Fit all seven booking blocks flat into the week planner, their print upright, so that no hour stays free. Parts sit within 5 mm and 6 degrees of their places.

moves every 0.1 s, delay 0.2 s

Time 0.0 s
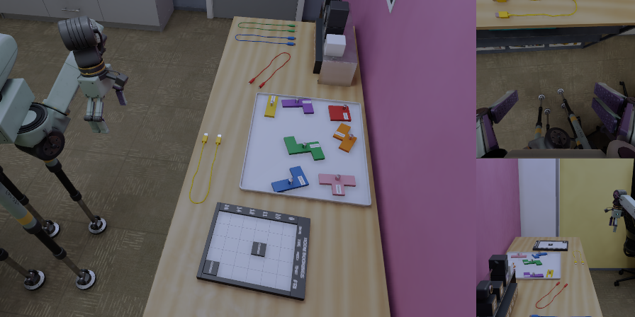C551 R414672424509599486477489403120e380661503

hold
R500498500
R500493500e500493500
R500486500e500486500
R500480500e500480500
R500475500e500477499
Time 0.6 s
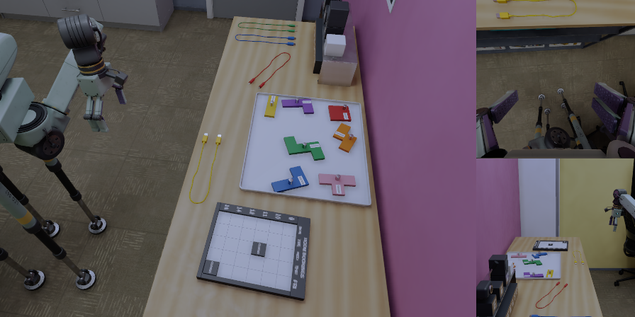C551 R414669424509599486477489403120e380658502

R500473500e500475498
R500475500e500477499
R500478500e500478500
R500479500e500478500
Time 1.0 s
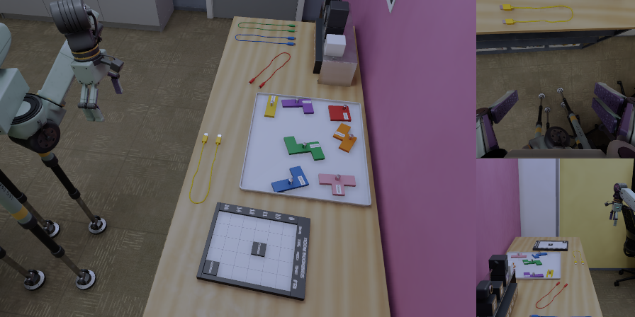C551 R414659424509599486477489403120e380649502

R500479500e500479500
R500479500e500479500
R500480500e500479500
R500479500e500478500
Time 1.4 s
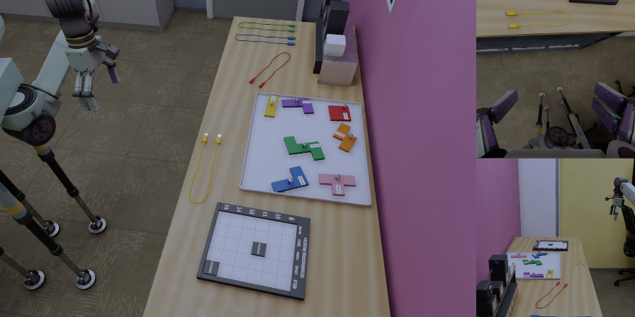C551 R414650424509599486477489403120e380640502

R500479500e500479500
R500480500e500479500
R500481500e500479501
R500485500e500481503
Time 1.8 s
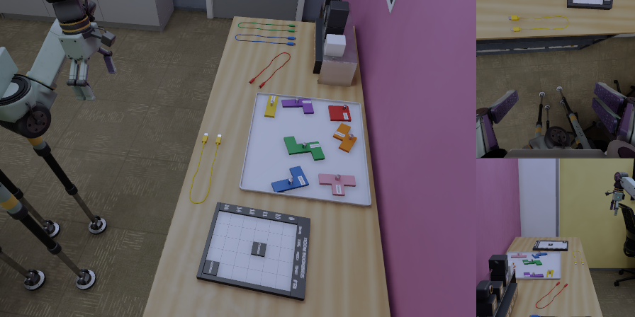C551 R414641424509599486477489403120e380631502

R500491500
hold
hold
hold
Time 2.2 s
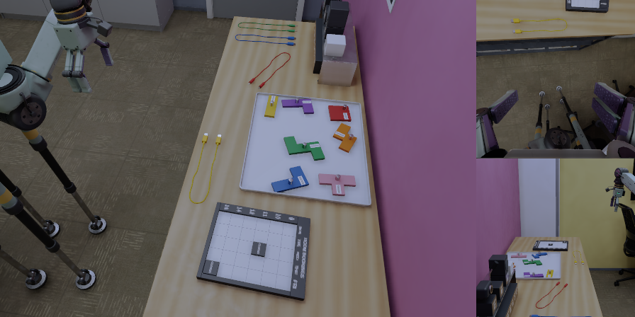C551 R414637424509599486477489403120e380626503

hold
hold
B503500500
B511499500
B523498500
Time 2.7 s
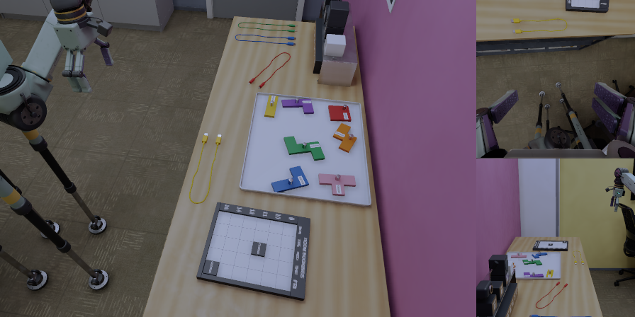C551 R414637424509599486477489403120e380626503

B536496500
B548495500
B556494500
B563494500
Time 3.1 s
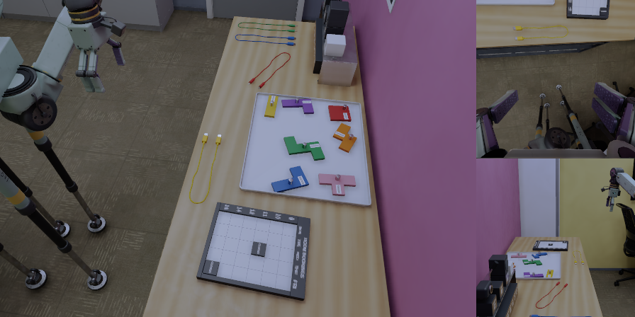C551 R430637423509599486477489403120e393626502

B566494501
B569493501
B567493500
B563494500
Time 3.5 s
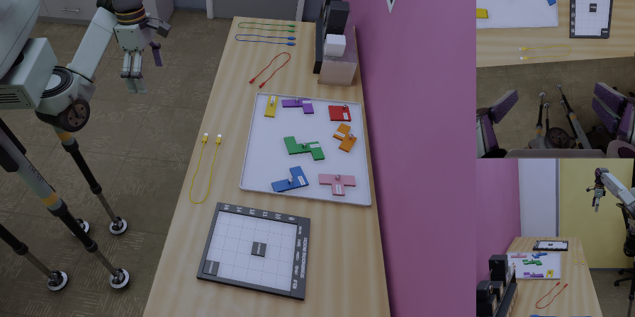C551 R455637423509599486477489403120e420626501

B558494500
B550495500
B541496500
B528497500
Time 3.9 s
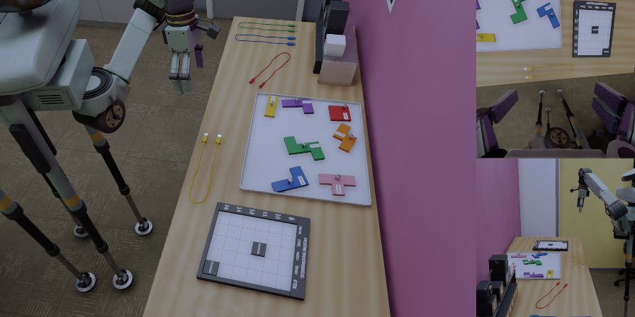C551 R479637421508599486477489403120e445626499

B516498500
hold
hold
hold
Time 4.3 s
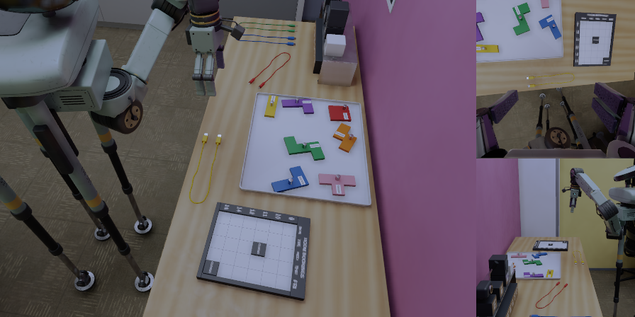C551 R487637421508599486477489403120e453626499

hold
hold
hold
hold
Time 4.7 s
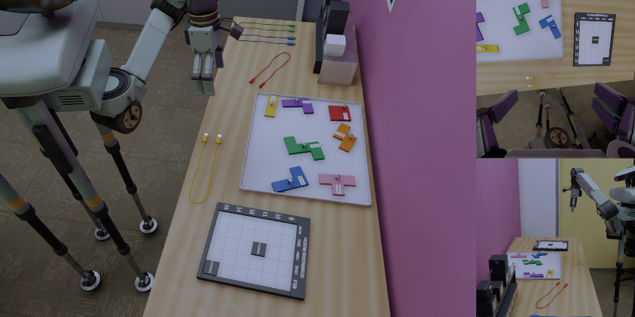C551 R487637421509599486477489403120e453626499

R505500505500499499460
R511501511500498498460
R521504521500496495460
R529507529500495493500
R535513536500493492500
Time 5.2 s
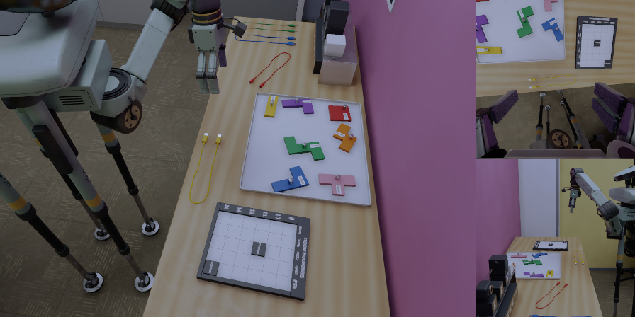C551 R492638425512598487479489403120e452628501

R536518540500493491500
R534522540501493491460
R532526540501492490460e475516519
R530530539502492490460e471515518
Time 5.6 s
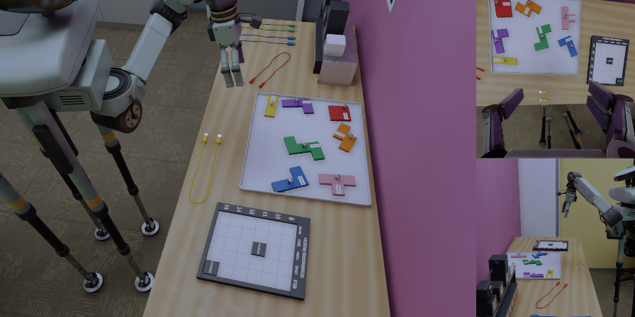C551 R506644440524596488487491401098e448637508

R527533539502492490460e474521518
R524536538502492490460
R522538538502492490460
R518538536502492490500
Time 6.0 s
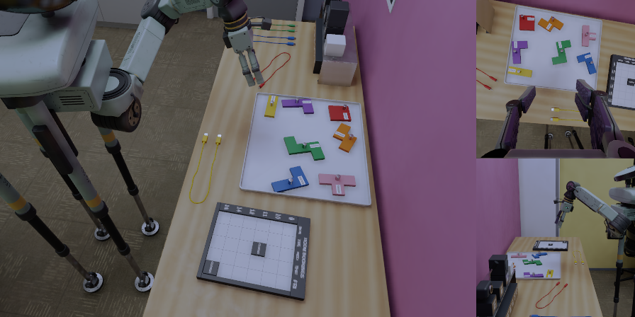C551 R518658456538592494498494400061e438645516

R517541536502492490500
R514543535503492490500
R511543534503492490500
R508543534503492490500
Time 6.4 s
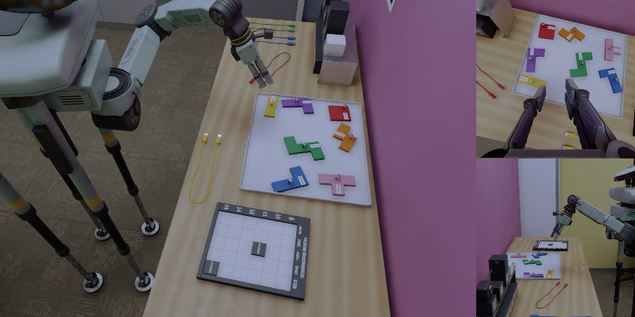C551 R525674471550586501508496400030e430658521

R505543533503492491500
R502538530503493492500
R501532525503494493500
R500522518503495494500
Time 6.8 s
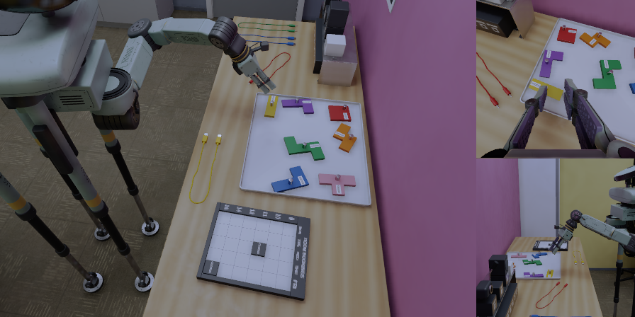C551 R528691484560579510519498402030e419672524

R499514512502497496500
hold
R499501502
hold
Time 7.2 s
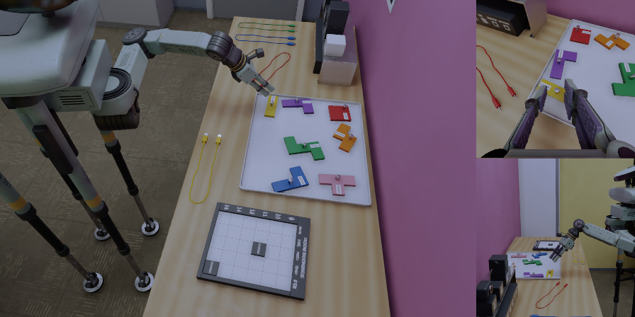C551 R528698490564575515523500403030e414678524

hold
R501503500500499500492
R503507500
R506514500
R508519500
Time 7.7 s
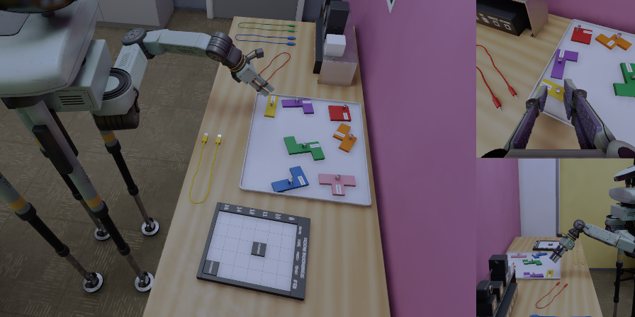C551 R528699490564575516524500403023e414679524

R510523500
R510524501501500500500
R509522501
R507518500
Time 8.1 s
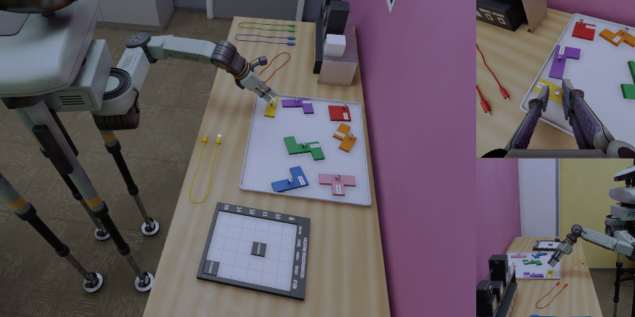C551 R532708490564575516524500403022e416683524

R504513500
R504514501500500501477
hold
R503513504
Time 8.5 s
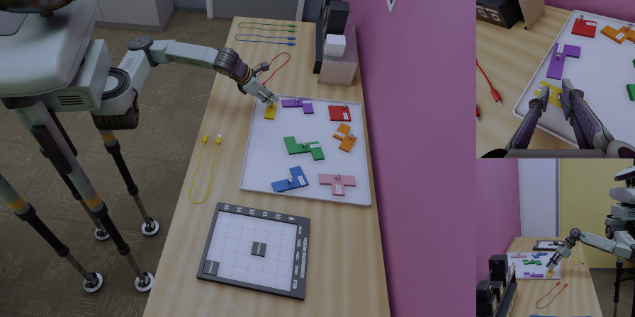C551 R534710489565574515523500403021e417685523

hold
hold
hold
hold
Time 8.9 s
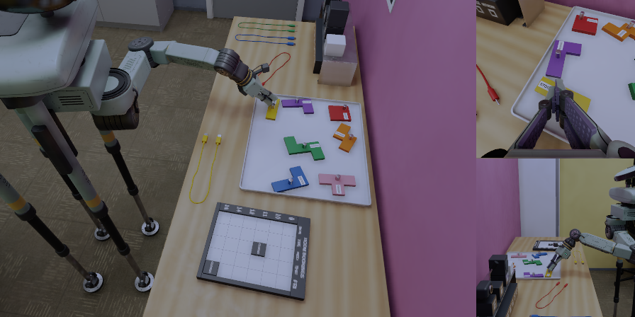C551 R534714490564575515524500403000e418687523

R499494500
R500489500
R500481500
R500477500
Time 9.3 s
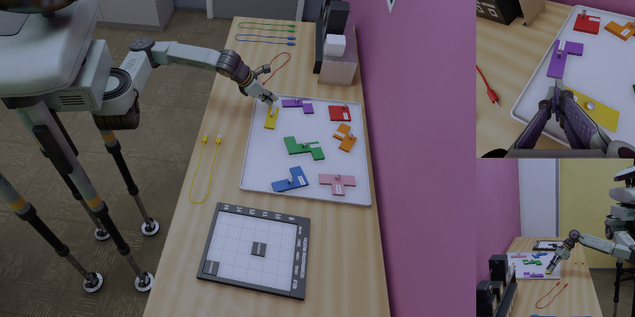C551 R534711490564575516524500403000e418685523

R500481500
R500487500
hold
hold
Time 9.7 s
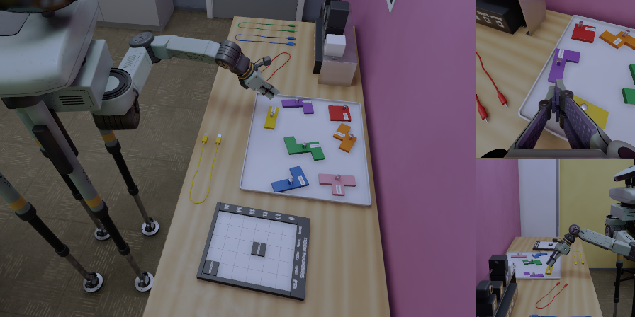C551 R534704490564575516524501403000e419681524

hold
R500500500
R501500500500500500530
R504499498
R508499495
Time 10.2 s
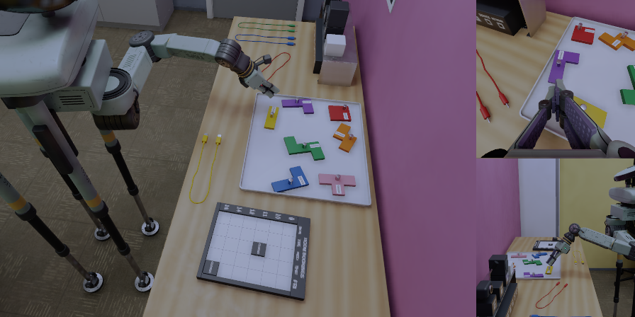C551 R534704490564575516524501403000e419681524

R509499489
R506500482
R494502475
R483503472500501500500
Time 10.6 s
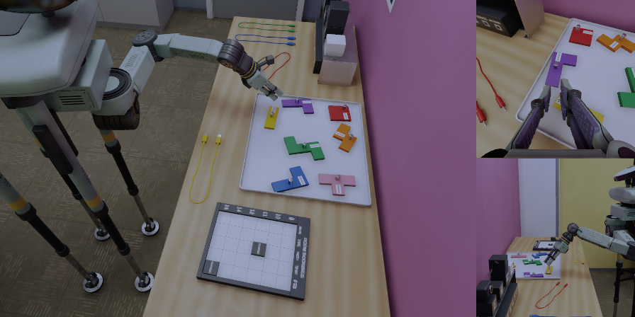C551 R537703486564575516524500403029e425680523

R478504474
R480503479
R485503487
R490501492
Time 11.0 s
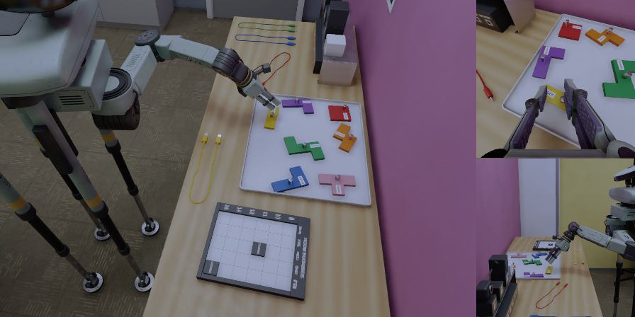C551 R531705476564575515523501403030e424680523

hold
R499500498
hold
hold
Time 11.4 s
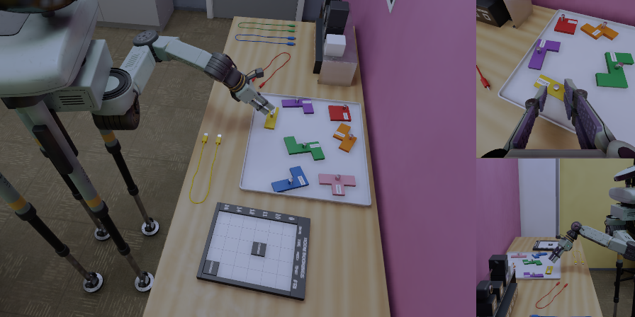C551 R527705473564575515523500403030e423680524

R502503501500500500493
R504506501
R508511501
R510514502
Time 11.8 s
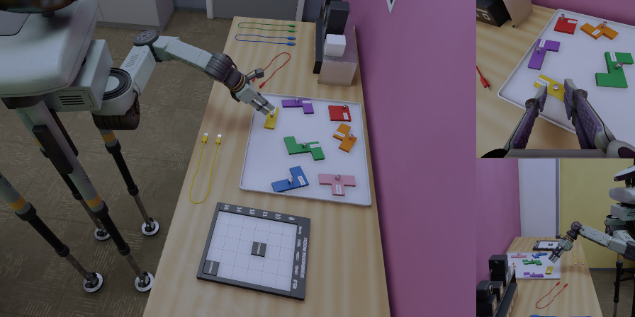C551 R528706474564575515523500403026e424680523

R511516502
R510514502
R507510501
R505506501500500499500
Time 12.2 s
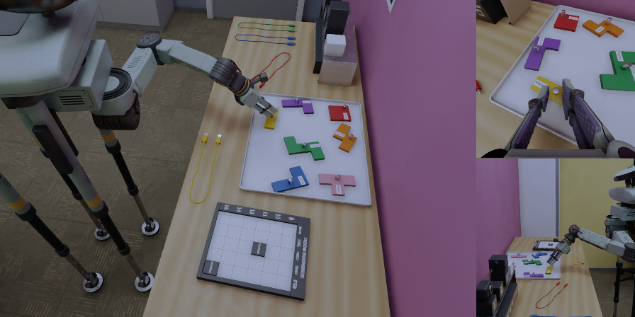C551 R532711474564575515523500403023e426684523

R502503501
hold
hold
R500500500500500500477
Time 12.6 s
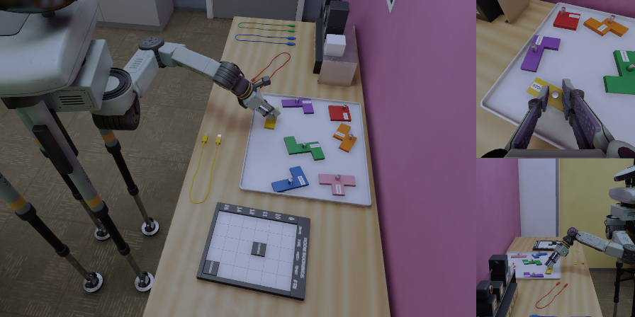C551 R533714475565575515523500403023e426685523

hold
hold
hold
hold
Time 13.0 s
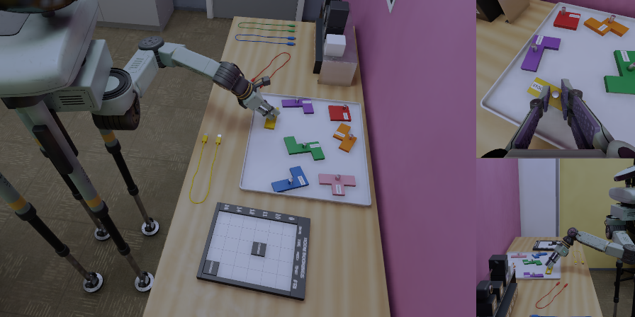C551 R533714475565575515523500403013e426685523

hold
R500499500
R500495500
R500489500
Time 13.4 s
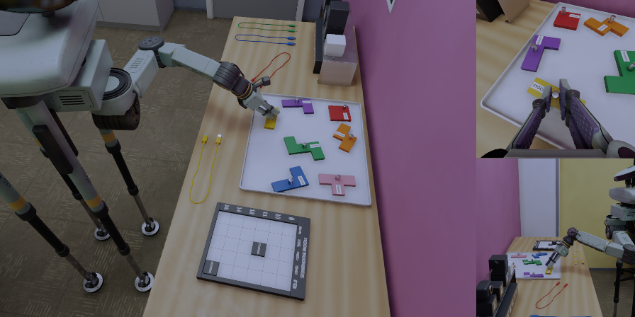C551 R533714475565575515523500403012e426685523

R500482500
R500477500
R500480500
R500488500
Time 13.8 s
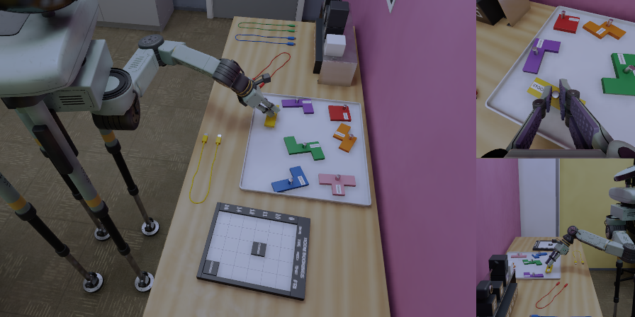C551 R533708474564575515523500403012e427681523

R500494500
hold
hold
hold
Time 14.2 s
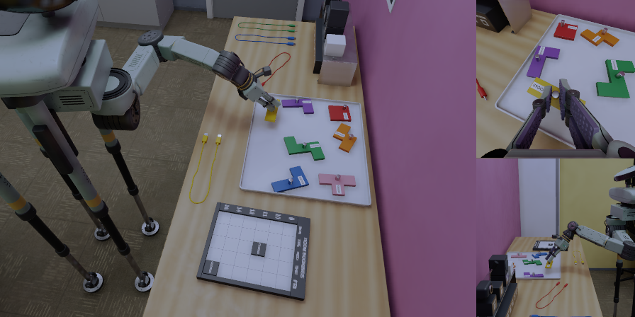C551 R533704475564575515523500403012e428679523

R502498494
R505494487
R509491474
R512489462
R513488452
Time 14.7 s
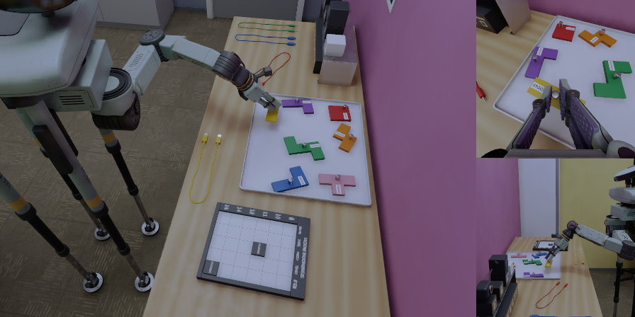C551 R535702469564575515523500403012e433677522

R511489449
R508491445
R505493445500499500500
R501494445
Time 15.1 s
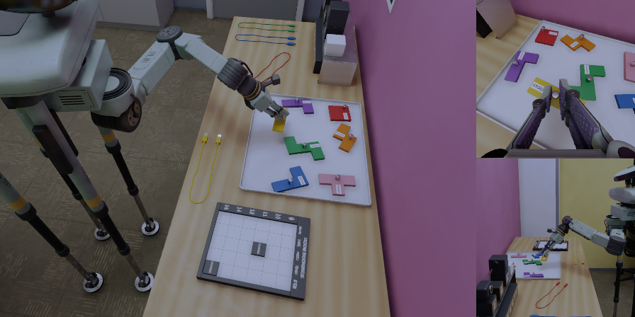C551 R539698451564575516523500403012e454670515

R496495444
R491496444
R488496446e534470465
R484497446e531464460
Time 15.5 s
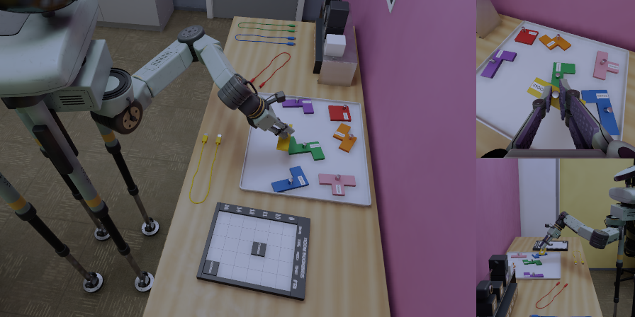C551 R539695428564575516524501403012e473664501

R480497448e525459459
R476499449499499501500e525469456
R474499452
R470501453
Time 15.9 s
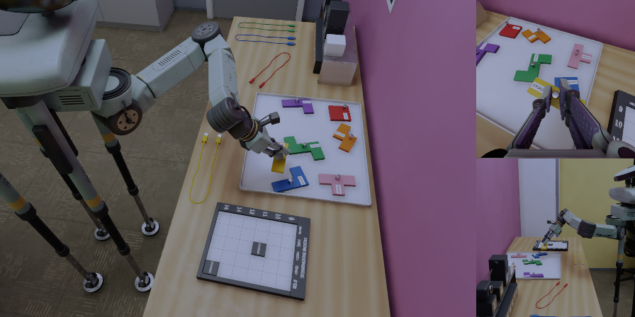C551 R531694407565575517524501403012e484649484

R468501455
R466501457
R464502458
R462504460e510485446
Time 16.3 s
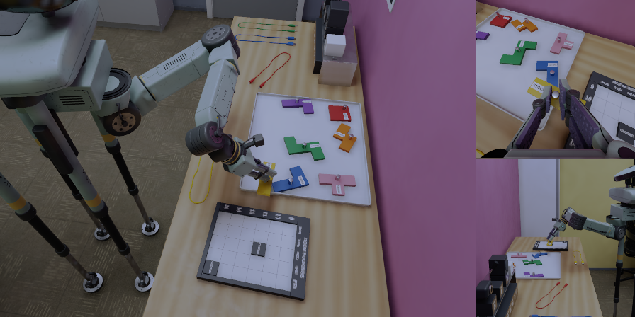C551 R518695387564575517525500403012e494644464

R460505460500499500500e504477443
R460505464e502483445
R460507467
R466510473
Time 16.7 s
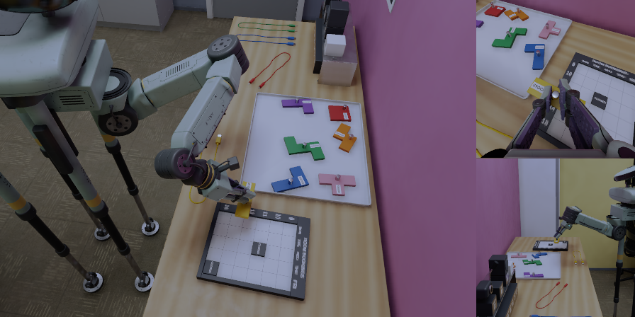C551 R502696371564575517526500403012e496638441

R473512478
R485518488
R494523496
R499522500
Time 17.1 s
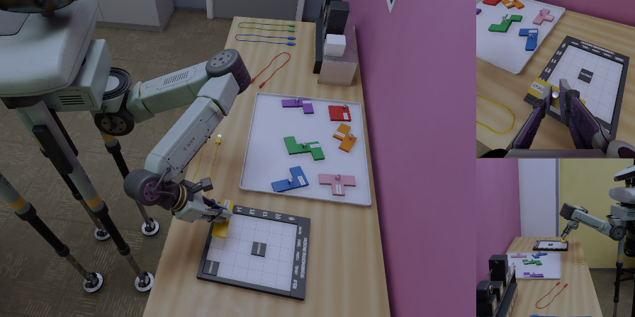C551 R489700361564575517526500403012e496639425

R500515500
R500507500
hold
hold
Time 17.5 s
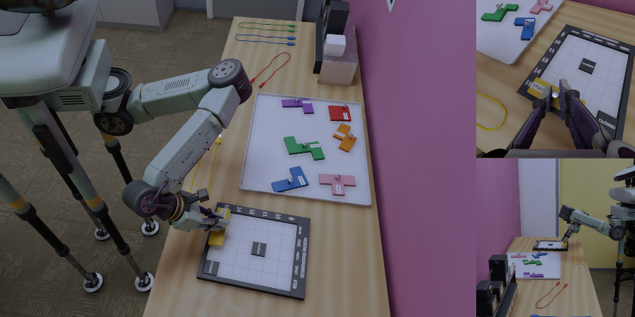C551 R488708360564575517526500403012e498642424

hold
R502499500
R503499500
R502500500
R500502500
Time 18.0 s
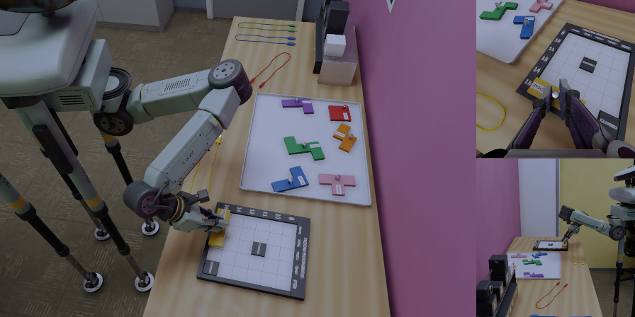C551 R489708361564575517526500403012e498642424

R500504500501499500500
R500505499
R500505499500500500500
R500505500
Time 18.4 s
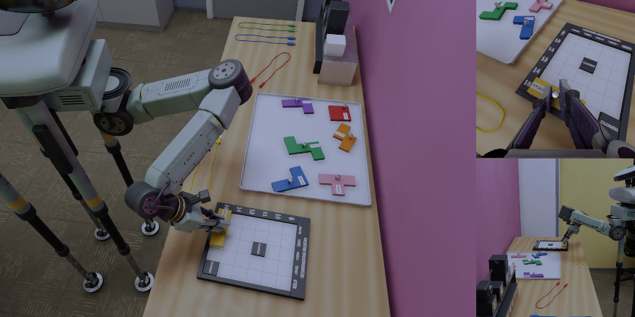C551 R489709361564575518527501404012e498643423

R499503502
R498502503
R499502503
R499502501
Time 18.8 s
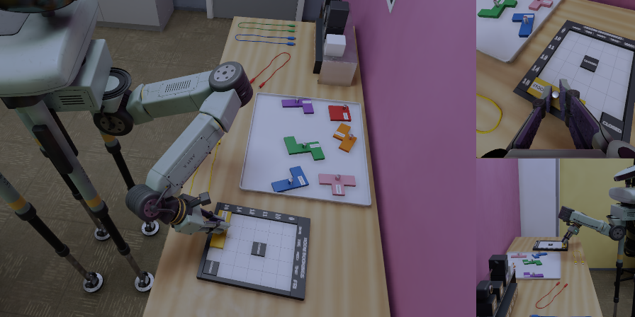C551 R489711361564575518526500404012e498643423

R499501500
hold
hold
hold
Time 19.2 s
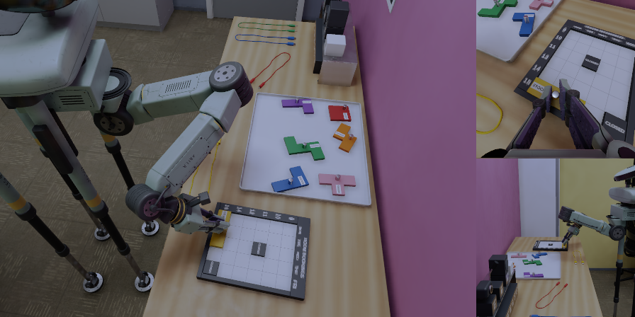C551 R489712361564575518526500404012e498643423

R499501500500500501510
hold
hold
hold
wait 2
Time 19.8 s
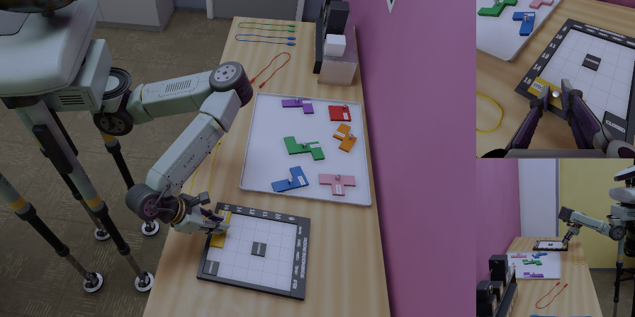C551 R489712361564575518526501403022e498644423

R500494500500500500507
R501487500
R504481503
R508479507
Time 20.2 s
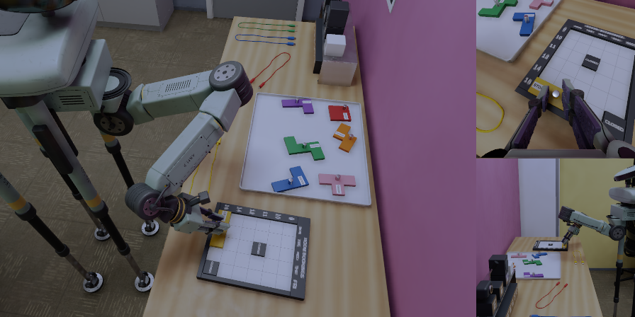C551 R489709361564575518526500403026e498642424

R519482516
R530485526
R537490534500500499500
R540492537
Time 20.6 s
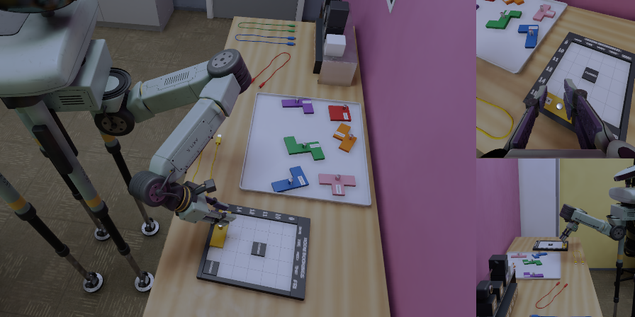C551 R496702367563575518526500403029e497639436

R542493538
R541494538
R541495540501500499500
R541496541
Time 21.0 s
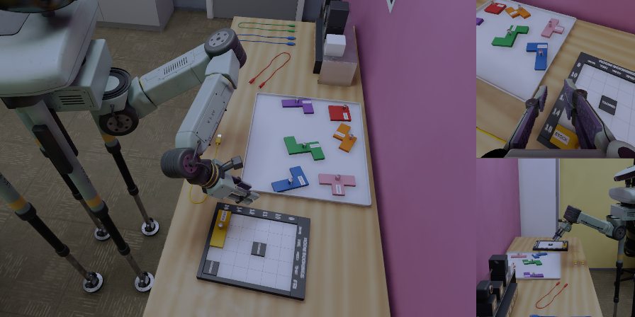C551 R515699385564575518526501403029e493638459

R539497539
R539498540500500499500
R540498541500500498500
R539498542
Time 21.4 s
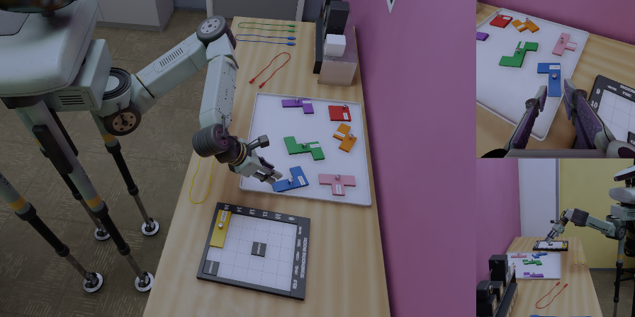C551 R530698399564574518526501403029e485641477

R539498542
R538499543500500499500
R537500542
R537500542
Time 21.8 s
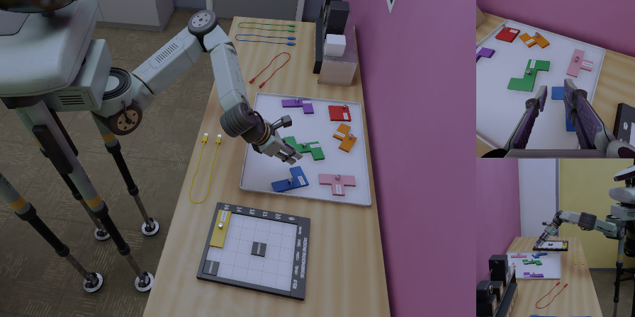C551 R546697416565574518526501403029e477644490

R537501544500500499500
R536501545500500498500
R535501544
R535502545
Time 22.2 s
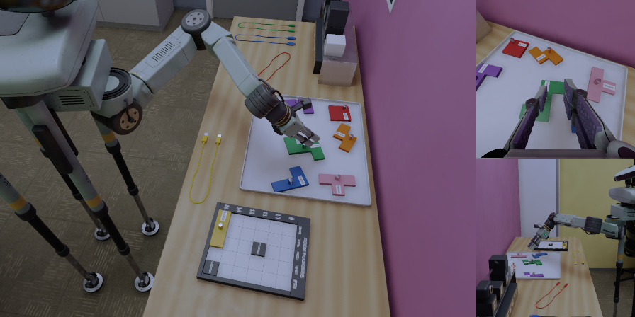C551 R561697434566573518526500403029e472648498

R535503545500500499500
R533504545
R532504545
R532505546500500498500
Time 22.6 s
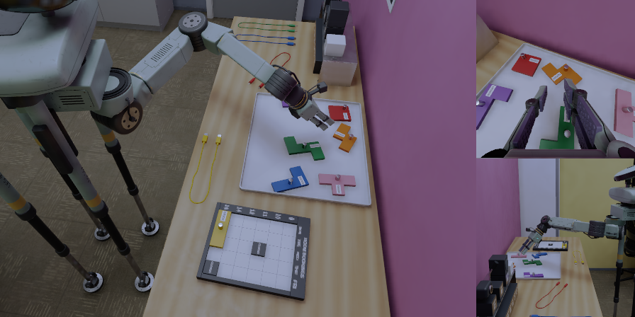C551 R576698452566572518526500403029e469653502

R532507545
R530509544
R526509539
R520510531500501499500
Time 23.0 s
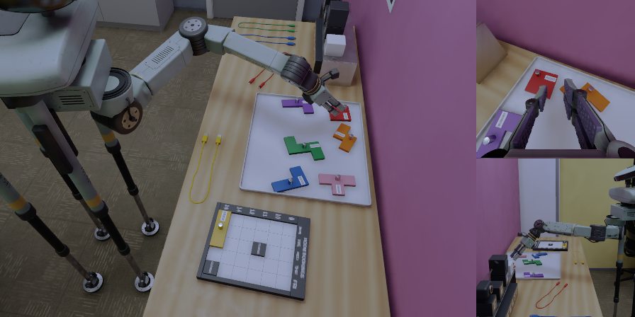C551 R591702473567572518526500403029e469659504

R514509522
R508507512
R504503504
hold
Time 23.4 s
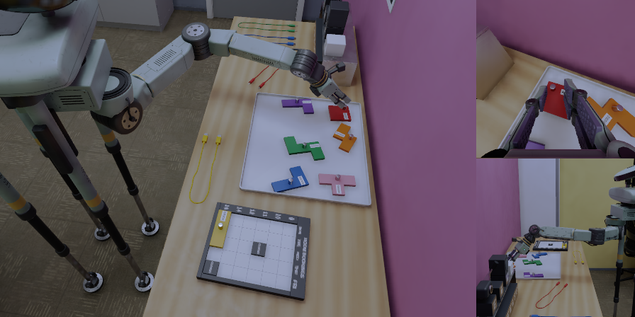C551 R596705482568571517525500403029e470662504

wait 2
R500500500
R500501500500500500493
R502503501
R504506502
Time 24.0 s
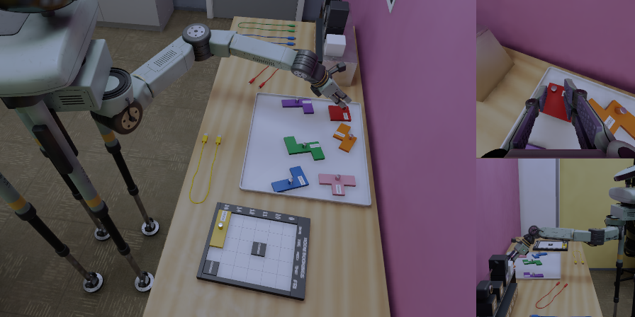C551 R596705482568571518525500403029e470663504

R507510503501500500500
R509515504
R510516504
R509514503
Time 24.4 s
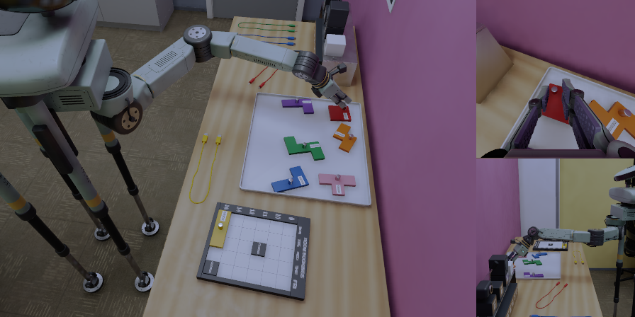C551 R598708483568571518525501403022e472665502

R507510503
R504507502
hold
hold
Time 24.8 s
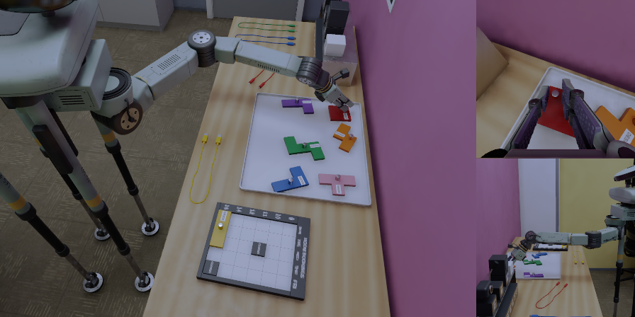C551 R602713484568571518525501403022e474668501

R500499500500500499477
hold
hold
hold
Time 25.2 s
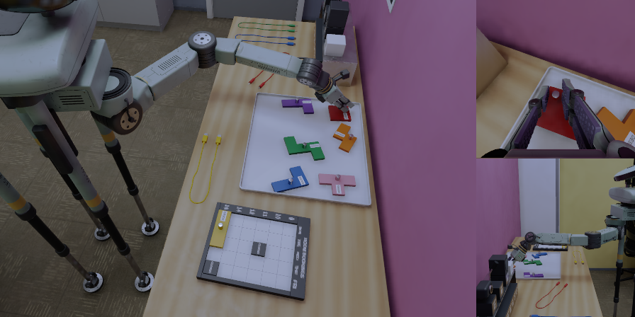C551 R602713484568571518525500403020e474668501

hold
hold
hold
hold
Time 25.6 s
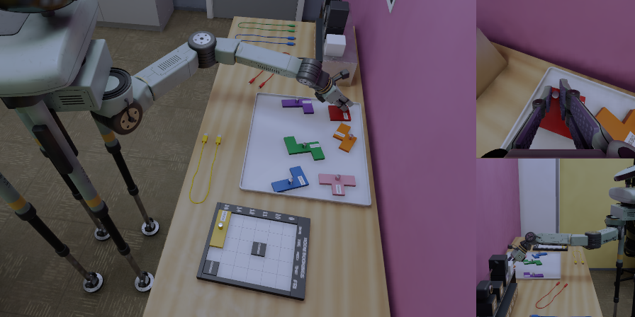C551 R602713484569570518525500403013e474668501

hold
R500495499
R500489499
R500481500
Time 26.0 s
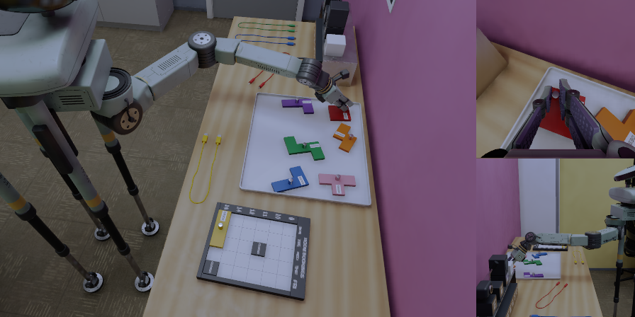C551 R602713484569570518525500403012e474668501

R500478501
R500481500
R500487500
R500494500
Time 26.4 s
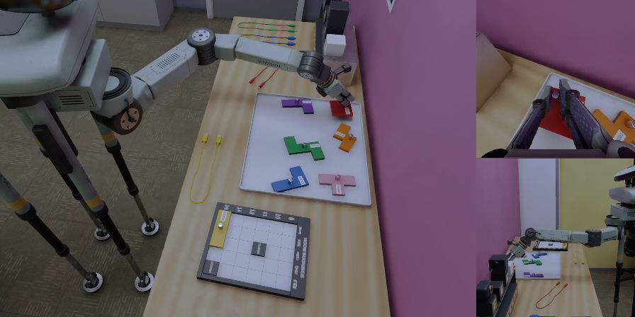C551 R602705484569570518525500403012e474664501

hold
R500500500
hold
R499499499
R496497495
R491494489
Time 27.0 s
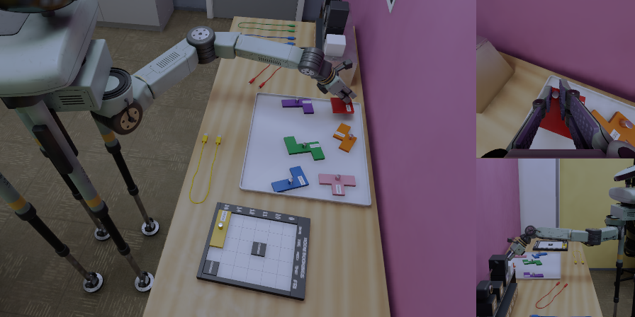C551 R602703484569570518525500403012e474663501

R483491477
R475489467500501501500
R469489459500502501500
R467490456500502501500e490485504
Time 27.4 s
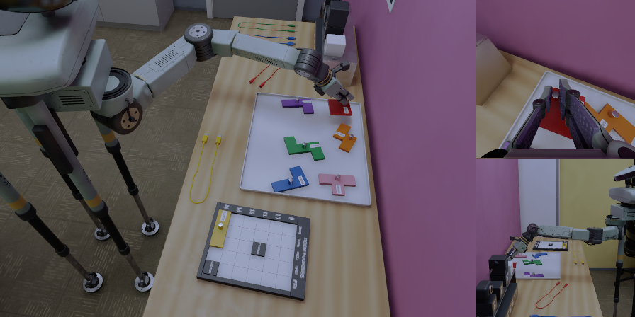C551 R595700475569570518525501403012e471660502

R466492455500502500500e492484502
R465493454
R465495454500502501500
R465495454
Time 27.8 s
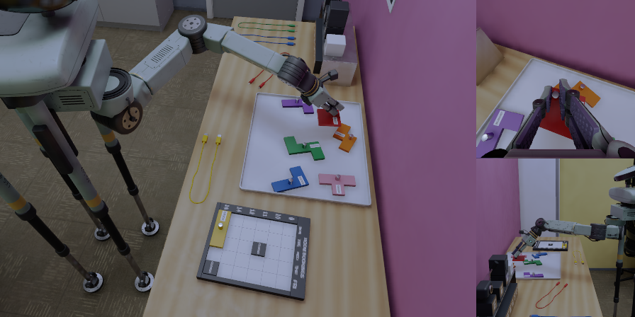C551 R581697458570570516522501403012e467654504

R465496454499502501500
R465496453499502501500
R466497454500502501500
R466497453
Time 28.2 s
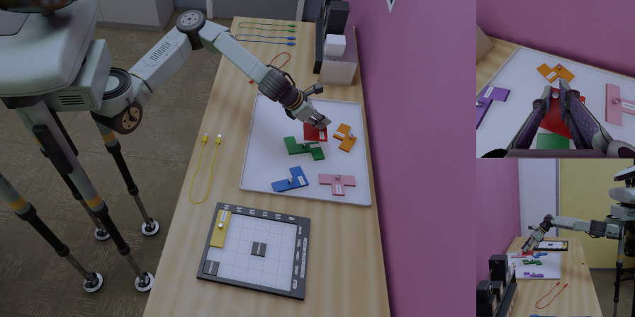C551 R566695439570570514520500402012e468650502

R465498453500502500500
R465499453e514488483
R465499453499502501500e517490479
R465499454500502501500e525506476
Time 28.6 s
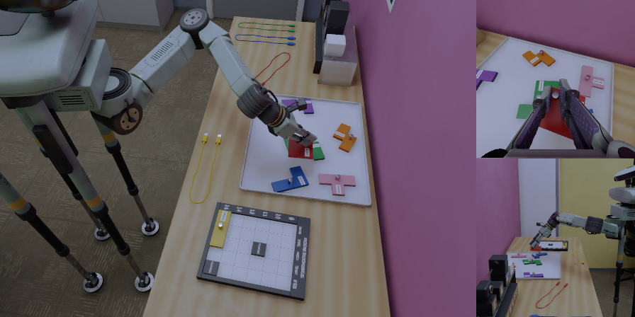C551 R552694420570570512517500401012e473646496

R466500454e528509474
R466501454500502500500
R465501453
R465502453500502500500
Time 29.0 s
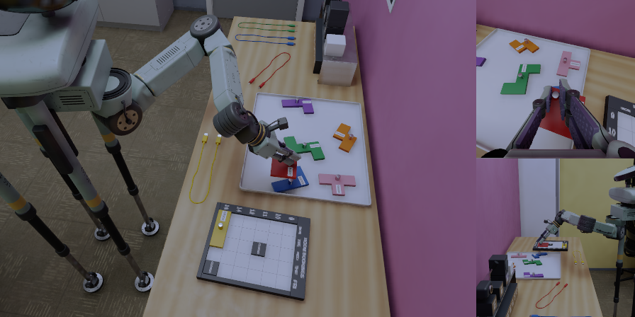C551 R537694402570571511514500401012e483646485

R465503453
R466504455500502501500
R465505455
R466508456500502501500e514491449
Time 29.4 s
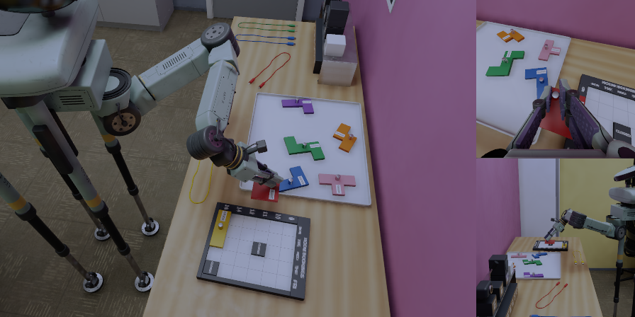C551 R523695383570570509512500401012e492643466

R472510462e510491455
R478513471499501500500
R487518483499501500500
R495523494
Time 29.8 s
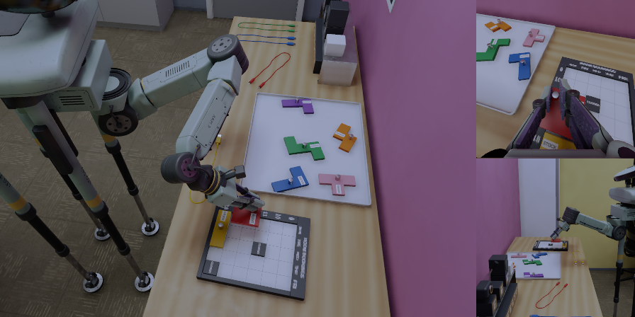C551 R510699367570571508510500401012e497641447

R499522499
R500516500
R500508500
hold
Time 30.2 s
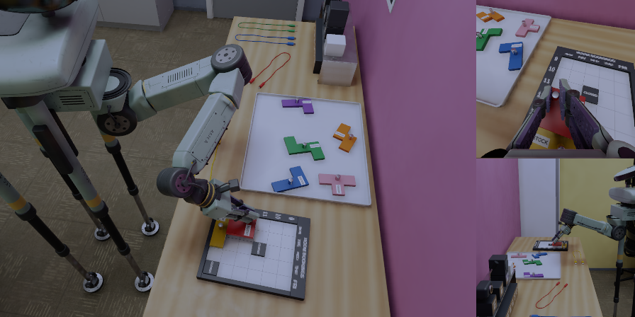C551 R509708366570571507510500400012e499645443

hold
hold
R500499501
R500500502501501500500
hold
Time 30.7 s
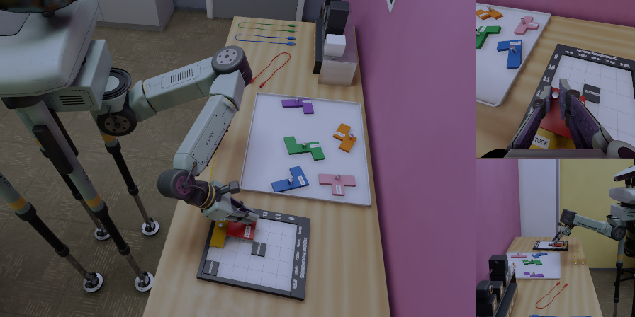C551 R509708366570571507510500400012e499645444

R500502501
R500503500
R500505500
R500505500
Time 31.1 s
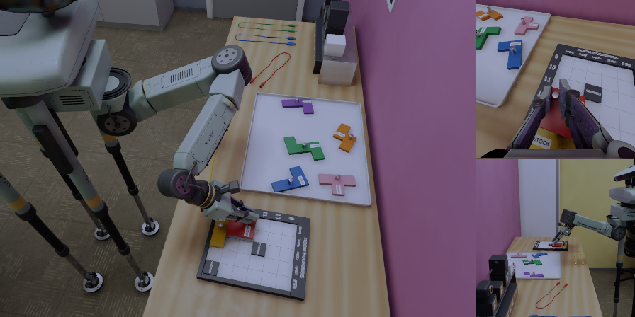C551 R509709366571571507509501400012e499645444

R500505500
R500504501
R499503502
hold
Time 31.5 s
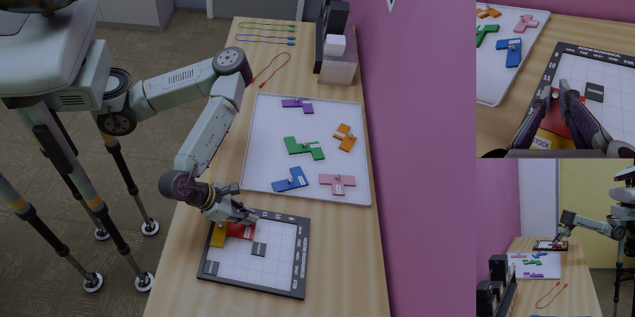C551 R509711367570571507509501400012e499646444

R500501501
R500501501
hold
hold
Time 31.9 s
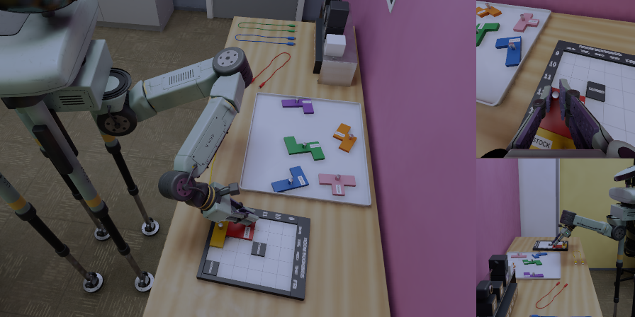C551 R509711367570571507509501400012e499646444

hold
R500501501500500500510
hold
hold
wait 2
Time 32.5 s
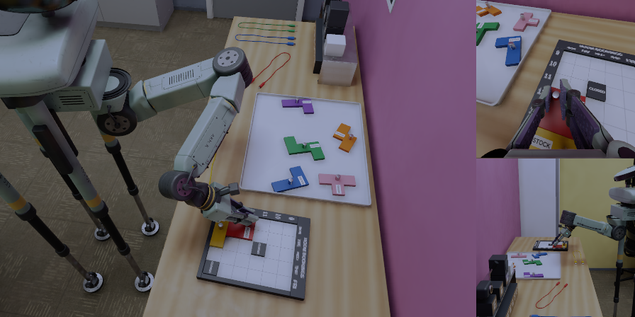C551 R509712367570571507509500400023e499647444

hold
R500493500501500500507
R501486500
R503481502500501500500
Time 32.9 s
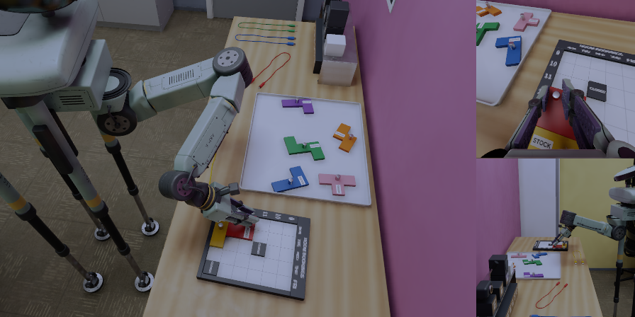C551 R509710367571571507509501400026e499646444

R507479507500502500500
R517480517500505500500
R527484528500509500500
R534488536499512500500
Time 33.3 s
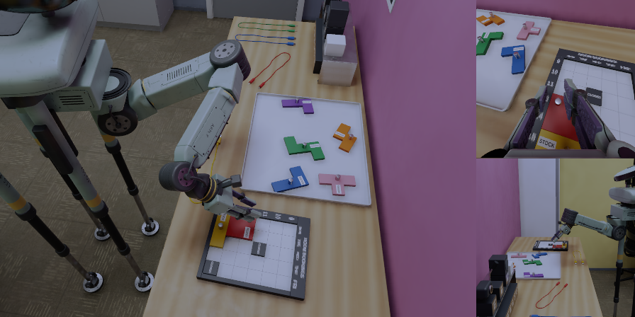C551 R512703370571571505505501400029e496642452

R536491538499513500500
R537493539500513500500
R537495538500512500500
R538496539500513500500
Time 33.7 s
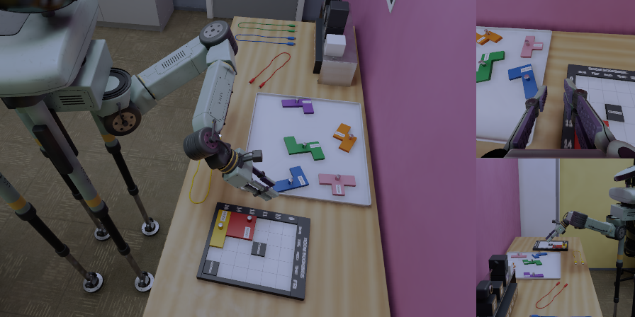C551 R527699385570571492488501401029e486645480

R539496539500513500500
R538498540500513500500
R539499540499513500500
R538500539499513500500
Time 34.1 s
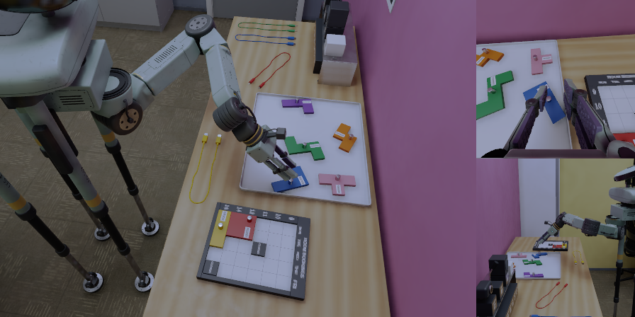C551 R543697401567571480470501405029e472653499

R538500539500513499500
R538501539500513499500
R537502538500513500500
R539502539500513500500
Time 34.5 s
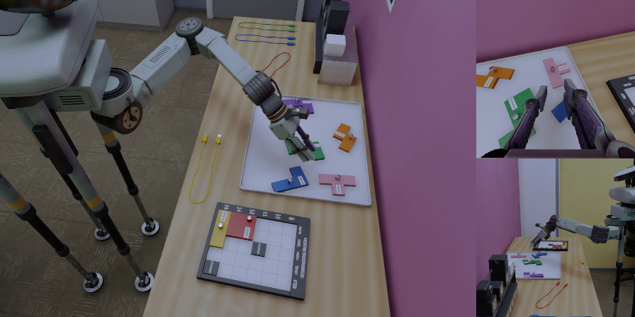C551 R559697417562571467453500412029e465660507

R539503538500513499500
R539504539500513499500
R538506538501513500500
R538507538501513500500
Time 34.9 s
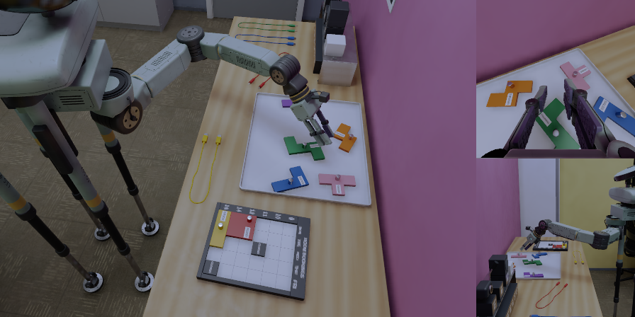C551 R575698433555571456438500422029e466669507

R536509535501512499500
R532510532500510499500
R526511526500508499500
R518509517501506500500
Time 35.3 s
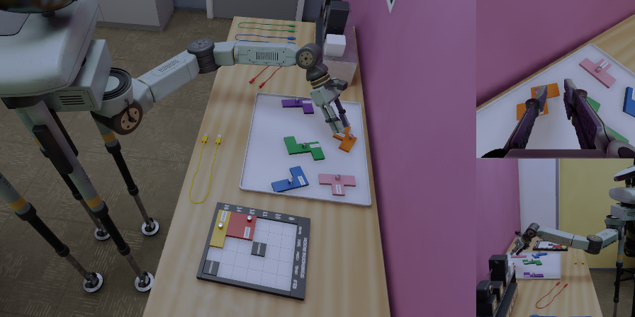C551 R590702447546571447425499434029e476676500

R511507511
R505503505501501499500
hold
hold
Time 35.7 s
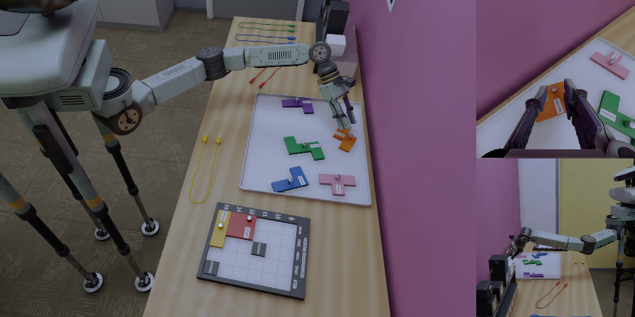C551 R596705452543571445421500439029e481677495

hold
R501502499500500500493
R503505497
R506511494
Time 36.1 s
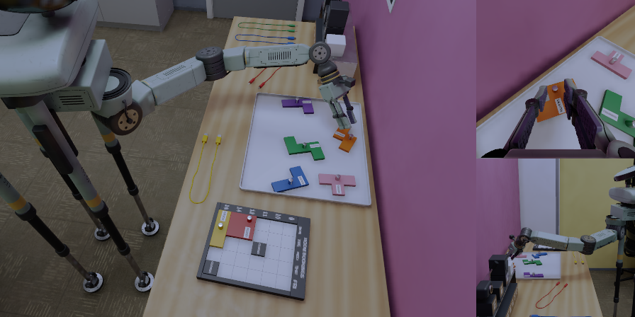C551 R596705452543571445421500439028e481677495

R508515492
R508517491
R507515493501500499500
R504510495
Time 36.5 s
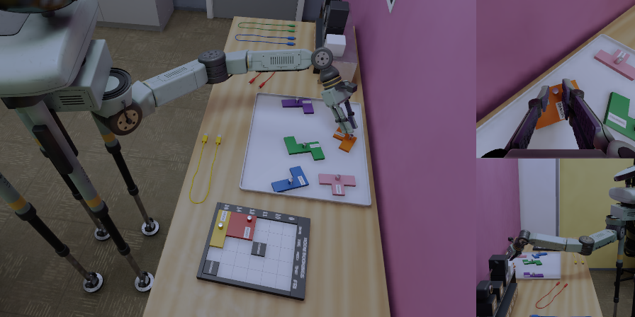C551 R599711449543571445421500439022e483680492

R503506497
hold
hold
R500500500
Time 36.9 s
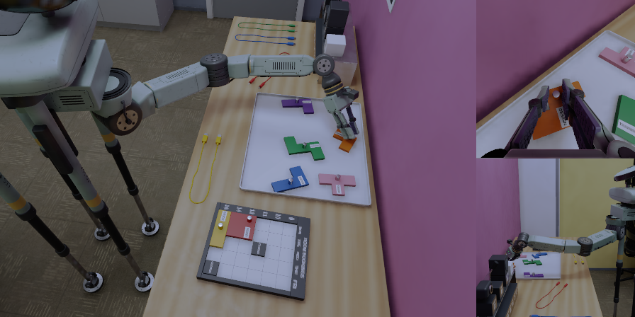C551 R600713448544571445421501439022e484681491

R500500500500500500477
hold
hold
hold
hold
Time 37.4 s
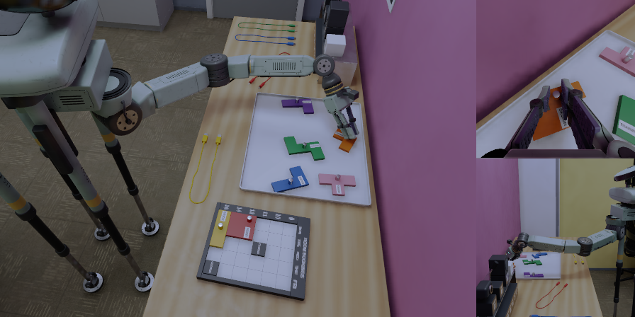C551 R600713448544571445421501439013e484681490

hold
hold
hold
R500497500
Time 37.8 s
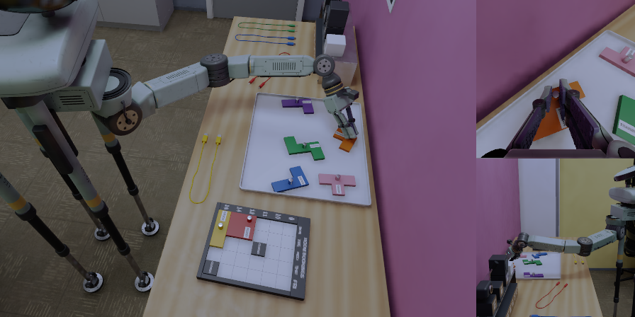C551 R600713448544571445421501439012e484681491

R500493500
R500485500
R500479500
R500478500
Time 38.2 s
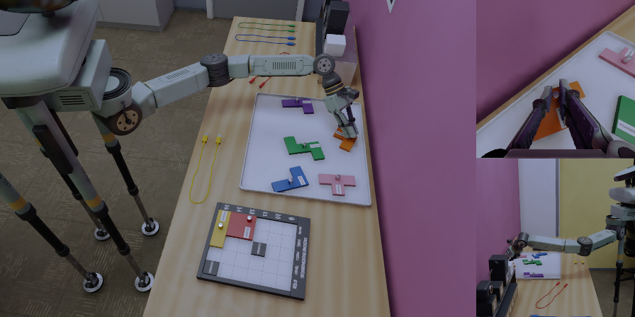C551 R600712448544571445421501439012e484680490

R500483500
R500490500
hold
hold
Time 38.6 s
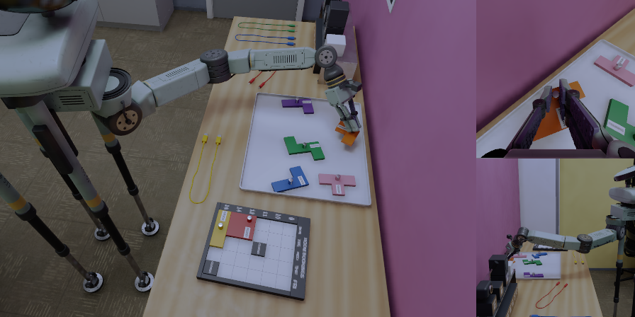C551 R600704448544571445421501439012e485676490

hold
R495497496500497500500
R490494490500494500500
R481490482500490500500
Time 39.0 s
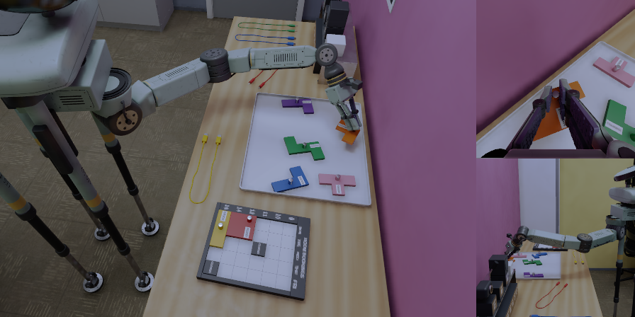C551 R600704448544571445421501439012e484676491

R473490475500486500500
R466489469500483500500
R462490465499482501500
R462492464499481501500
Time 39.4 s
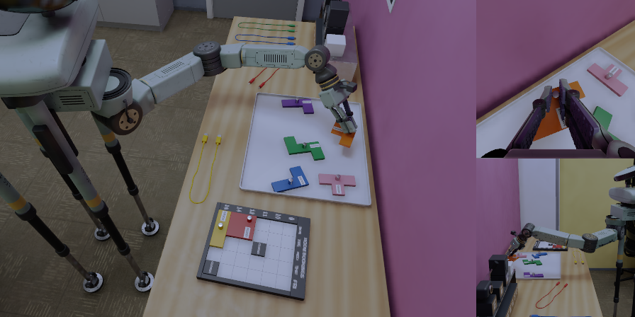C551 R591700440553571454433502426012e474670501

R462494463499480501500e487464504
R462495464499481501500e495466496
R462496464499481501500e502471490
R463496464500480501500e509473484
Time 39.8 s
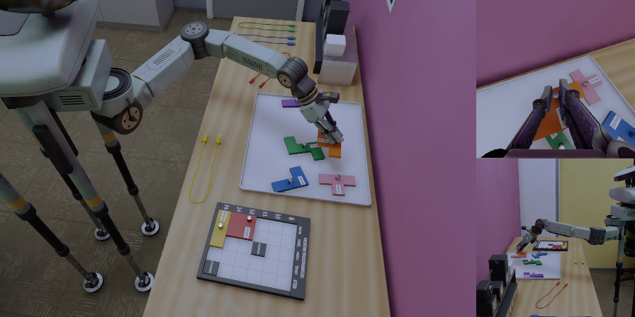C551 R575697425563571469455501411012e468656503

R464496464500480501500
R464496464500480501500
R463497463499479500500e530493467
R464498464500479500500e533497464
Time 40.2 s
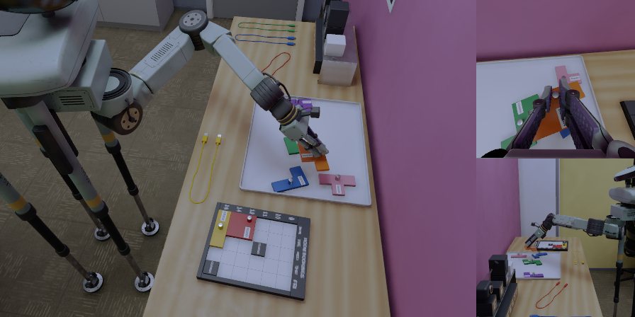C551 R560695411569571488481501402012e473646495

R465499464500480501500e536500456
R464498463500480501500e534494448
R464499464500479501500e531492442
R464500464500479501500
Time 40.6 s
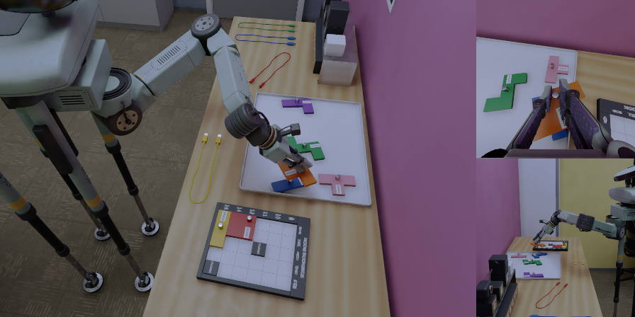C551 R545694396570571507509500400012e487645478

R464500464500480501500
R464501464500480501500
R465502464500480501500e511490433
R465502463500480501500e504487432
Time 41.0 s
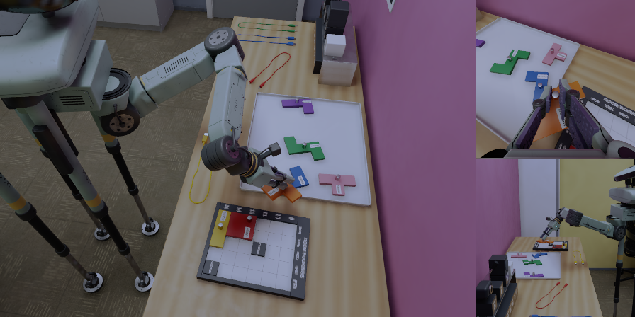C551 R528694380564571528540500408012e496642453

R464501464500480500500e499488434
R464503465500480500500e493488437
R466504465500480500500e487485440
R466505465500480501500e482486442
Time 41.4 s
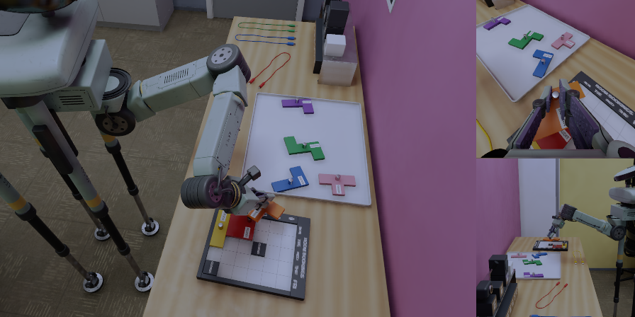C551 R515695367555571543562500421012e495637426

R467506466499481501500e481491447
R472509472499484500500e484497457
R479513478499488500500e490503468
R488519487499493500500e497509480
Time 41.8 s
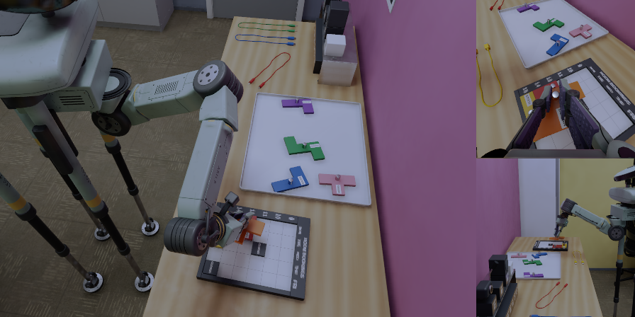C551 R500698352540571558583500444012e488633404

R495524495e502512490
R499522500
R500515500
R500507500
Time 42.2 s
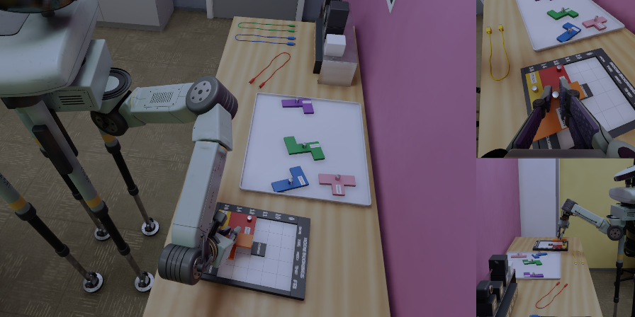C551 R497705349536571560586500449012e488637398

hold
hold
hold
R500500500501500500500
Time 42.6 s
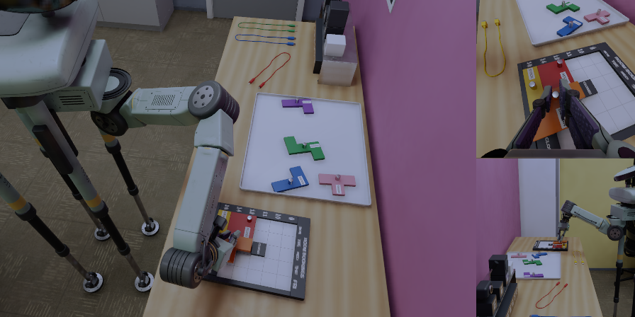C551 R497708349536572560586500449012e488638398

R500501500
R500504500
R500505500
R500505500
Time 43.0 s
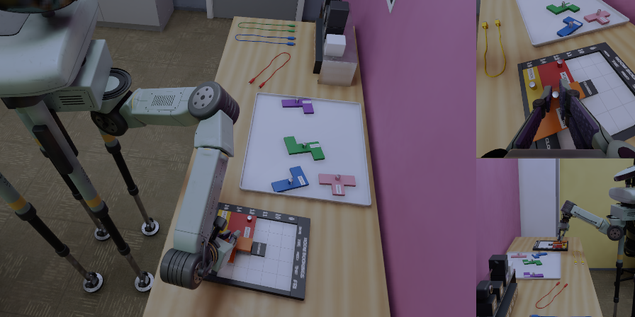C551 R497709349536571561586500449012e488638397

R500504500
R500504501
R499503502
R499502502
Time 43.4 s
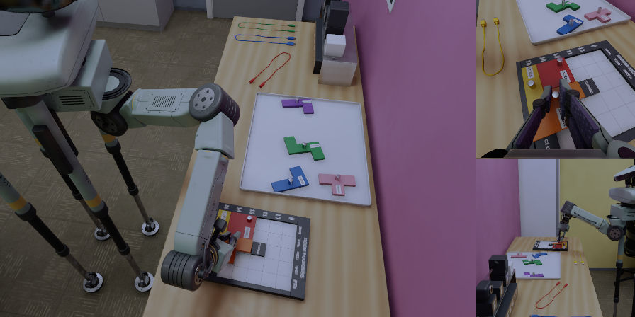C551 R497711349536571561586500449012e488639397

hold
R500501500
hold
hold
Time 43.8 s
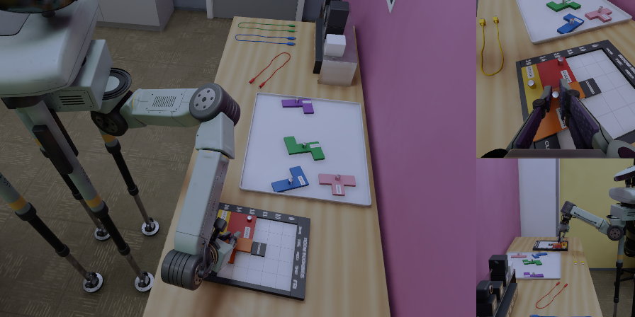C551 R497711350536571560586500449012e489639397

hold
R499500500500500501510
hold
R500500500500500500500
hold
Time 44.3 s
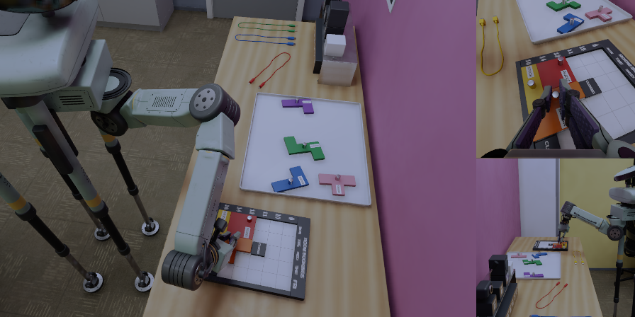C551 R496711350535571561586501449017e489640397

hold
hold
R500493500500500500507
R500487500
R504482503
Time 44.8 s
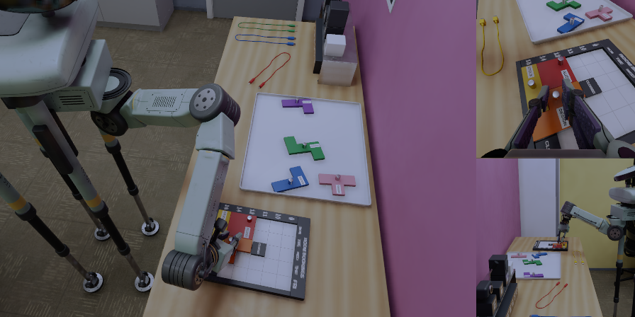C551 R496711350536571561586501449023e489639397

R509481508
R521483518500501500500
R531486527500502500500
R539489534500502500500
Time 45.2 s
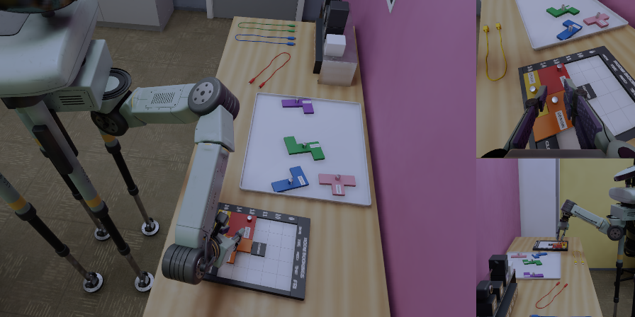C551 R499704352536571560586501449029e488634402

R539492537500502500500
R540494539501503500500
R539495540501503500500
R538495542500503499500e504498542
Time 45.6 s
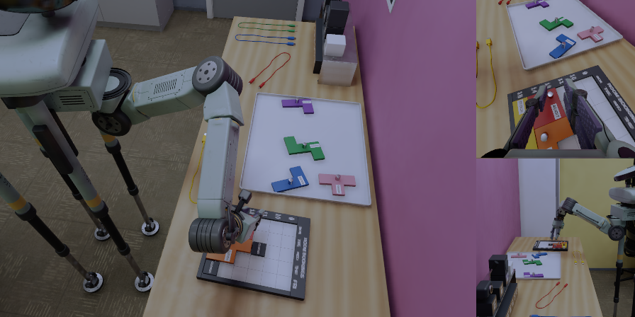C551 R514700365537571559584501446029e491630418

R536496543500503499500e506505545
R534497543500503500500
R534497544e501505543
R532497545500502499500e500508544
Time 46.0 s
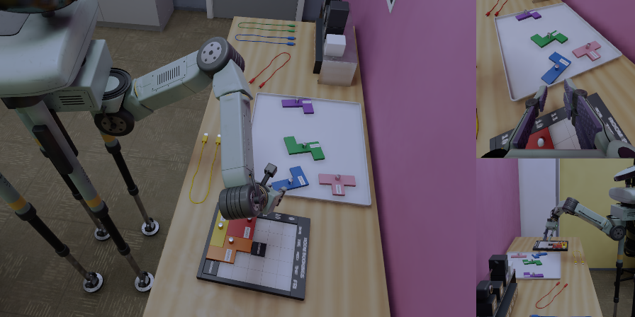C551 R532698385540571557581501442029e492630436

R530498547500503499500e496506543
R528499548500504500500e494507544
R526499550500503500500e493511545
R523500551500503500500e490508543
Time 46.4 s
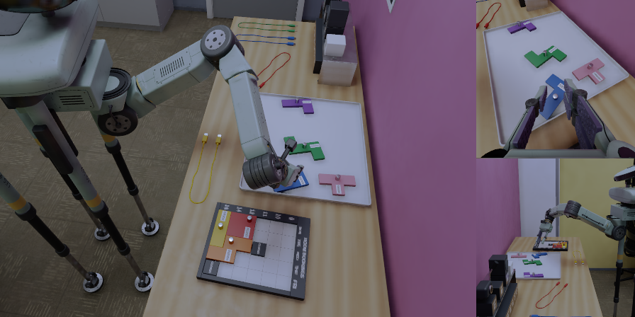C551 R545697404543571556579500439029e491633454

R521501552501503499500e487510543
R518500552501503499500e486513543
R515502553500503500500e482510542
R513501555500503500500e479512544
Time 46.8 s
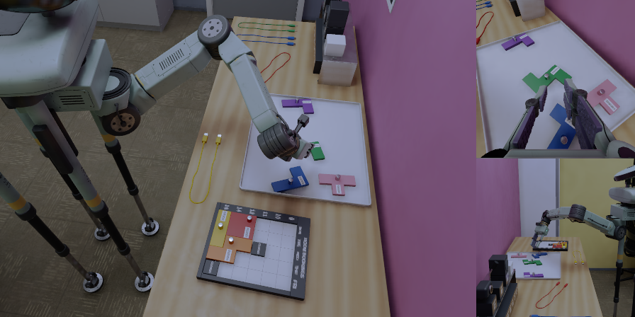C551 R553697423545571554577500436029e487638472

R509502554500504499500e477517543
R507503556500503499500e473514541
R503504556500503500500
R500504555500503500500
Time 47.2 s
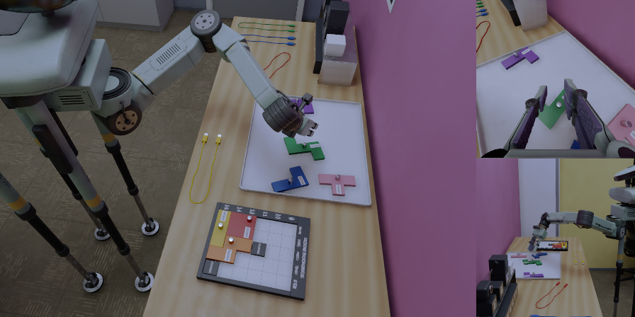C551 R559698445548571552573500432029e477643490

R497506556500503500500e466514536
R494507554500503500500e466522535
R492509553500503500500e463518532
R491509545501503499500e466511524
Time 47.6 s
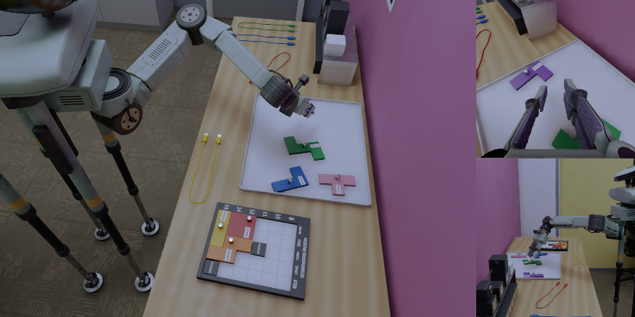C551 R559700468550571550571500429029e464648504

R491509537501502499500
R493509525
R495507516500501500500
R498503507
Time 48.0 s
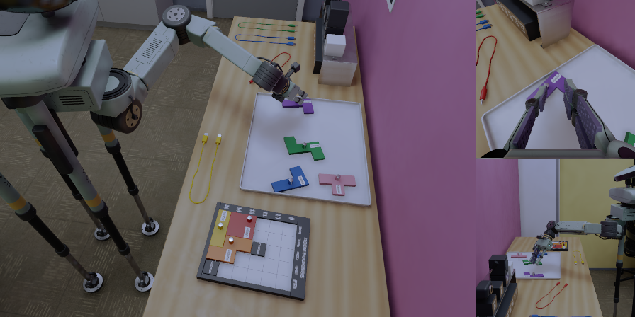C551 R555703486552571548568500427029e452652512

hold
hold
hold
R501502501500500500493
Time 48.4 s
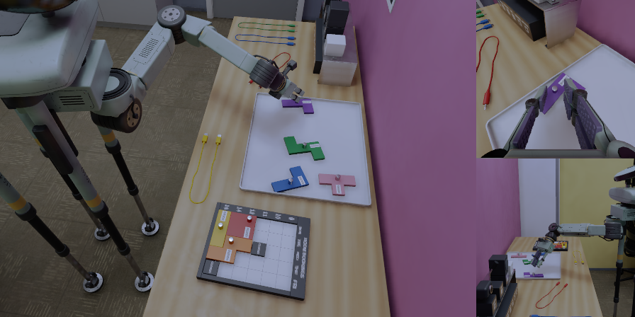C551 R555705489552571548567500426029e450653513

R503506503
R505511506
R507515508
R508516508
R507514507
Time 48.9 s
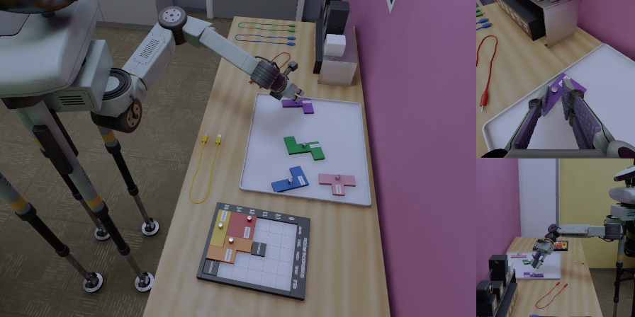C551 R556709491552571548567500426022e451655514

R505511505
R503507504
hold
hold
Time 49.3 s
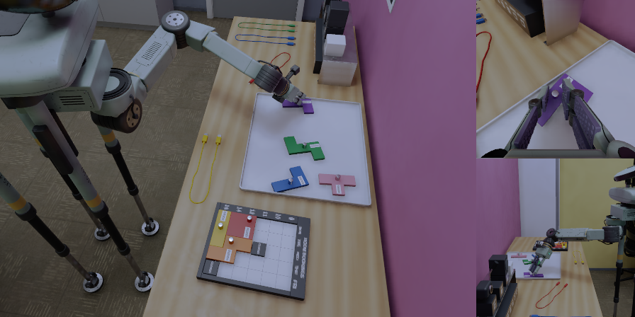C551 R559713493552571548567500426022e452658514

R500500500500500500477
hold
hold
hold
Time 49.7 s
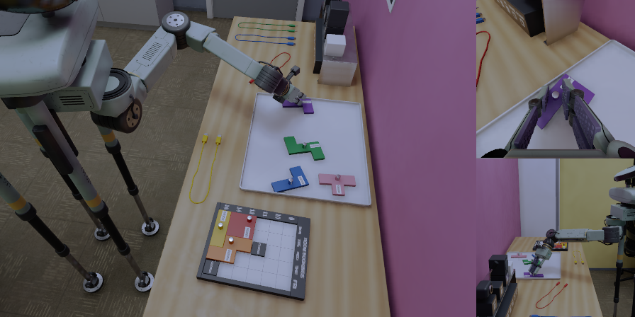C551 R559714493552571548567500426019e452658514

hold
hold
R500499500
R500494499
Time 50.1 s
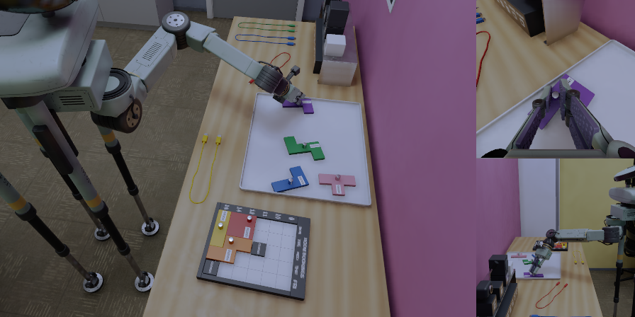C551 R559714493552571548567500426013e452658514

R500489499
R500482500
R500477501
R500480500
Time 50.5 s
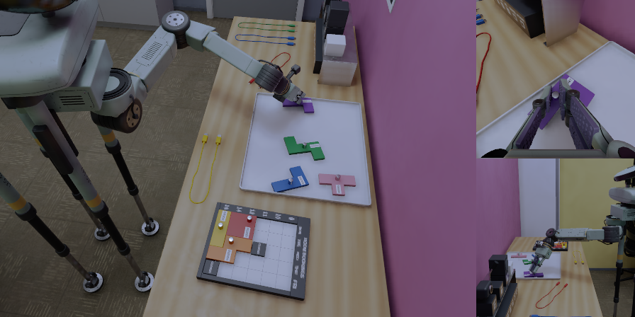C551 R559711493552571548567500426012e452656513

R500487500
R500494500
hold
hold
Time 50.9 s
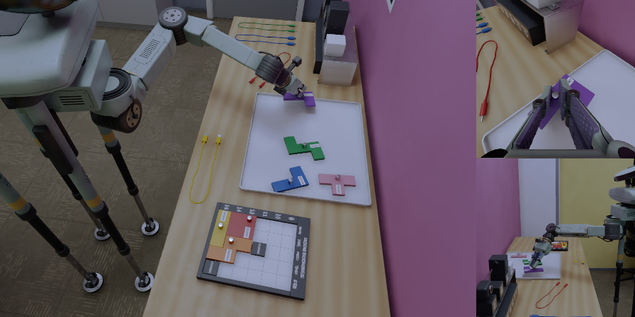C551 R559704493552571548567500426012e451653513

hold
R500498494500502500500
R499495485500504500500
R498491471500509500500
R497490459500513500500
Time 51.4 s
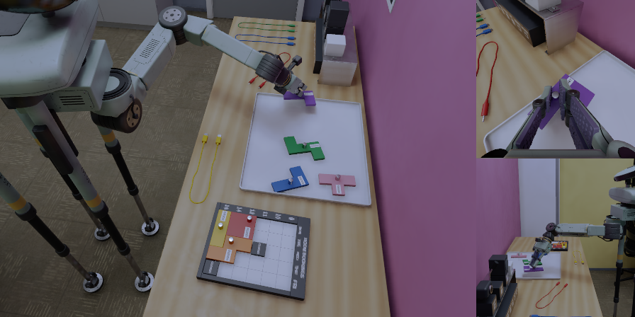C551 R559703492553571547566500425012e451653513

R496490450500516500500e503491496
R496491444500518500500
R495492443500519500500
R494494443500518501500
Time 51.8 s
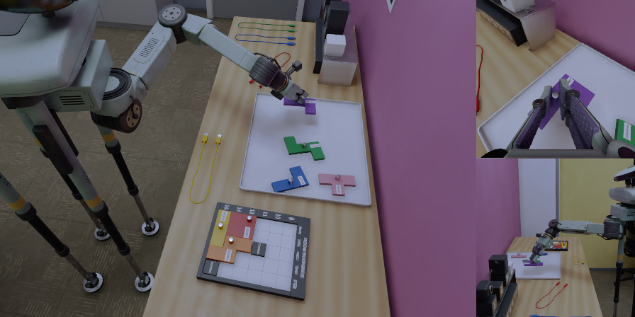C551 R557699474561570536551501414012e453650511

R494494443500518500500
R495494442500519500500
R494496443499519500500
R493497443499519500500
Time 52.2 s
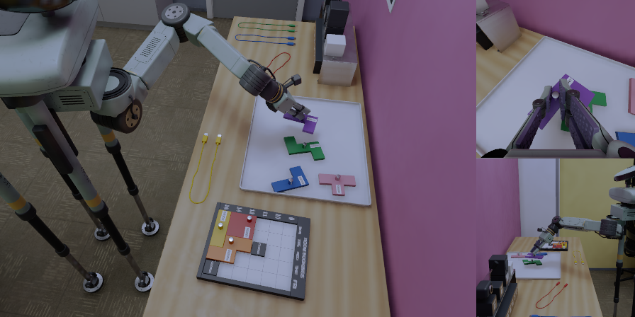C551 R554696448569570517523501403012e457649509

R492497443499519500500e515498490
R492497443500519500500
R492497443500519500500
R491498443500519500500
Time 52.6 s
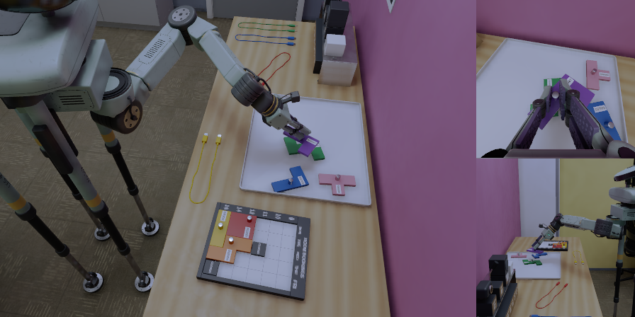C551 R551695427571571500500501400012e464648504

R491498443499519500500
R490499444499519500500
R490500443499519500500
R490500443500519500500
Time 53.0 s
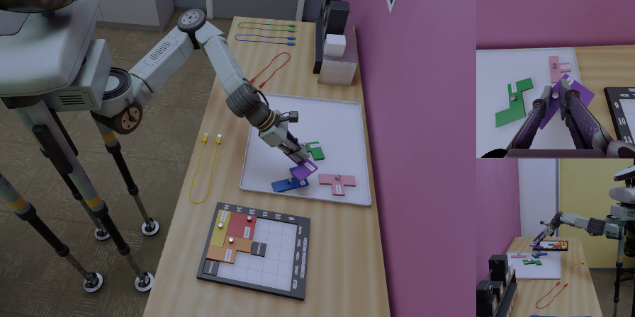C551 R547694403568571482473501404012e473650498

R490500444500518500500e522500477
R489500444500519500500
R488501444499519500500
R488502444499519500500
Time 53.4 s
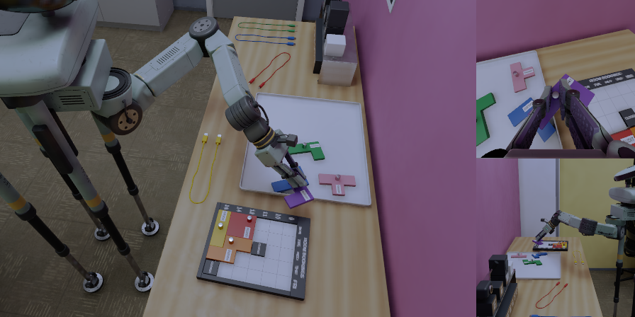C551 R543694380561571465449501414012e482650487

R488503444499518500500
R487504444500518500500
R487505446500518500500
R487507448500517500500
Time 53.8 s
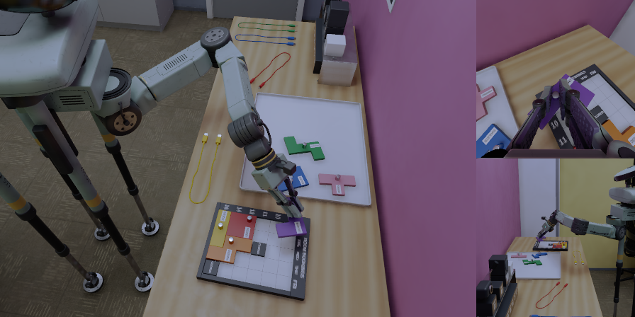C551 R538695357549571450428500430012e492653475

R489510455499515500500
R492512467499511500500
R496518482499507500500
R498523493
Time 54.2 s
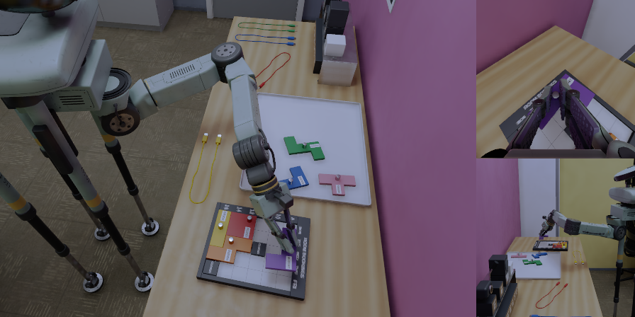C551 R532699336536571440414500449012e498658462

R500521499
R500516500e501505499
hold
hold
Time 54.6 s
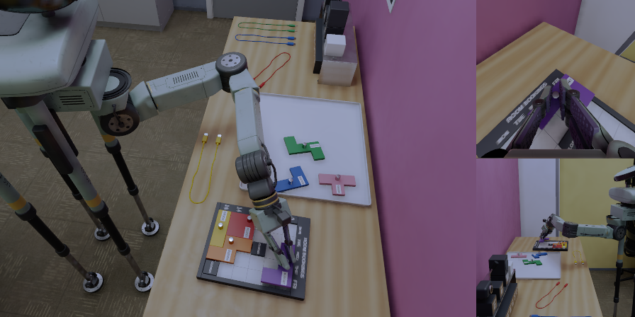C551 R532707333534571438412500452012e499662461

R500500501
hold
hold
hold
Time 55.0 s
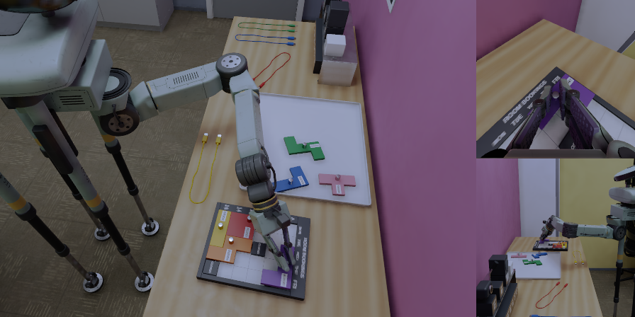C551 R532708333534571438412500452012e499662461

R500500501
R500500503500500499500
R500501503
R500502501
R500503500
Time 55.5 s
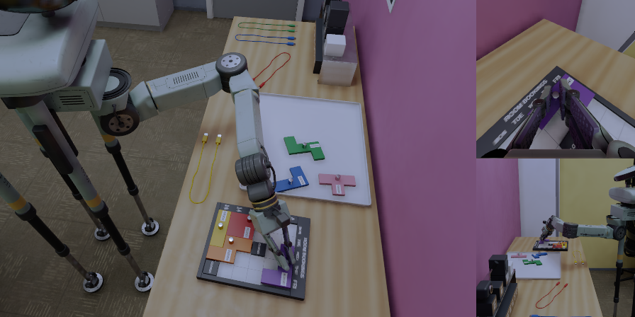C551 R532708334535570438412501452012e499662462

R500504500
R500505500
R500505500
R501504499
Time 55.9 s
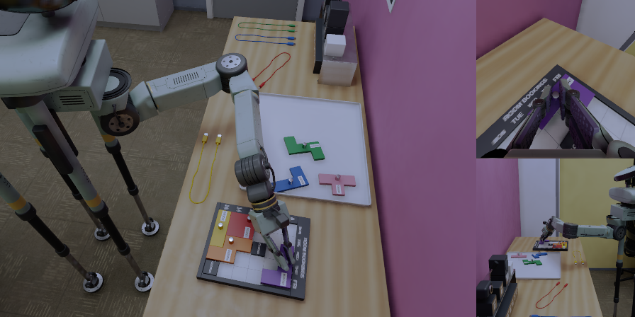C551 R532710334535570438412501452012e499663462

R502503498
R502502498
R500502499
hold
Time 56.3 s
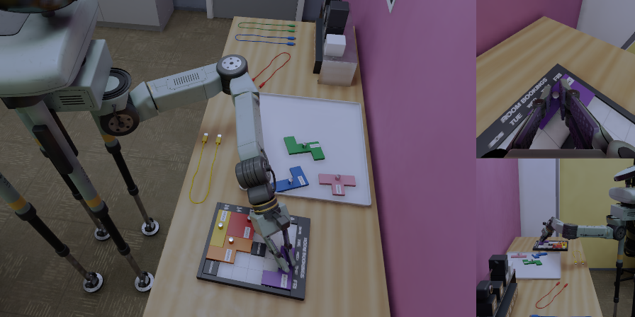C551 R532711334534570438412501452012e499664461

hold
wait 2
R500501499501500499510
hold
R500501500500500500500
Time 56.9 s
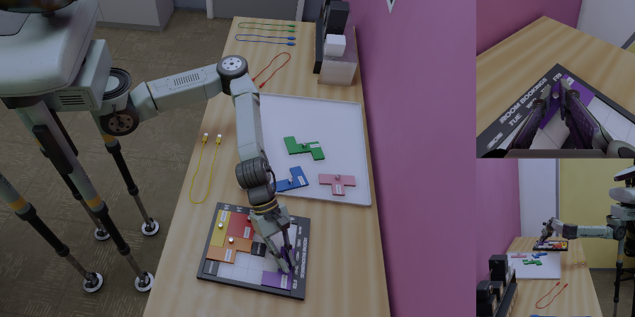C551 R532712333535570438412501452013e499664461

hold
hold
hold
hold
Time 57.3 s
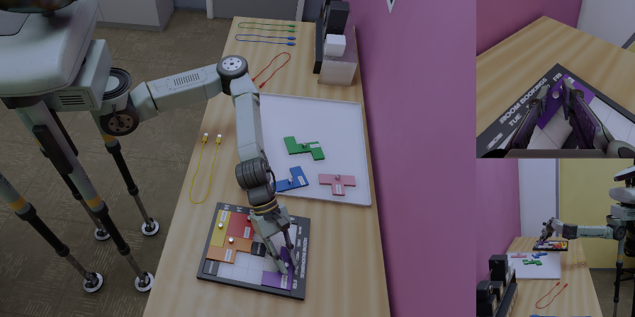C551 R532712333535570438412501452022e499664461

R500494500500500500507
R500487500
R501479503
R501476509500502500500
R504476524501506500500
R506480538501509501500
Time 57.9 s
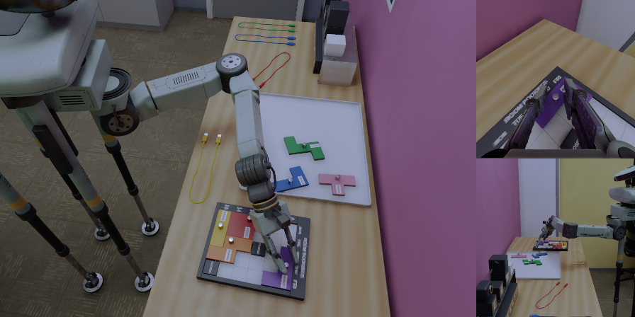C551 R532706334535570438412501452029e498661463

R507485548500511501500
R506491551500511501500
R507495552501512501500
R508496553501512500500
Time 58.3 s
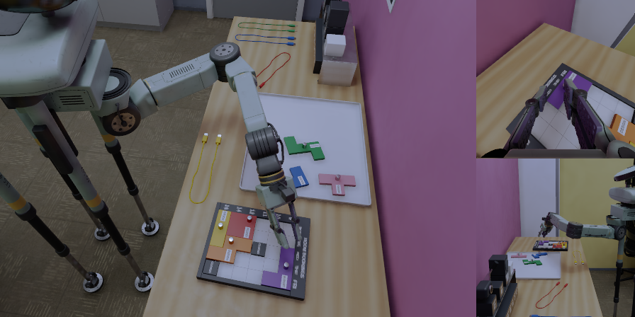C551 R535698350526571435407501464029e491662479

R508499554501513500500
R508501554501513501500
R508503555501513501500
R508505554501512501500
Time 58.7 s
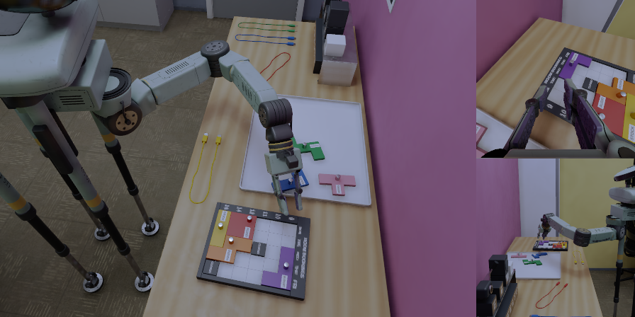C551 R538697375513572432402501482029e483671491

R508508554501512501500
R507510550501512501500
R506513544501510500500
R505514535501508500500
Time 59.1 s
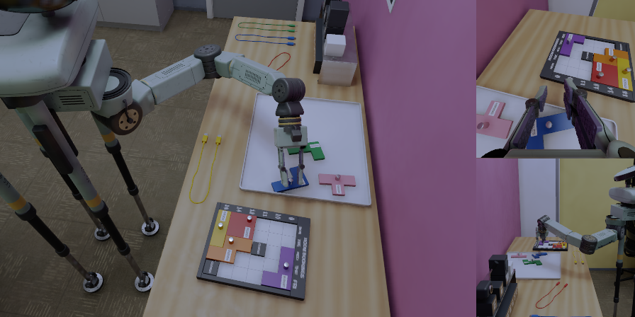C551 R541699394502573431400500497029e477679498

R503513524501506501500
R502510514
R501506506501501500500
hold
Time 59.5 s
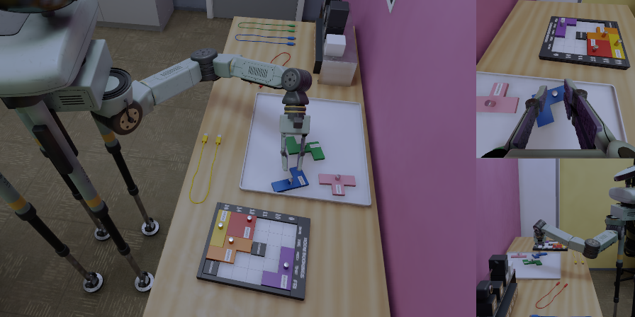C551 R543704406495573432400500508029e475683500

R500500500
hold
R500500499500500500493
R500502498
R500506496
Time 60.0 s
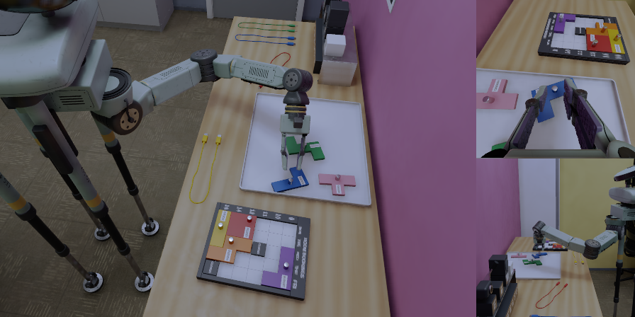C551 R543705407495573432400500508029e475683500

R501511493
R501515490
R501516490
R500515491
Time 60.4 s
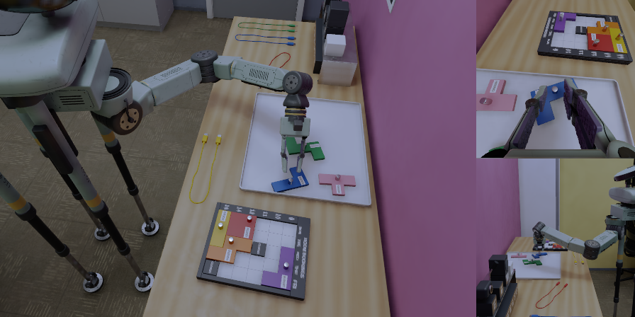C551 R543708405495573432400500508029e476685499

R500510493
R500506496
hold
R500501500
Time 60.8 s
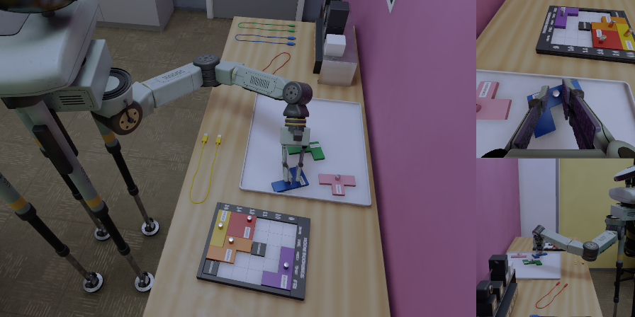C551 R543713402495573432400500508022e477687498

R500500500500500500477
hold
hold
hold
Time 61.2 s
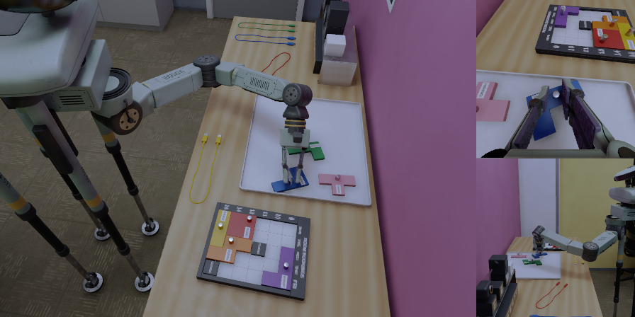C551 R543713402495573432400500508017e477687498

hold
hold
hold
hold
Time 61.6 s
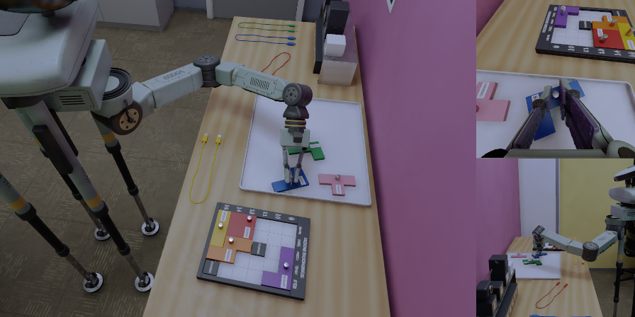C551 R543713402495573432400500508012e477687498

R500499500
R500495500
R500489500
R500482500
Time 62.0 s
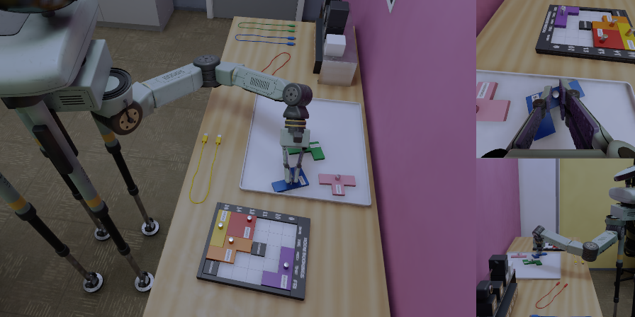C551 R543713402495573432400500508012e477687498

R500477500
R500480499
R500487499
R500494500
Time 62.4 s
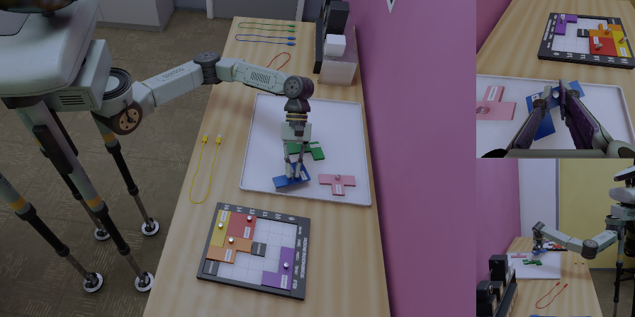C551 R544705402495573432400500508012e478682497

hold
hold
hold
R500498498500498500500
R500495497500495500500
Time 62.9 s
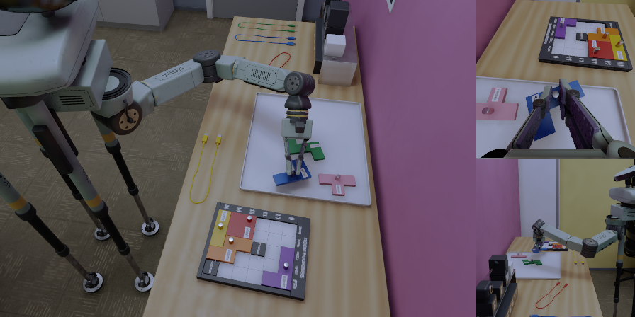C551 R544704402495573432400500508012e478682497

R500493494500490500500
R500491492500485500500
R500491490500482500500
R500491489500481499500
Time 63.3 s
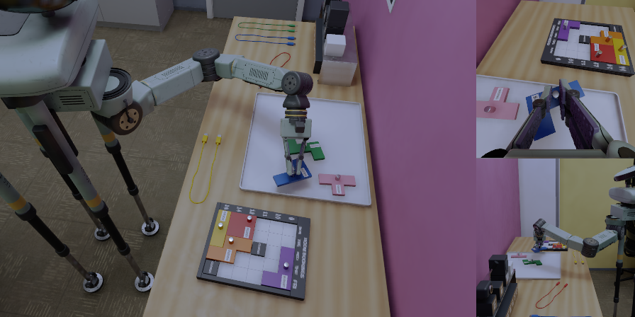C551 R544701399503574432400500495012e476679499

R500494489500481500500
R499494489500480500500
R499494489500480500500
R498495489500480500500
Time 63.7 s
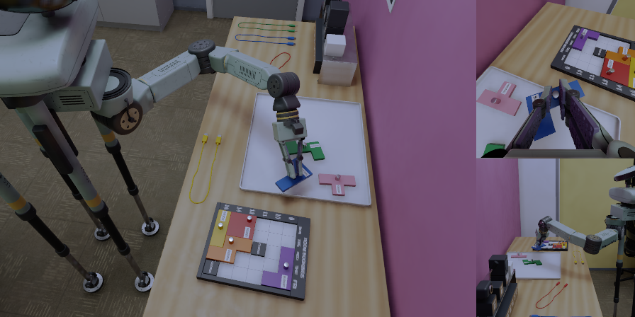C551 R544699395520574435404500471012e473672502

R498496489500480500500
R498496489500480500500
R498496489500480500500
R498496489499481500500
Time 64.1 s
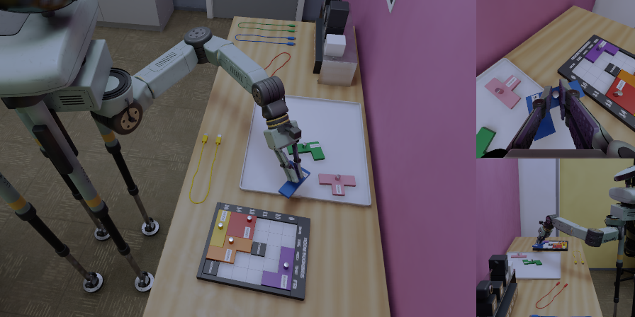C551 R543697391538574444417500445012e472659501

R497497488499481500500e508478485
R497498488500480500500e511479482
R497498489500480500500
R497497489500480500500
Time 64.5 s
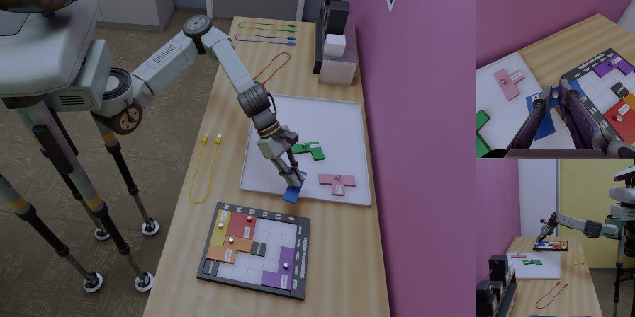C551 R542695385553573458438500422012e475649495

R496498489500480500500e521497474
R496498489500479500500e523501473
R496499489500479500500e522496469
R496499489500480500500e522498465
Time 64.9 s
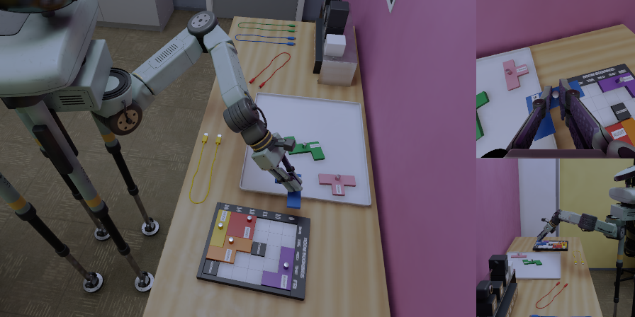C551 R540694381562573472459500409012e483646485

R496499489500481500500e522505467
R496500489500480501500e520501463
R496499490501480500500e516493461
R494499489501480500500
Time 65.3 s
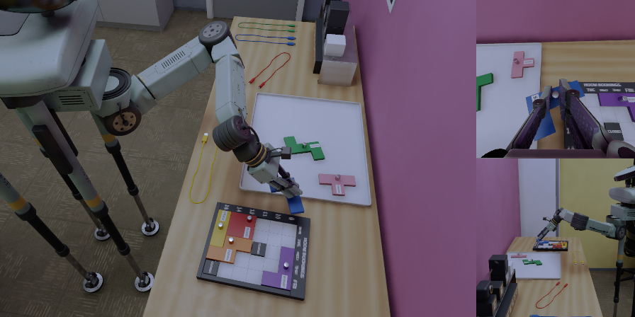C551 R539694377567573490486500401012e491646471

R494500489500480500500
R495501490500480500500
R495501491500480500500
R494501490500480500500
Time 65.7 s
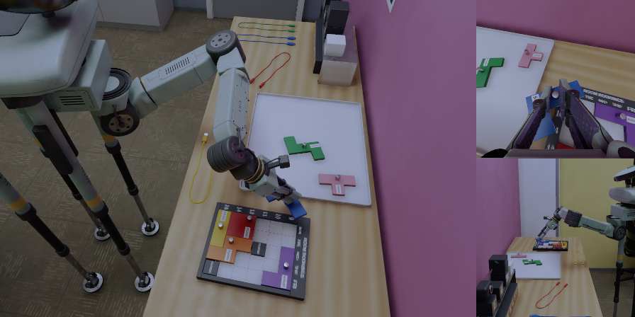C551 R537694372567574510515500401012e496643455

R494501490500481500500e503492462
R494501490500481500500
R494501490500480500500
R494503491500480500500
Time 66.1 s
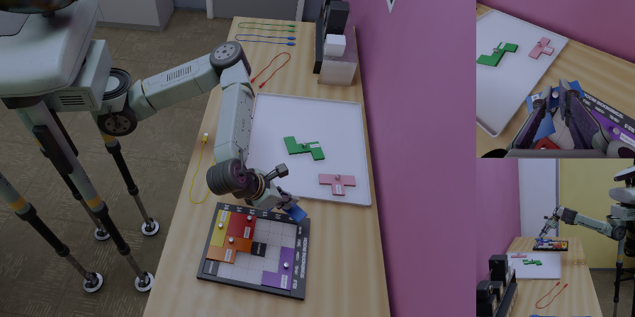C551 R534695369562574528542500409012e497641440

R494504491501481500500e501503467
R493504492501481500500e497496468
R493504492500481500500e496496470
R493505492499482500500e497501474
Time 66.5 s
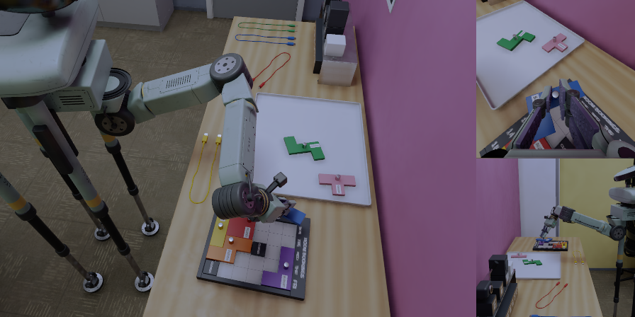C551 R532696365551573545566501425012e498642426

R494508493500484500500e498503477
R495511495500487500500e497501481
R497517497500492500500e498501487
R499523499e501506493
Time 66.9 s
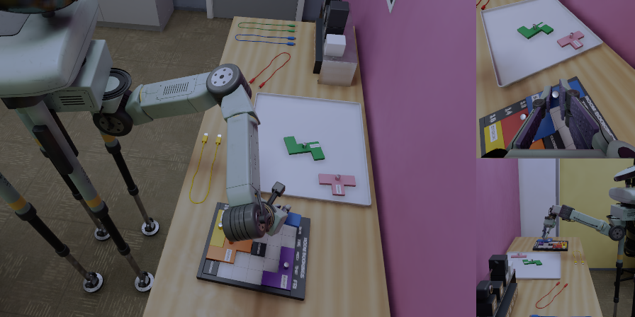C551 R529698362538573556582500443012e496642416

R500522500e502506497
R500516500499500500500e502506499
R499507499
R500502500
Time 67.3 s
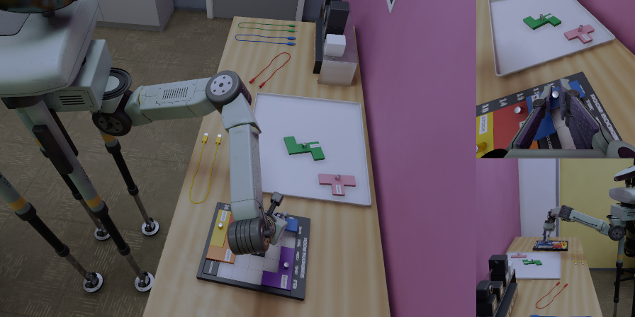C551 R529707362536573558585500447012e497644414

R500500500500500500500
hold
hold
R501501500
R501502500501500500500
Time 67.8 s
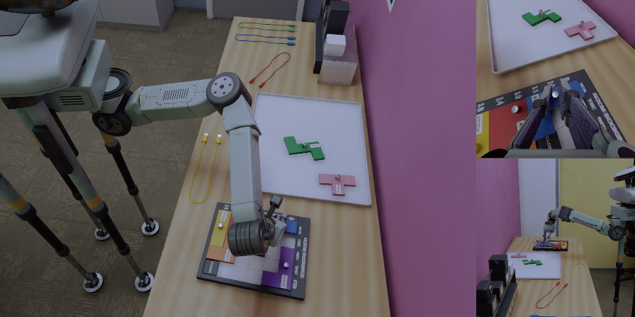C551 R528708361536574557585500447012e497645414

R501504500
R500505500
R500505501
R500505501
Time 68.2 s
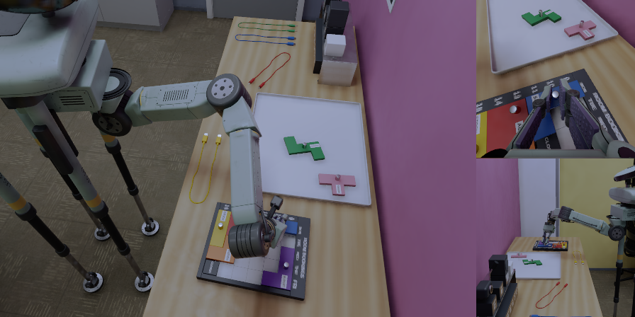C551 R529710361536573558585501447012e497646414

R500504501
R499502501
R499501501
R500501501
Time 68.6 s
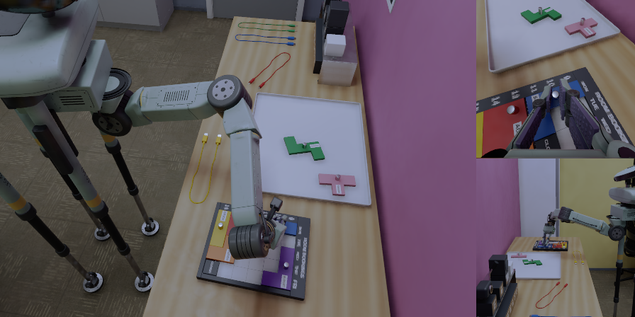C551 R529711362536573558585500447012e497646414

R500501500500500501500
hold
hold
R500501500500500500510
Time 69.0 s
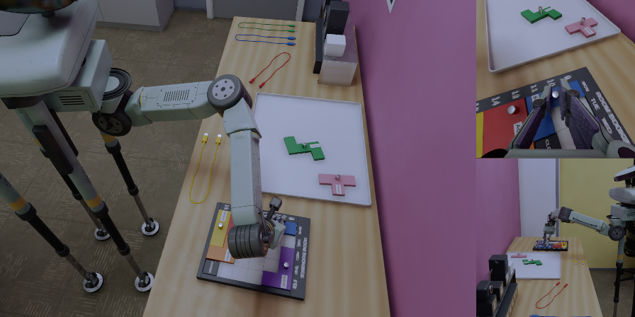C551 R529711362535573558585501447012e497646414

hold
hold
hold
hold
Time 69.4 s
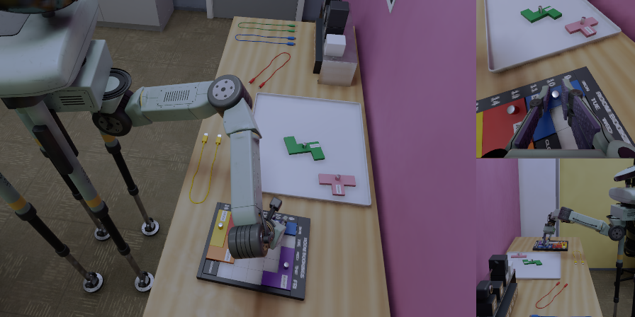C551 R529712362535573558585501447022e497646414

hold
R500493500500500500507
R501485501
R505476504
R512473509
R525475518501499500500
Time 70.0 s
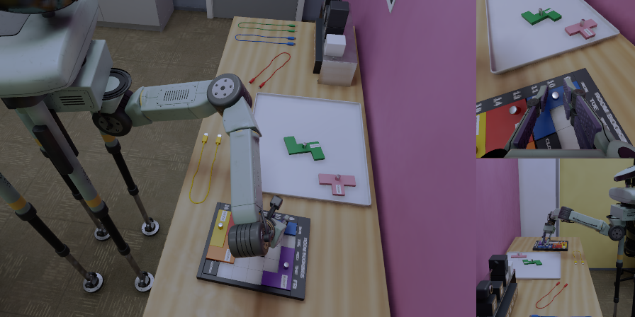C551 R529708362535573558585501447029e497643415

R537480528501498500500
R544488534501498499500
R545493534501498499500
R546497535
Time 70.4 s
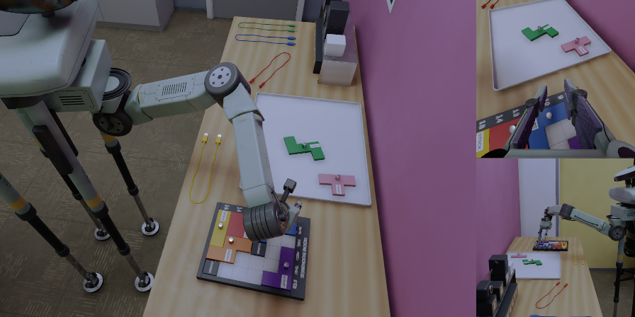C551 R540698371534573559586501449029e496640422

R546501534500499499500
R547505536501498499500
R545509533
R540514529501499499500
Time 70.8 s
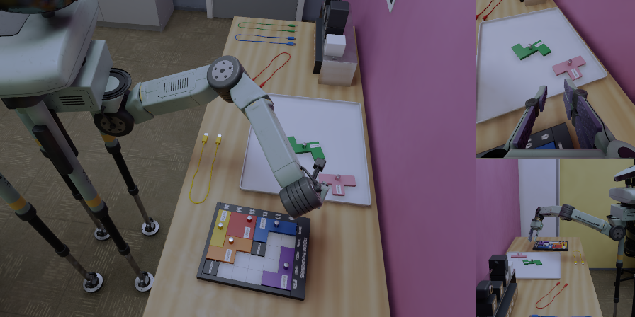C551 R559697384533572560587501451029e498642427

R531515523
R520514515500500498500
R511511508
R504506502
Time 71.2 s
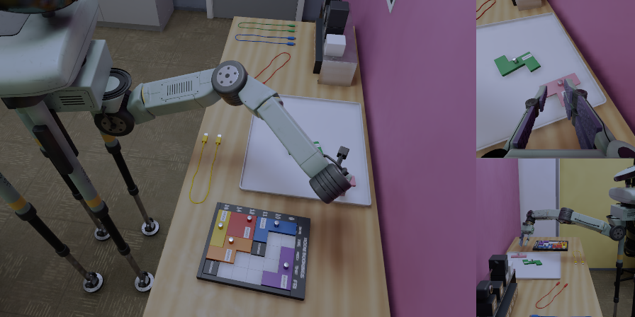C551 R575702396532572562588501453029e500647429

R502503500
hold
hold
hold
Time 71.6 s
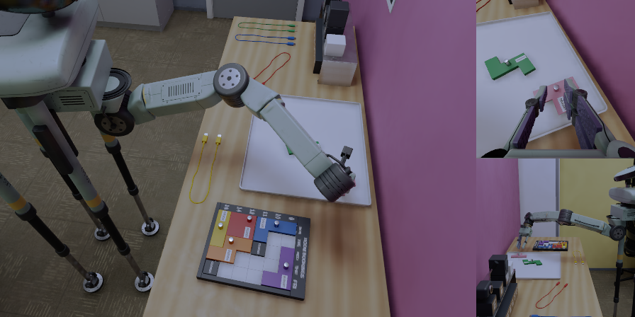C551 R577705397533571562588500453029e500648429

hold
R501502502500500500493
R502506504
R504511507
R506515509501500501500
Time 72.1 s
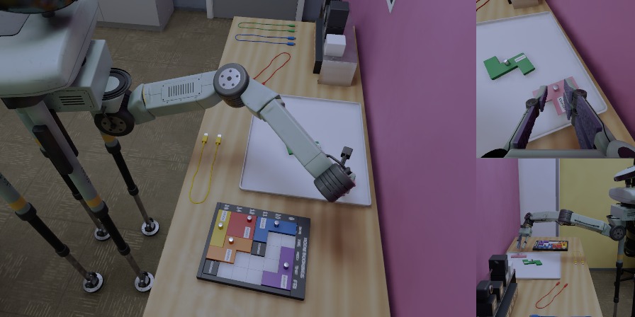C551 R577706398533571562588500453023e500649429

R507516511
R506514509
R504510508
R502506505
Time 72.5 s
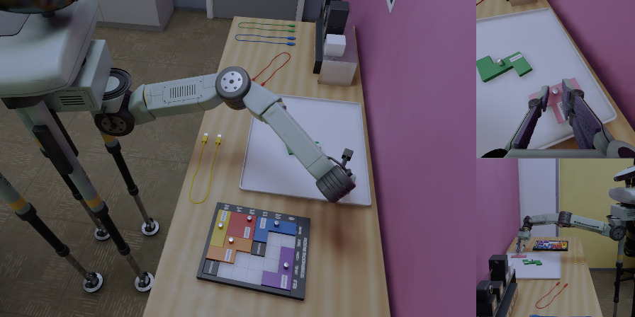C551 R579712401533571562588501453022e501652430

hold
hold
R500500499500500500477
hold
hold
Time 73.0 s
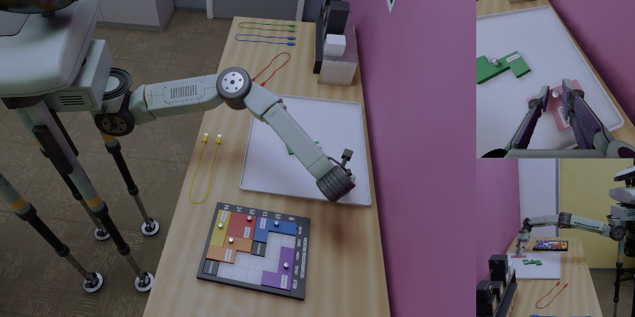C551 R580713403533571562588501453022e501653431

hold
hold
hold
hold
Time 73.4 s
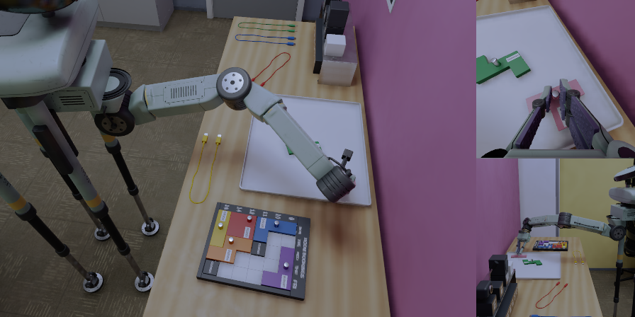C551 R580713403533571562588501453013e501653431

hold
R500499500
R500494500
R500486500
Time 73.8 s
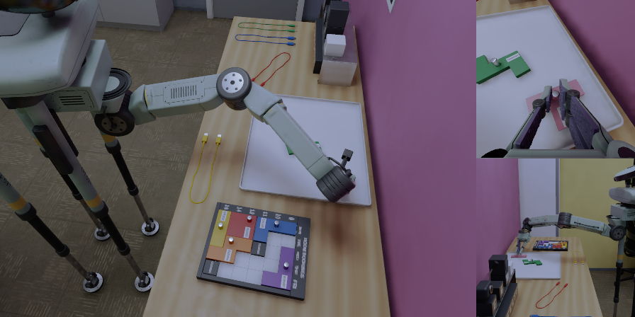C551 R580713403533571562588501453012e501653431

R500477500
R500472500
R496476497500504500500
R492483494500509500500
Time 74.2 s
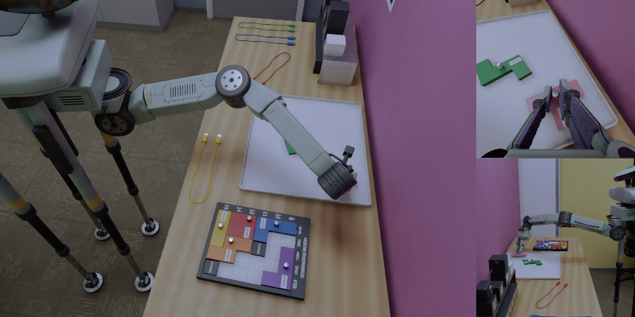C551 R580707402533571562588501453012e500649431

R488489490500513500500
R485491488500516500500
R485493487500516500500
R487495490500513500500e496493518
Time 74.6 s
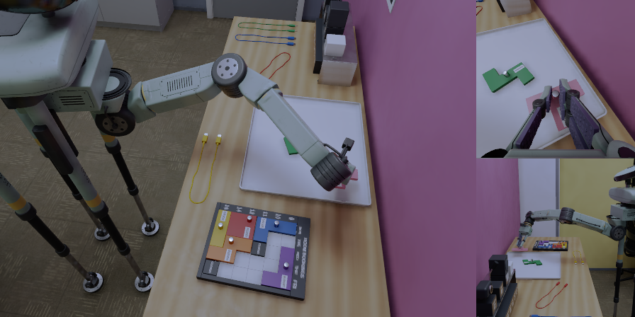C551 R576700400541571557581501441012e498642438

R492497493500509501500e499501514
R495500496500506501500e501505510
R498500498
hold
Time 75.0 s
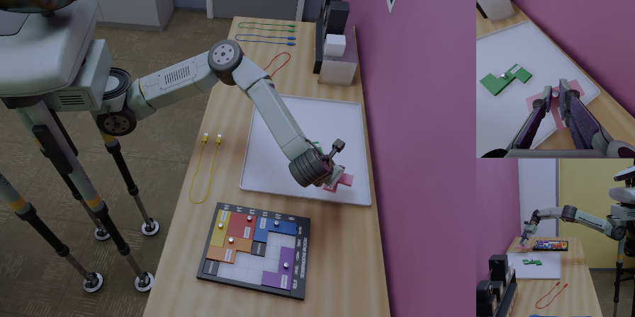C551 R572698396550571549569501428012e497640444

hold
hold
R498499498500503500500
R494499496500506500500
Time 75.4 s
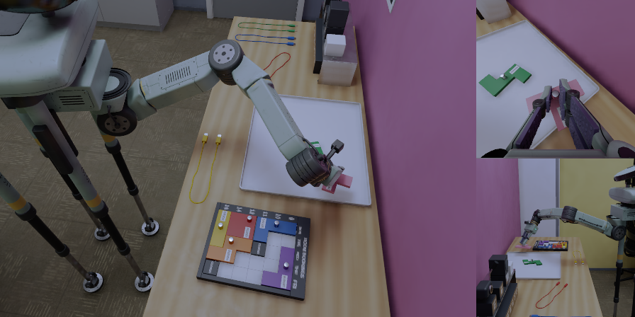C551 R571698395551571549568501427012e497641444

R489498492500511500500e498500515
R486498489500515500500e499507522
R484498486499518500500e500513525
R483498485499520500500e498511525
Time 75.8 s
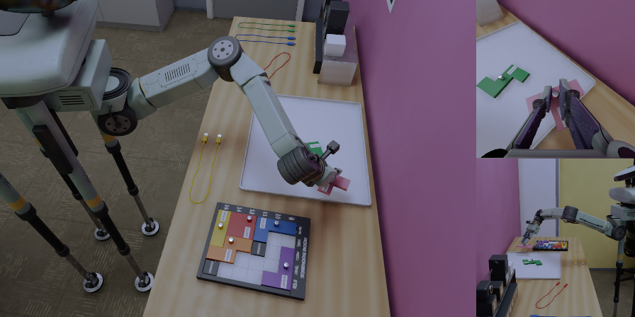C551 R567697392558571541557501418012e496641449

R483497485500520500500e495504523
R481498485500521500500e496507522
R482498485500520501500e498514522
R483498485500520500500e496511523
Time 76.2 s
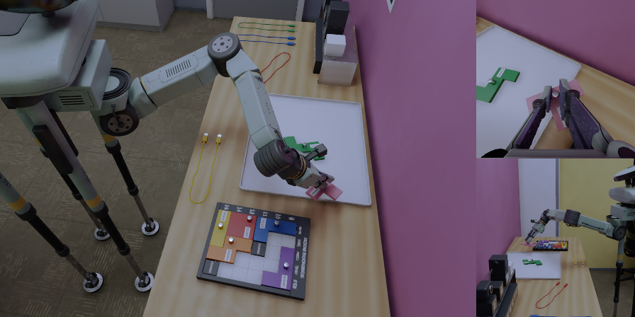C551 R560696386567571522531501405012e495644459

R483499486500520500500
R483498485500521500500
R483499485500521501500
R483499485500521501500
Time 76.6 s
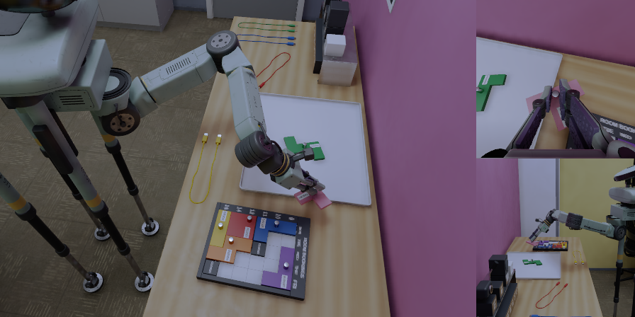C551 R553696380571571502502501400012e493647468

R483499485500520500500
R484498485499520500500
R484499485499520500500
R484499486500521500500
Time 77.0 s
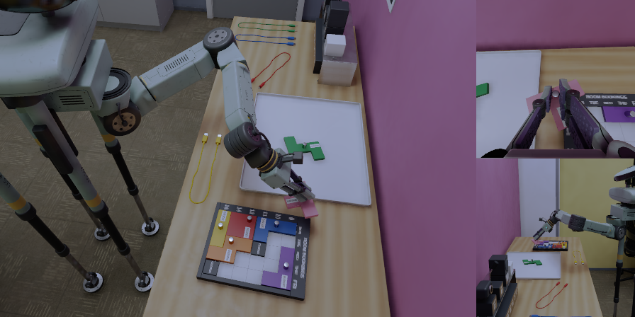C551 R545695373567571479470501405012e490649474

R483499485500521500500
R484499485500521501500
R485499485500520501500
R485499484500521500500
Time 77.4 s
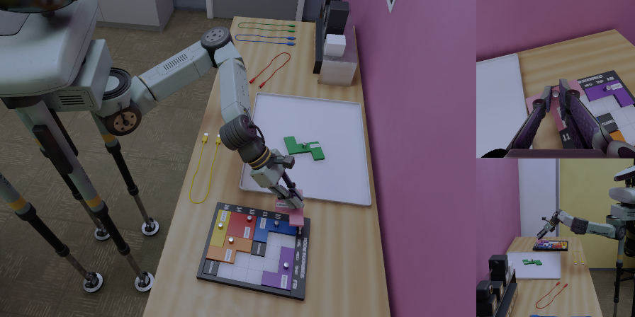C551 R538695367558571461443501418012e488652480

R484500484499521500500
R484500485499521500500
R485499485499521500500
R485499484500520500500
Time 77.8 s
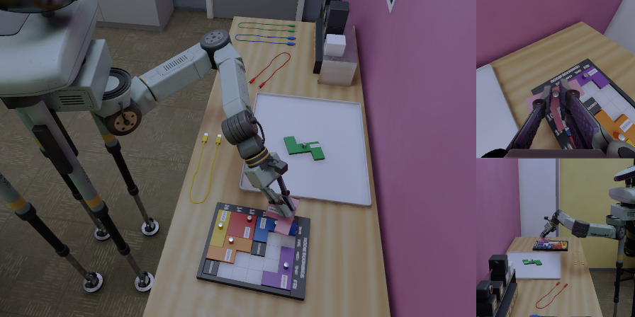C551 R532695362546571447424501435012e488657483

R485500484500521500500
R485500484500521501500
R485500484500521501500
R485500483500520500500
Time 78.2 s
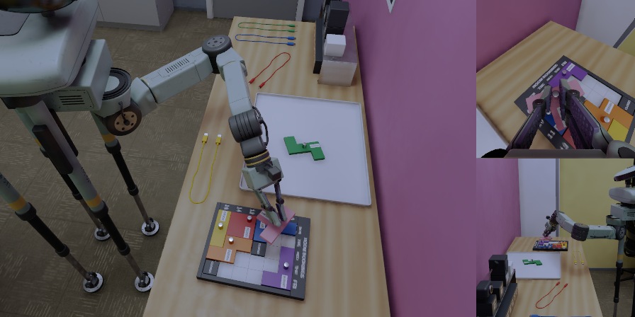C551 R526695355528571436408500460012e489662482

R484501483500521500500
R485501483500521500500
R485501483500520500500
R485501483500521500500
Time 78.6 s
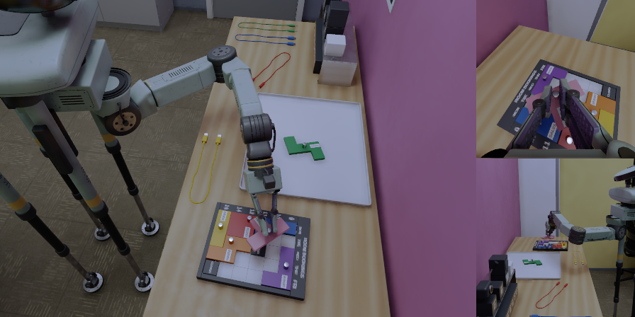C551 R519695348508571430401500488012e493668477

R485502483500520500500
R485503483500520500500
R485503482500521500500
R485503482499521500500
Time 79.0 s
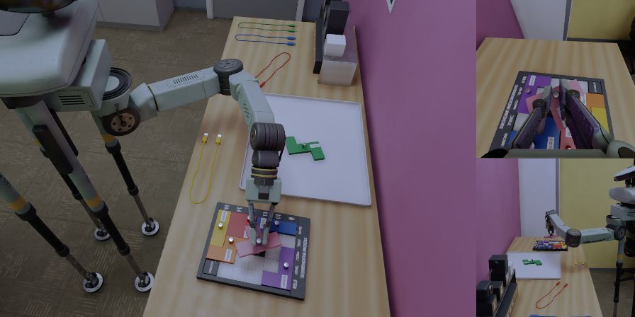C551 R513696341488571431402500517012e497674468

R485504482499520500500
R485505482500520500500
R487507484500517500500
R490510488500513500500
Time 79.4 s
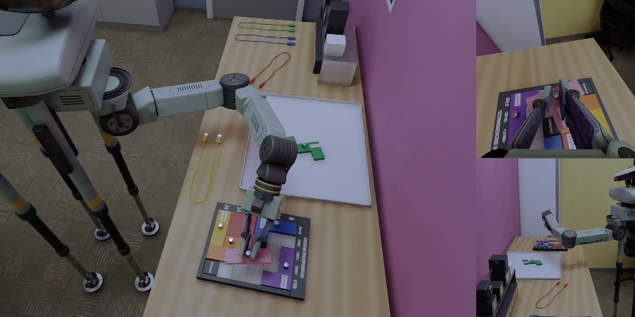C551 R507697334468571437411500546012e502679456

R494517493500508500500
R497522497500504500500
R499522499
R500516500
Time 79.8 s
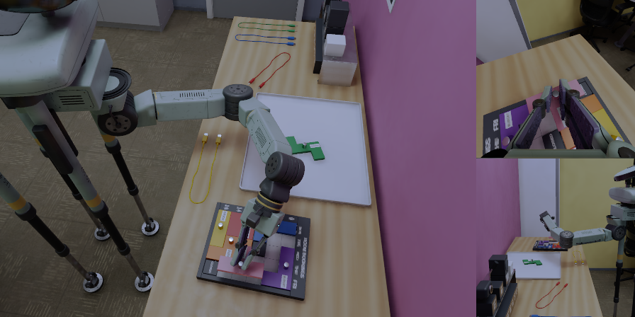C551 R504704330460571442418500557012e503683450

R500508500
R500503500
hold
hold
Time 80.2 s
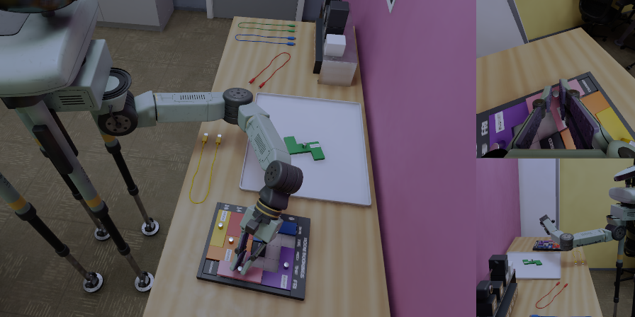C551 R504708330460571442418500557012e502685450

R500500501500500499500
R499502501
R499504501
R500505501
R501505501
R500505500
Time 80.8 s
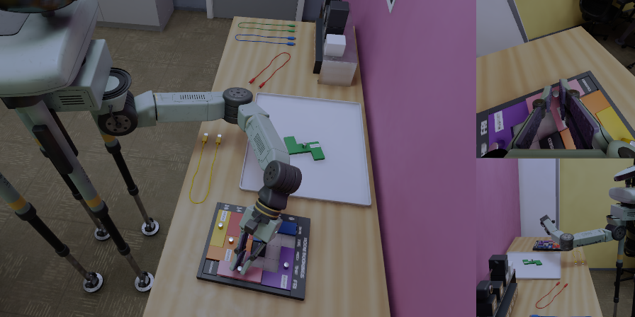C551 R504709331460571442418501557012e502686451

R499504499
R498503498
hold
R499502499
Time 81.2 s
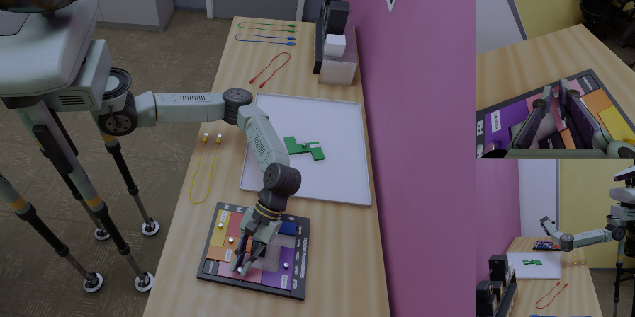C551 R503711331460571442418501557012e502686451

R500501500
hold
hold
R500501500500500500510
hold
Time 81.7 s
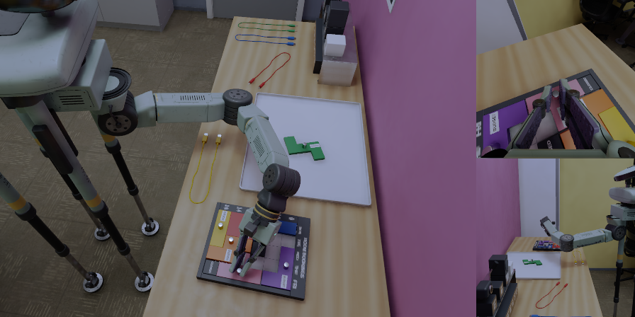C551 R503711330460571442418501557012e502687451

hold
hold
hold
hold
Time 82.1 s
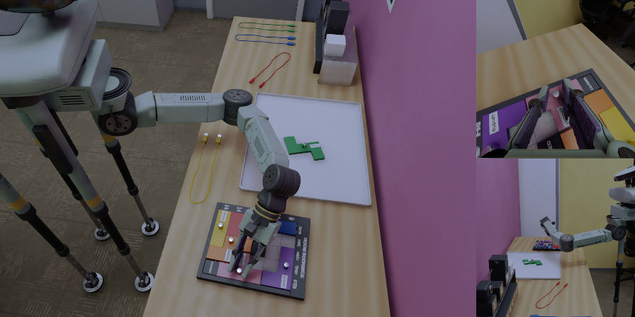C551 R503712330460571442418501557023e502687451

R500493500500500500507
R501486500
R503480503500499500500
R508479507500497500500
R519481518500493500500
R530484529500489500500
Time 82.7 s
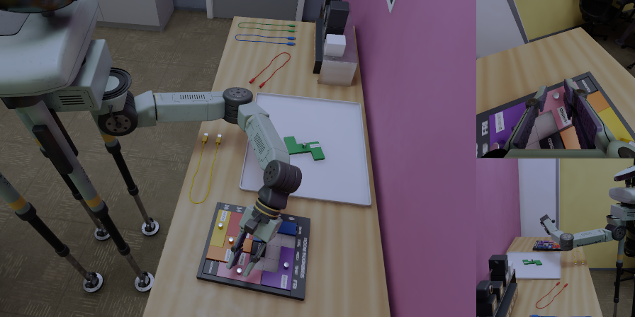C551 R504706331461571442417501556030e502683451

R537487537500487500500
R537491540500486500500
R536494543501485500500
R535495545501485500500
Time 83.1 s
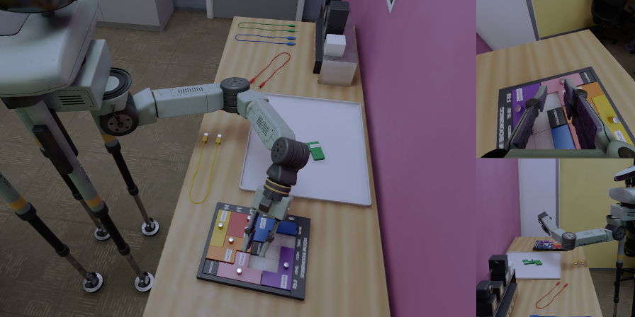C551 R517699343471571436410501543030e499681464

R534495546500485500500
R533497547500484500500
R530498549501483500500
R527499550501484500500
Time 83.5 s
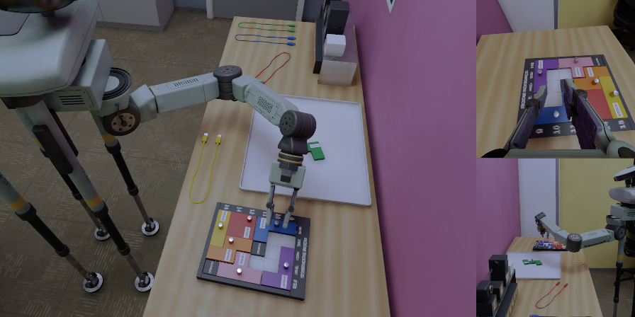C551 R531697362485571432403501522030e492680478

R526499552500484500500
R524500552500484500500
R521501553501483500500
R519502553501484500500
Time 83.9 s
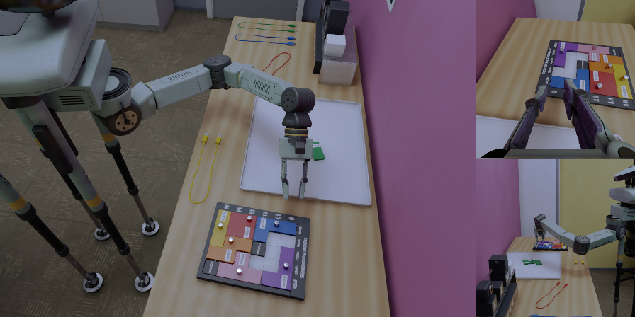C551 R543697382501571430400501499030e483680491

R517503556501484500500
R514503557500483501500
R511504556500484501500
R509505556500484500500
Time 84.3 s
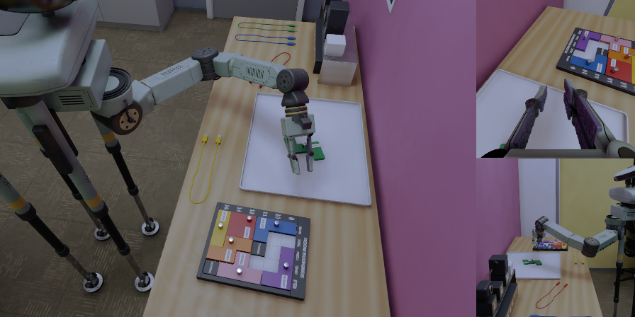C551 R550698405517572433403501476030e472680503

R507508555501485500500
R505509555501485500500
R503510549500487500500
R501510538500489500500
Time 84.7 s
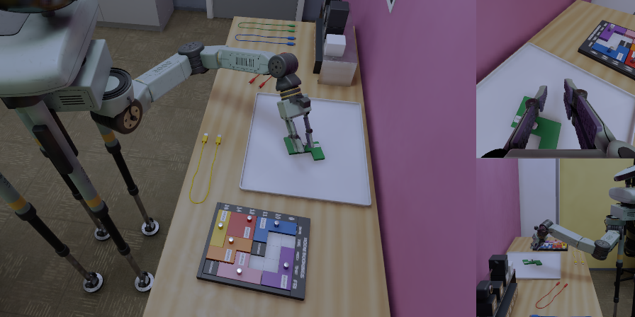C551 R554700428532572439411500455030e459682512

R500510526501492501500
R499507516
R500504508500498500500
hold
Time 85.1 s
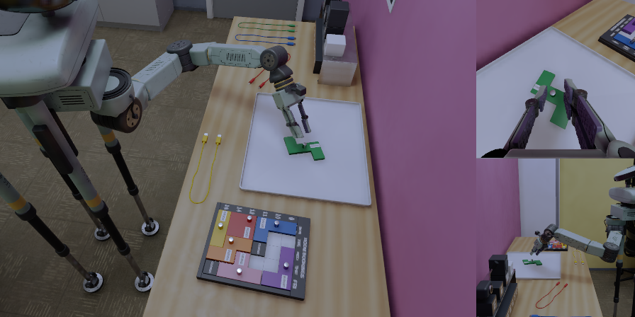C551 R555704442539573444418500443030e452684515

hold
hold
R501502498500500500493
R503506497
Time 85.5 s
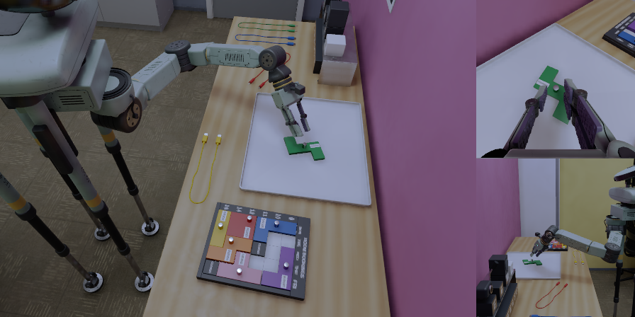C551 R555705444540572444419500442030e451684515

R505511494
R506515492
R507516490
R507514492
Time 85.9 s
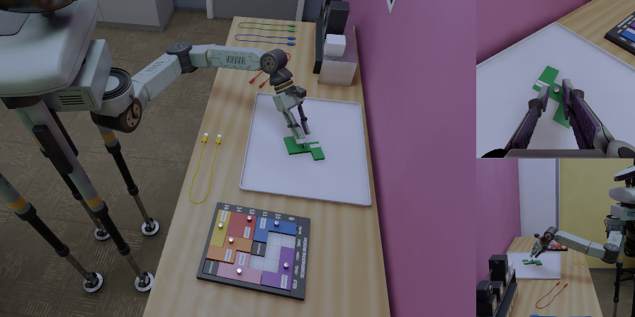C551 R557710441540572444419500442023e453686514

R505510494
R502506497
R501503498
hold
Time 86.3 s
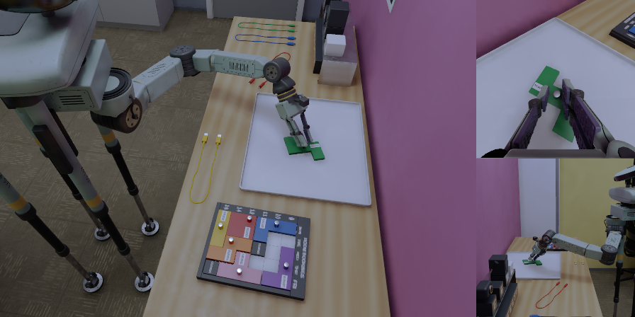C551 R559713439540572444419500442023e455688513

R500500500
R500500500500500500477
hold
R500500500
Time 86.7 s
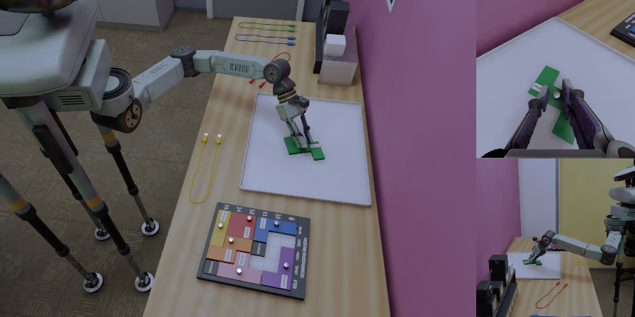C551 R559713439540572444419500442021e455688513

hold
hold
hold
R500499500
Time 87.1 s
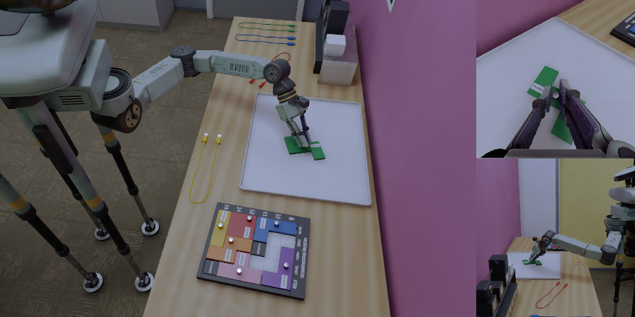C551 R559714439540572444419500442013e455688513

R500495500
R500489500
R500481500
R500477500
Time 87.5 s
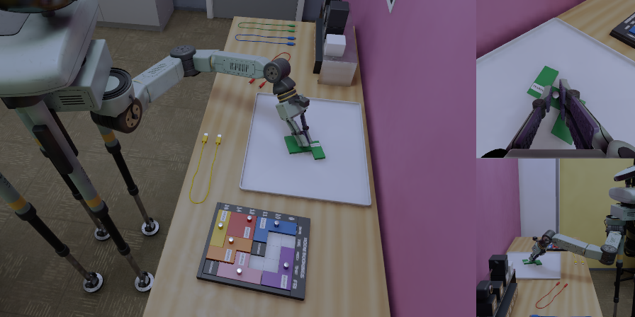C551 R559712439540572444419500442013e455687513

R500480500
R500487500
R500494500
hold
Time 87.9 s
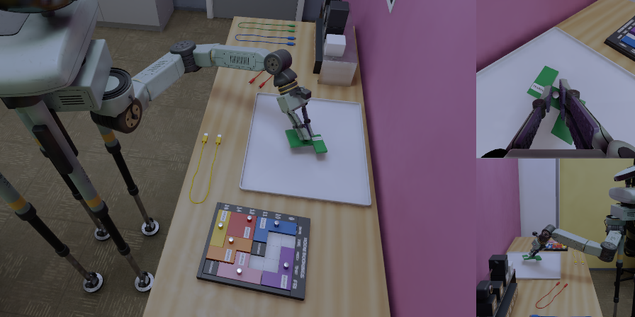C551 R559704439540572444419500442012e456683513

hold
hold
R498497495500498500500
R496493487500495500500
R493489473500491500500
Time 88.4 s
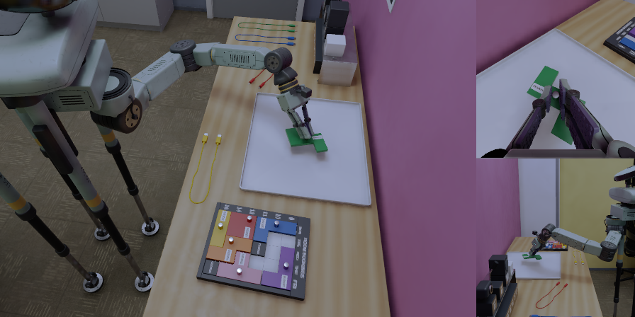C551 R559703438541572444419500441012e456682513

R490486460500487500500
R487487451500483500500
R485488447500481500500e517465489
R484491446500481500500e525468482
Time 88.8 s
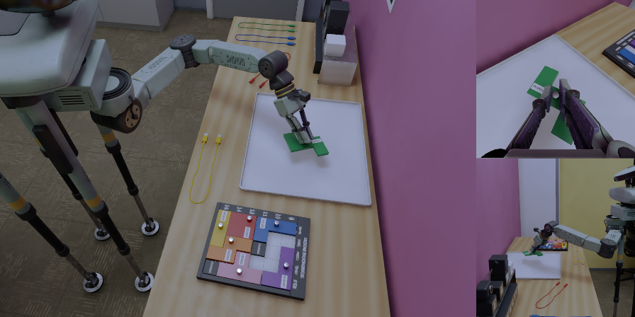C551 R555699426548573451428500430013e459672512

R484493447500481500500
R483494446499481500500
R482495447499481500500
R482497447500481500500
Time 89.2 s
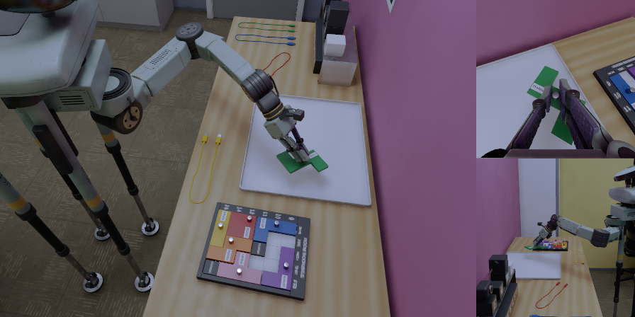C551 R549695404560573466450501413012e471659502

R481498446500480500500
R481499446500480500500
R480499447499480500500
R479501448500480500500
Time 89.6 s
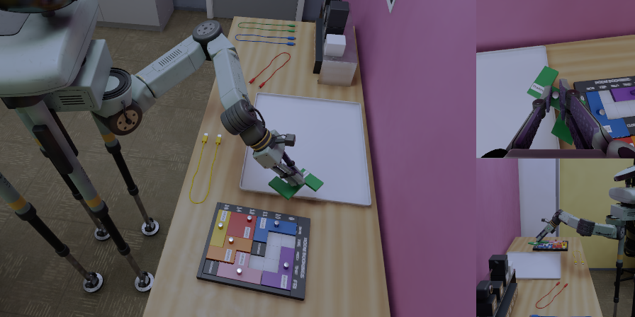C551 R541694382567572483475500403012e488648478

R478502447500480500500
R478505447500481500500
R478507451500482500500
R480511457500484500500
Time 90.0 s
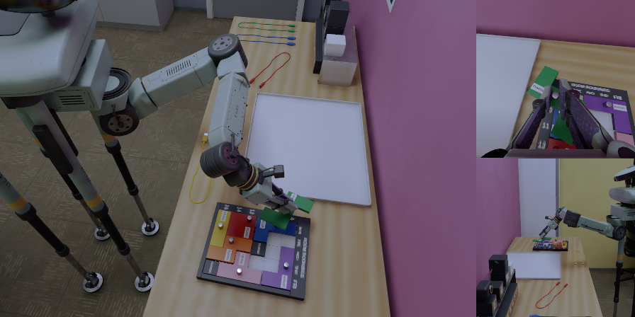C551 R532695361569572503503500400012e498644445

R485515467500488500500
R491521481499493500500
R496524493
R499521499
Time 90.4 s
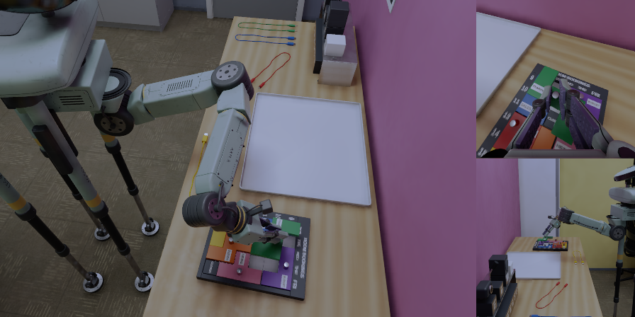C551 R524700344567572517524501403012e499647422

R500516500
R500508500
hold
hold
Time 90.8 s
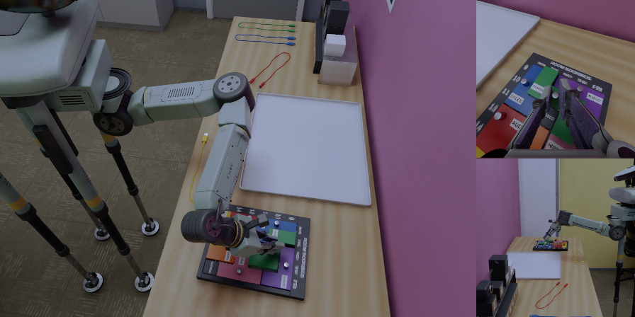C551 R524708344567572517525500403012e500651421

hold
R500500499501500500500
R501502499
R501503500501500500500
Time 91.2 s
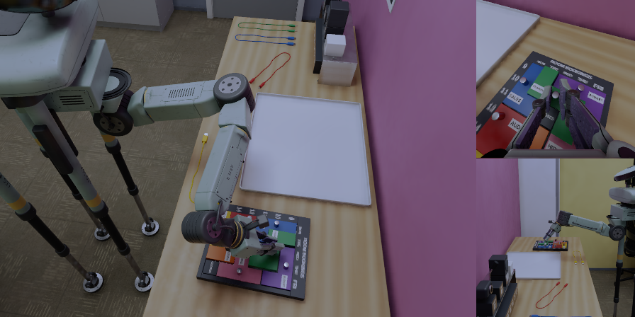C551 R524708344567572517525500403012e500651421

R501505500
R500505500
R500505500
R500503500
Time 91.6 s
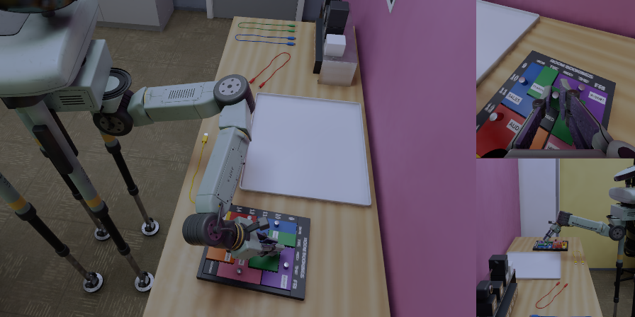C551 R524710344567572518525501403012e500652420

R500502500
R499502500
hold
R500501500
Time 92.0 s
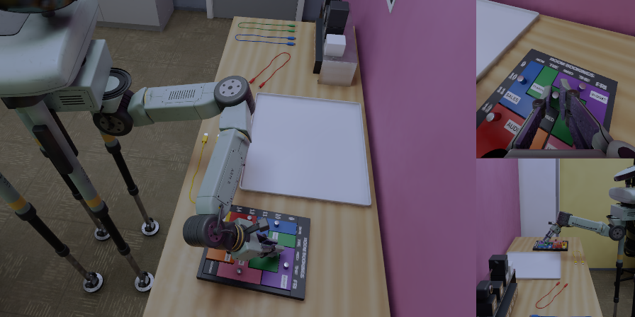C551 R524711344567572518525501403012e500652420

hold
hold
R500501500501500500510
hold
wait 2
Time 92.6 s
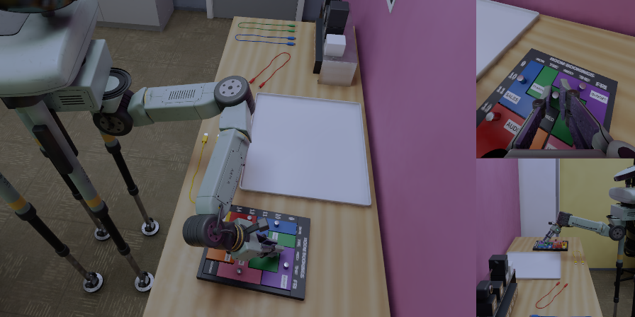C551 R524712344567572518525501403016e500652420

hold
hold
R500494500500500500507
R500486500
R499475501
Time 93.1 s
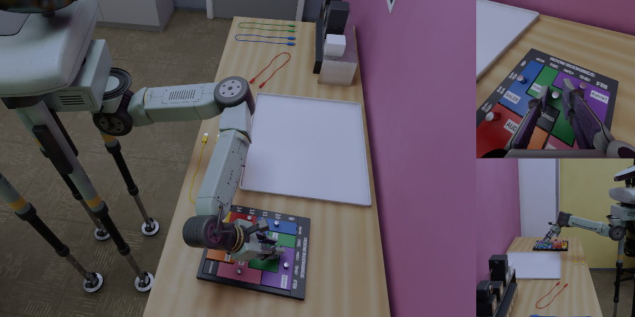C551 R524711344567572518525501403023e500652420

R497466502500500500540
R493458506500500500540
R488454510500500500539
R485460513
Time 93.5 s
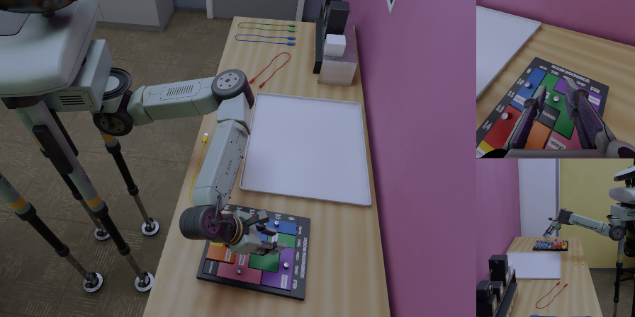C551 R523698345567572518525501403040e499645422

R484470514
R486483511
R490492508
hold
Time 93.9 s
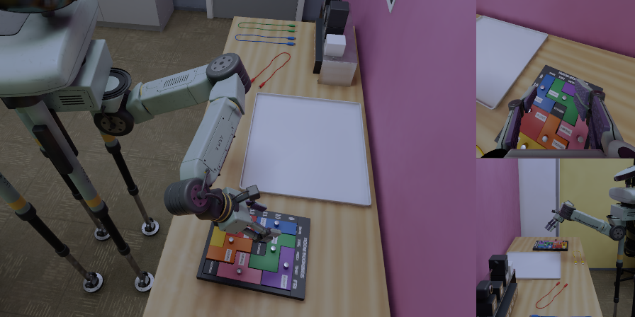C551 R517685350567572517524501403072e496638427

hold
R500500500
hold
hold
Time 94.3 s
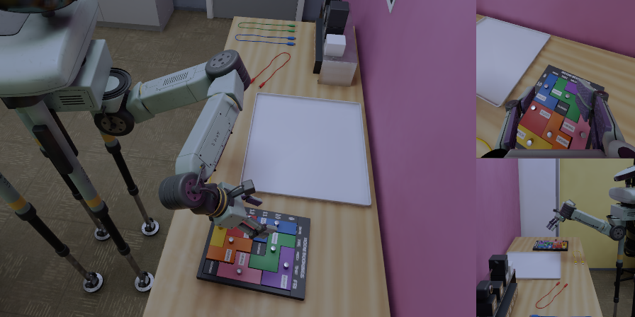C551 R516684351567572518525501403072e496638428

hold
hold
hold
hold
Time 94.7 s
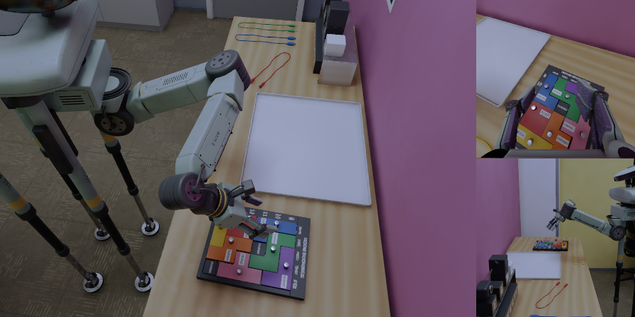C551 R516684351567572518525501403072e496638428

hold
hold
hold
hold
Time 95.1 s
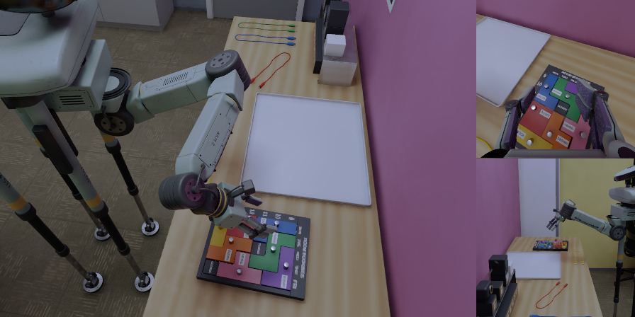C551 R516684351567572518525501403072e496638428

done
